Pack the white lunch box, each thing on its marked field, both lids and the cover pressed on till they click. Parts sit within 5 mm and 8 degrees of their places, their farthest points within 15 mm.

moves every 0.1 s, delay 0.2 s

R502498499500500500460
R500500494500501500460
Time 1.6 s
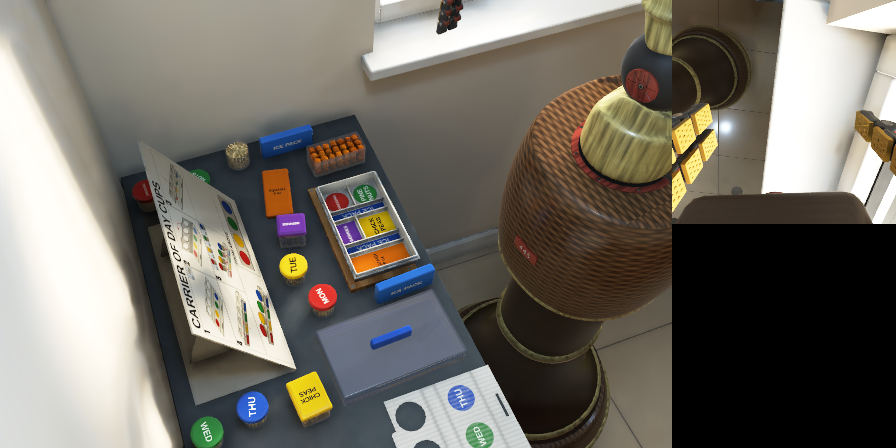C555 R547733551500600500448500586132e594591493

R497502486500503500460
R493505473500505500500
R489507460500507500500
R487509452500509501460
R485509448500511501460
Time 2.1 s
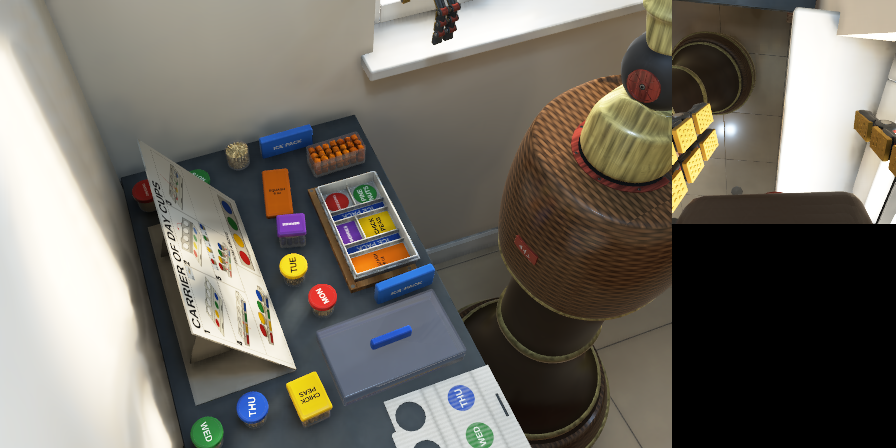C555 R544736540500600500455500589126e593590488

R485510447499512500460
R485510448499512500465
R485511448499512501500
R485511447499513501500
R485510447499514501500
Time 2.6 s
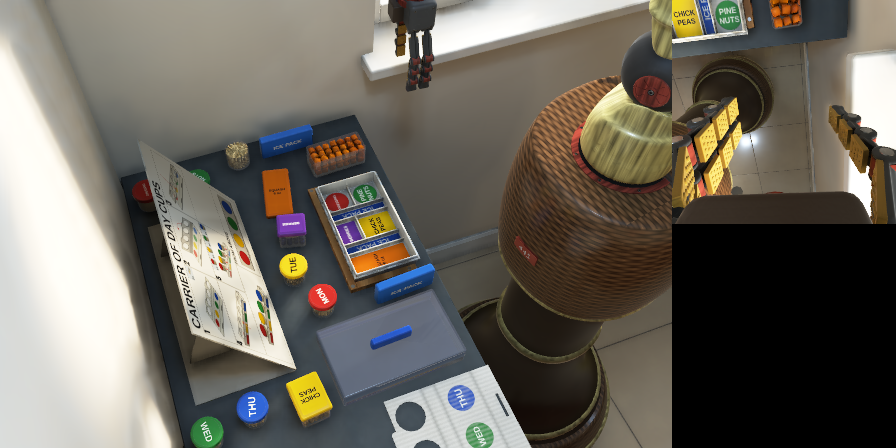C555 R535742512500600501475499597081e588590477

R486511447499514501500
R485511447499514501500
R485511447499515501500
R484510447499515501500
R485511447498515500500
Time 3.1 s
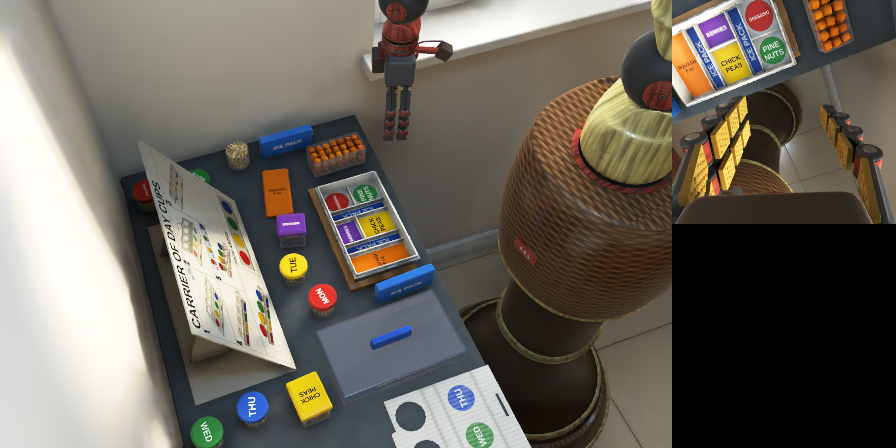C555 R527749483500600502502498600074e581592466

R485511447498515500500
R485511447499515501500
R484510447499515501500
R485510446499516501500
R484510446499516501500
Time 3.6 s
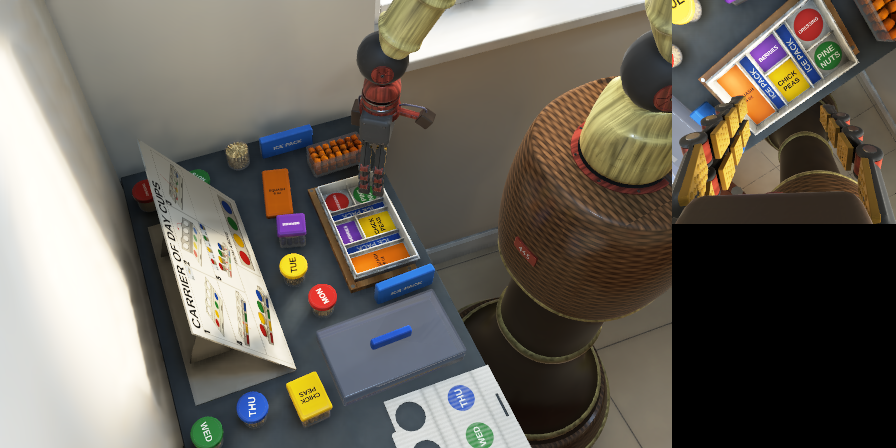C555 R518756455501600501530498595074e571597453

R484511447499515501500
R484511447498515501500
R484511447498515501500
R484510447499515501500
R484510447499514501500
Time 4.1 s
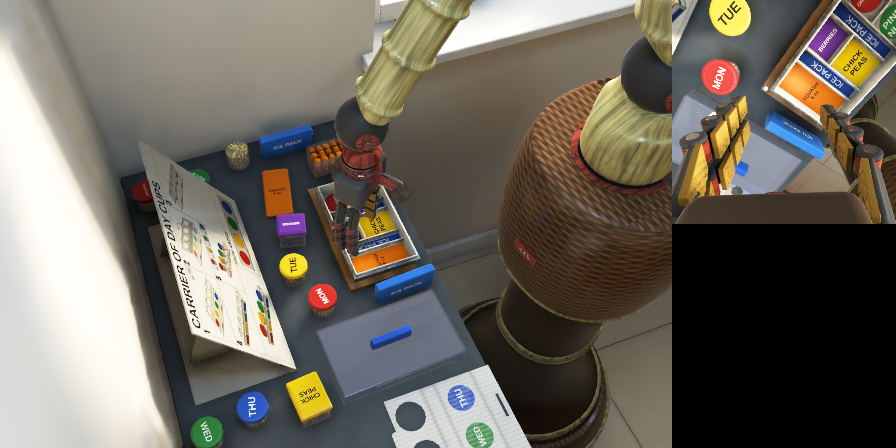C555 R510762426500600501556499583074e563604438

R484510447499514501500
R485511447499514500500
R484511447498513500500
R483511448498513501500
R483511448499513501500
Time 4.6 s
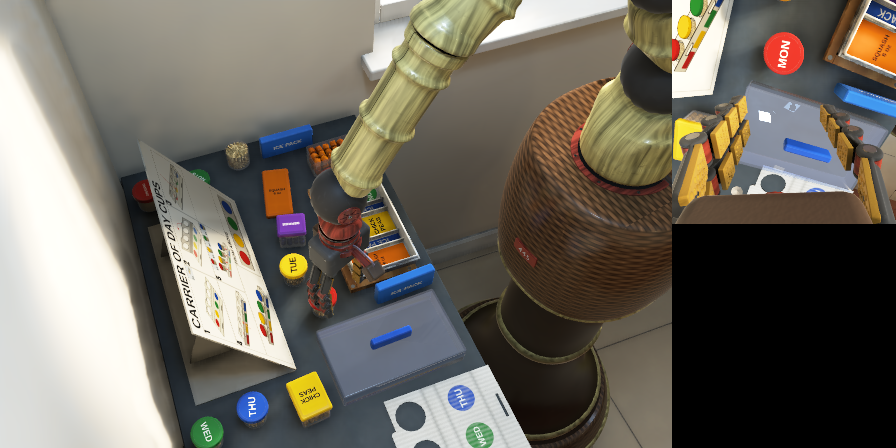C555 R501769397501600501575499566074e556614421

R484511448499512501500
R484512450499511501500
R486513454499510501500
R489513465499507501500
R493512478499505501500
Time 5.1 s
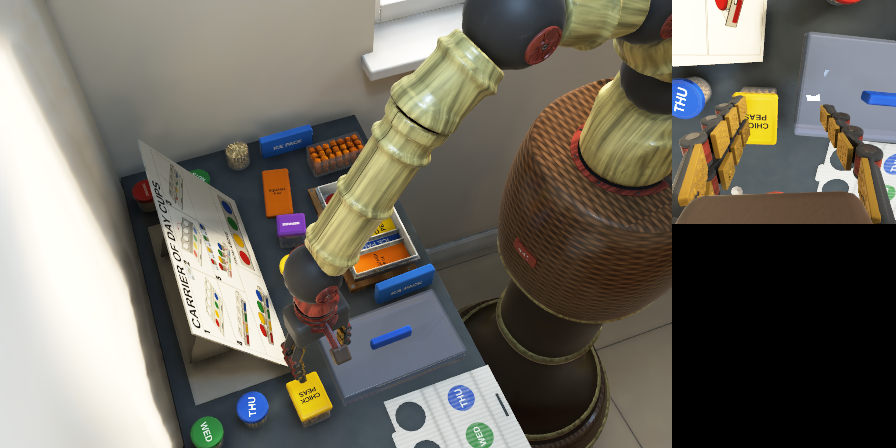C555 R493776370500600501588499548074e551627405

R497508490
R499502498498501500500
hold
hold
hold
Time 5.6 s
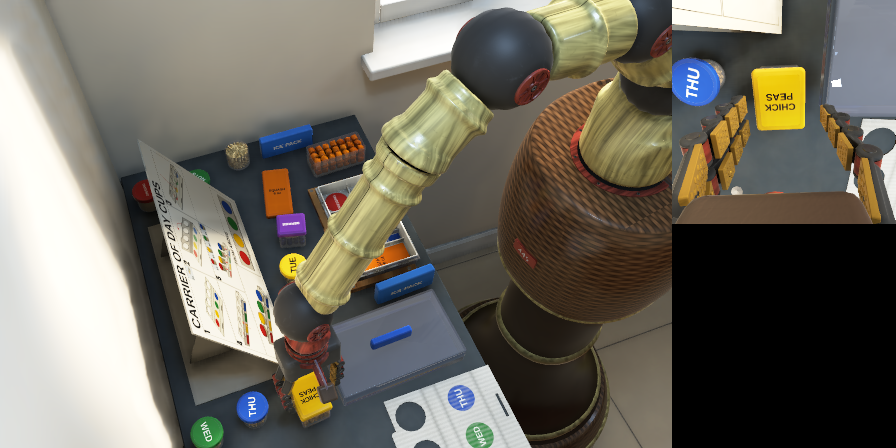C555 R491780363500600500590500544074e549632402

hold
R500498501
R500497502
hold
hold
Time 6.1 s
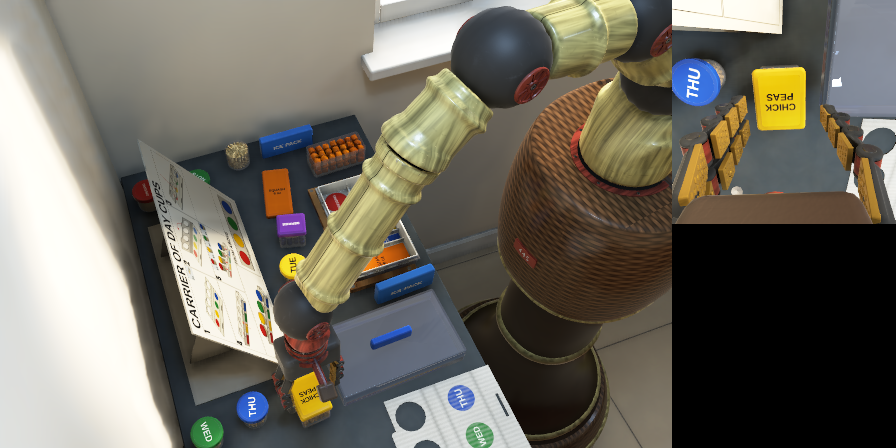C555 R491780363500600500590500544074e549632402

hold
R500499501
R499504501
R498510502
R498515503
R498516502
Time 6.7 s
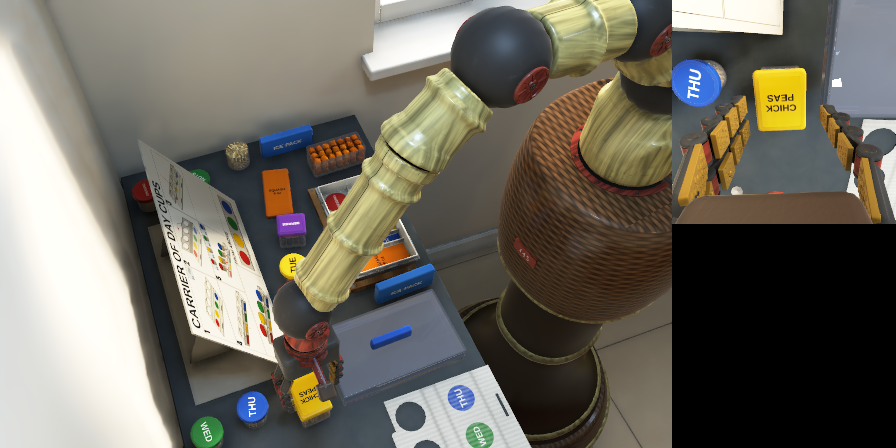C555 R491782363500600500590500544074e548634401

R500513502
R500508501500500501500
R501503502
hold
hold
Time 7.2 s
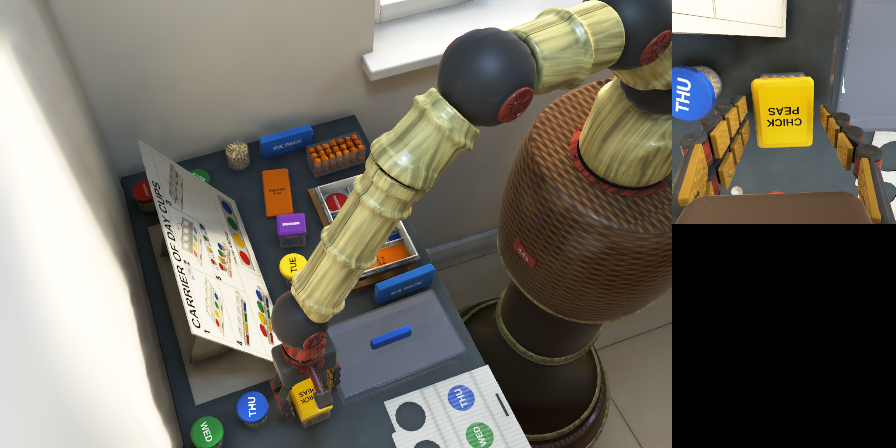C555 R490789364500600500590500544074e546638400

hold
R500499501500500500480
hold
hold
hold
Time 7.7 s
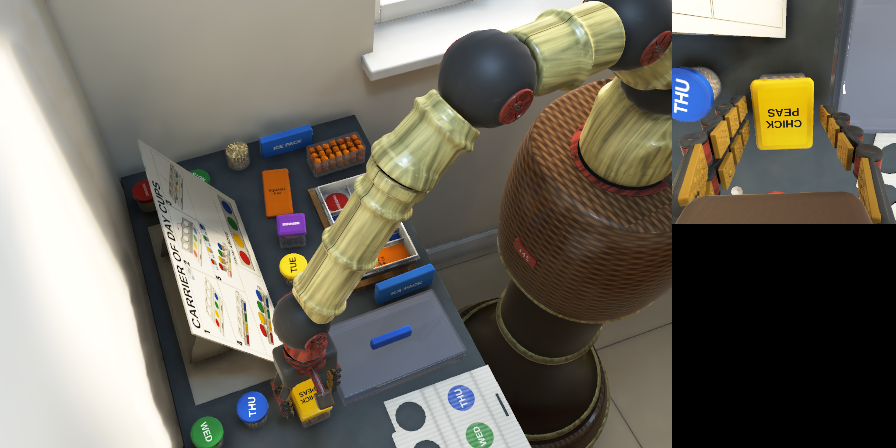C555 R490789364500600500590500544074e546639400

hold
hold
hold
hold
R501497501
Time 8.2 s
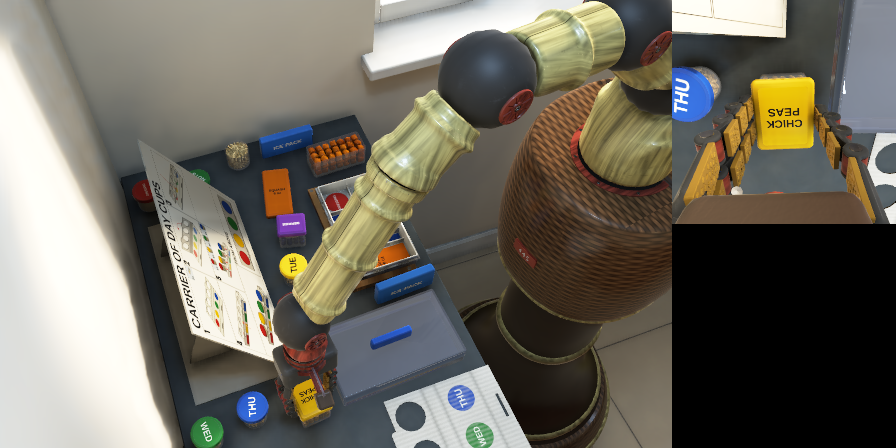C555 R490789364500600500590500544059e546639400

R501489502500500500494
R501480504499499500500
R502468510499494500500
R507461518500489500500
R510462530500486500500
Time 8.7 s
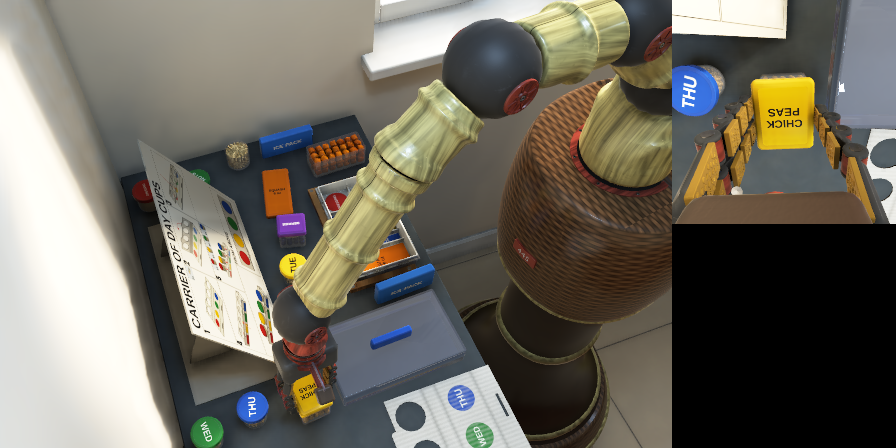C555 R490782365500600500588501547059e549632403

R514471540501483499500
R515483546501482499500
R514491546501482499500
R515497545500482499500
R514498544500482500500
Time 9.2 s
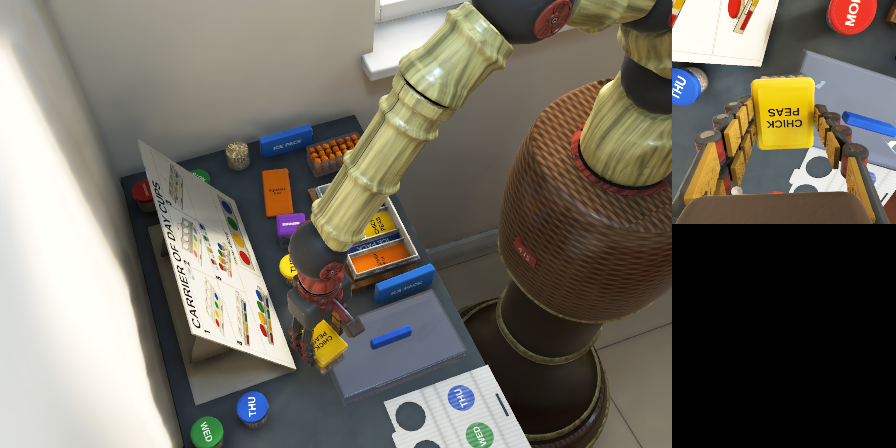C555 R497769386500600500570501572059e555617415

R515498544501481500500
R515498543501481500500
R515498541501482500500
R515498541501482500500
R514498541501482500500
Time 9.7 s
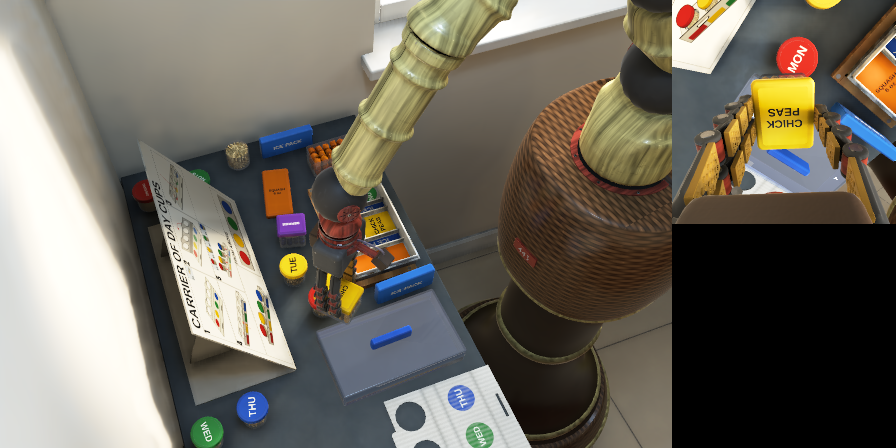C555 R504770408499600499541501591059e557611428

R514498541500482500500
R514498541500482500500
R515498542501481500500
R516499544501481500500
R516498544501482500500
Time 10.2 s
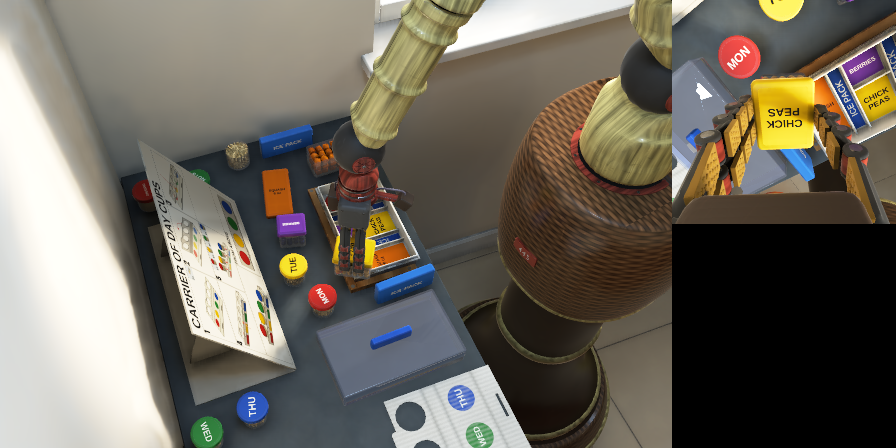C555 R511769431499600499508501600059e560608440

R516499546501482500500
R517501547501482500500
R517505545501484500500
R515508540501486500500
R510510528501489500500
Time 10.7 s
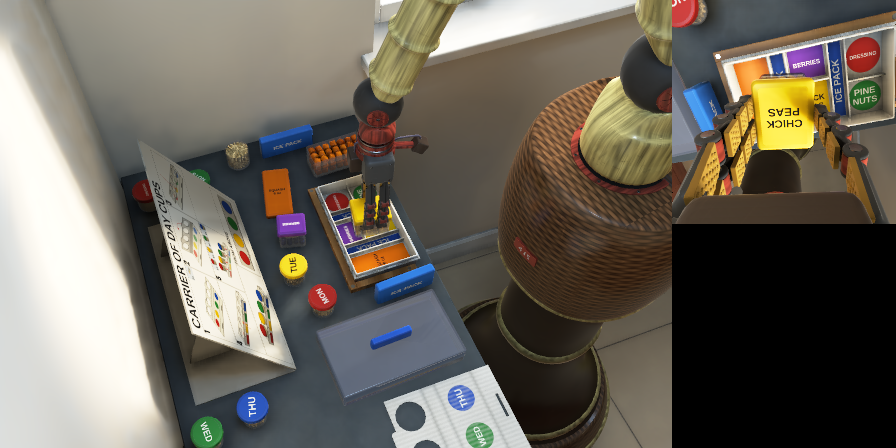C555 R519771456499600499475501597059e562606455

R505511515501493500500
R503507504
R502501500
hold
hold
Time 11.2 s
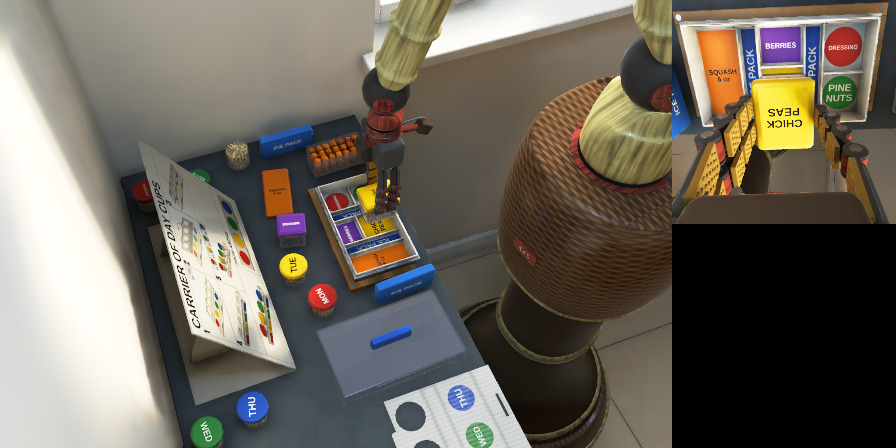C555 R522776464499600500464500593059e560609460

hold
hold
R501498499
hold
R502498499
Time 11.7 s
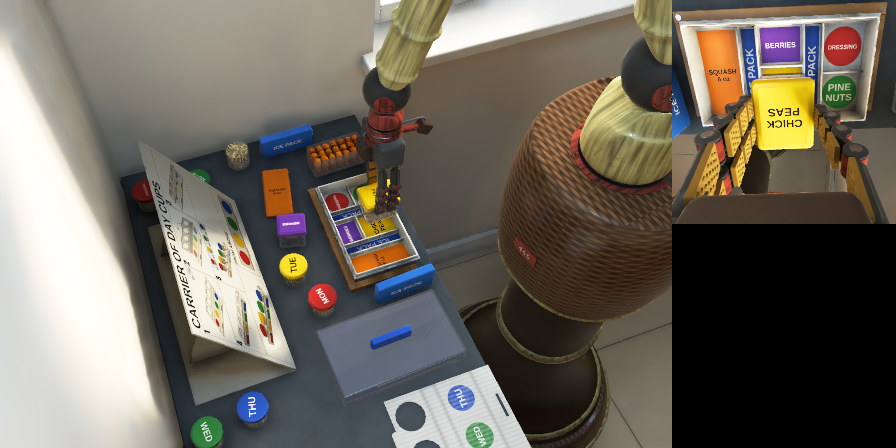C555 R522776464499600500464500593059e560609460

hold
hold
hold
R502504499
R503512499
R503518499
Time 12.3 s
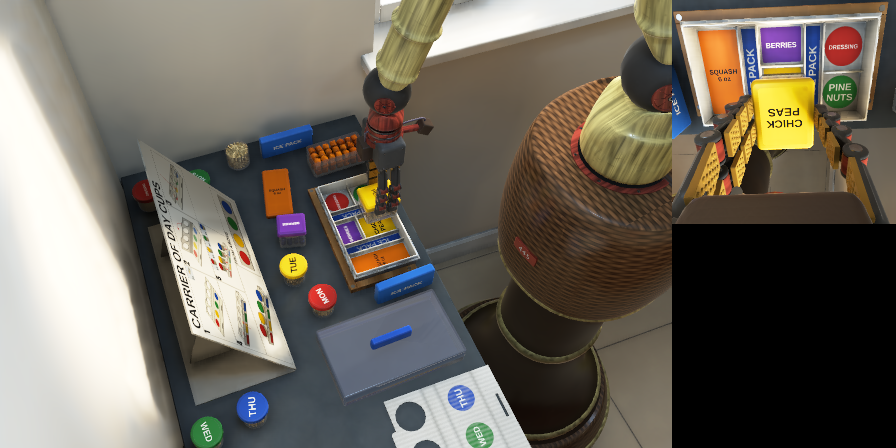C555 R522776464499600500464500593059e560610460

R502520500
R502517500
R503511500
R502507500
R502506500
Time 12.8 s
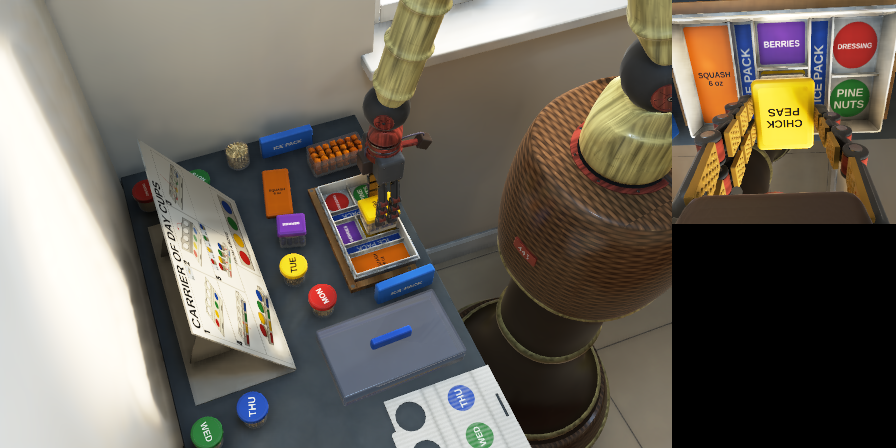C555 R523786464500600500464500593059e554617461

hold
hold
hold
R501499499500500500515
hold
hold
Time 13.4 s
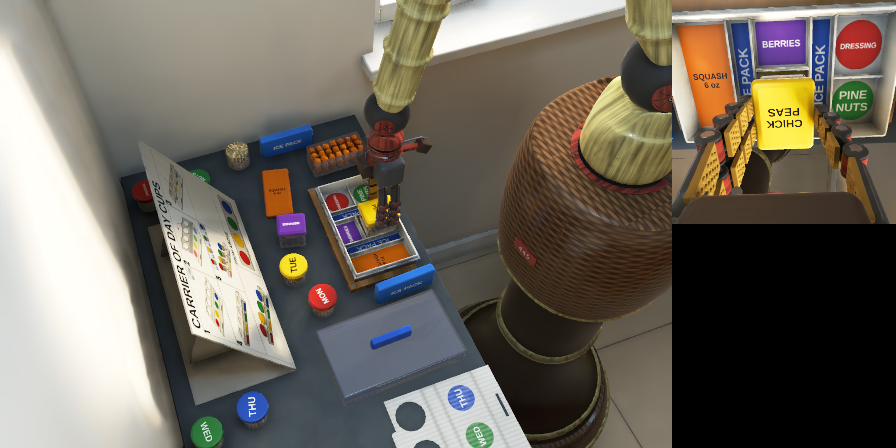C555 R523788464499600500464500593059e552619461

hold
hold
hold
hold
hold
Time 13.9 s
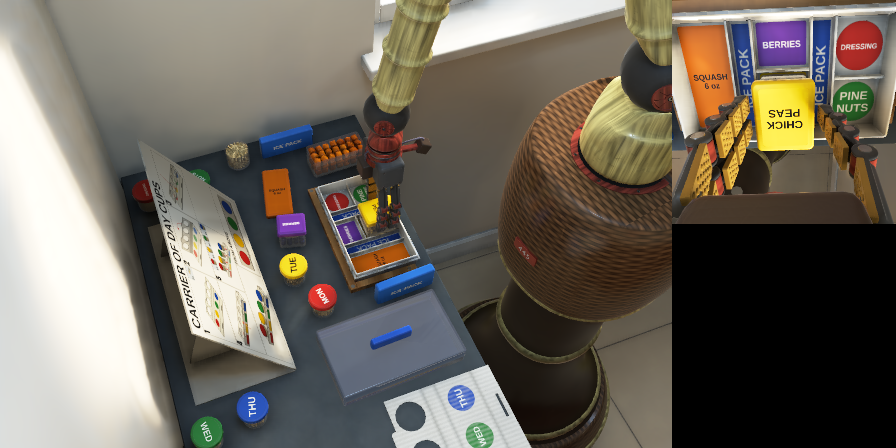C555 R523789464500600500464500593074e552619461

R501494500
R499485500
R494479499500496501500
R488478497500489500500
R483481496500484500500
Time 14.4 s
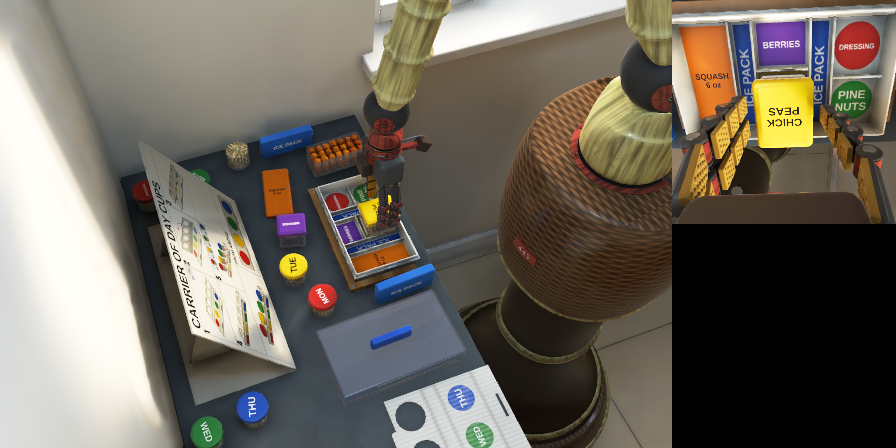C555 R522785464499600500464500593074e555615461

R479485496500481500500
R478489496500480500500
R479492495500481500500
R479495495500481500500
R479496496500481500500
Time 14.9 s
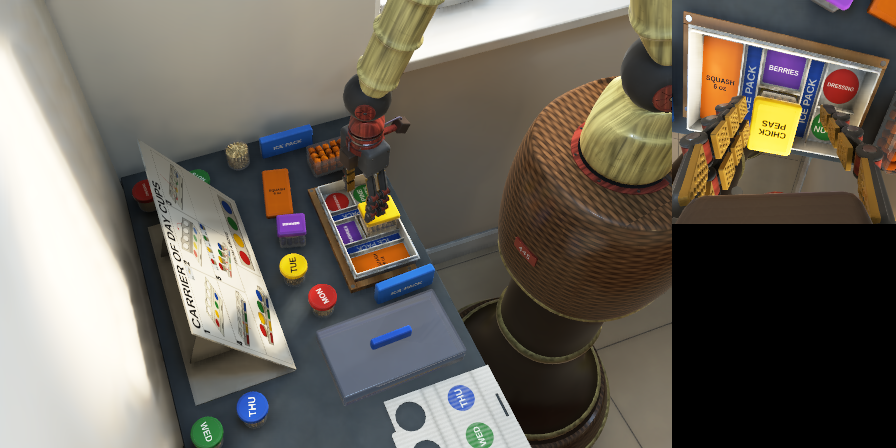C555 R511777462500600499436500577074e555613458

R481497496500481500500
R480497496500481501500
R480498496500481501500
R481498496500481500500
R481499496500481500500
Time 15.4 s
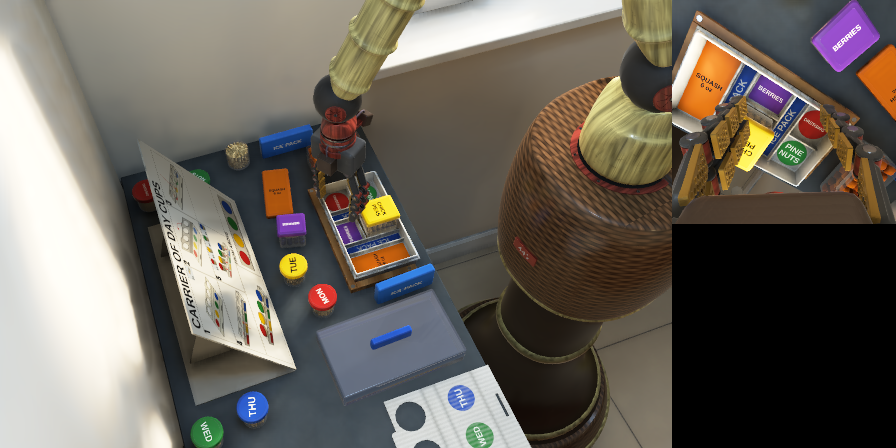C555 R500776459500600499413500549074e550616457

R479499495500481501500
R479499495500481501500
R478500496500481501500
R478501496500481500500
R477502495500482500500
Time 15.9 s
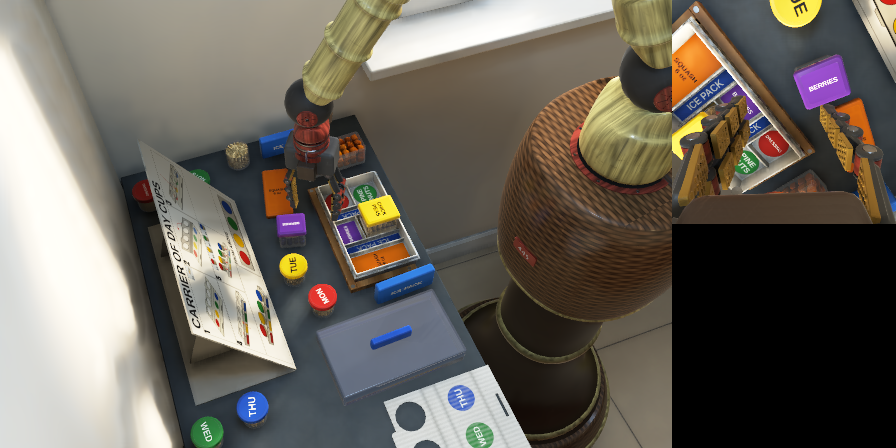C555 R488776457500600500401500515074e545621455

R482504496500486501500
R489505497500490501500
R495503498500494501500
hold
R501499500
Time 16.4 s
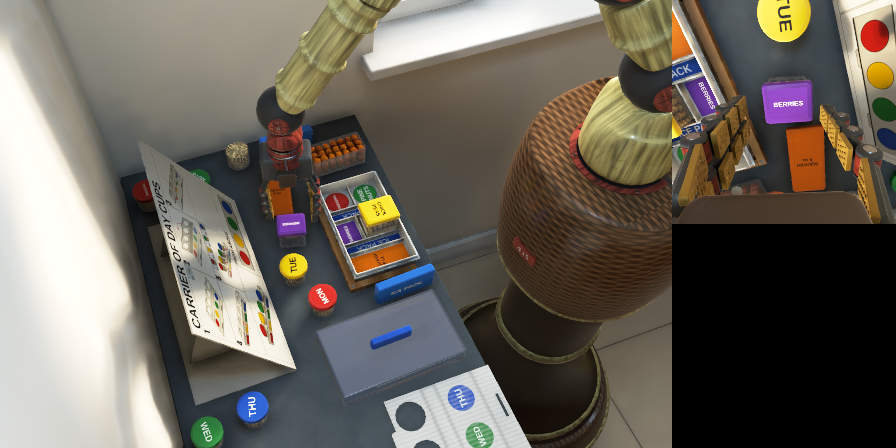C555 R478779455501600500401501488074e540626454

R501498500
hold
R501501500
R502508500
R502514500
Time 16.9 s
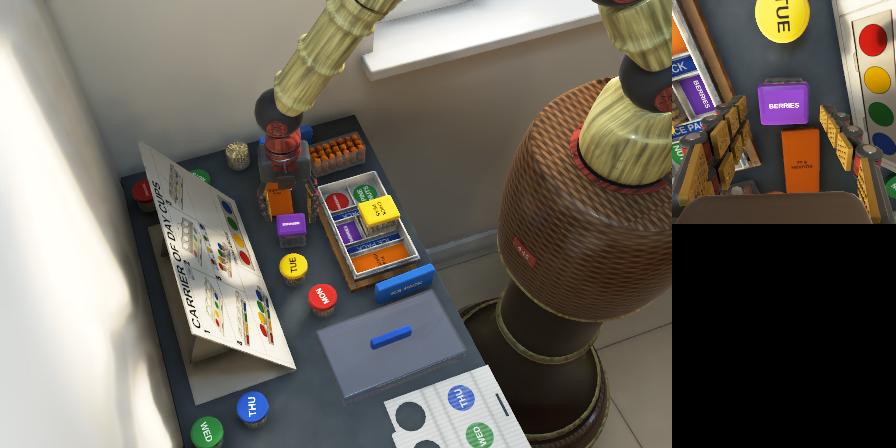C555 R477780455500600500401500488074e540626454

R501517500
R501515500
R501511500
R502506500
hold
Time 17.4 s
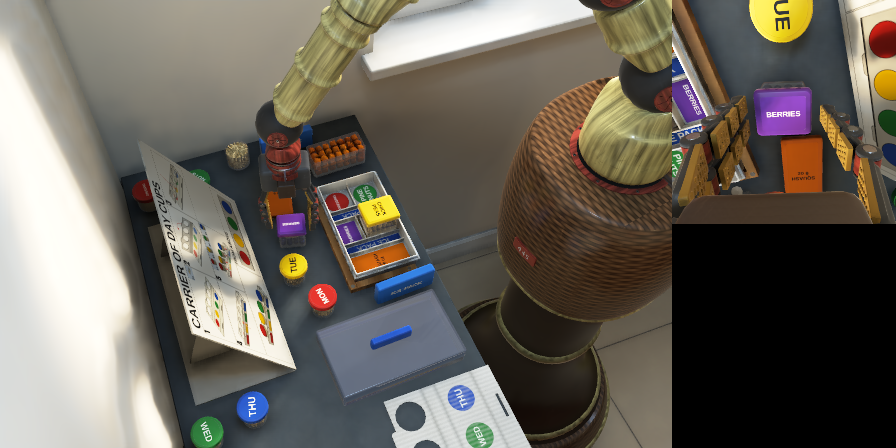C555 R477788455500600500401500488074e537633454

hold
hold
hold
R501498499500500500480
hold
hold
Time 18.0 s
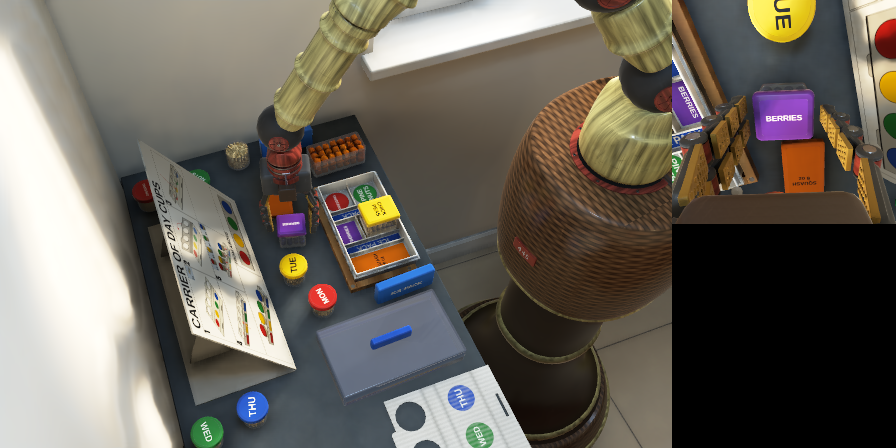C555 R477789455500600500401500488074e536633454

hold
hold
hold
hold
hold
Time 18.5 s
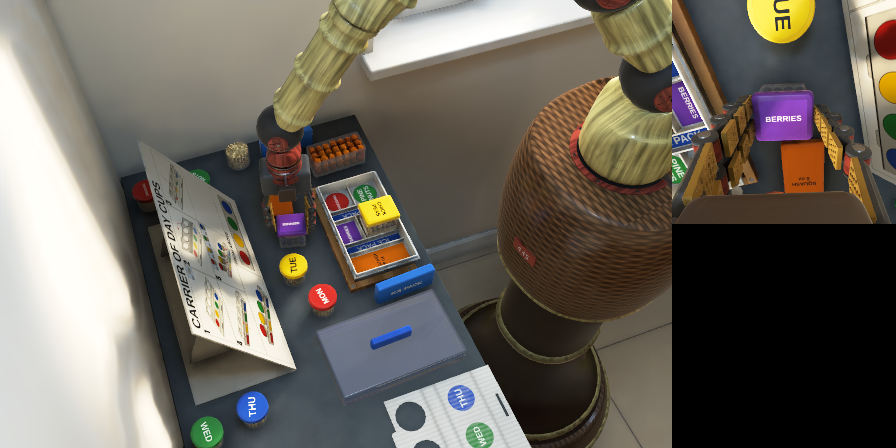C555 R477789455500600500401500488059e536633454

R502497500500500500494
R502489500
R502481500500501500500
R503475500500507500500
R505475500500514500500
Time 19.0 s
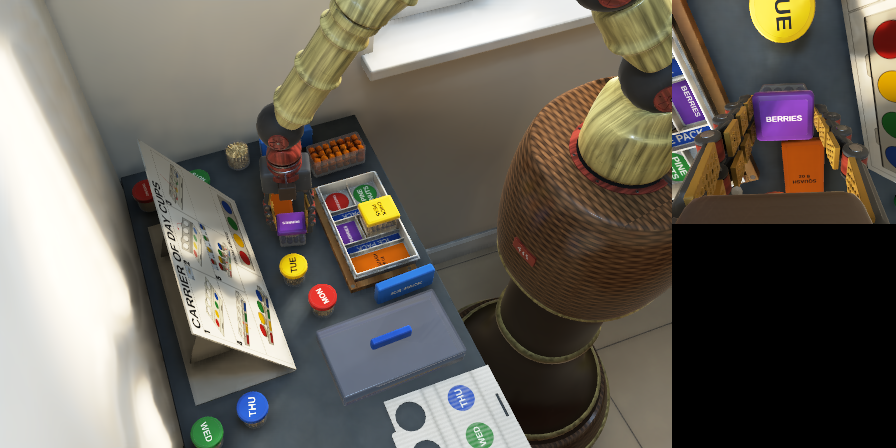C555 R477786455500600500401500488059e538630454

R506475500500518500500
R508477500500519500500
R509479501500519500500
R512481501500519500500
R514484501500519500500
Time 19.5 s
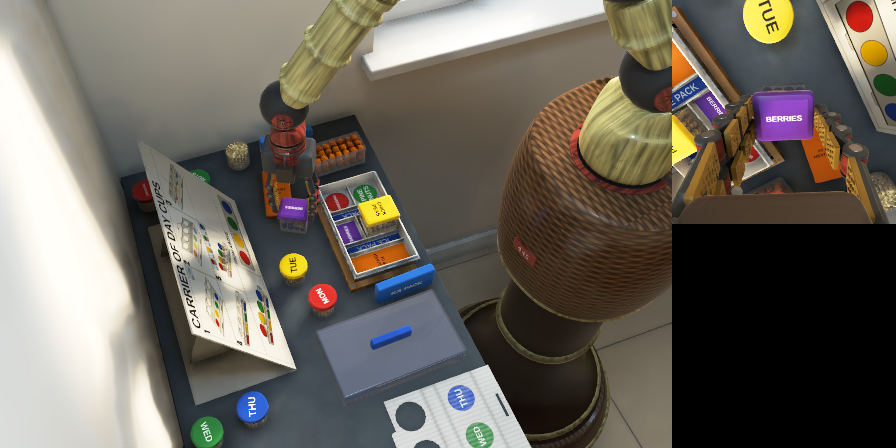C555 R481774455499600500402500520059e544621455

R516487501500519499500
R517489501500519499500
R518492501500519500500
R519494501500519500500
R520496501500519500500
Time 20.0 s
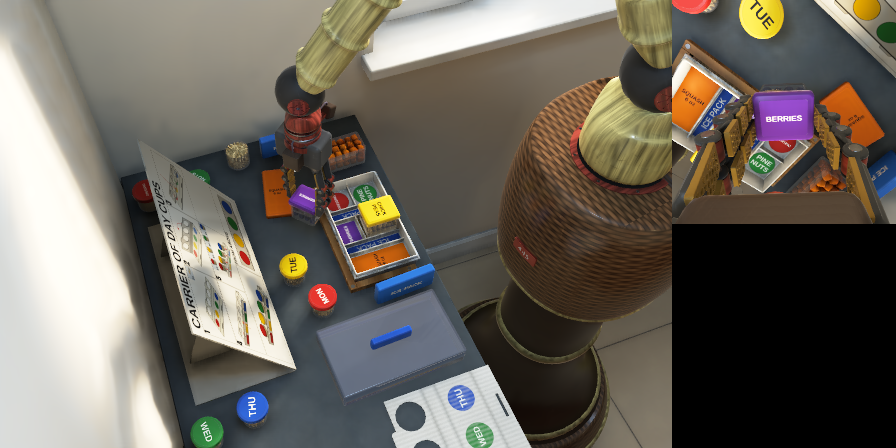C555 R488768456500600500415500553059e551614455

R520497501500519499500
R521499502500519499500
R521499502500519500500
R522500502500519500500
R522501501500518500500
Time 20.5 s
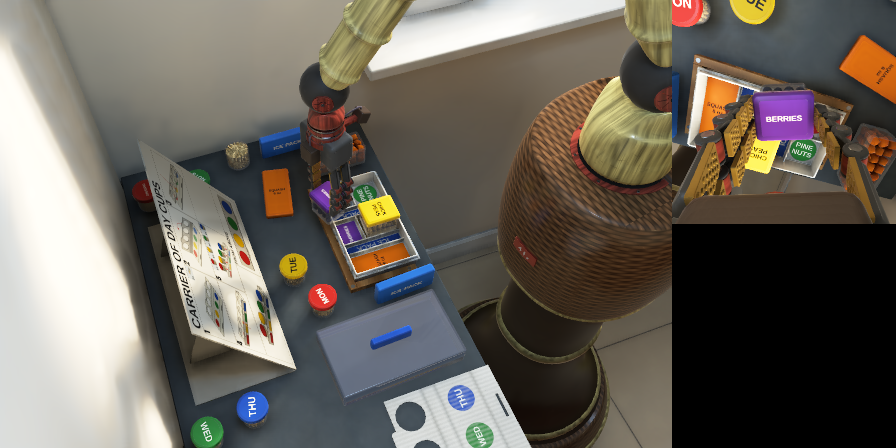C555 R499768457500600500440500580059e555610456

R520503501500516500500
R515505501500512499500
R509505501500508499500
R505503500501505500500
hold
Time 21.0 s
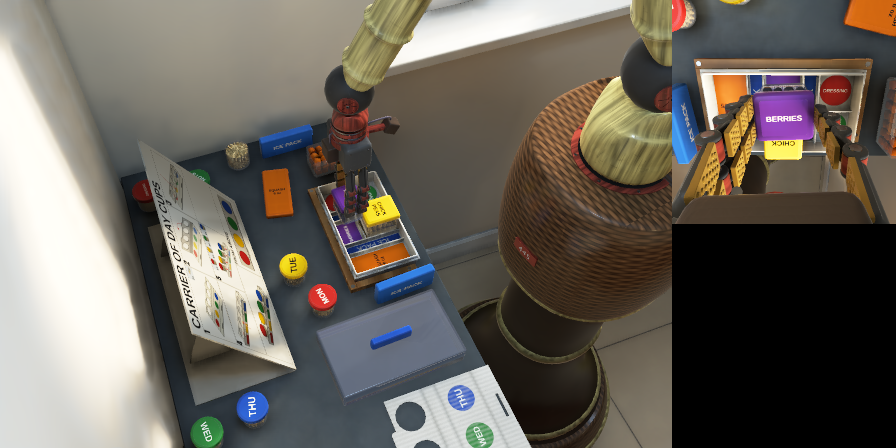C555 R507771458500600499463501593059e557610456

hold
hold
hold
hold
R500506499499500500500
R500515499499500501500
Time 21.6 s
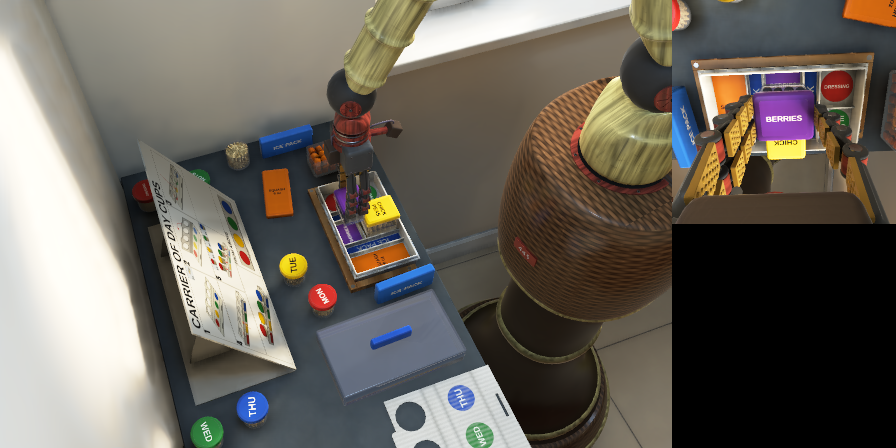C555 R508771458500600500464500593059e557610456

R502526499
R502530499
R502525499
R501517500
R502511500
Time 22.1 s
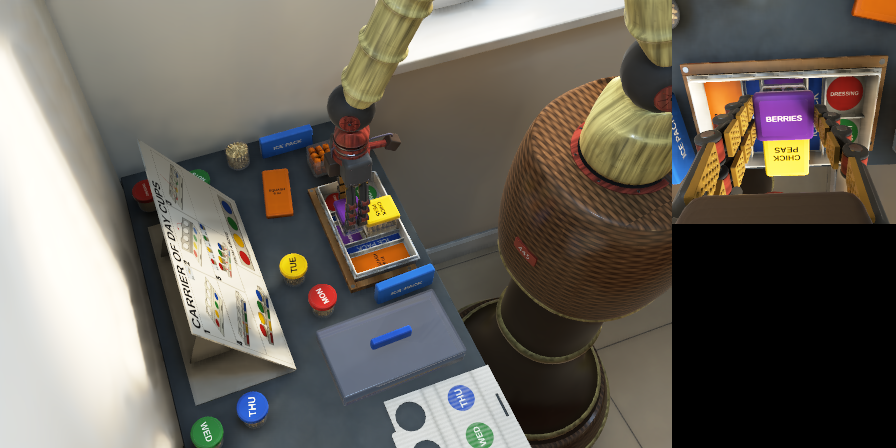C555 R507783458500600499464500593059e550619456

R502507500
R502503500
hold
hold
R501498500
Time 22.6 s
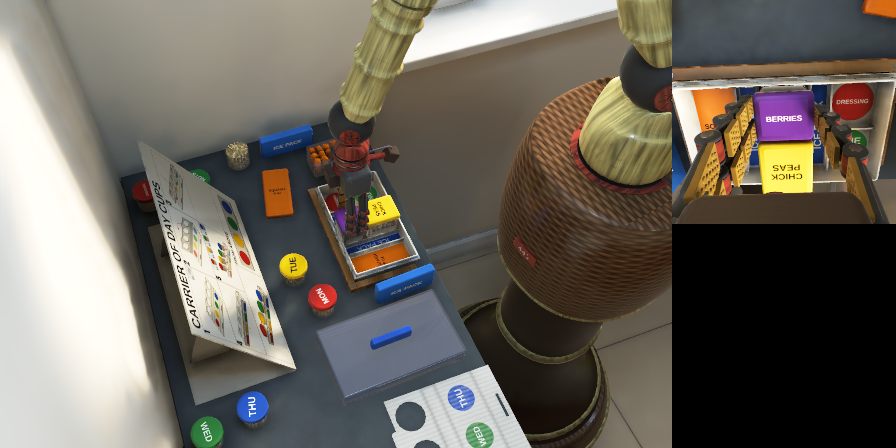C555 R507788458499600499464500593059e548622457

hold
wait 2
R501498500500500500516
hold
hold
R502499499
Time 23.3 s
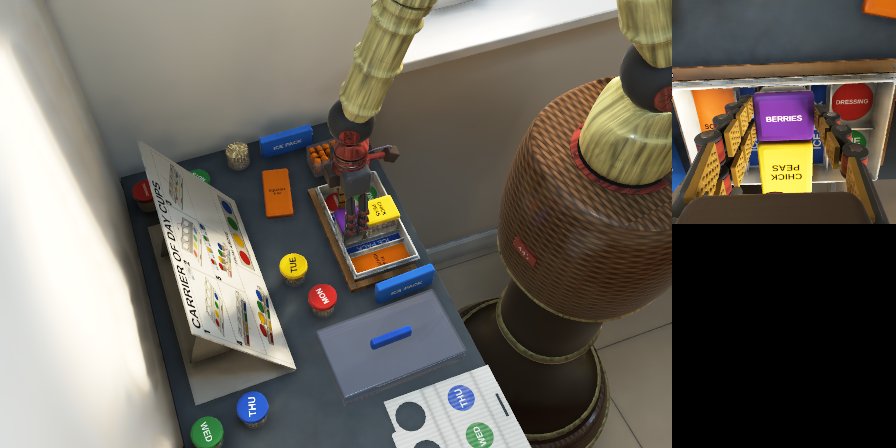C555 R507788458500600499464500593059e548622457

hold
hold
R501497500
R501490500
R501480500
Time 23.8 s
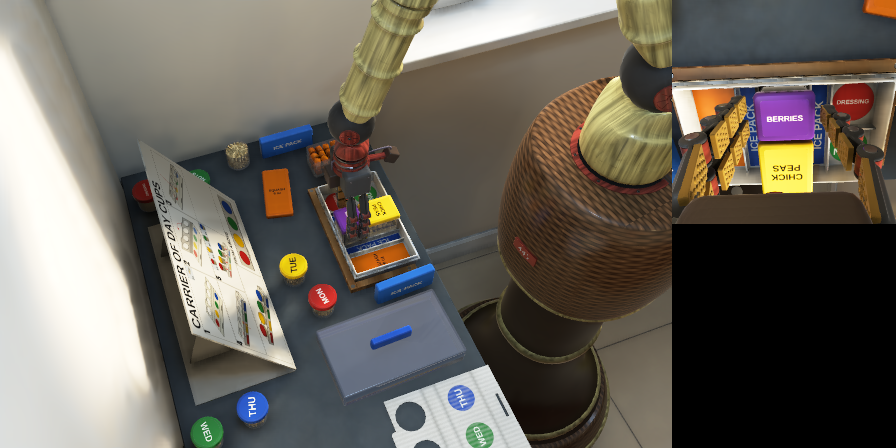C555 R507788458500600499464500593075e548622457

R501475501
R500476503
R499483504
hold
hold
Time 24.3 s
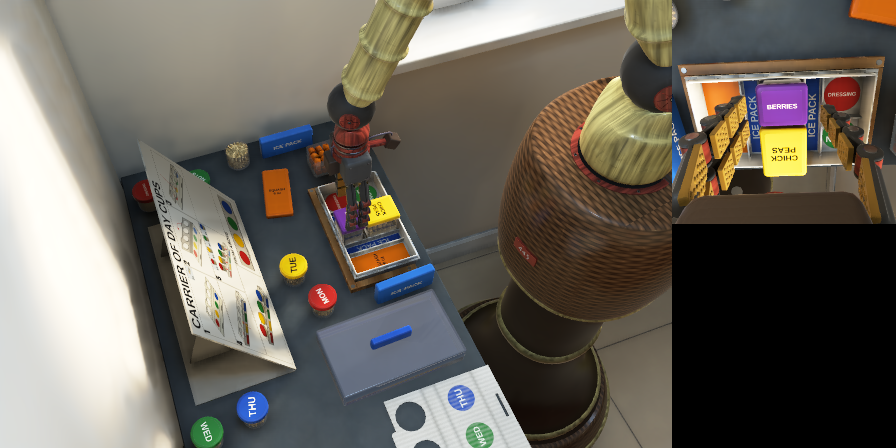C555 R507778459499600499464500593075e553615457

hold
hold
hold
hold
R502498499
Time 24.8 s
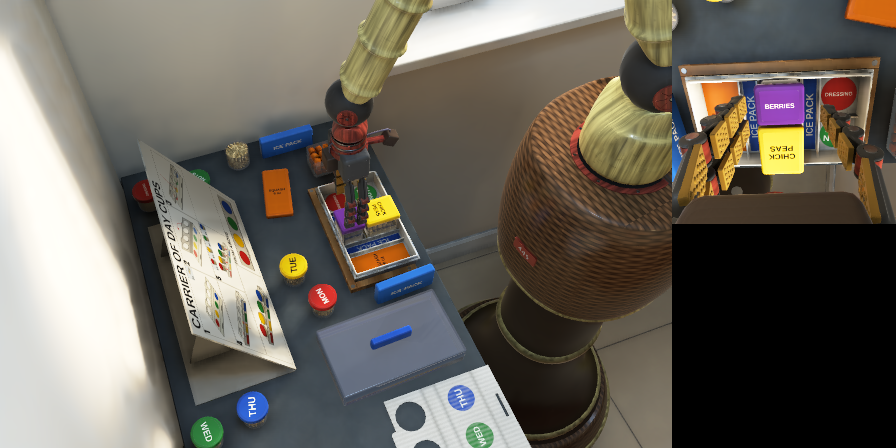C555 R506778459500600499464500593075e553615457

R502498499
hold
hold
B500498500
B500491500
B500479500
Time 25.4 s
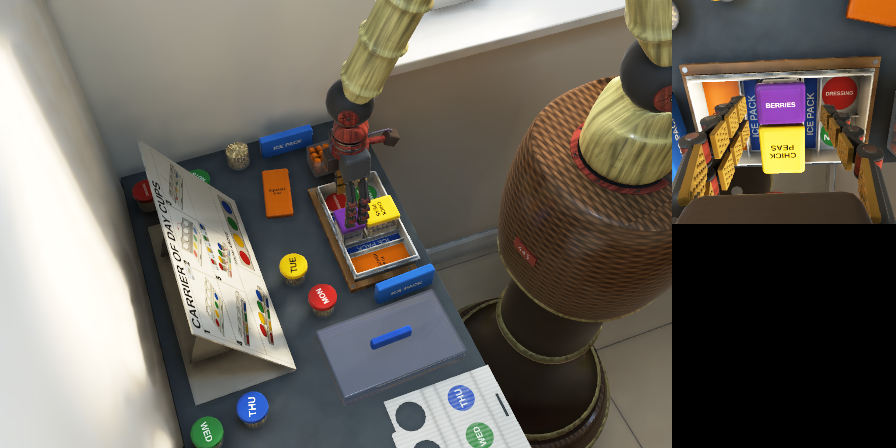C555 R507778459499600499464500593075e553615457

B501467500
B501457500
B501451500
B501449501
B501451501
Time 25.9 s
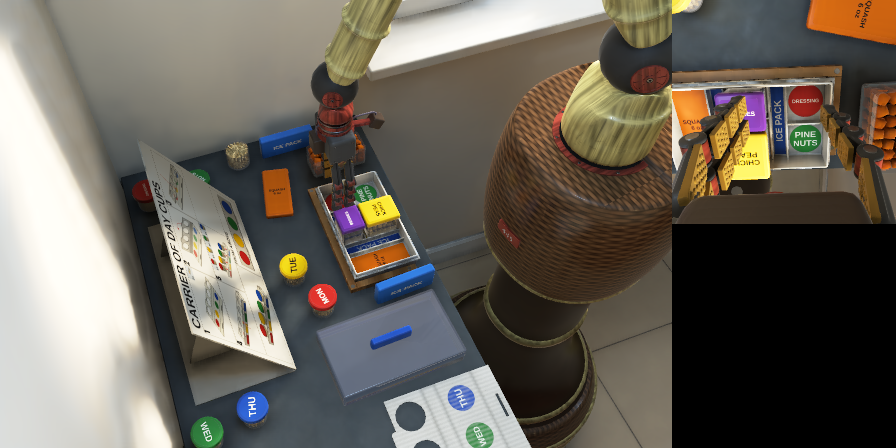C555 R497778475500600499464500593075e543615473

R503497498 B501457500
B501467500
B500480500
hold
hold
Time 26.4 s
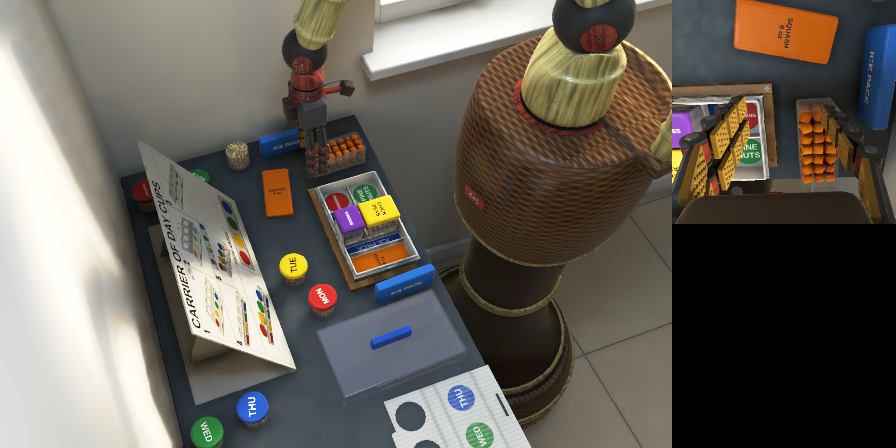C555 R486778492500600499464501593075e533614489

hold
hold
hold
hold
hold
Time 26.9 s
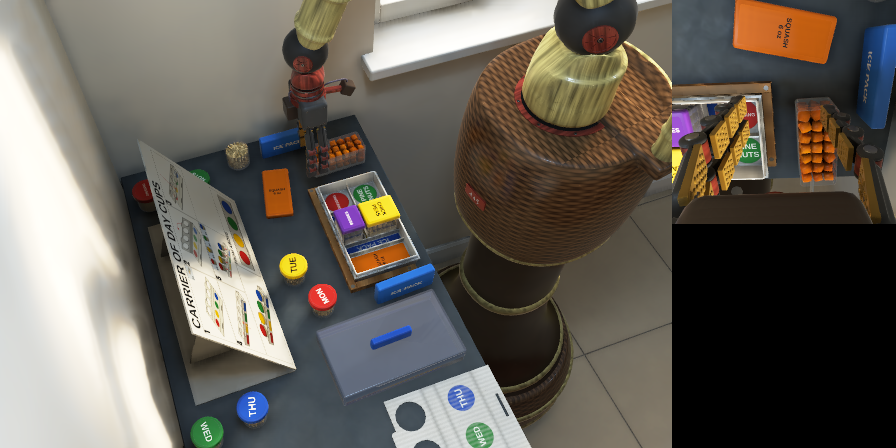C555 R486778492500600499464500593075e533615490

hold
hold
hold
R492498501
R481499503
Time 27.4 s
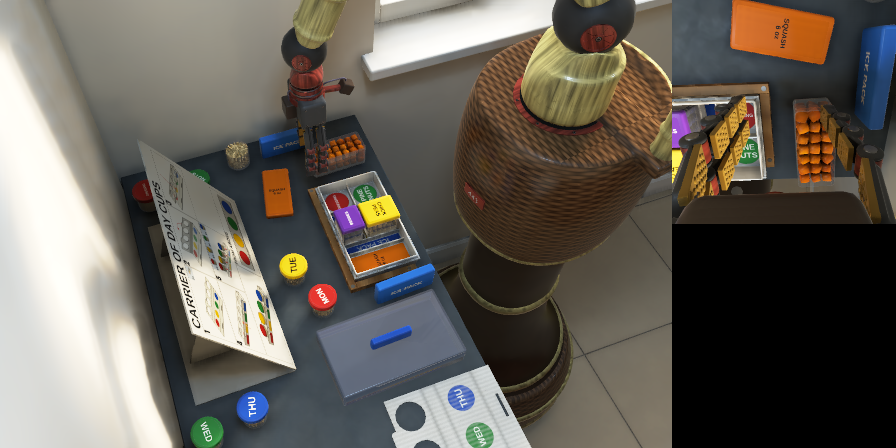C555 R486778492499600499464500593075e533615490

R467499505500500501500
R457499506
R449498506499500502500
R447499505
R446499504500500502500
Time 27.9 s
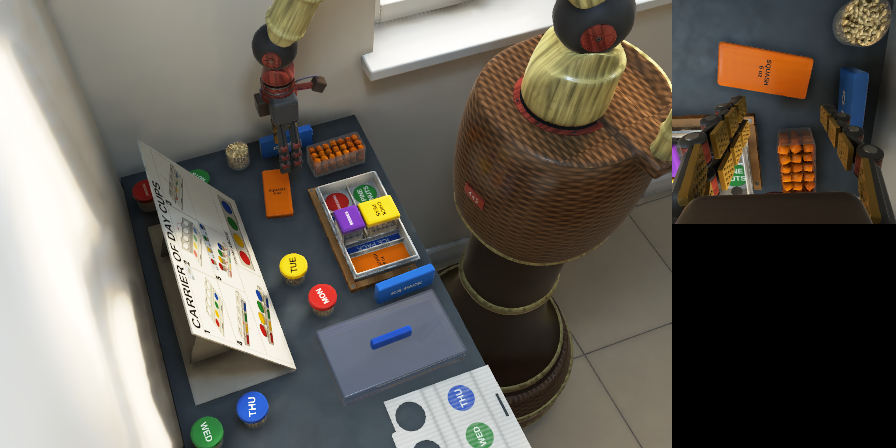C555 R467778494499600499464501593075e525621491

R446498502500500503500
R446498499
R446499497500500503500
R447500492499500503500
R448500487499500503500
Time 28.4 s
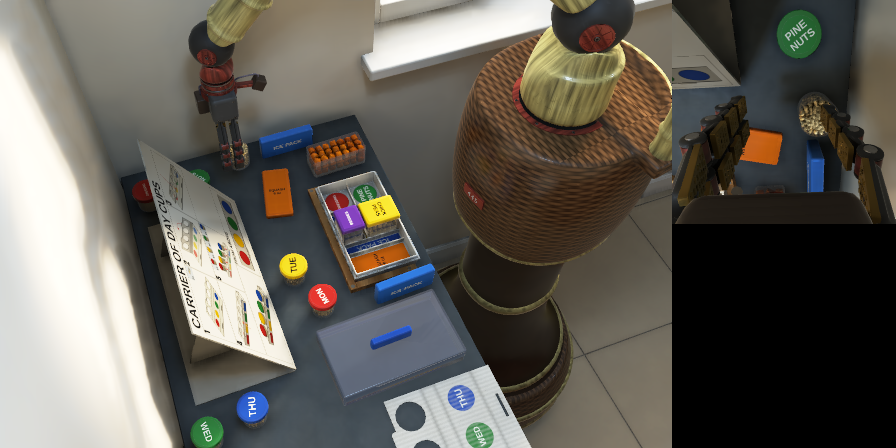C555 R437778495496600498464500593075e513634491

R449501481500500503500
R451501476500500503500
R455501475
R460500477
R471500483500500502500
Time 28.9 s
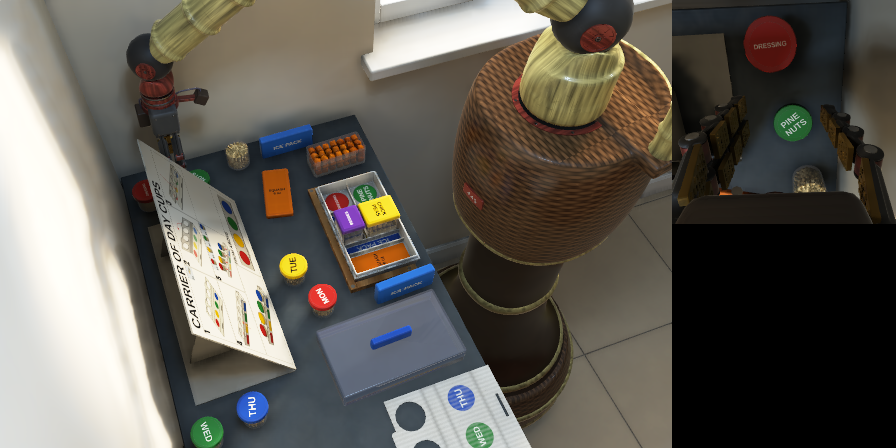C555 R409780484494600497464500593075e502653486

R481499488
R492498494
hold
hold
R502504499499500501500
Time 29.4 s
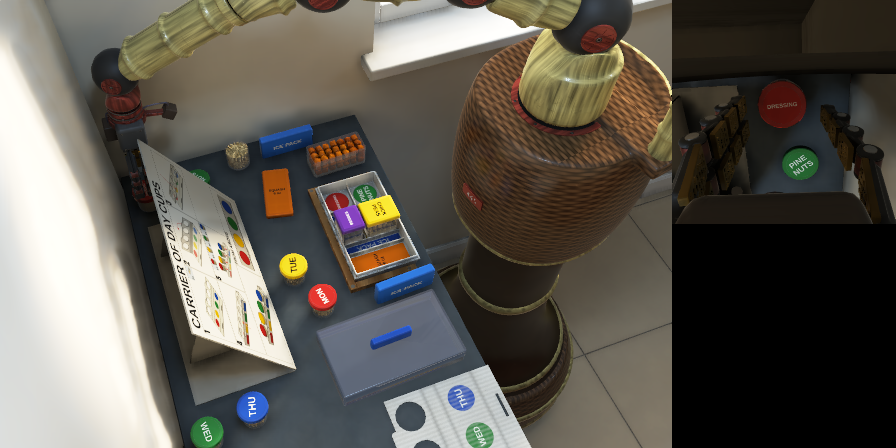C555 R399780479493600497464500593075e499663483

R502512498
R502517498
R501517498500500501500
R502513499
R503508500
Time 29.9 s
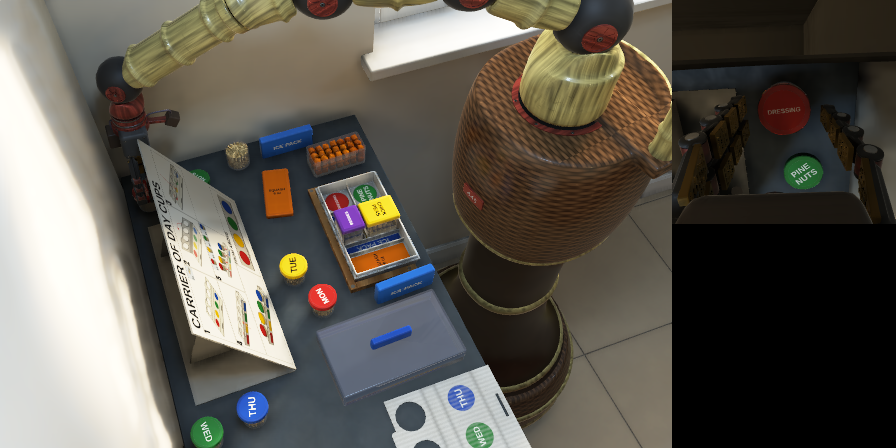C555 R399787478492600496464501593075e498668483

R503502500
R502499500
hold
hold
R502498500500500500478
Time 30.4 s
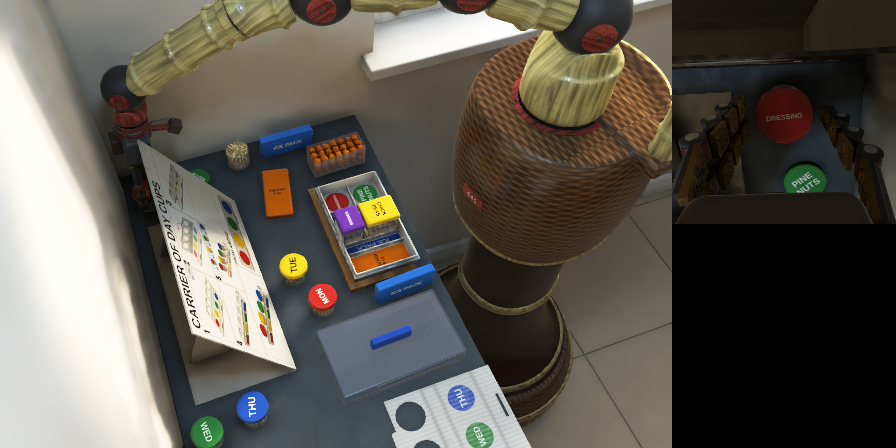C555 R399790478491600496464500593075e498670483

hold
hold
hold
hold
hold
hold
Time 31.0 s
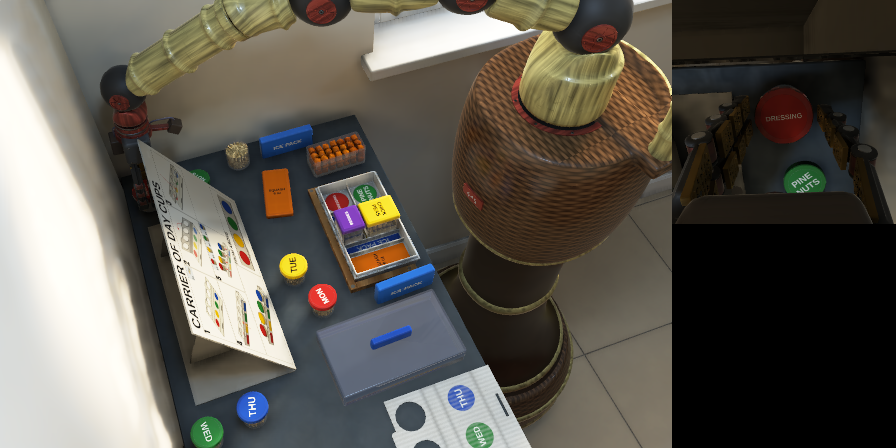C555 R399790478491600496464500593061e498670483

hold
R502496499
R503489500500500500494
R504479501
R508466504
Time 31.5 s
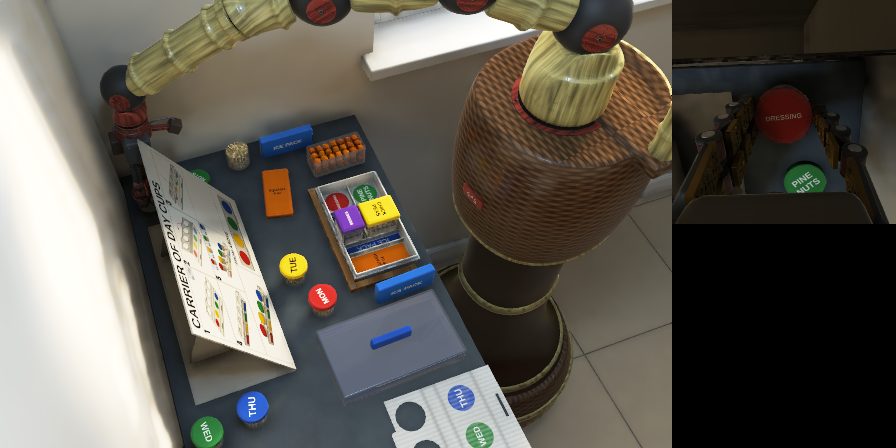C555 R399789478492600496464501593058e498669483

R515458508
R526460516
R537470522
R545484524
R548492523
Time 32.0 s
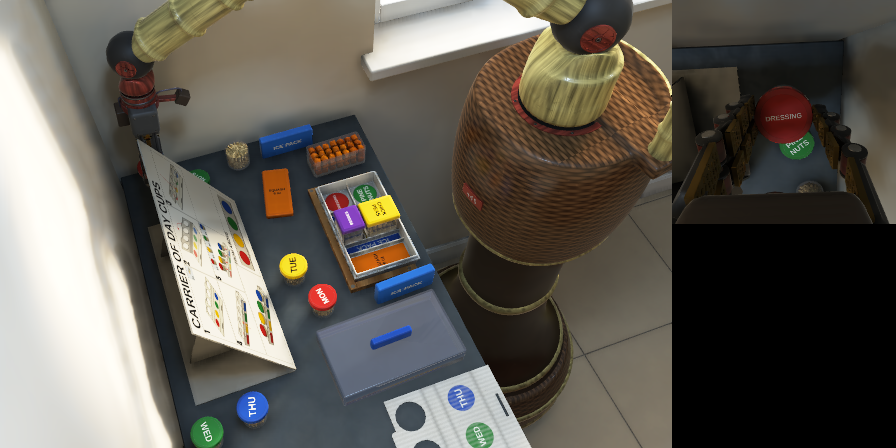C555 R410772485491599496464500593058e505646487

R551498517
R553498510
R555498503
R556497498
R556497493
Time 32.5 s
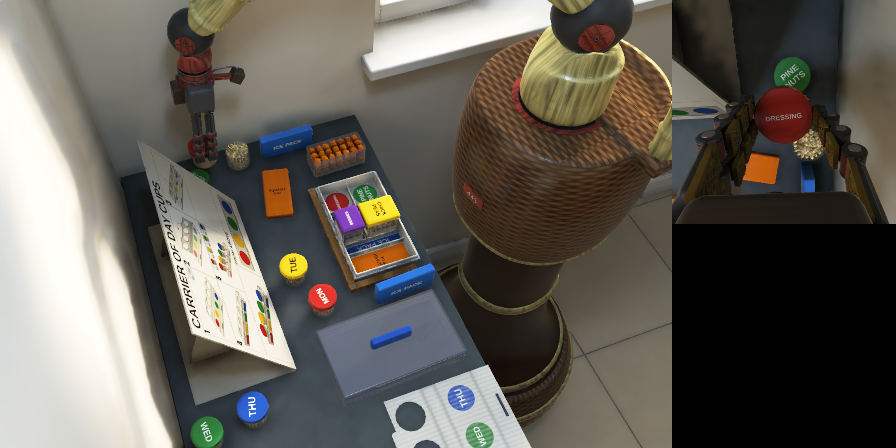C555 R436771493491599496464500593058e518628491

R555498490
R553498488
R553498487
R553498486
R554498486
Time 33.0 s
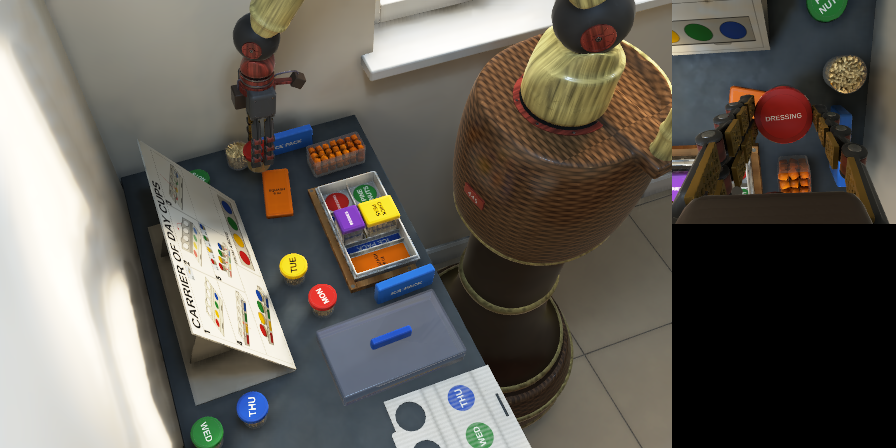C555 R465770488491600496464500593058e531615488

R554499486
R553500486
R549504487
R543508488
R530511492
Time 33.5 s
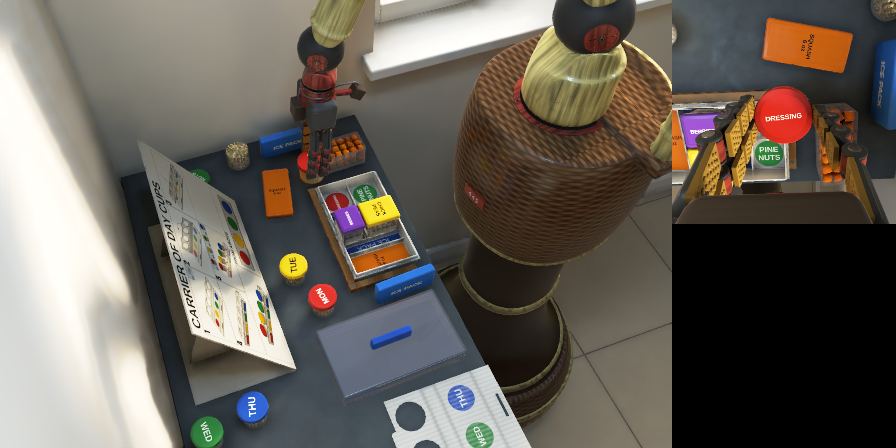C555 R493771481491600497464500593058e542607484

R517511496
R506507499
hold
hold
hold
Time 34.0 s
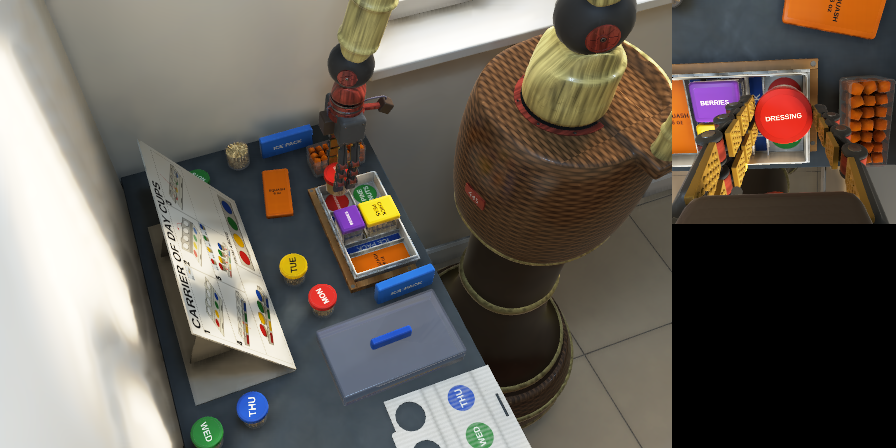C555 R501777479492600496464500593058e543610483

R503504499500499501500
R502512498
R502519499
R500521501
R501517501
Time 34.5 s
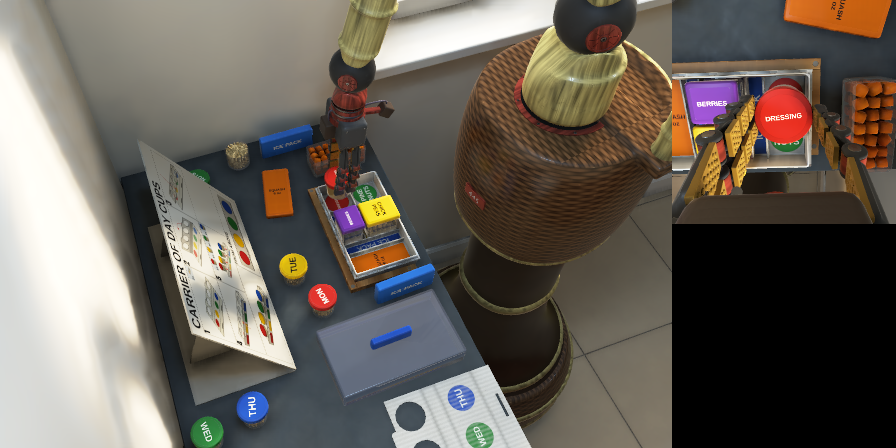C555 R502782479491600496464500593058e541614483

R501511501
R502507500
R502506500
R502503500
hold
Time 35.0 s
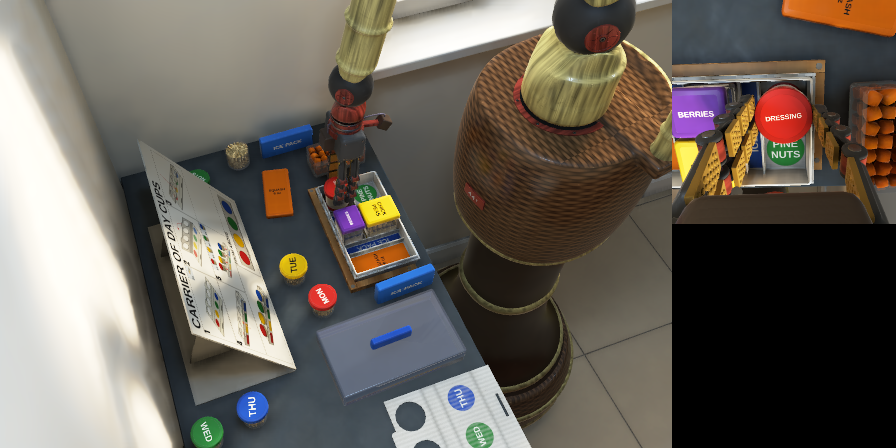C555 R502789479491600496464500593058e538620483

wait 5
R501499500
hold
hold
hold
R501499500500500500517
hold
hold
hold
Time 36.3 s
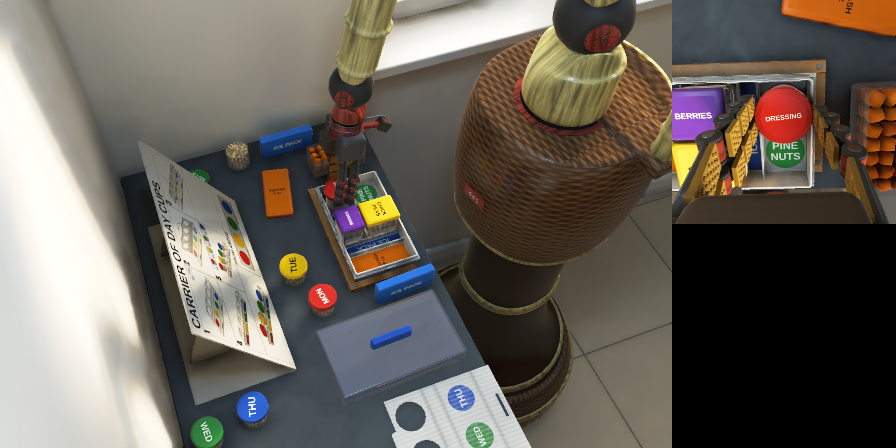C555 R501790479491600496464500593058e538621483

hold
hold
hold
hold
R500494501
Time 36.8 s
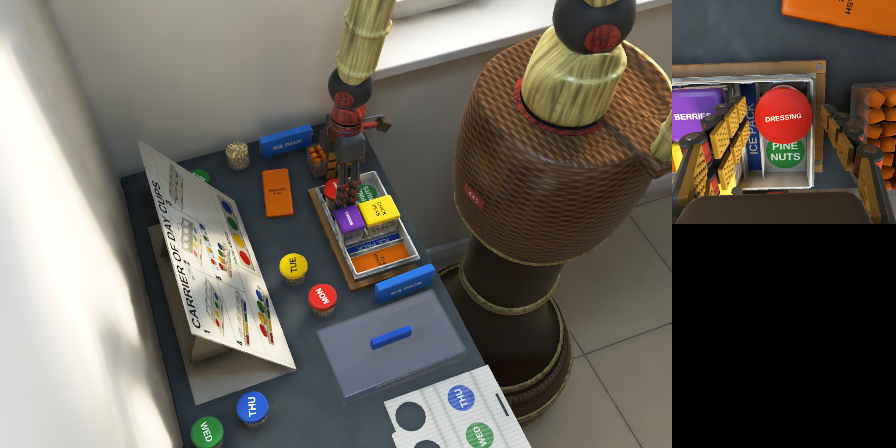C555 R501790479491600496464500593075e538621483

R497486501
R487480504
R473479509
R460482513500501499500
R452489516501501498500
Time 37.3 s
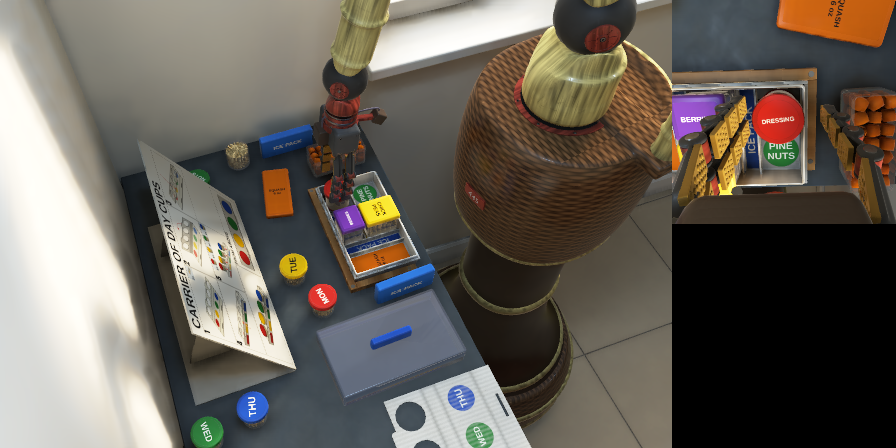C555 R495783481491600496463500593075e537616484

R449495516501500498500
R448498516501500498500
R448498515501500499500
R449498513501500499500
R449498512501500499500
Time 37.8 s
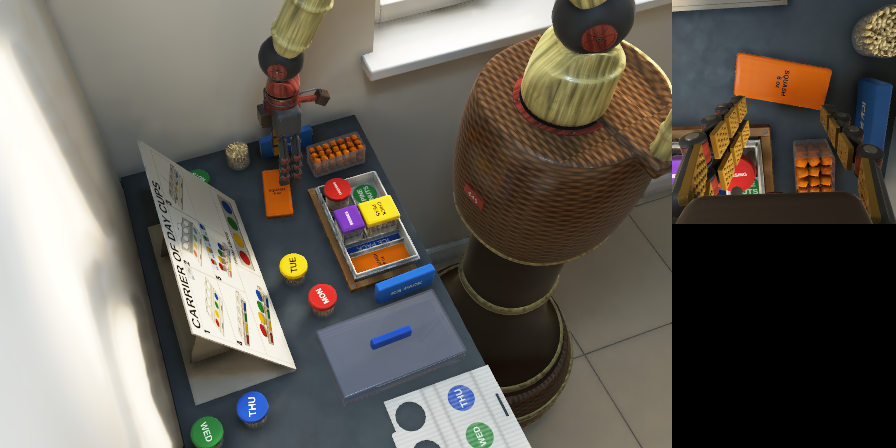C555 R467780489495600497464501593075e525622489

R448498510
R447498507501500500500
R447499503502500499500
R450503500
R455511498501500500500
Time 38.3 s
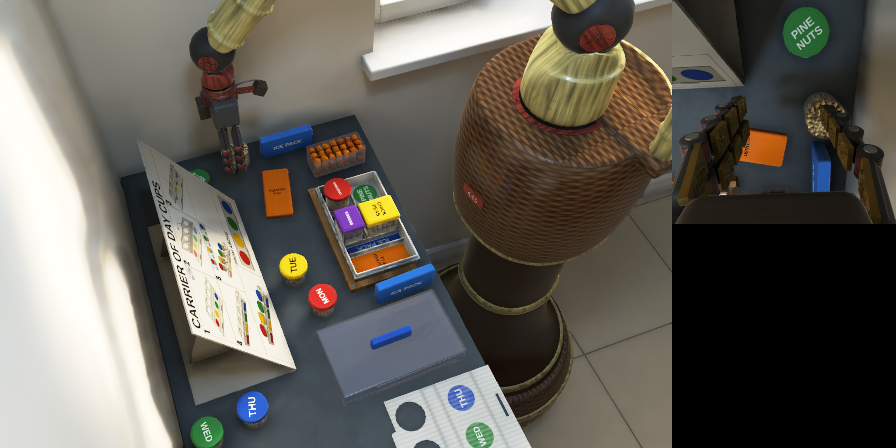C555 R438780493499600499464501593075e513636490

R467516498
R483517499
R496511500500500501500
R502504500
hold
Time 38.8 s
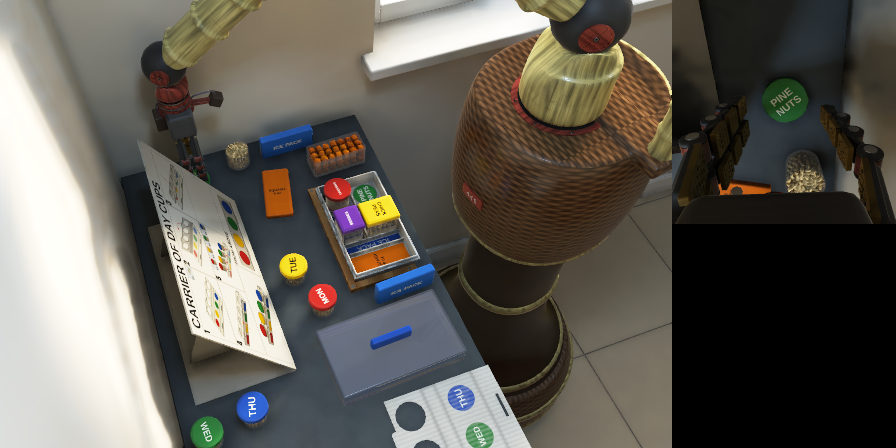C555 R422788493500600500464500593075e504652490

hold
hold
R501506500
R501513500
R502518500
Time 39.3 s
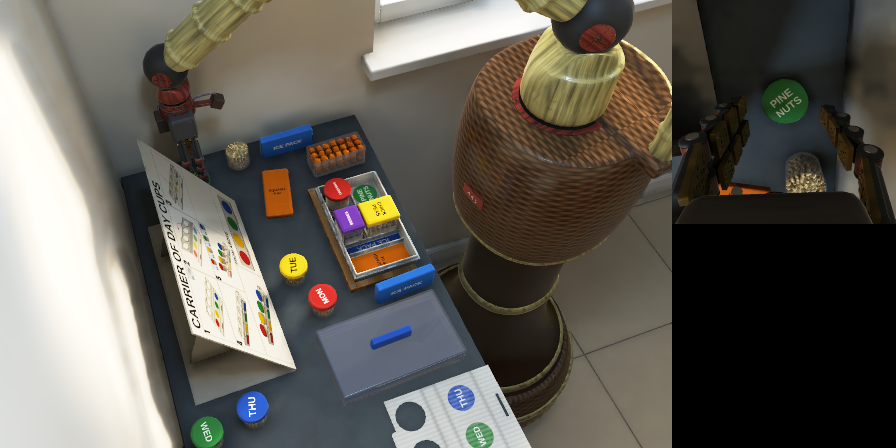C555 R422790493500600500464500593075e504653490

R501519500
R502515500
R502510500
hold
hold
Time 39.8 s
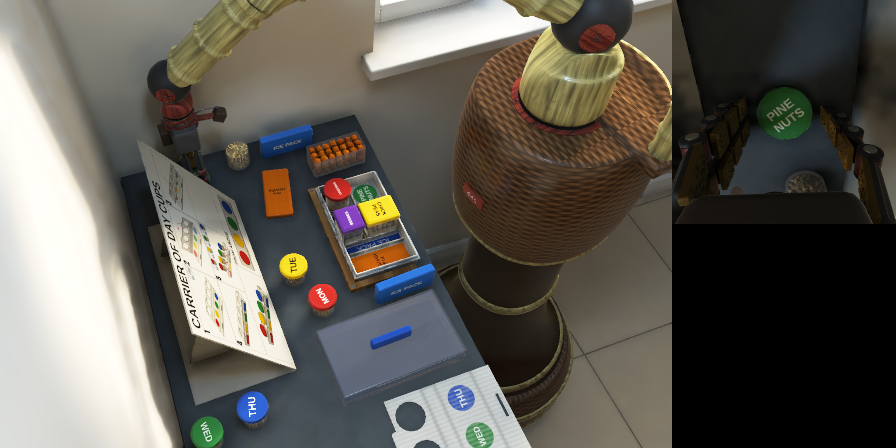C555 R422799493500600500464500593075e502660490

R502498500
hold
R501499500500500500471
R501498499
hold
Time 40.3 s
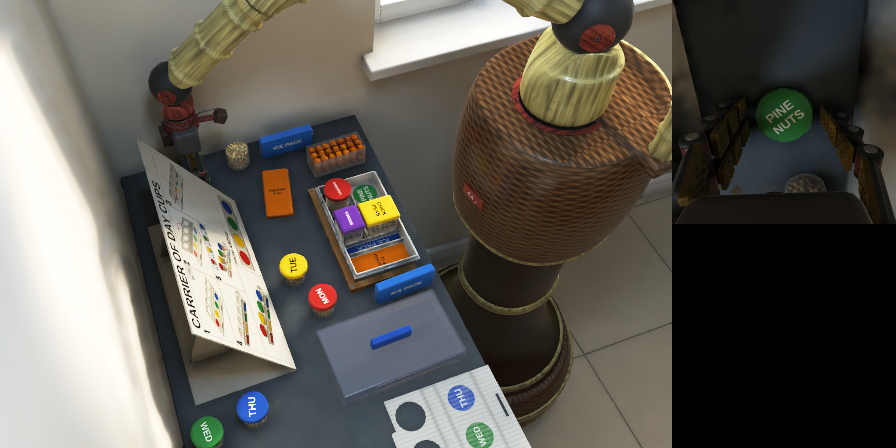C555 R422799493500600500464500593075e502661490

hold
hold
hold
hold
hold
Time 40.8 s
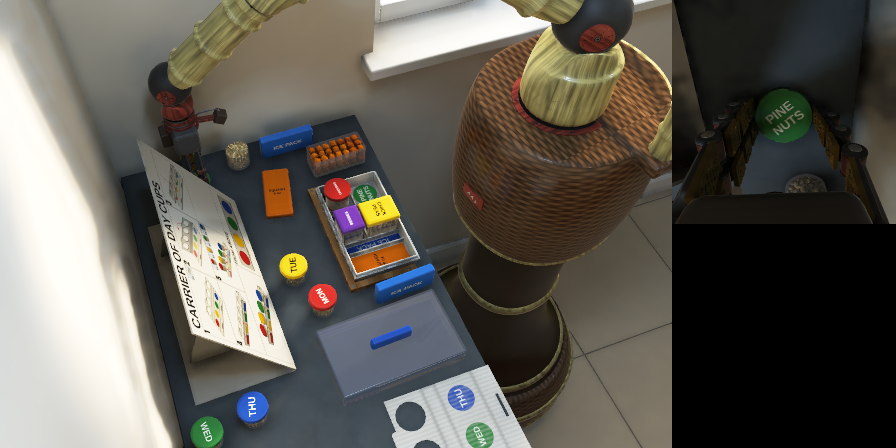C555 R422799493500600500464500593058e502661490

R502497500
R502490500
R502481500
R504469502
R508461504
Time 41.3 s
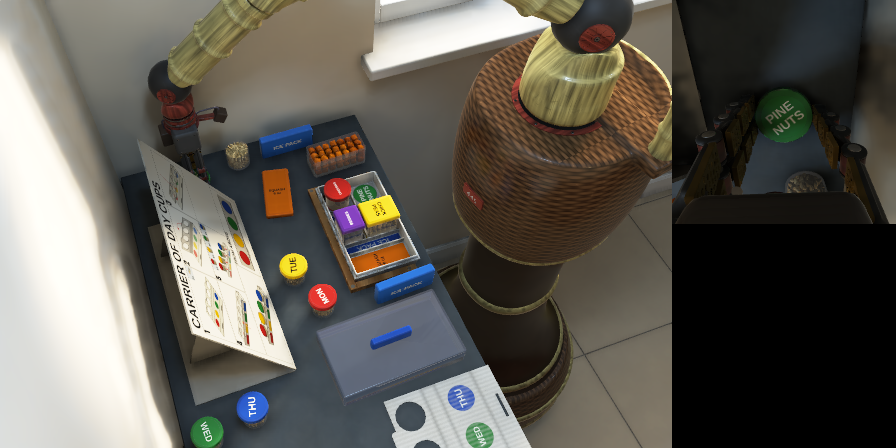C555 R422796493499600500464500593057e503658490

R517460509
R527466514
R533481518
R533494519
R526504514
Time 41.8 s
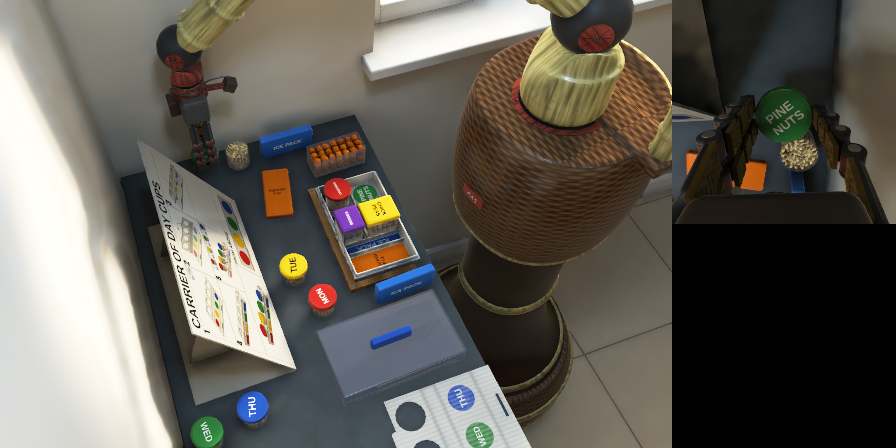C555 R432780499499600500464500593057e511639493

R515506508
R507504503
hold
hold
hold
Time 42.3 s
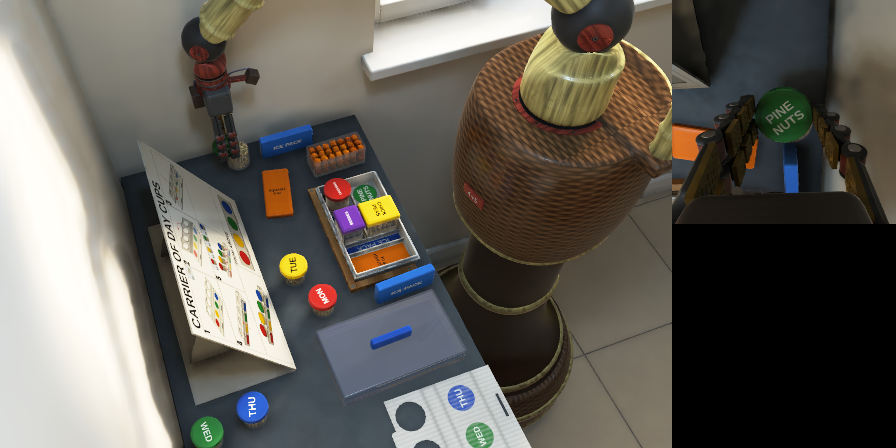C555 R439782503500600500464500593057e513637496

hold
R502498500
R504500502
R508502505
R512505508
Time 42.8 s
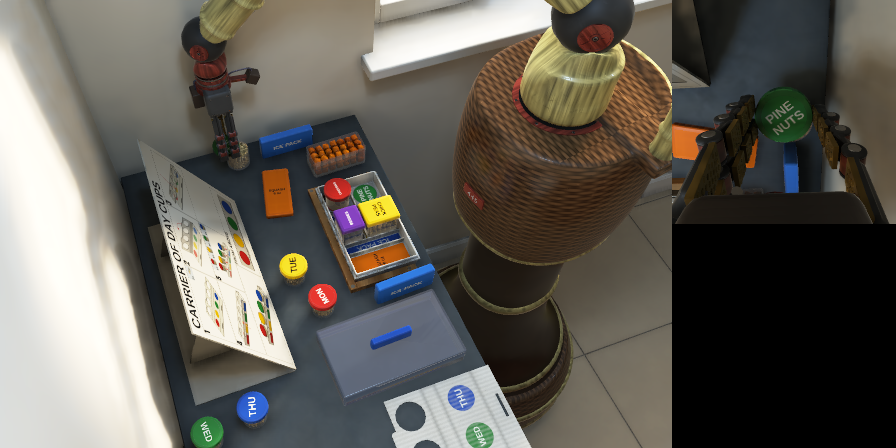C555 R440782504500600500464500593057e513637496

R512509509
R510511506501500499500
R506509503
R501506500500500500500
R501505499
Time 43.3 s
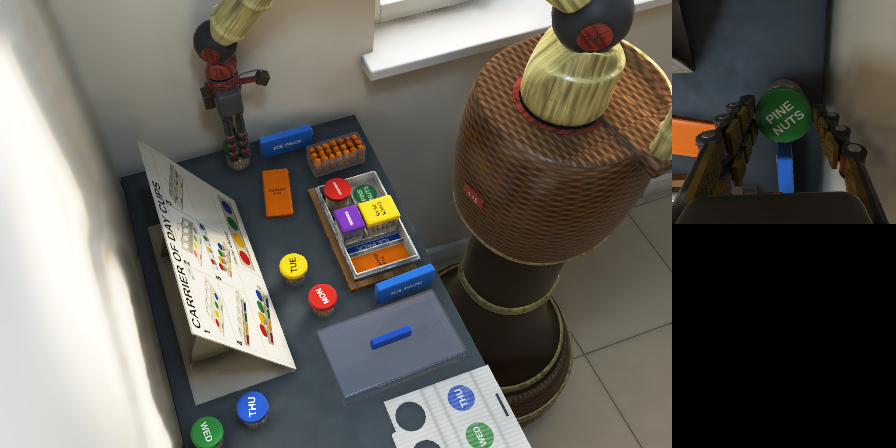C555 R445788507501600500464500593057e513639498

R502504500
hold
hold
hold
R501502499
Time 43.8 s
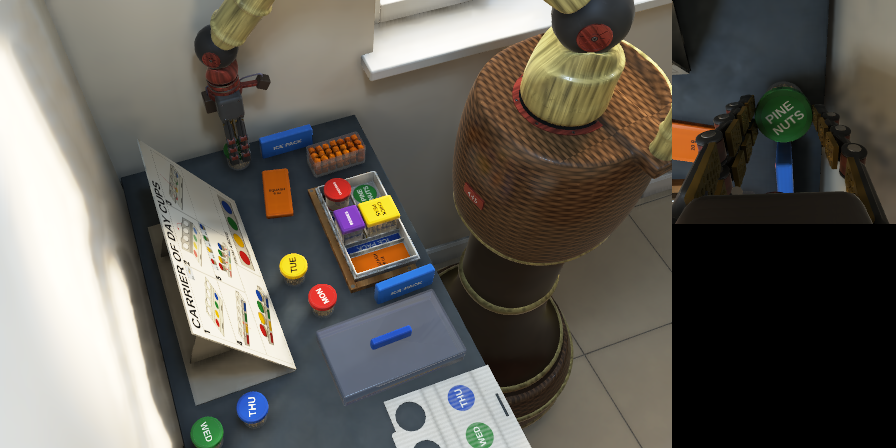C555 R444789507500600500464500593057e512641499

R501505499
R502508500
R502511500
R502514500
R502516500
R502516500
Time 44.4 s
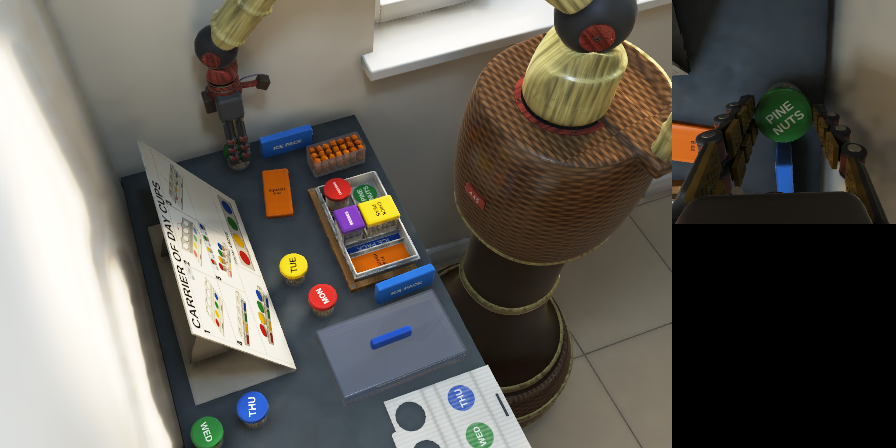C555 R444790507500600500464500593057e511642499

hold
hold
hold
R503503500
R504493500
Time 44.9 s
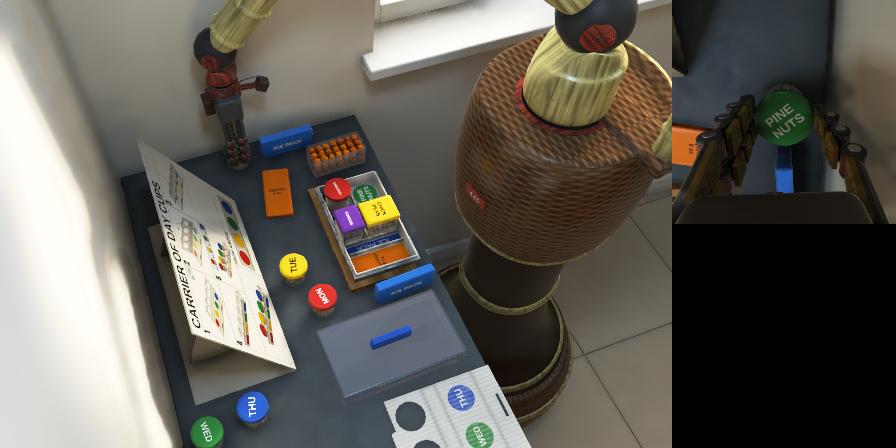C555 R444791507501600500464500593057e511643499

R505475500
R507456498
R517448494
R529453491
R539467487
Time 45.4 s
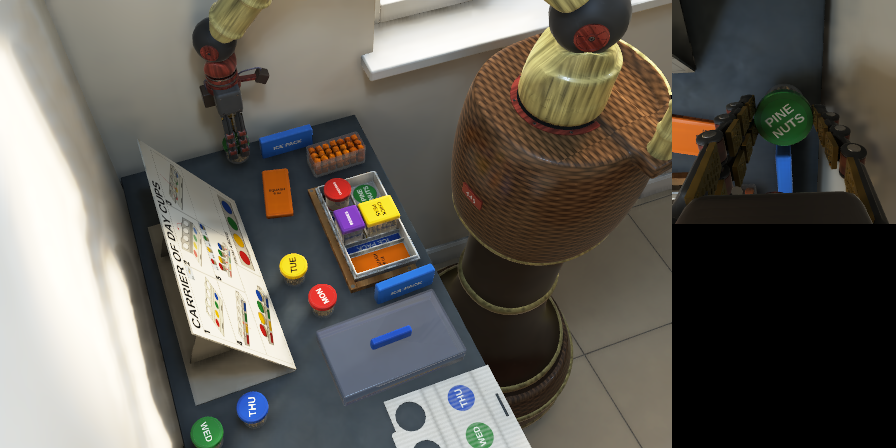C555 R445780507500600500464500593057e518630497

R546482484
R550494483
R551497483
R552498483
R552498483
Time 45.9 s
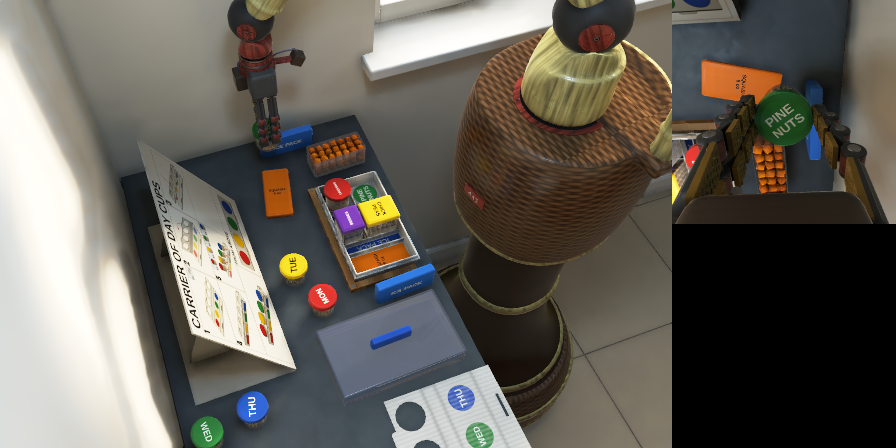C555 R468768500500600500464500593057e532614493

R553498483
R552498483
R552498483
R551500483
R548503484
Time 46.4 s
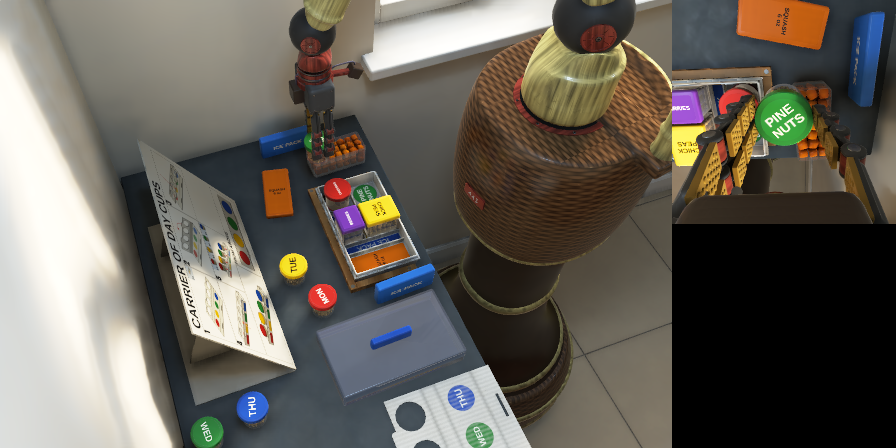C555 R496768491500600500464500593057e545605488

R542507486e505497492
R528511491e496504494
R512513497e490509497
R504509500e492509499
Re497503499
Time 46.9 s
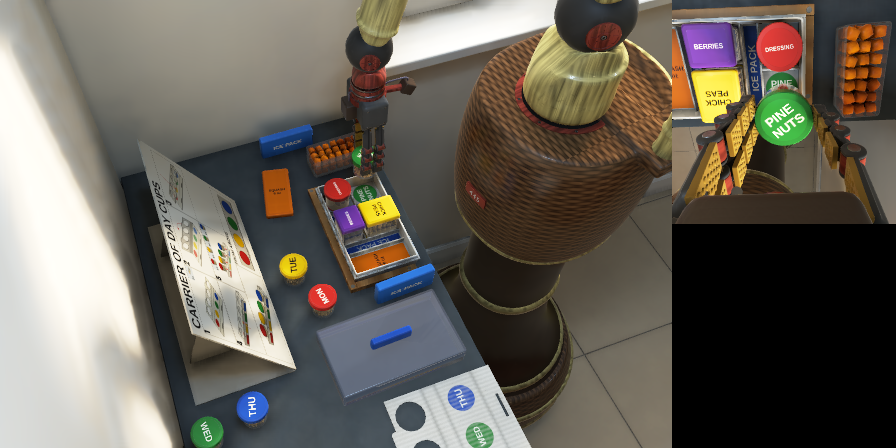C555 R516772484500600500464500593057e547605485

R501498500
hold
R502499499
R500506499500500501500
R499515498
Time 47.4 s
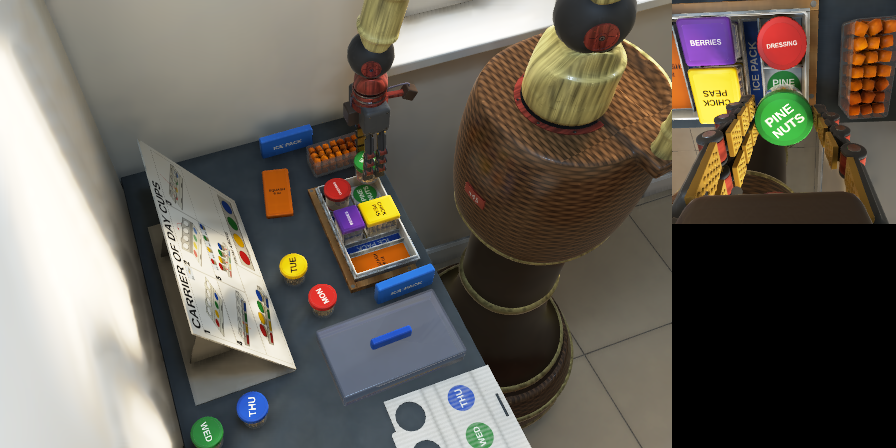C555 R517774484500600500464500593057e547605485

R500523499
R500526500
R501523501
R502515501
R503510501
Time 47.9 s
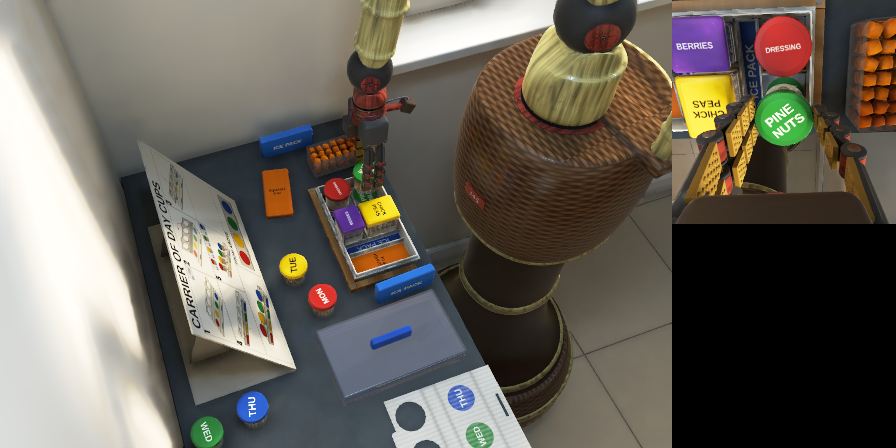C555 R516785484500600500464500593057e538615485

R502507500
R501504500
hold
hold
R501498500
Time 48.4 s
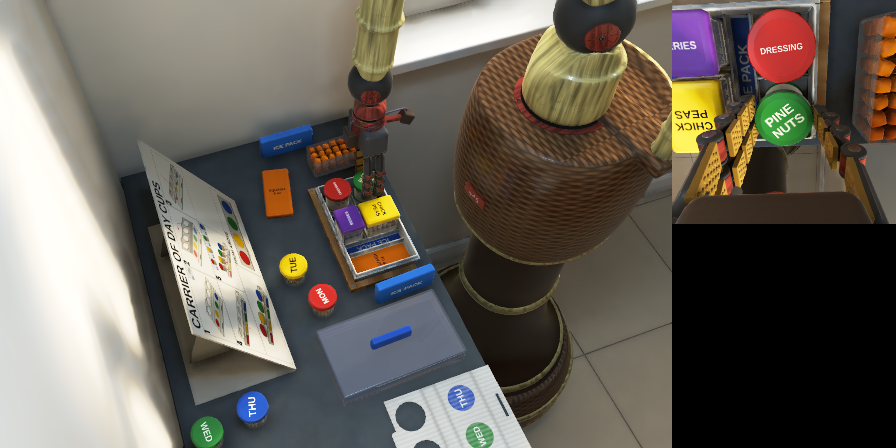C555 R516790484500600500464500593057e536619485

hold
hold
hold
R501499500500500500517
hold
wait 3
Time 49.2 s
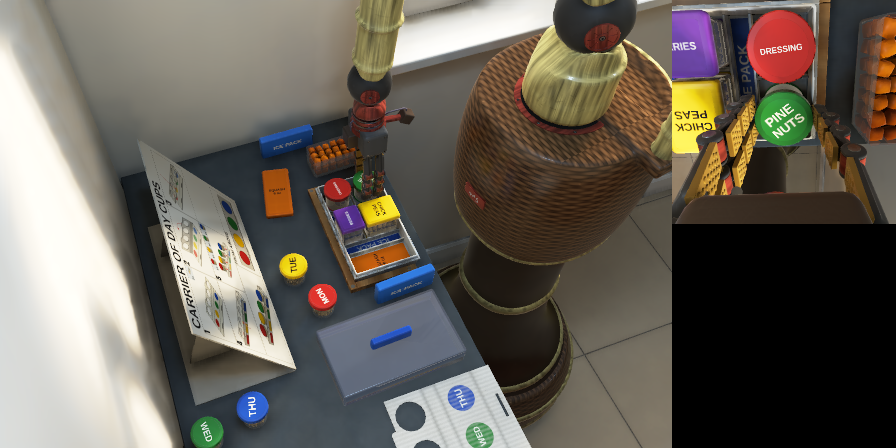C555 R516790484500600500464500593057e536619485

hold
hold
hold
R501495500
R498488500
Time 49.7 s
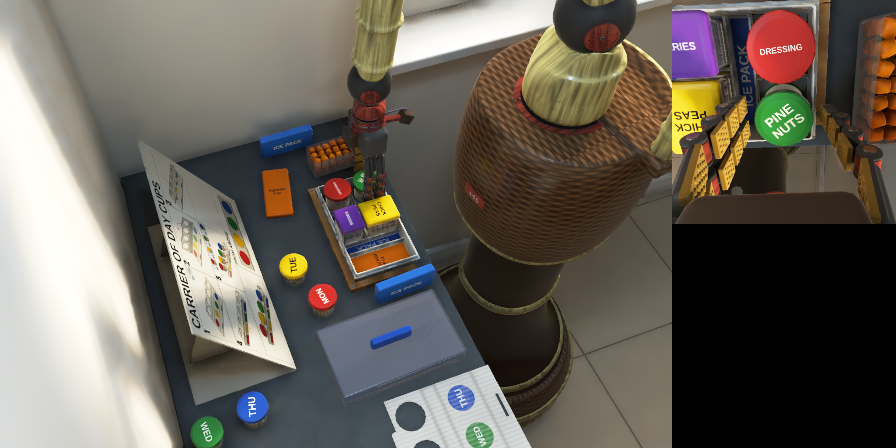C555 R516790484500600500464500593074e536619485

R493483500500498500500
R487482500500492500500
R482485500500486500500
R477488500500483500500
R477492500500482500500
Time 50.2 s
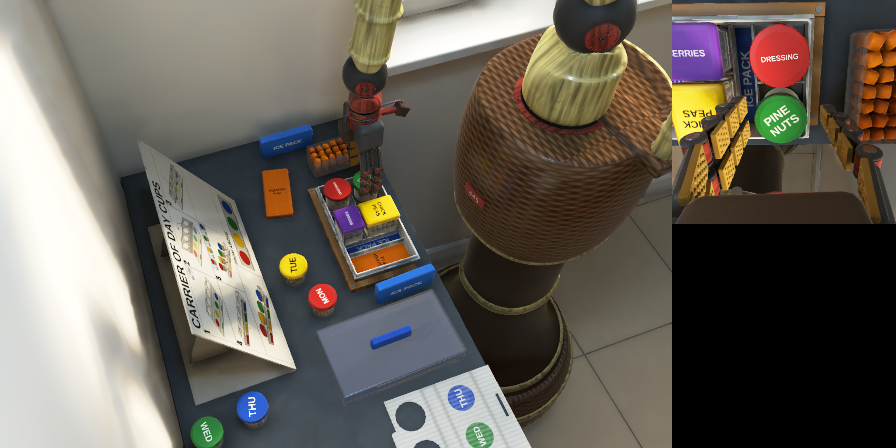C555 R512784484500600500457500590074e538613485

R478494500500482500500
R479496500500483500500
R480497500500483501500
R481497500500482501500
R481498500500482500500
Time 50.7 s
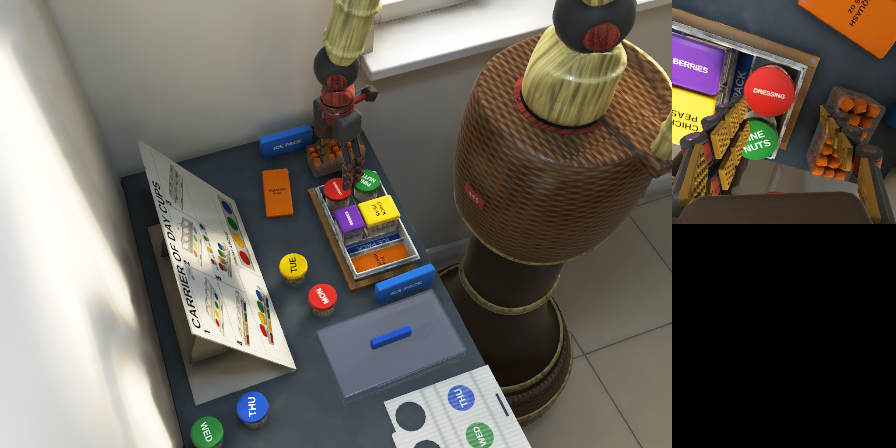C555 R499781484500600500430500571074e536614485

R481498500500482500500
R480499500500482501500
R480498500500482501500
R481499500500482500500
R481500500500483501500
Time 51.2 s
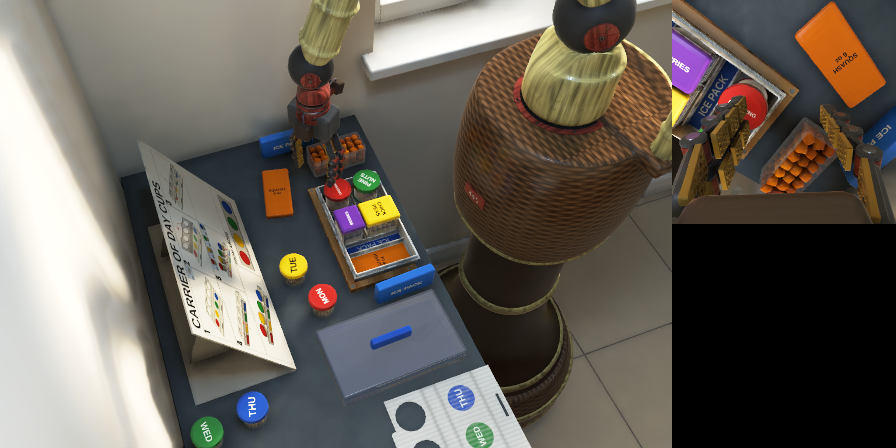C555 R488781484500600500410500543074e531617485

R480501500500483501500
R480502500500482501500
R479503500500482500500
R480506500500483500500
R481509500500484501500
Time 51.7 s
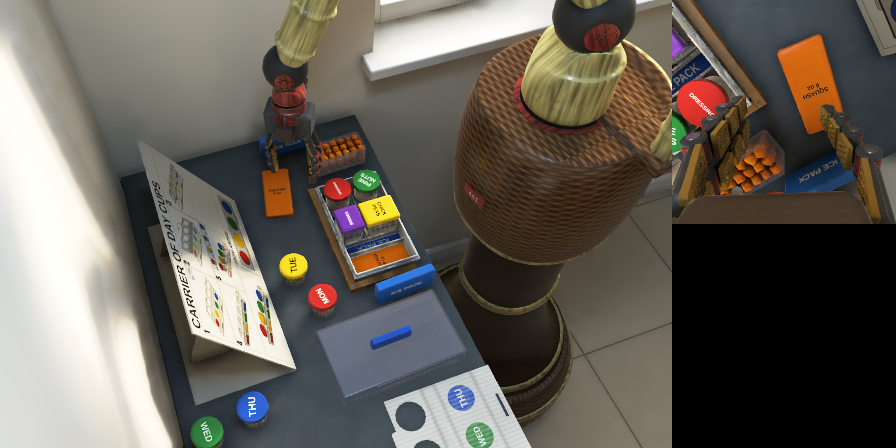C555 R476782484500600500401500511074e526622485

R486512500500486501500
R493510500500490501500
R498507500500494501500
hold
hold
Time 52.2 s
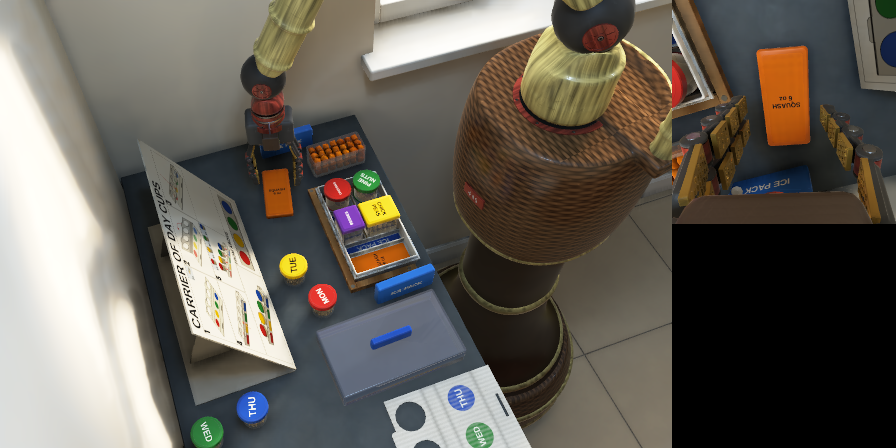C555 R468788484500600500401500486074e521628485

hold
hold
R501506500
R501513500
R501519500
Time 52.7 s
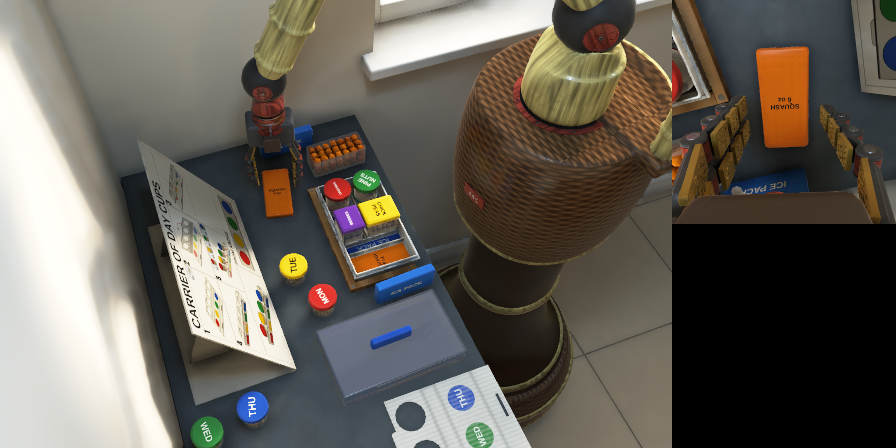C555 R468789484499600500401499485074e520629485

R501519500501500500500
R502516500
R502510500
R502503500
hold
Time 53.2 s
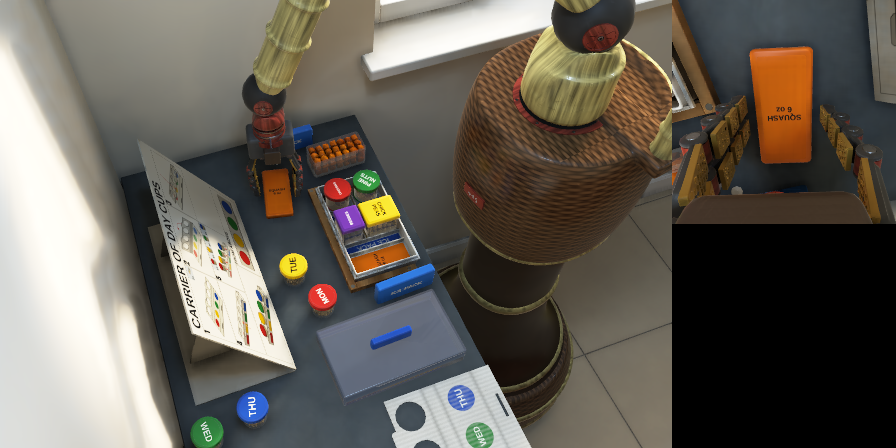C555 R468799485500600501401500485074e517637485

hold
hold
R501499499500500500473
hold
hold
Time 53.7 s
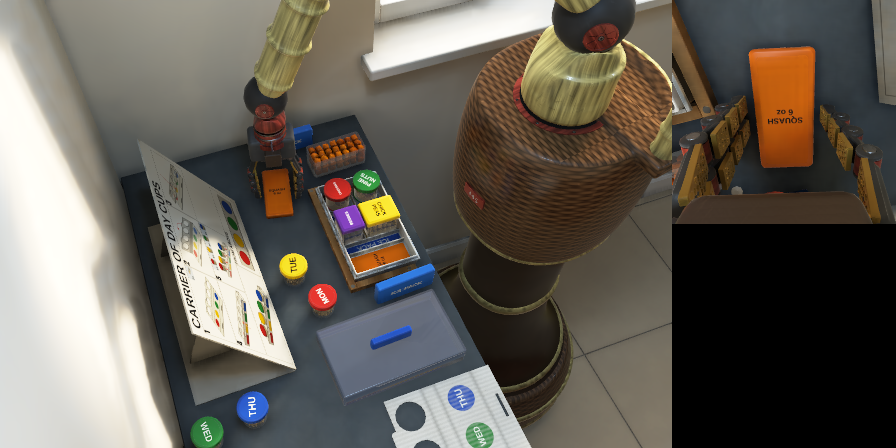C555 R468799485500600501401500485074e516637485

hold
hold
hold
hold
R501498500
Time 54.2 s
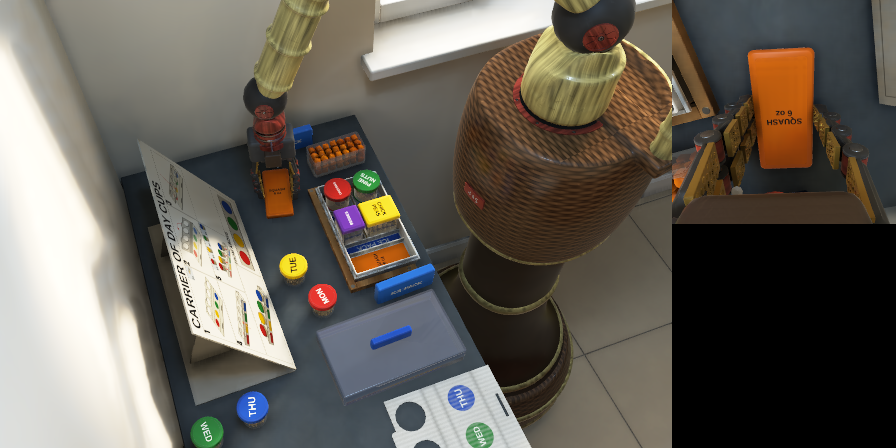C555 R468799485500600501401500485059e516637485

R501496500
R502489500
R502481500500501500500
R504475501500507500500
R505472502500514500500
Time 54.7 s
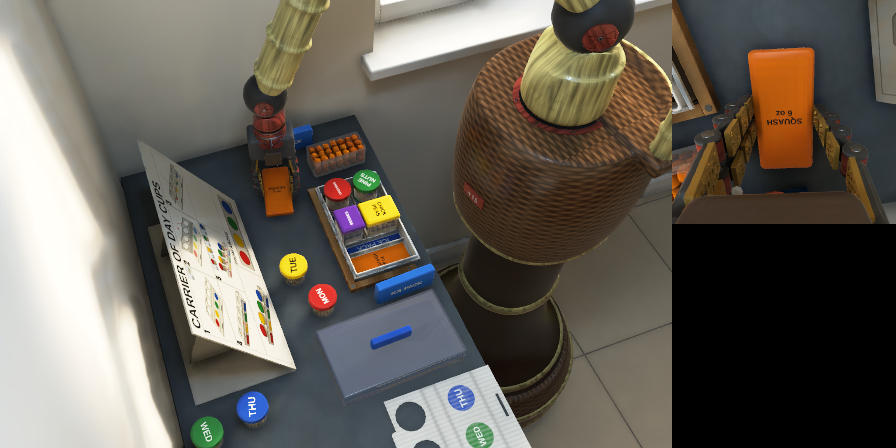C555 R468796485500600500401500486058e518634485

R508473504500518500500
R510475505500519500500
R512479506500519500500
R513481507500519499500
R516484508500519499500
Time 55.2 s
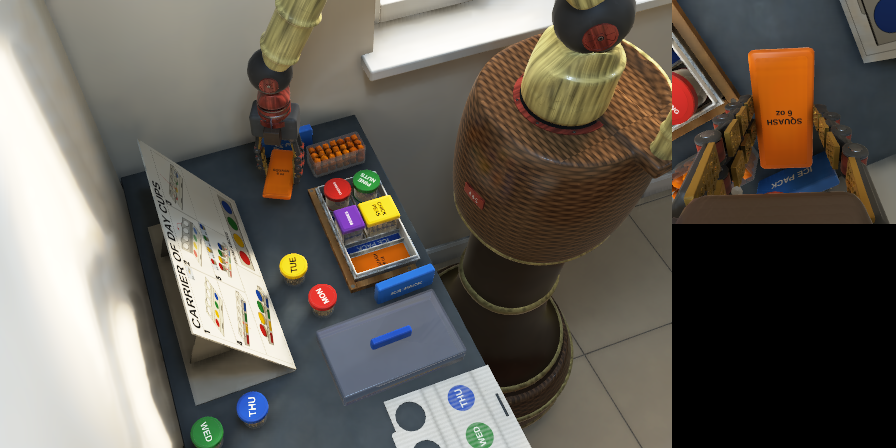C555 R472783487499600500401499517058e525623486

R517487509500519500500
R519491509500519500500
R519493510500519500500
R519495510500519500500
R520497510500519500500
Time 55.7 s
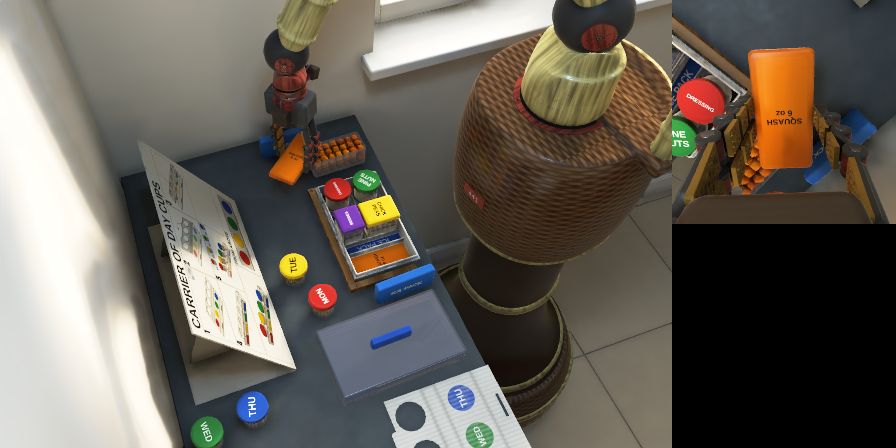C555 R481777492500600500414500551058e531616490

R521499510501519499500
R520499511501519499500
R521499511500519500500
R522500511500519500500
R523502511500518500500
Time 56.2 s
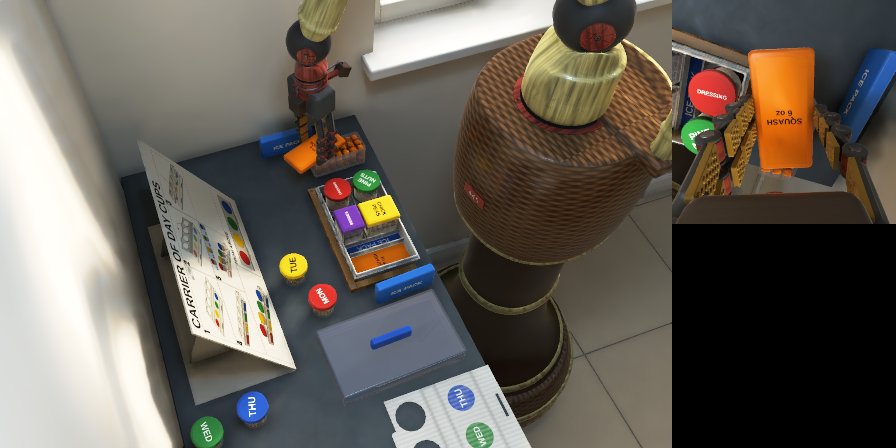C555 R491777498500600500437500578058e536613493

R521503511501516500500
R516505508501512500500
R510506504500508499500
R505503502500504499500
hold
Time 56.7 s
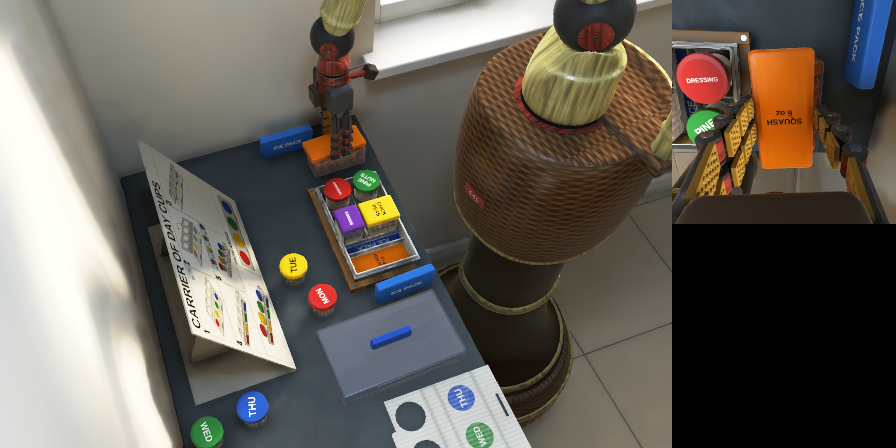C555 R500780503500600501460500592058e537614497

hold
R502498499500500501500
hold
hold
R501501505
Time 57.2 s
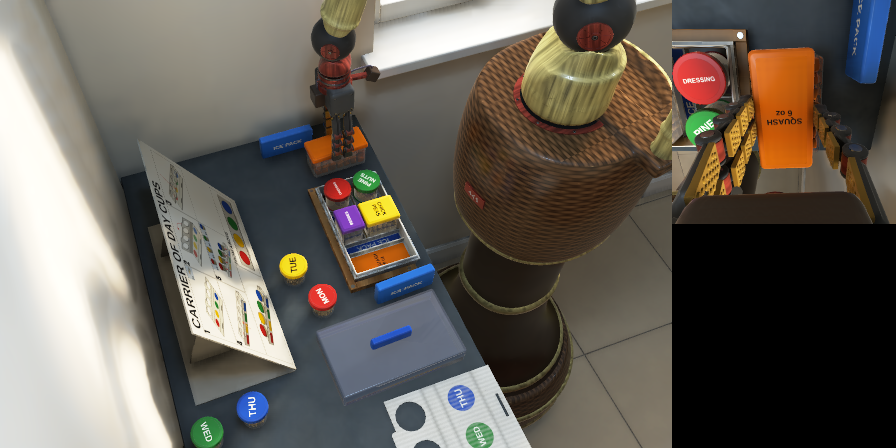C555 R500781503500600501461499592058e537614497

R501505510
R501509511499501500500
R501511509
R501510505
R502507501
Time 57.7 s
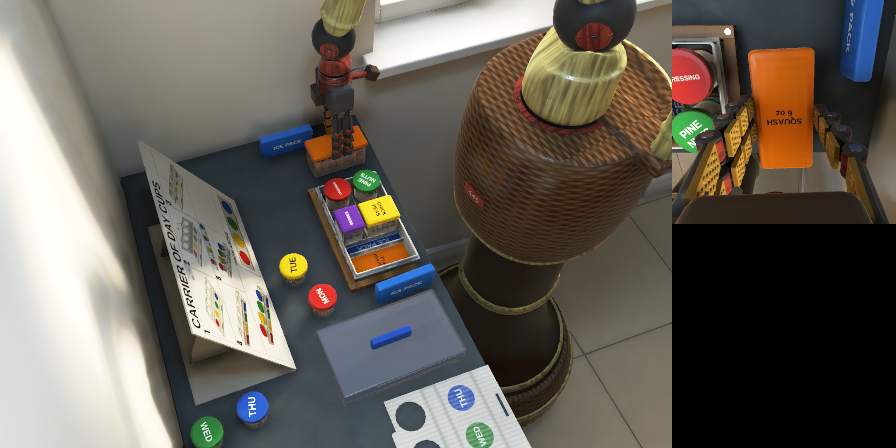C555 R500785508500600499462501592058e535617501

R502505499
R502505499
hold
hold
hold
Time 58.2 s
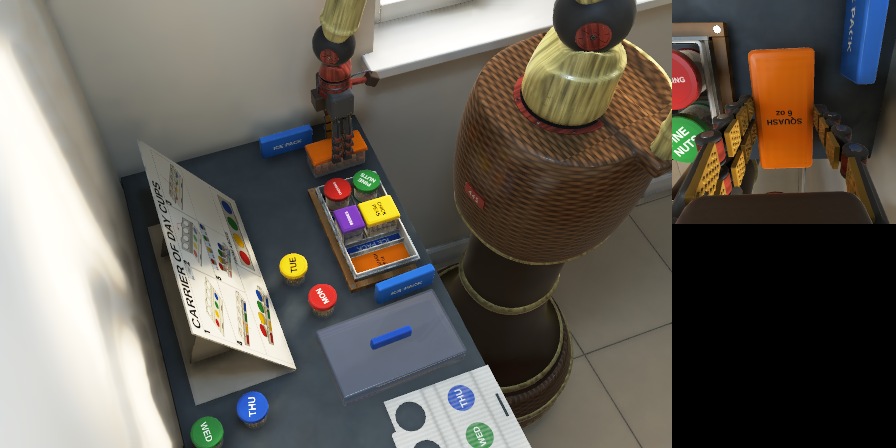C555 R500788508500600500462500592058e533620501

hold
R501490500
R501481498
R503468492
R508461484
R511462472
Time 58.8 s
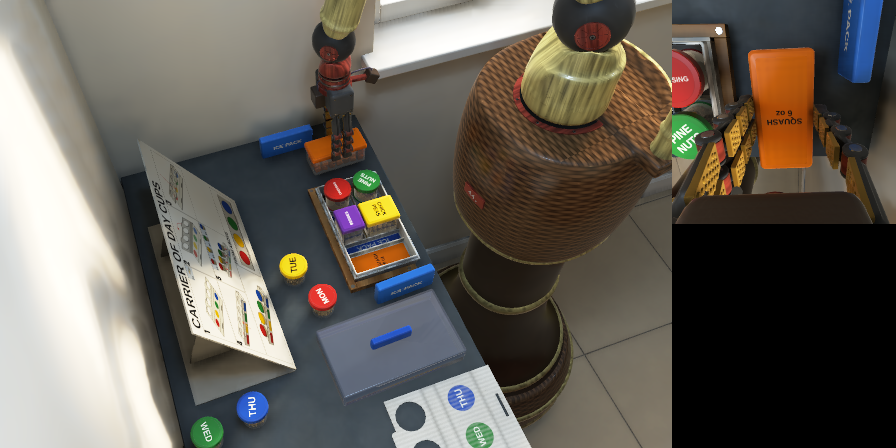C555 R500783507500600500462500592058e537615499

R514470461500501500500
R517481455
R517490452
R518496450
R518498450499501500500
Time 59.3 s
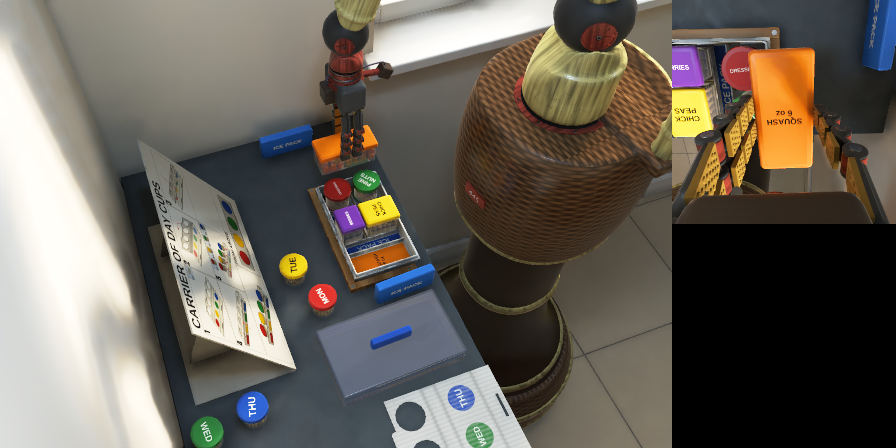C555 R507769489500600501462499593058e548603486

R520499450
R519499450499501500500
R519500450
R518501451
R517504454
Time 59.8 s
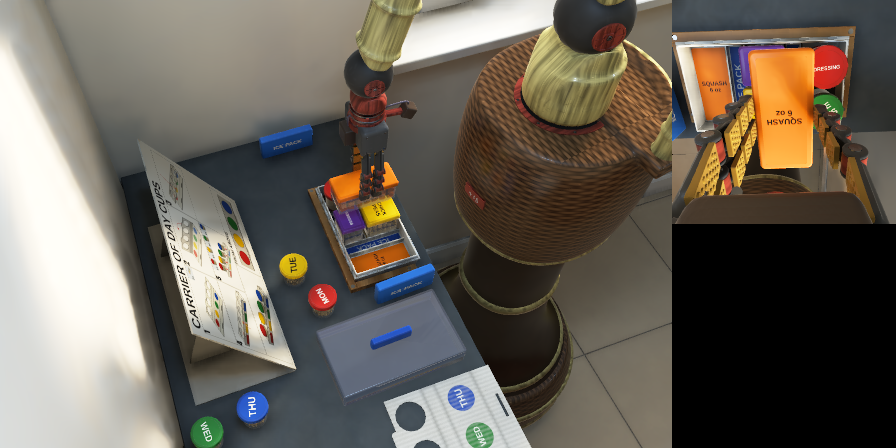C555 R516769462499600501464499593058e553602469

R515508460498501499500
R511511473
R506512487
R502507496
hold
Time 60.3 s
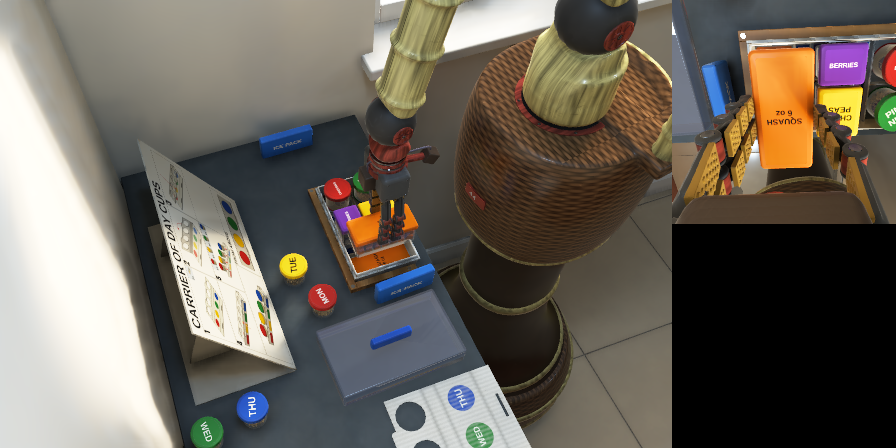C555 R524773442500600500465500594058e553606458

hold
hold
hold
hold
R499499501
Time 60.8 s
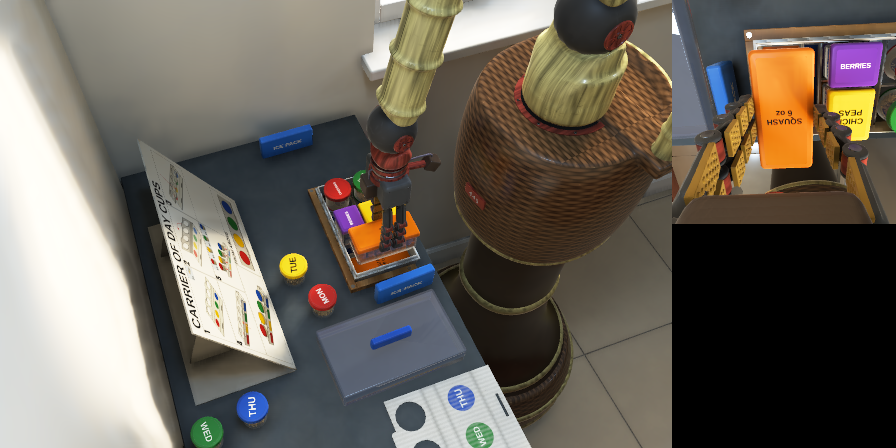C555 R524774441500600500465500594058e553606457

hold
hold
hold
R500504501
R500511501
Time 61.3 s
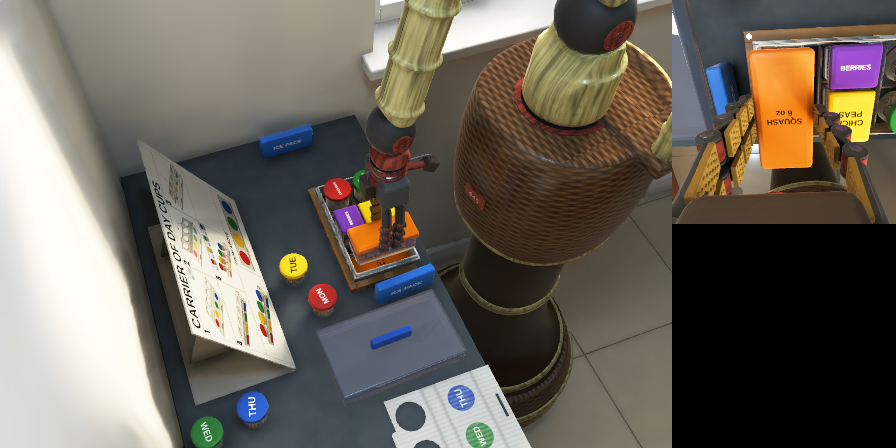C555 R524775441500600500465500594058e553606457

R501518501501500500500
R502521500
R502517500
R502511501
R501507502
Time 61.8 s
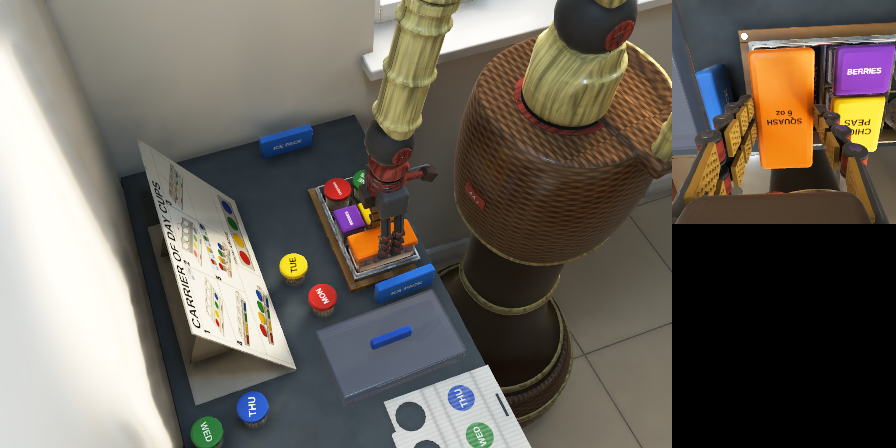C555 R524784441501600501465499594058e547614453

R501506502
hold
hold
R501500501500500500516
hold
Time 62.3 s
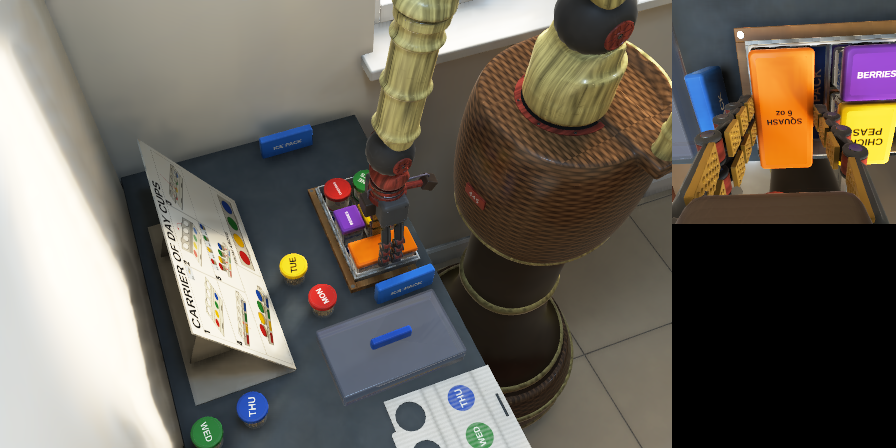C555 R524787441500600500465500594058e545617453

hold
hold
hold
hold
R500498501
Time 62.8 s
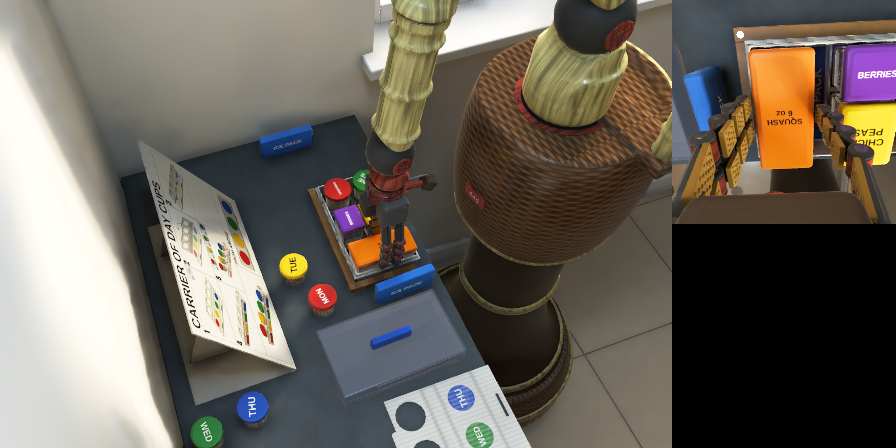C555 R524788441500600500465500594073e545617452

R500491501
R500483501
R499480503
R498482505
R498488505
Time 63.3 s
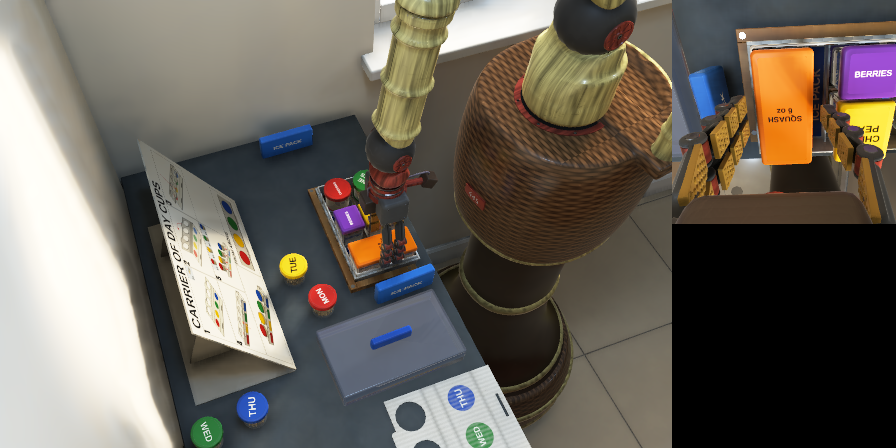C555 R524783441500600500465500594075e548612454

hold
hold
hold
R497498507500503500540
R492498515500506500540
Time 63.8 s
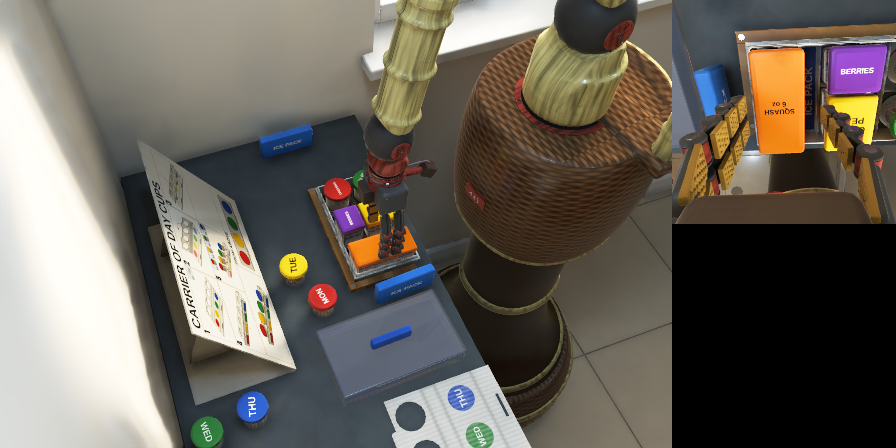C555 R523780442500600500465500594075e549610456

R485498524500510500540
R481499531500514500540
R479499533500517500540
R479499533500518500540
R479499531500518501540
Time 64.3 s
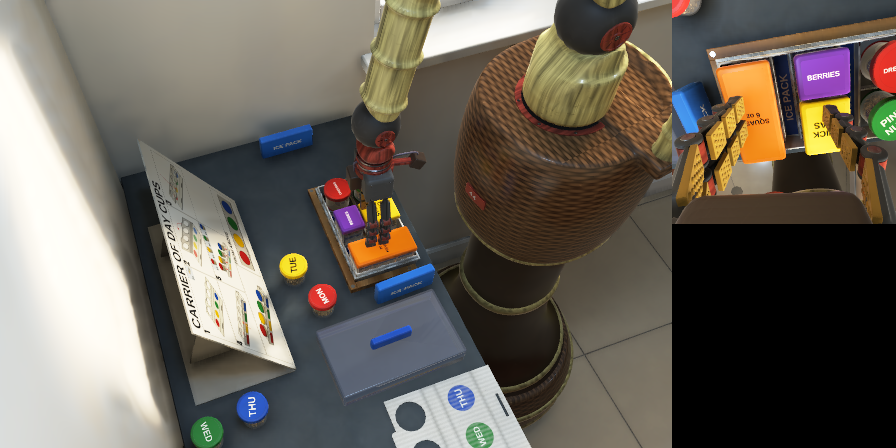C555 R516780453501600500482500598086e544611465

R481499530501518501534
R482498529501518500500
R482498528501518500500
R482499528501518501500
R482499527501518501500
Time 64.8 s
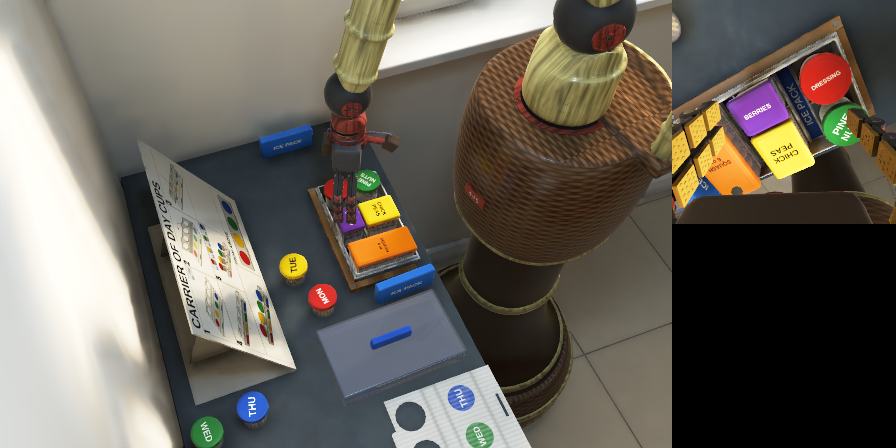C555 R504780469501600499516500599129e539612476

R483499527500518500500
R483498527500518500500
R483498527501518500500
R482498527501518501500
R483499527501518501500
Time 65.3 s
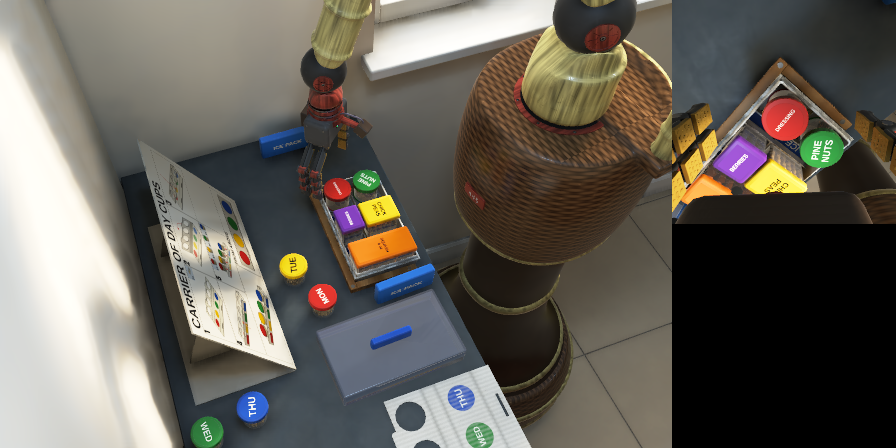C555 R494780484501600499548500588132e535615486

R483499527501517500500
R482498527501517500500
R482498528501518500500
R481499530501518501500
R480500531500517501500
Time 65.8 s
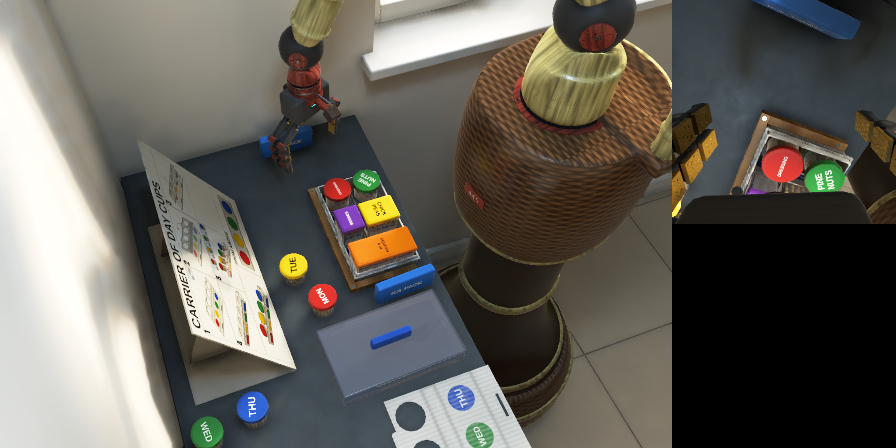C555 R484780499501600500574500567132e531618495

R480501531500516501500
R482503529501515500500
R487505521501511500500
R492506513501507501500
R498503505
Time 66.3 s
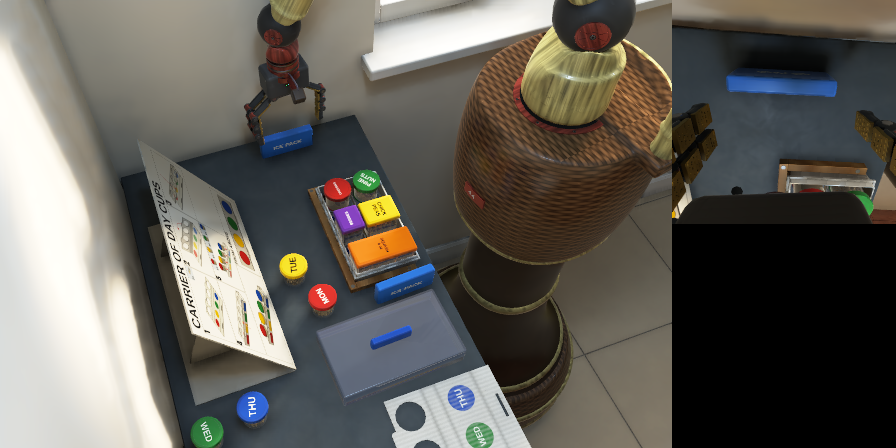C555 R472782515501600499591500541132e526624504

R501500501
R502498499500500500500
hold
hold
hold
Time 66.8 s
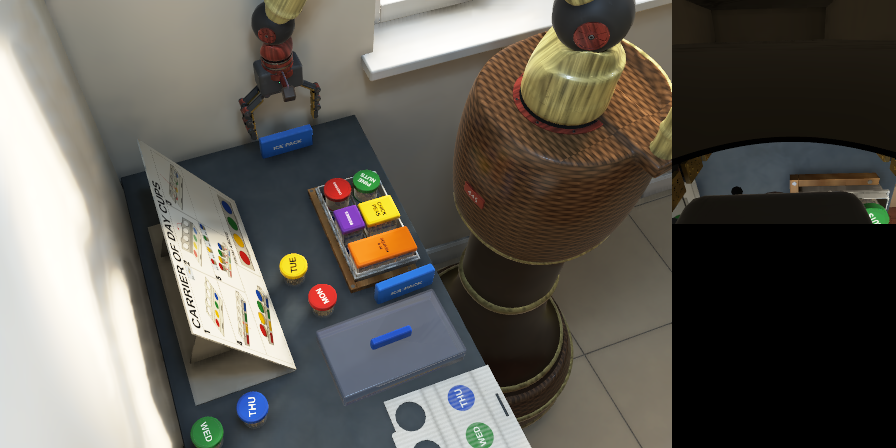C555 R471783517501600500593500537132e525626505

R501498500
hold
R502497499
hold
hold
hold
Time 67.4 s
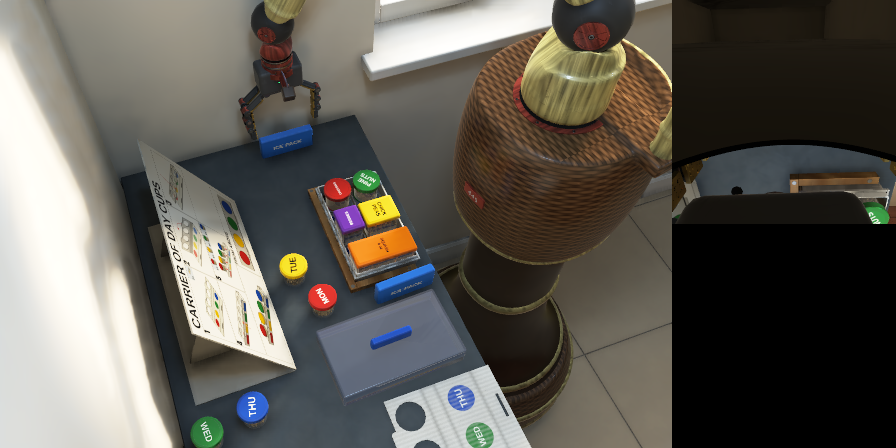C555 R471783517500600500593500537132e525625505

R502505500
R503512501
R503517501500500501500
R502517500
R503514499
R501509499
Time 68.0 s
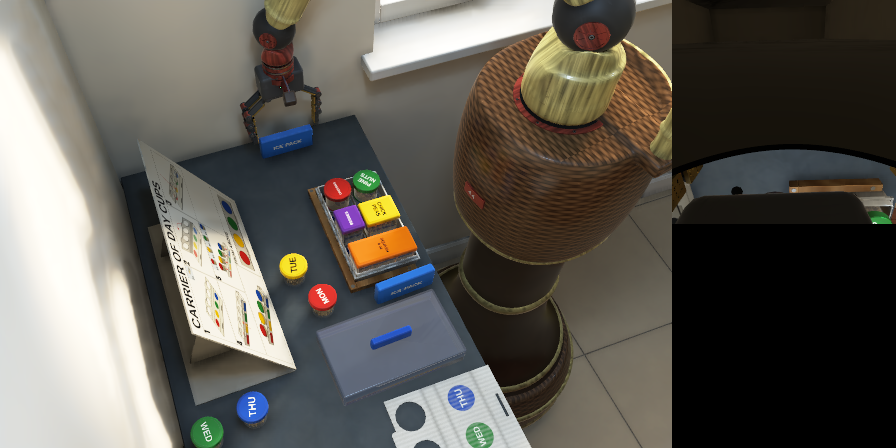C555 R471789517500600500593500537132e523630506

hold
hold
R501498500
hold
hold
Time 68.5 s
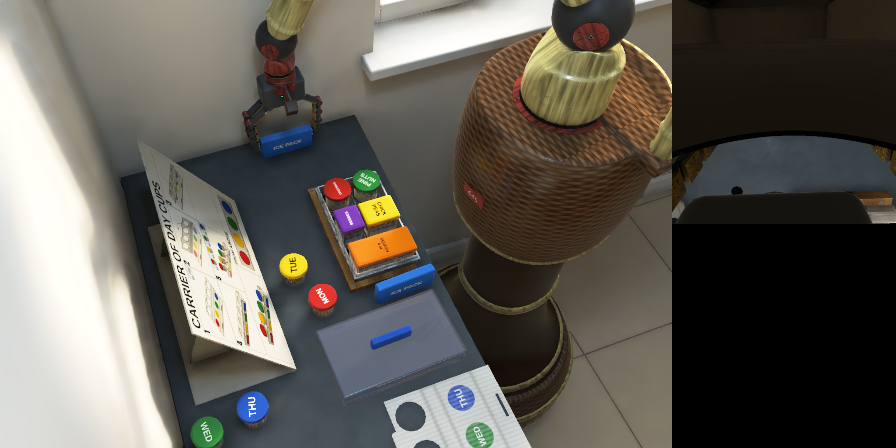C555 R471793517500600500593500537132e522632506

hold
R501498500500500500484
hold
hold
hold
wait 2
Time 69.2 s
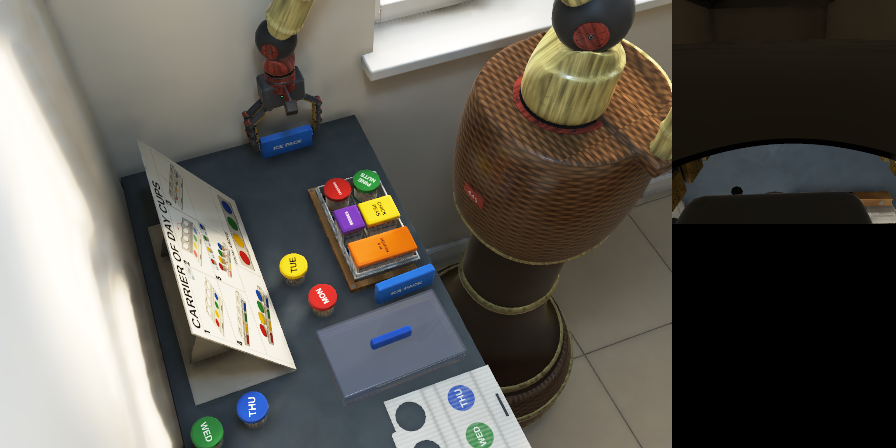C555 R471793517500600500593500537128e522633506

hold
hold
R502493499
R502485499
R503472497501500500500
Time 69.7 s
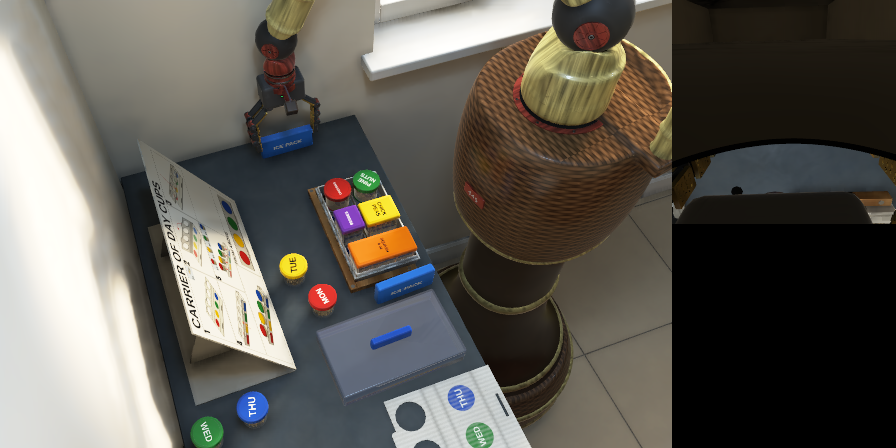C555 R471793517500600500593500537123e522632506

R507460493501500498500
R513455485501500497500
R521459476501500497500
R528469467501501496500
R533481462501501496500
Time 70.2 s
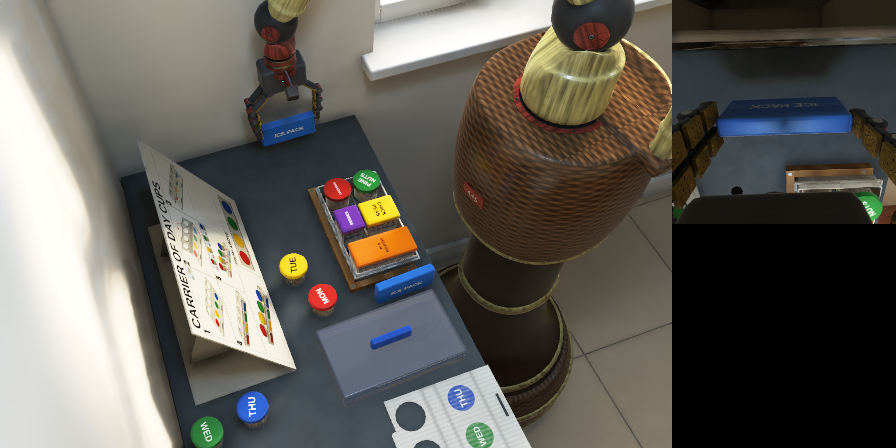C555 R475776513502600501593498537123e531617500

R535491459501500495500
R536496458501500495500
R536498458501500496500
R537499457500501496500
R536500459500501496500
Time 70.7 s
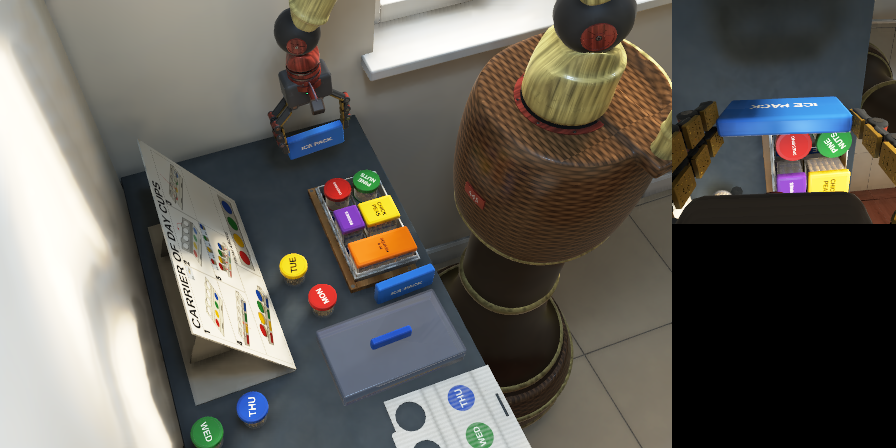C555 R493769492508600504593491536123e539609486

R533502462500500497500
R527505469500500498500
R519507479
R510506489499501498500
hold
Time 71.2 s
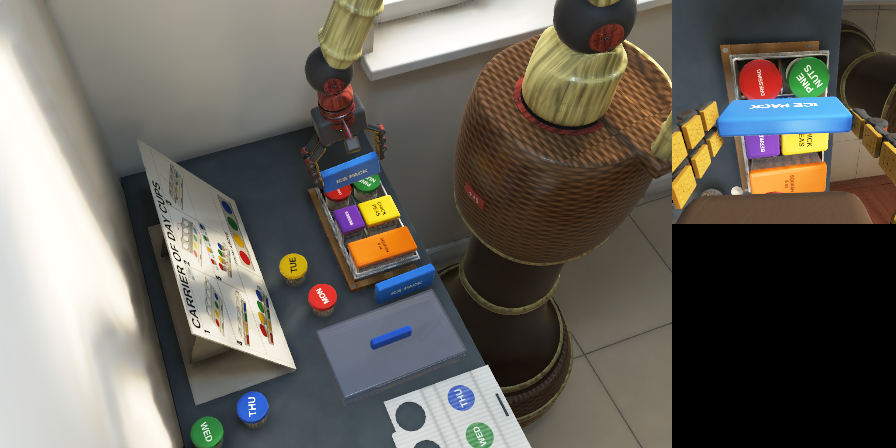C555 R509771473513599506592485535123e543608475

hold
R501498500
hold
R501502499
R501509499
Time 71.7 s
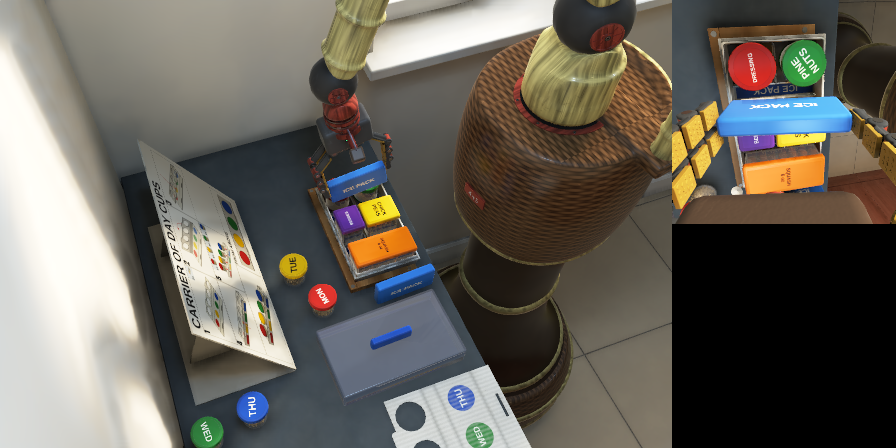C555 R511773471515599505592484535123e542609475

R501518500
R502526500500499501500
R502526501
R501520500
R502513500
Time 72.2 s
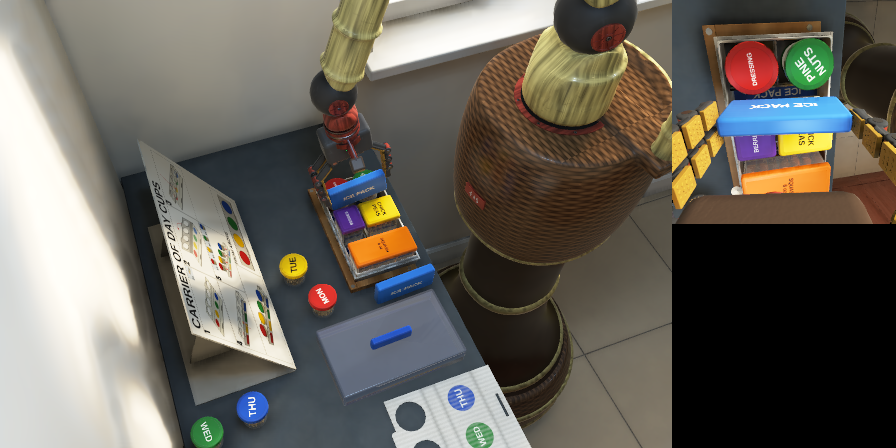C555 R511782471515599506592484535123e535617473

R503510501500500502500
R503507501499500504500
R504506501498500506500
R503505500497500507500
R502504500497500507500
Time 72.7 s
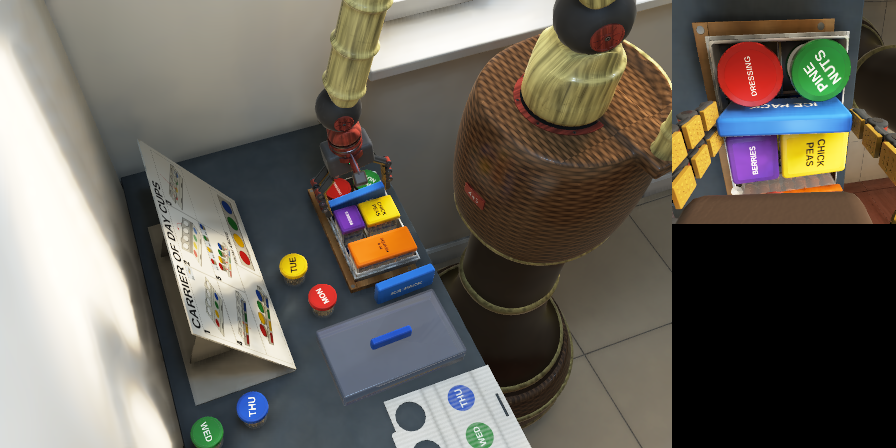C555 R511790471511599505593488536123e533621474

R502504501498500506500
R502502501499500505500
R501501500
hold
R501499500
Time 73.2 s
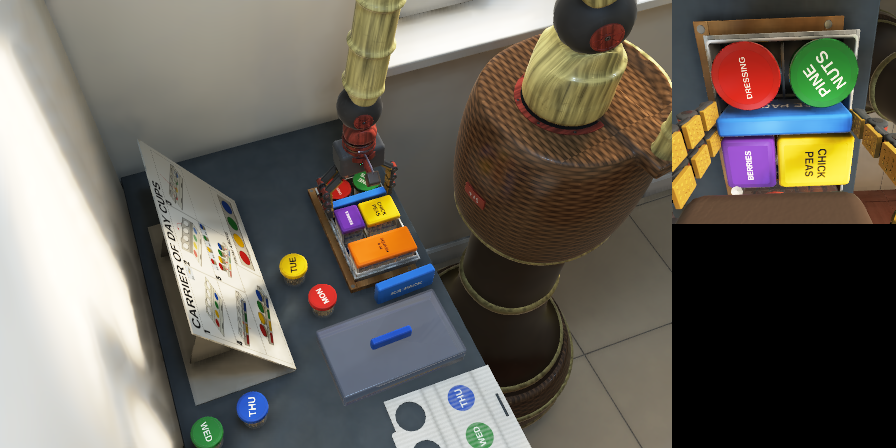C555 R512792471500600501593500536123e535621475

hold
hold
R501500500499500500510
hold
hold
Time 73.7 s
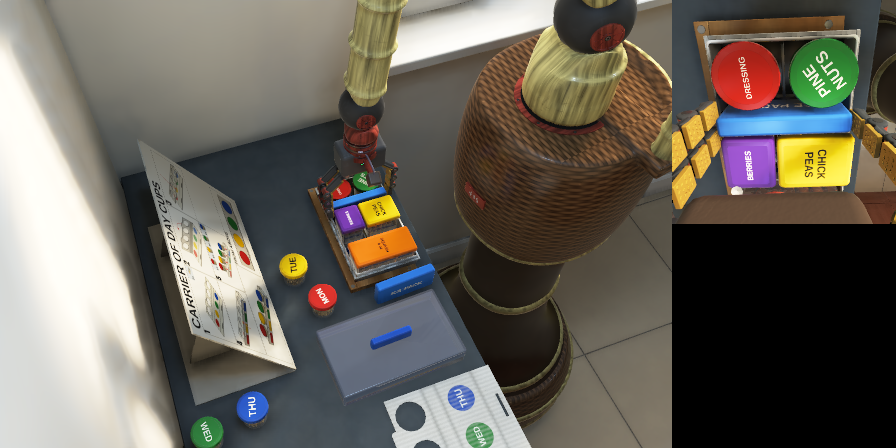C555 R512792471500600500593500536123e534621475

hold
hold
hold
R502494500
R502486498
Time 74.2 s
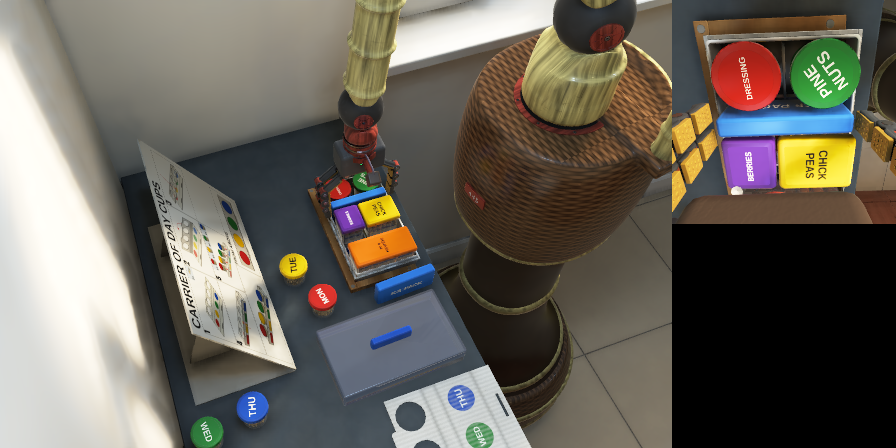C555 R512793471500600500593500536132e534622475

R504478492
R510472482
R515474470500499500500
R519481460
R522489455500499499500
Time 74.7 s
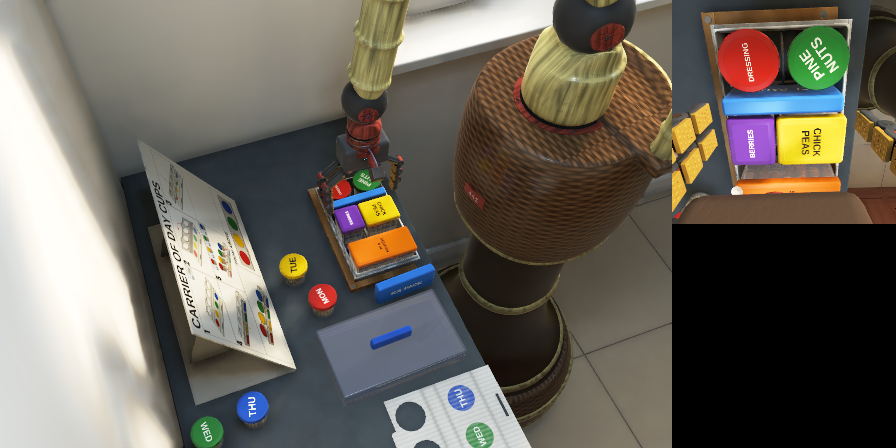C555 R515783466499600500593501536132e543612470

R523495453500498499500
R523498453
R524500453499498500500
R523501456
R522503459499499499500
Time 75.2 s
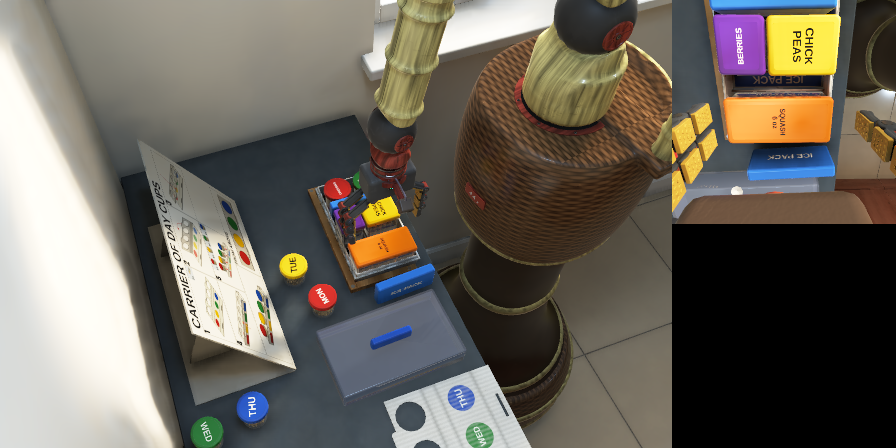C555 R526779442499600501592500539132e552610453

R517506468499499499500
R510508479
R505506490
R503502497
hold
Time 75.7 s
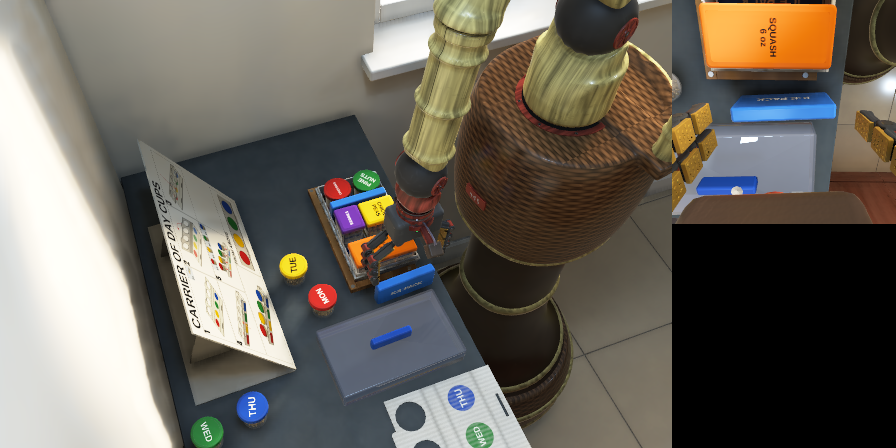C555 R535783424499600501591500541132e556613442

hold
hold
hold
hold
R499500502
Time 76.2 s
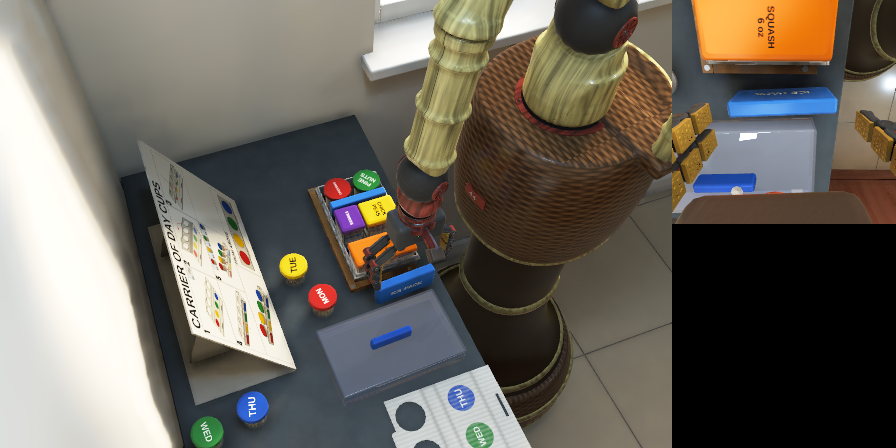C555 R535783424500600500591500540132e556613442

hold
hold
hold
R501505502
R500512501
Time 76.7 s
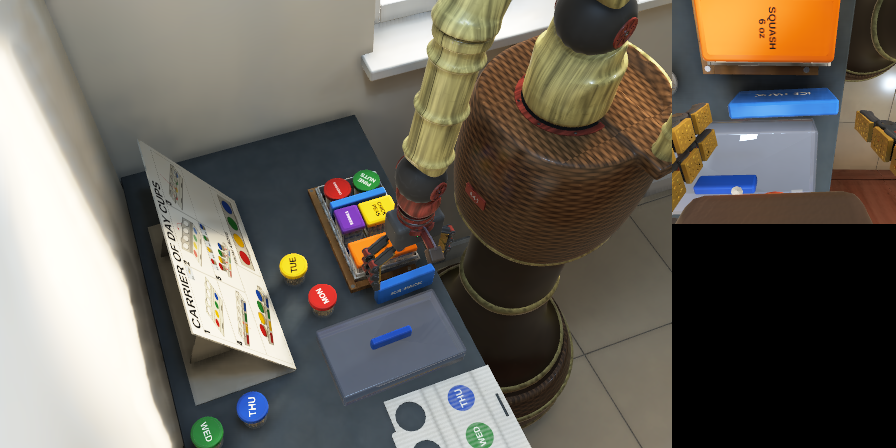C555 R535783424500600500591500540132e556613442

R500517501
R500517501
R500514502
R501509502
R501504502
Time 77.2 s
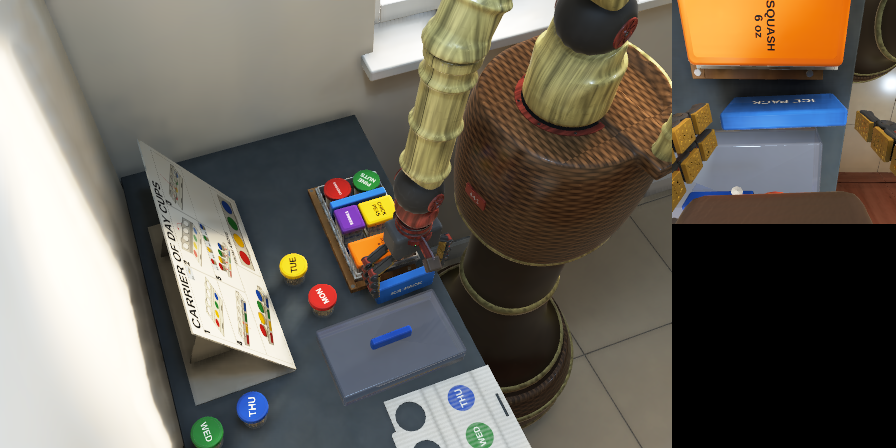C555 R535792424500600500591500540132e551620438

hold
hold
hold
R500498501500500500484
hold
hold
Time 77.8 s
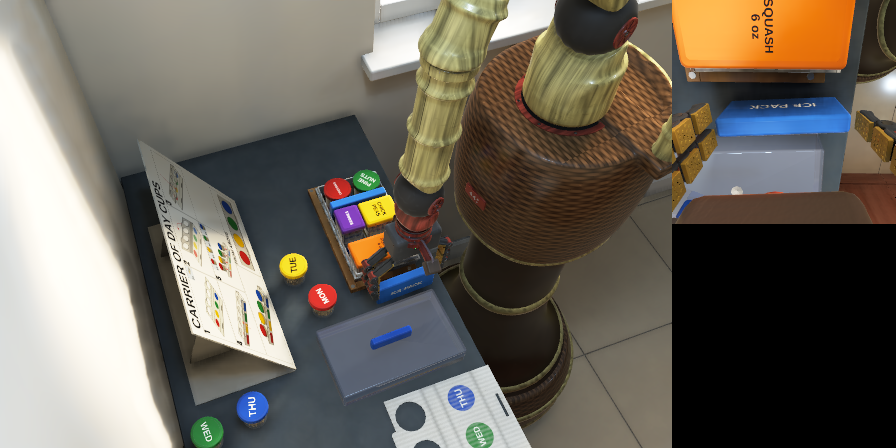C555 R535793424500600500591500540132e551622438

R501499501
hold
hold
hold
hold
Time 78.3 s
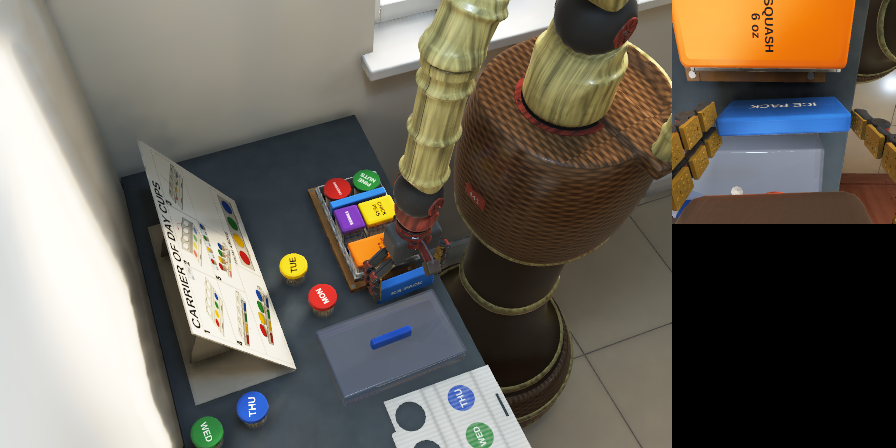C555 R535793424500600500591500540123e551622438

R500494501
R500486502
R499475503500500499500
R498464506500500498500
R493457512501501496500
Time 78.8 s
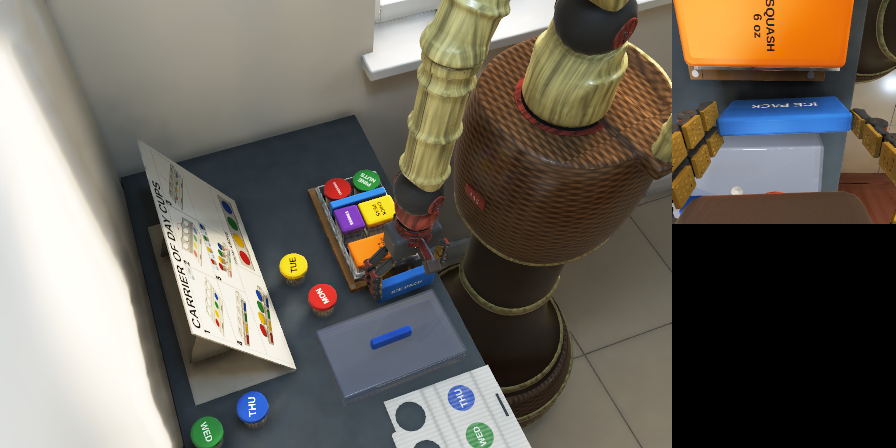C555 R535790424500600500591500540123e553617440

R488457521502502495500
R481466530503502494500
R476480538503502494500
R474492542503502495500
R475500541503502496500
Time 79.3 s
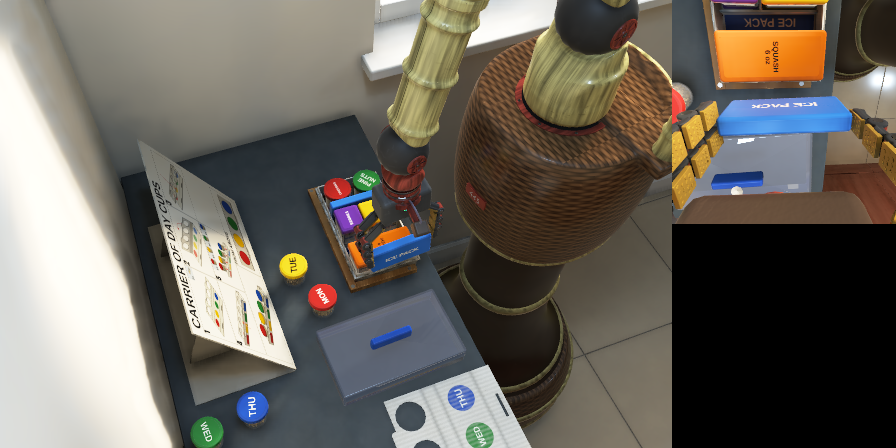C555 R528770434508600502592492538123e554604455

R481505533503501497500
R488508522
R495506511501500500500
R499502504501500500500
hold
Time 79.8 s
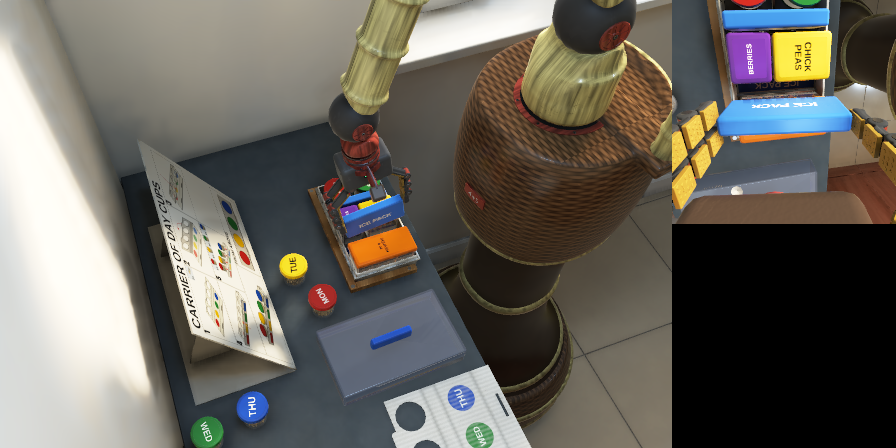C555 R518772450514599505592485536123e546608462

R501499501
R501499501
hold
R501500501
R501505500
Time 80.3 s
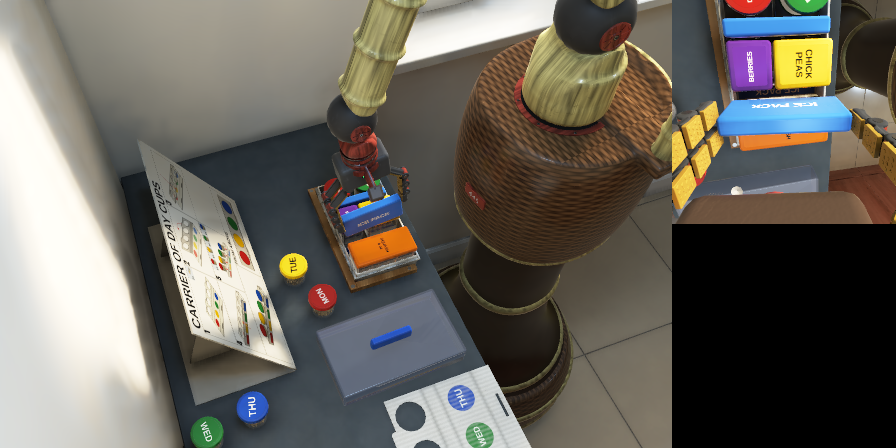C555 R518773451514599506592485536123e545608462

R502512500
R503521500
R503526501
R502524501
R501517501
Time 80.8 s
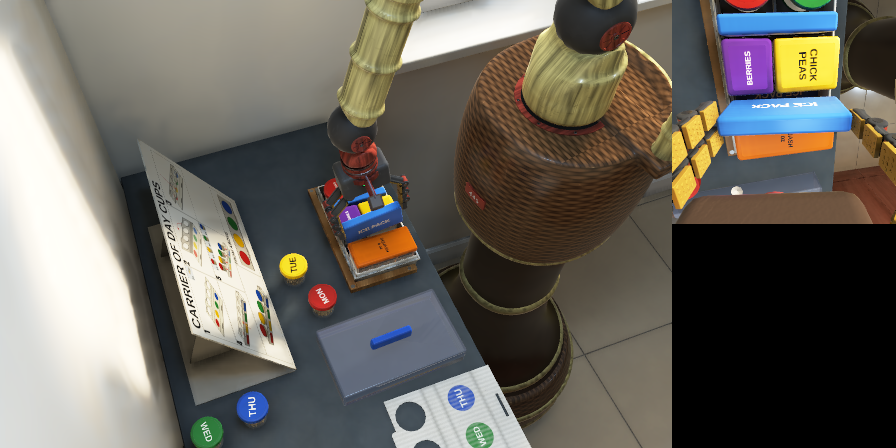C555 R518782450515599506592484536123e540615459

R502511501
R503509502499501502500
R503507502498501505500
R503506502498500507500
R502504501498500508500
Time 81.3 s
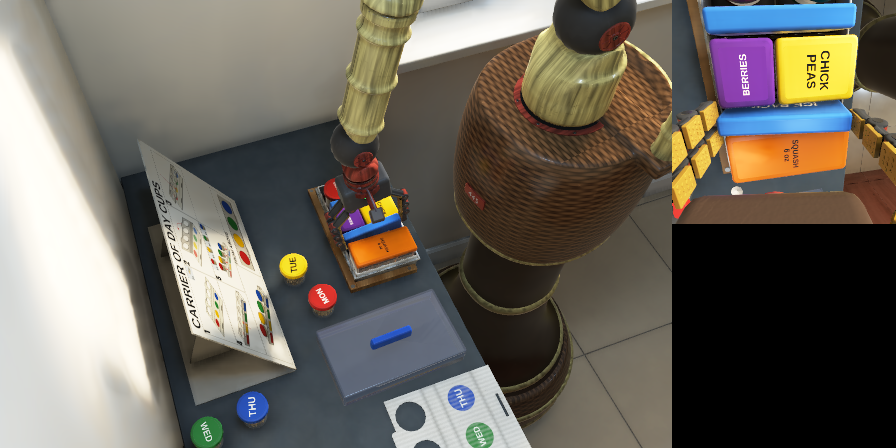C555 R519790451512599504593488535123e537620458

R502503500497500507500
R502503501498500505500
R501502501499500503500
R501501501500500501500
R500500501
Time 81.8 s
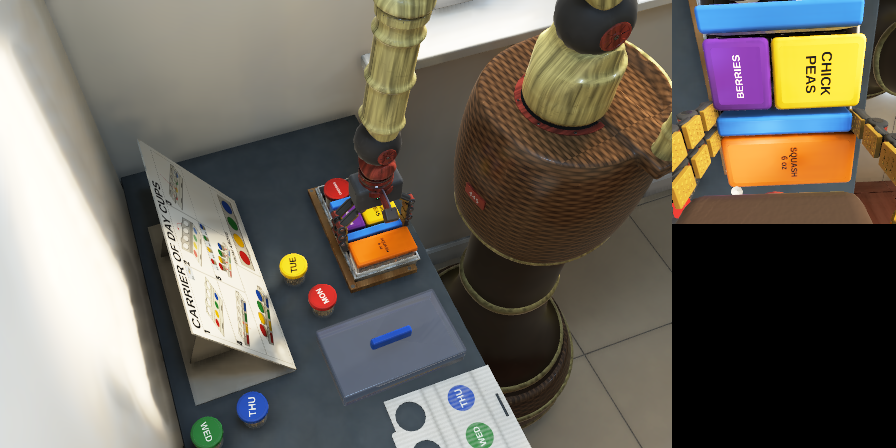C555 R520792451500600501594500535123e539621459

hold
hold
R500498501500500500500
hold
hold
hold
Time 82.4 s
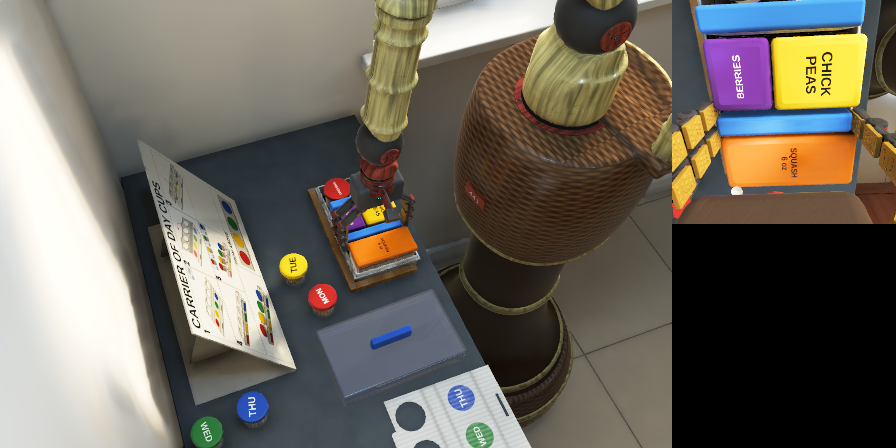C555 R519792451500600501593500536123e539621459

R502499501500500500510
hold
hold
hold
hold
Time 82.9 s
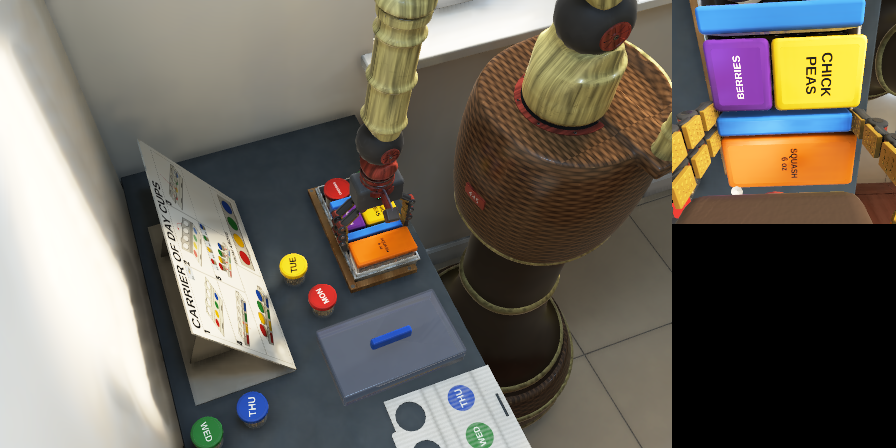C555 R520792451500600501593500536124e539621459

hold
hold
R501493501
R500485501
R500480498
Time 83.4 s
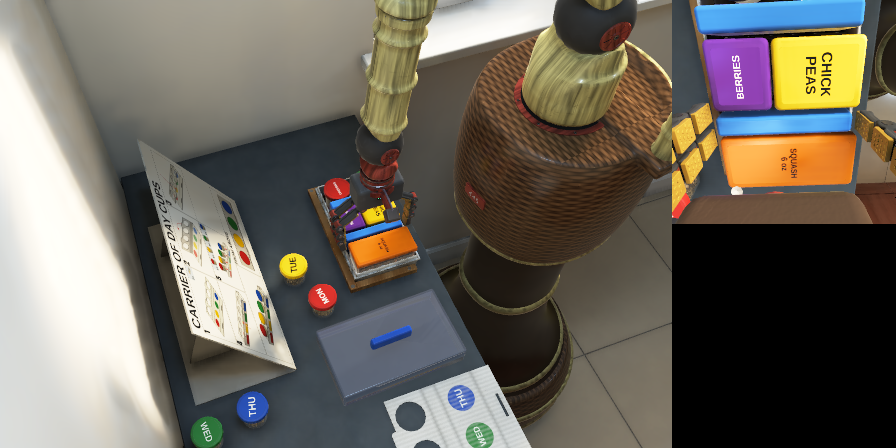C555 R520791451500600501593500536132e540620459

R501481496
R502487496
hold
R500499500
hold
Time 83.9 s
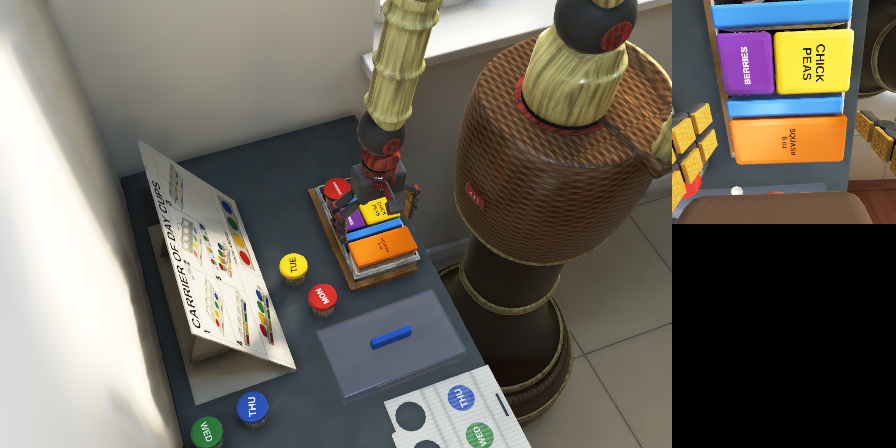C555 R520784449500600501593500536132e544614459

R500499501500500500460
R501492500500500500460
R502484497500500500460
R502480490500495500500
R503480484500488500500
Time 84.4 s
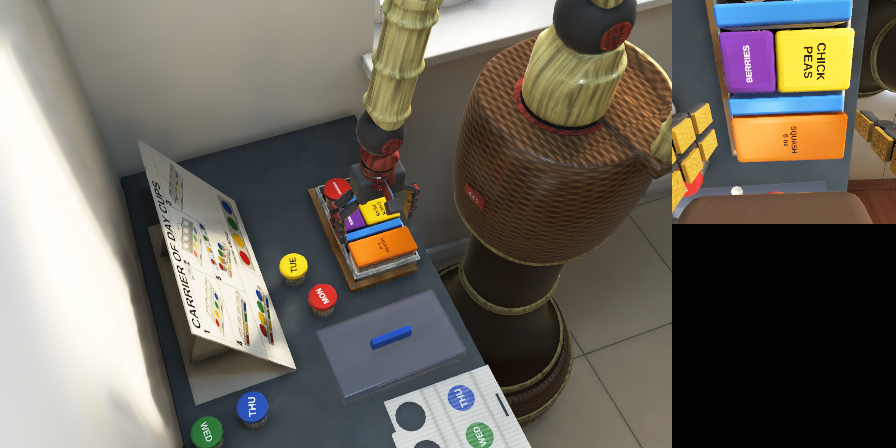C555 R520782449500600501593500536131e546612460

R503484479500483499460
R502488476499481499460
R502493476499481499460
R503495477499481500460
R504496478500481500460
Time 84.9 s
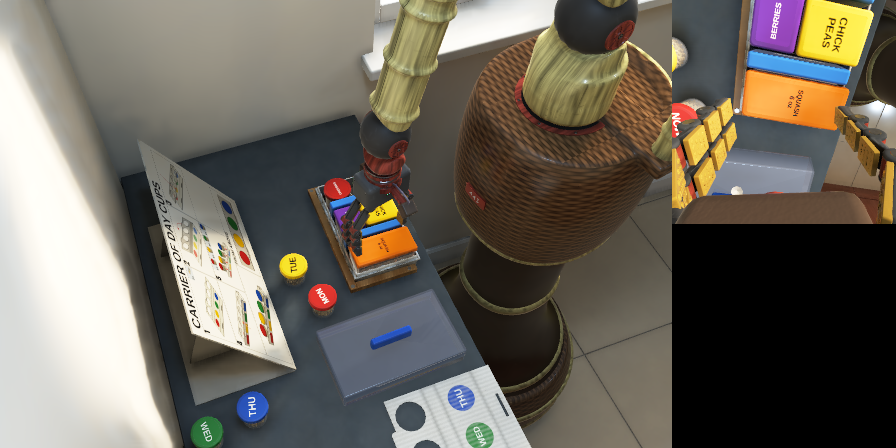C555 R521775437500600501579500562092e552607454

R504496479500481500460
R503498479499481500467
R502498479499481500500
R502498480499481499500
R503499481499481499500
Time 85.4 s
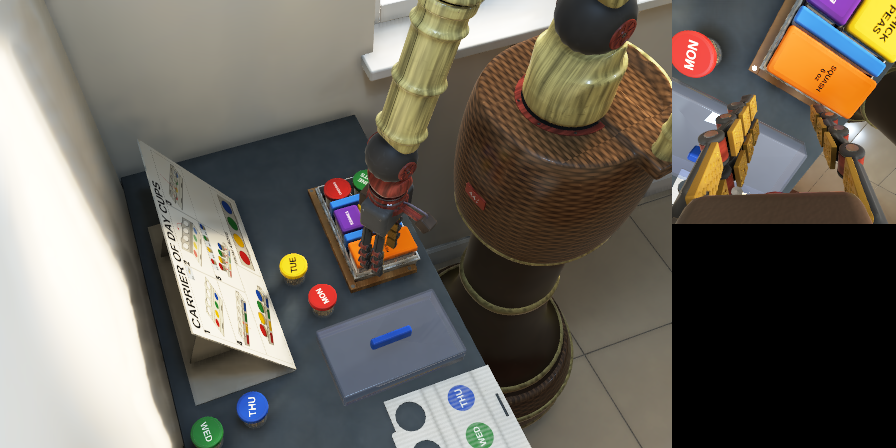C555 R523774425499600501552500586046e555608447

R503499480499481500500
R502498480499481500500
R503498480499481500500
R503499480499481500500
R503499479499481500500
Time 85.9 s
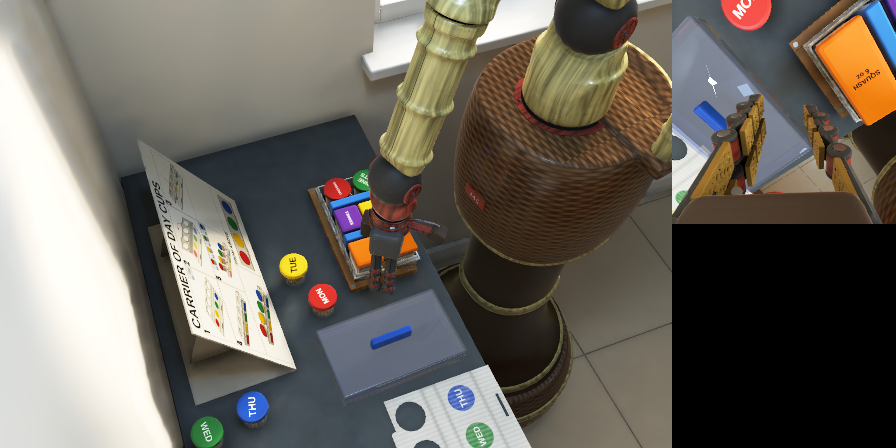C555 R524774413500600500518500598040e556609441

R503499479500481500500
R502500478500482500500
R503500477499482500500
R503501476499482500500
R504503477499483500500
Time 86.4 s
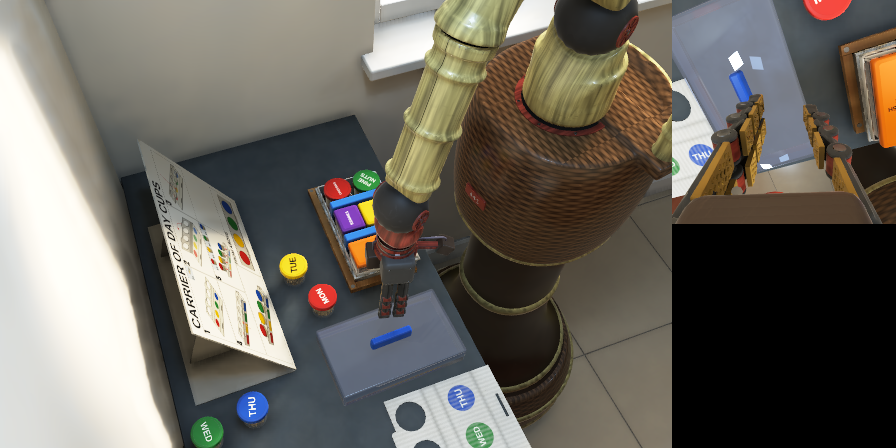C555 R526774401500600500483500599040e558611435

R503505482499486500500
R502505489499490500500
R501503496499495500500
R500500500
R500499502500500500500
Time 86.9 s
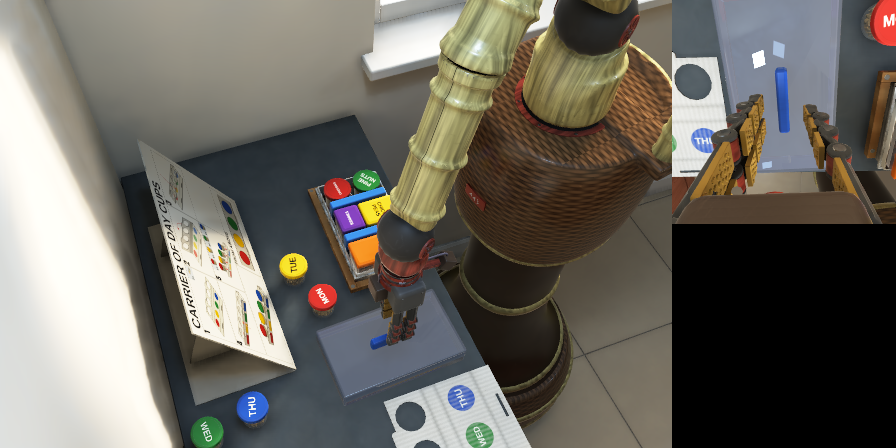C555 R527777392500600500461500592040e558615429

hold
R501498501
hold
hold
hold
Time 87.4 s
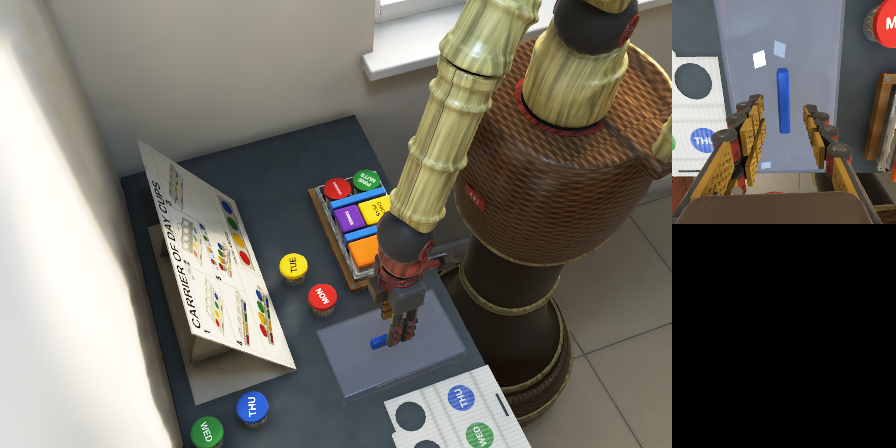C555 R527777392500600500461500592040e558615429

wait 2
R500506502
R500514502
R500521501
R500522500
R502518502
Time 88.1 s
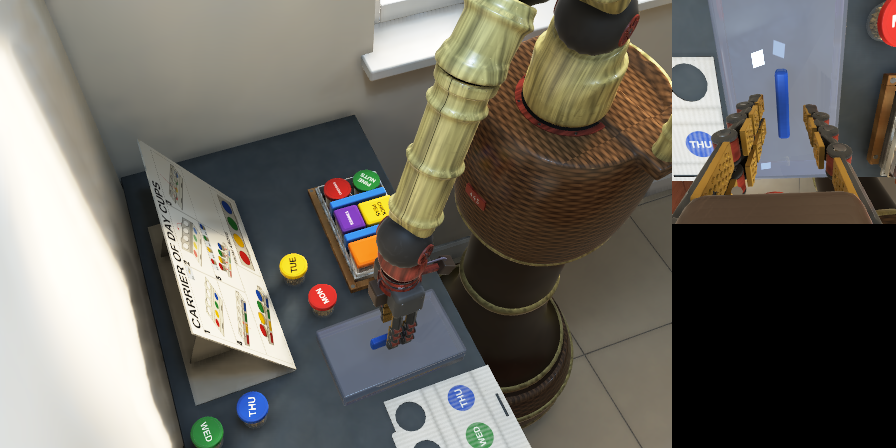C555 R526783392500600500461500592040e556619427

R501510502499500500500
R500503502
R500500502
hold
hold
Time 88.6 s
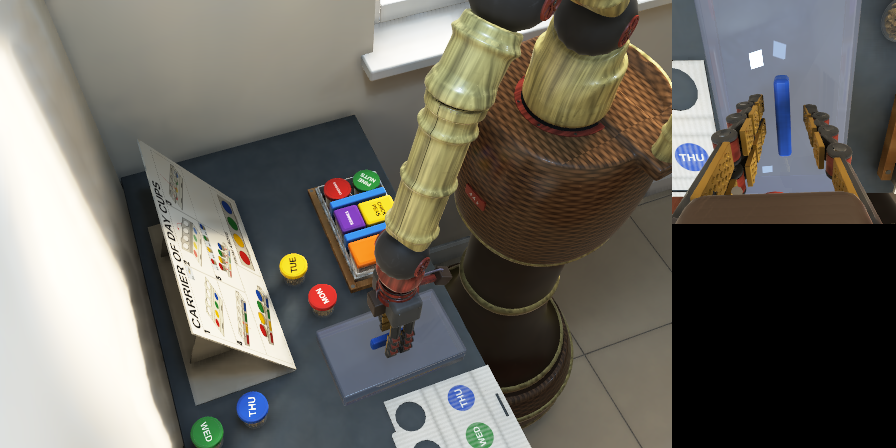C555 R527789392500600499461501592040e554624424

R501498501500500500467
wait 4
R500499501
hold
hold
hold
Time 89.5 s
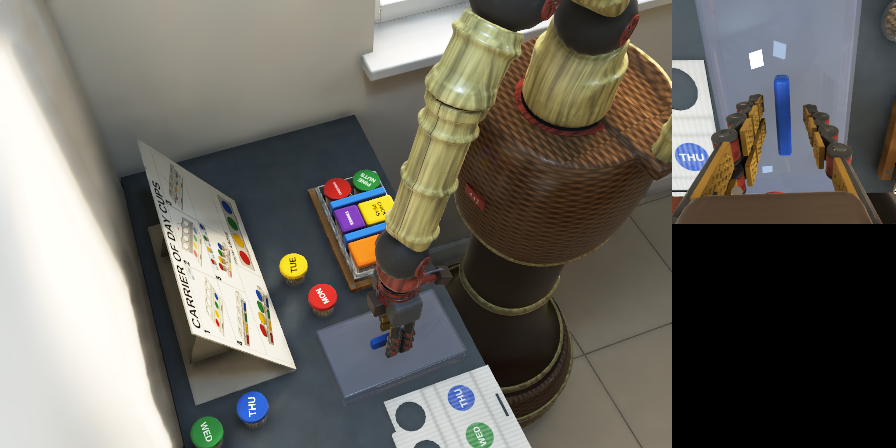C555 R527789392500600500461501592040e554624424

hold
hold
hold
hold
hold
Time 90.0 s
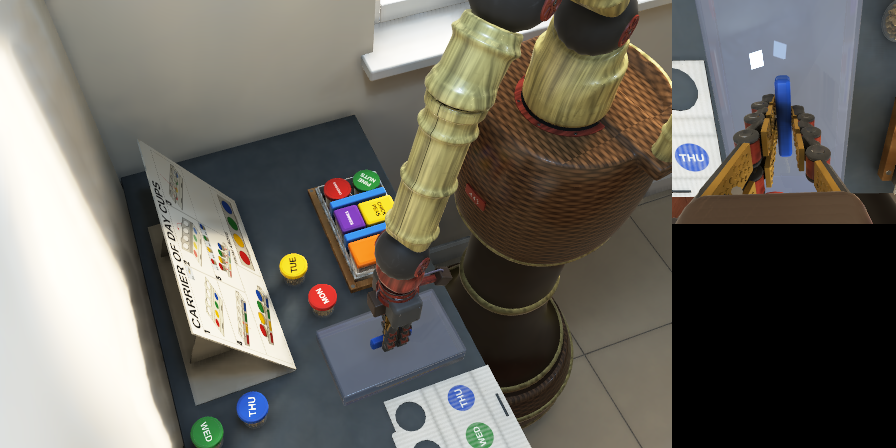C555 R527789392500600500461501592014e554624424

hold
hold
R500493502
R500485502
R500475504500496500500
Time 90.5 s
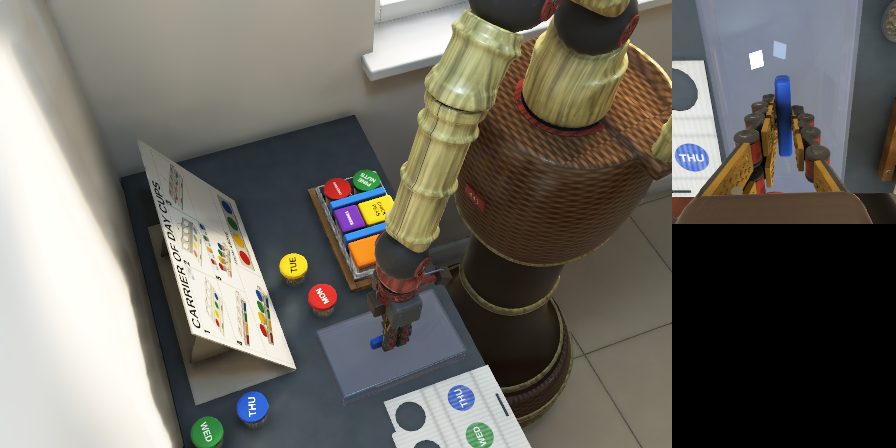C555 R527789392500600500461500592014e554623425

R499467508500490500500
R499465514500485500500
R497467520500482500500
R496474525500482500500
R496480528500482500500
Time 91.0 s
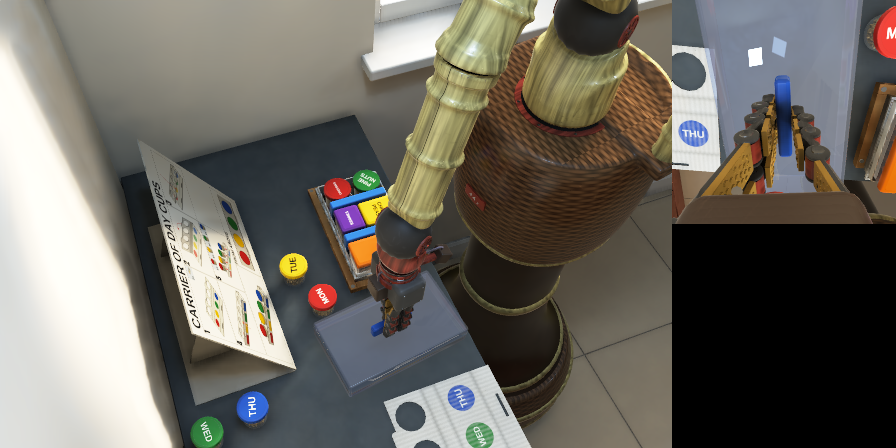C555 R526775396500600499446501584014e559611434

R496486530501482500500
R496491530501482500500
R496495530501481500500
R496497531500481500500
R496498531500482500500
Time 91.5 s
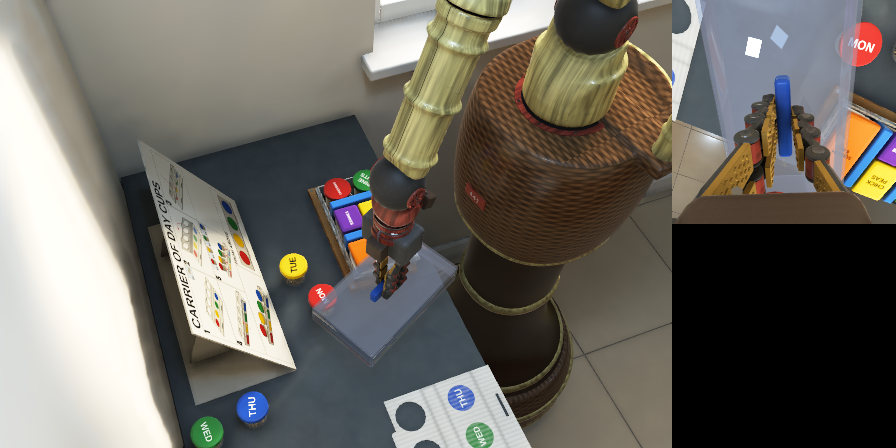C555 R524767411500600499421501561014e559605444

R497498531501482500500
R497498530501482500500
R497498530500482500500
R496498530500482501500
R496498531500481501500
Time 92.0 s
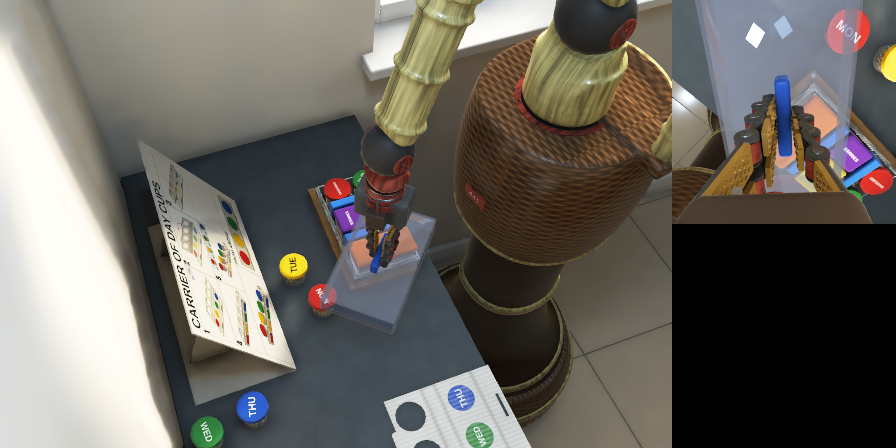C555 R521767427501600499405501531014e557603453

R496499532501481500500
R496499532501482500500
R496499533501482500500
R496499534500482500500
R495500535500482500500
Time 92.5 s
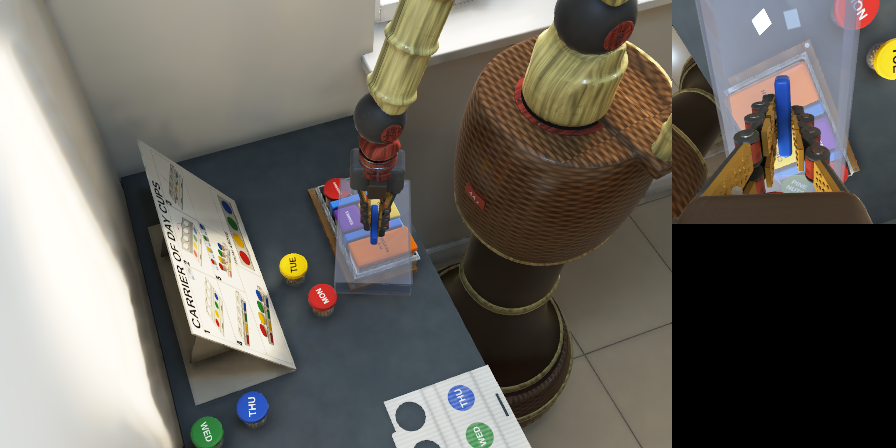C555 R519767443501600499400501496014e555602462

R495502535500483501500
R496505529501486501500
R498507520501490500500
R500505510501494500500
R500502503
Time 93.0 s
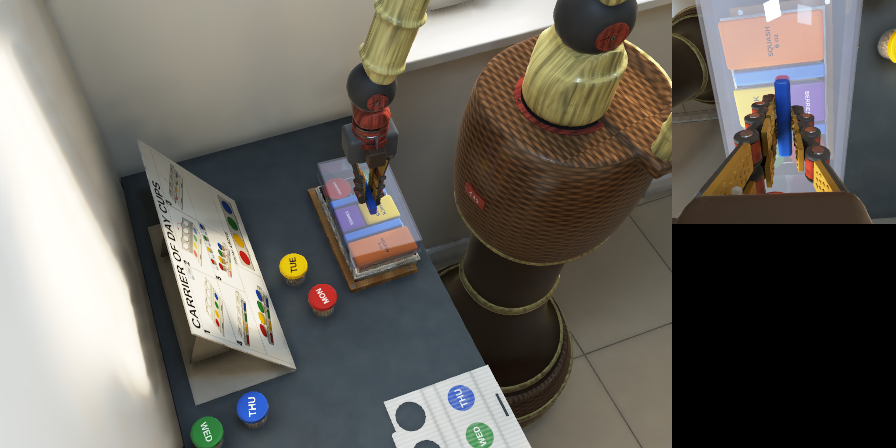C555 R516769460501600499406500467014e551603471

R501499501
hold
hold
hold
hold
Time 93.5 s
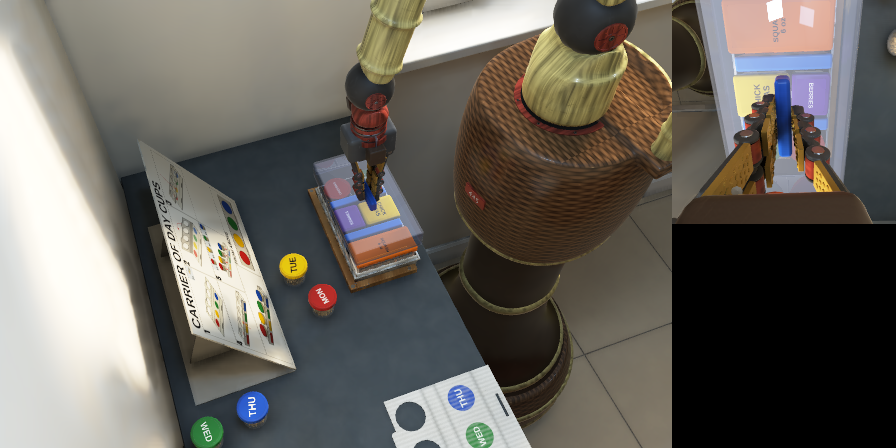C555 R516771462501600500407501464014e551604471

R500498499
hold
R501499500
hold
hold
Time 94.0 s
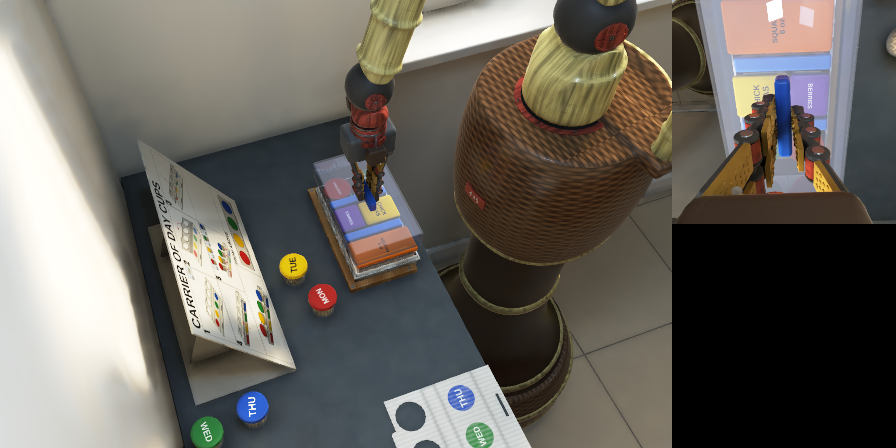C555 R516771461501600500407501464014e551604471

R502504501
R503511501
R502517501
R501518500
R502515501500501501500
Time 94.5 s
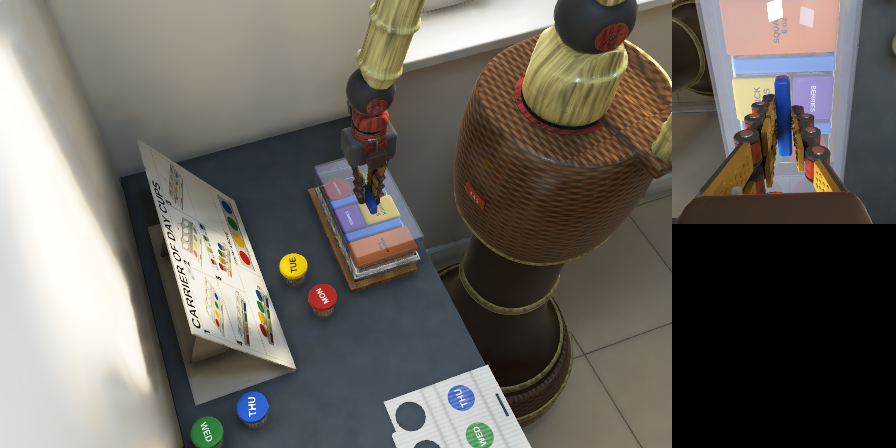C555 R516775461501600500407501464014e547607470

R501509501
R502506501
R502505500
hold
hold
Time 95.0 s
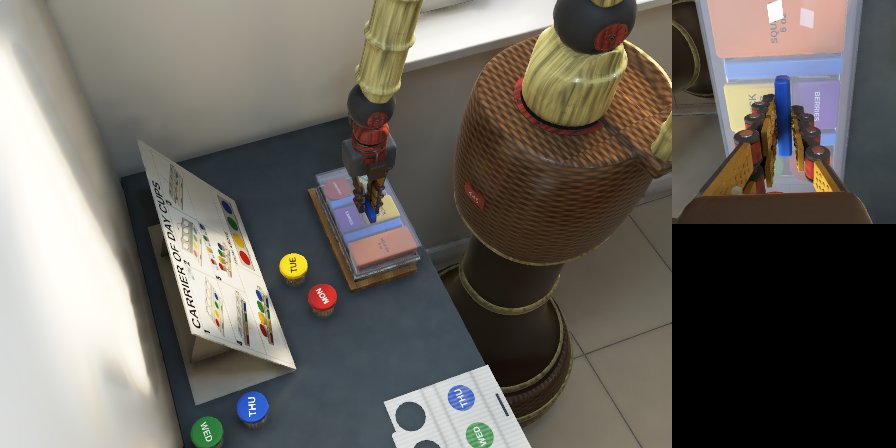C555 R516782461500600500406500465014e543612469

hold
R501502501
R501504501
R501506501
R501509501
R501511501
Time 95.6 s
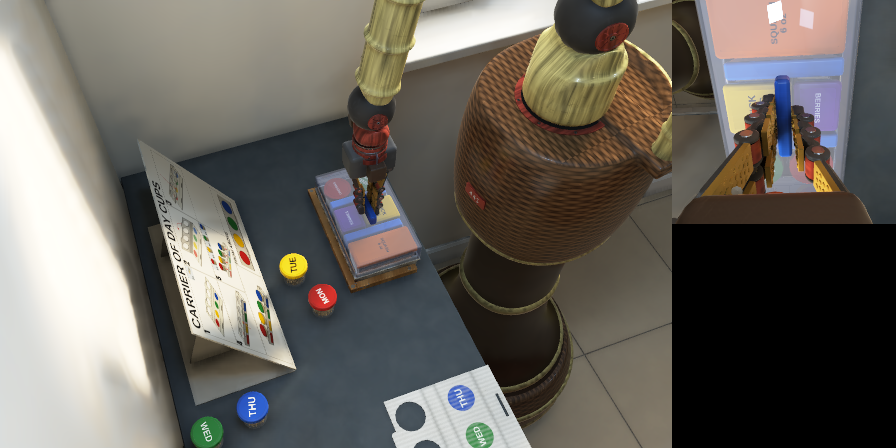C555 R516782461500600500406500465014e543613469

R501513501
hold
hold
R501508501
R501504501
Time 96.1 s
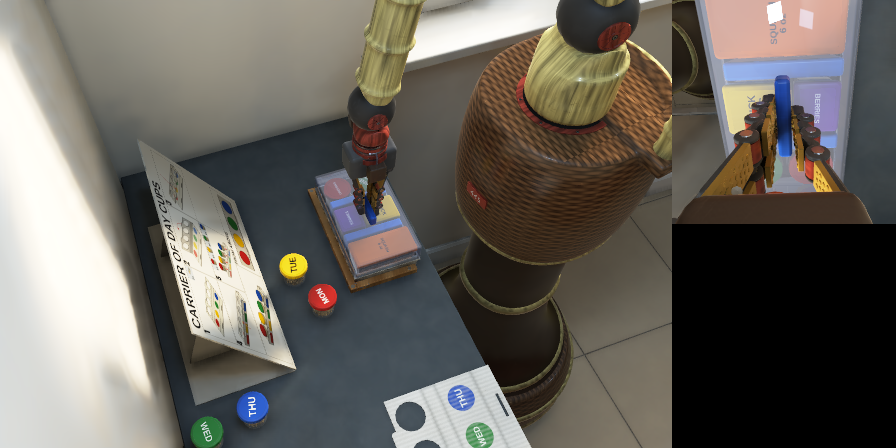C555 R516782461500600500406500465013e542613469

R501500501
R501496500
R501495500
hold
hold
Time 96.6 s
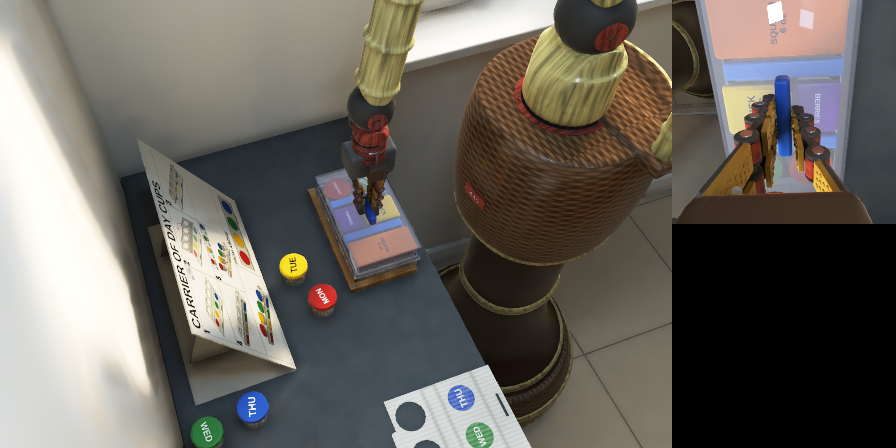C555 R516782461500600500406500465014e543612469

R502498501
hold
hold
hold
R501498501
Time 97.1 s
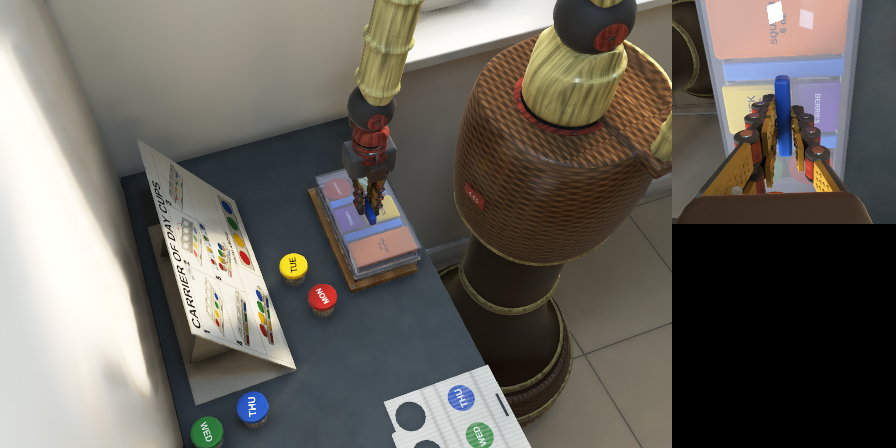C555 R516782461500600500406500465014e543612469

hold
hold
hold
R501499501500500500537
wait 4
R501498500
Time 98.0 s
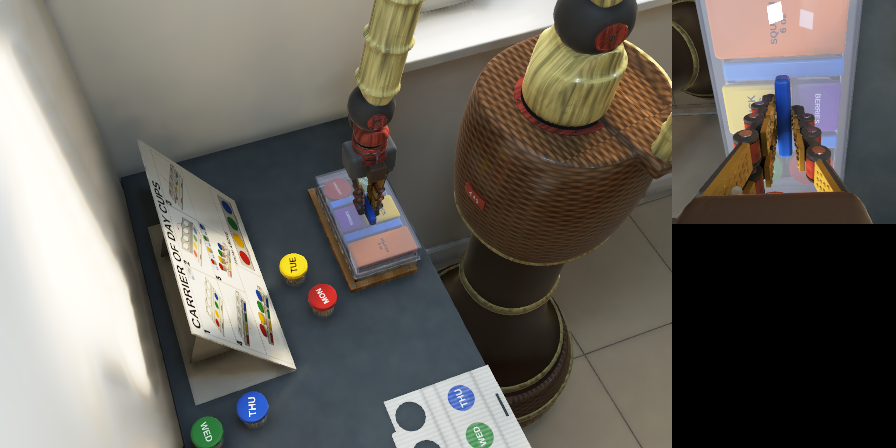C555 R516782461500600500406500465020e543613469

hold
hold
hold
hold
R501497501
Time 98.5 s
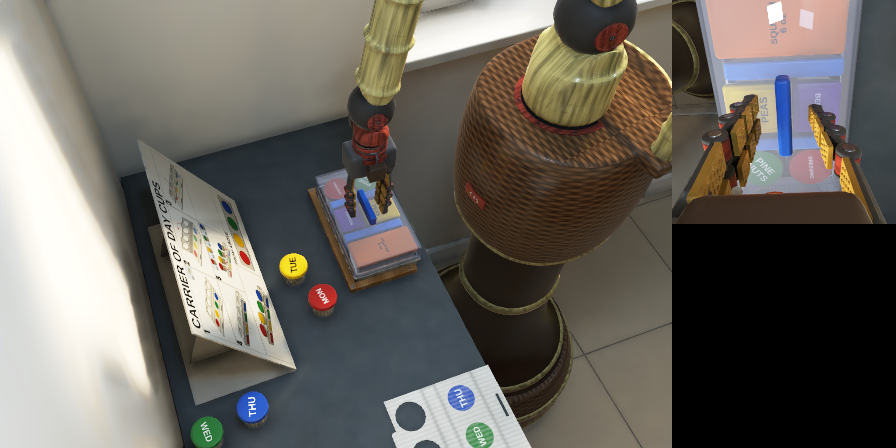C555 R516782461500600500406500465051e543612469

R501488501
R501476500
R501465500
R501458501
R500455501
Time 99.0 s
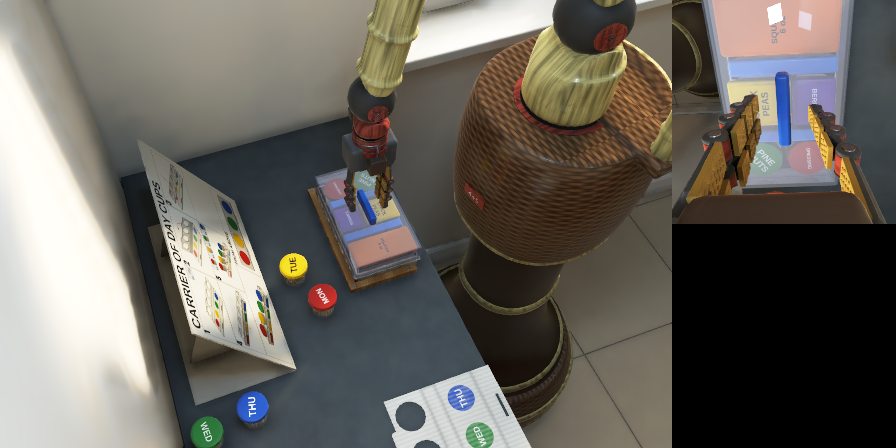C555 R516774461500600500406500465051e549606470

R500457500
R500467500
R500478500
R500489500
R501496501
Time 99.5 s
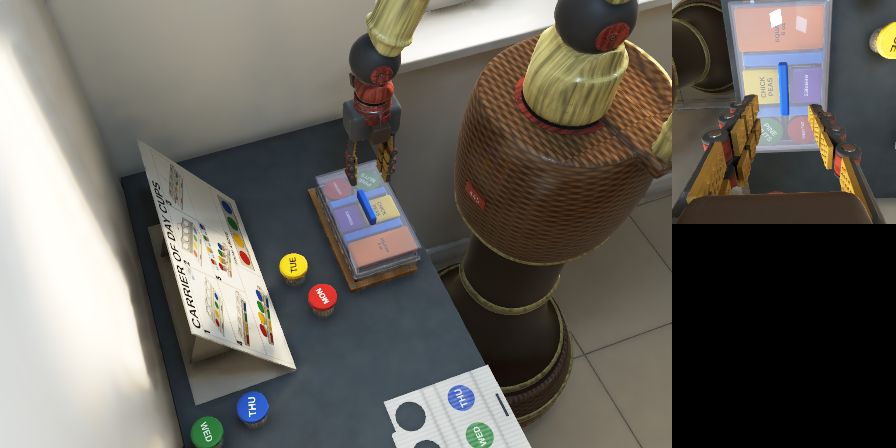C555 R516755461499600500406499465051e564593474

hold
hold
hold
hold
hold
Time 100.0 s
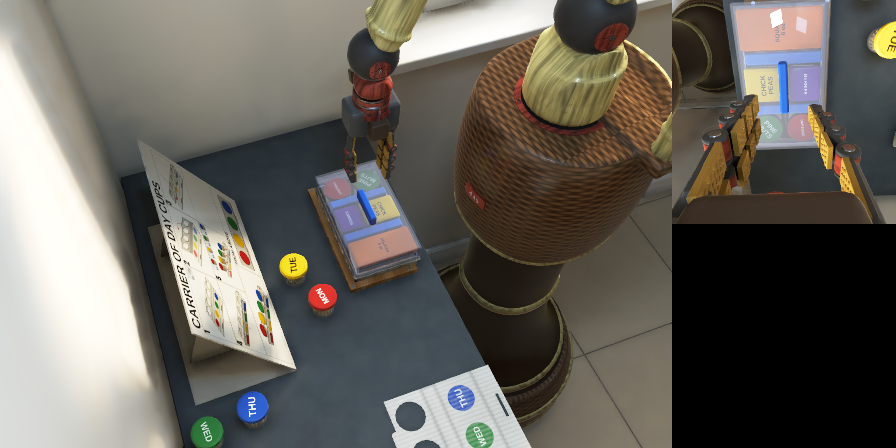C555 R516754461500600500406500465051e564593474

hold
hold
hold
hold
hold
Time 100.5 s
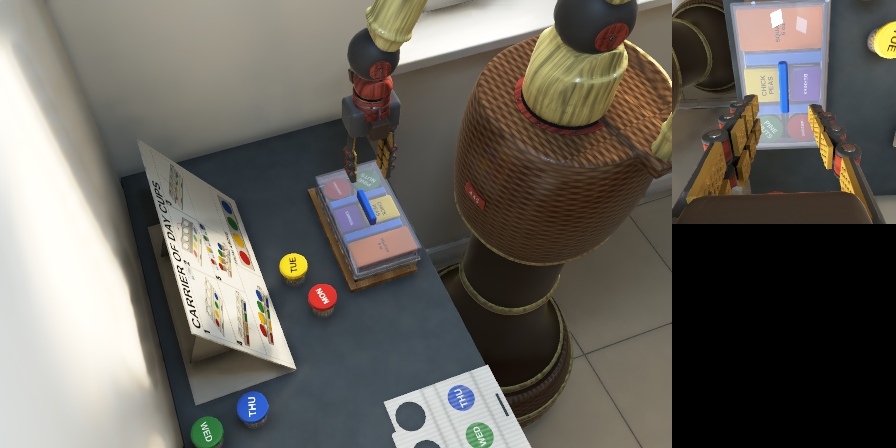C555 R516754461500600500406500465051e564593474

done
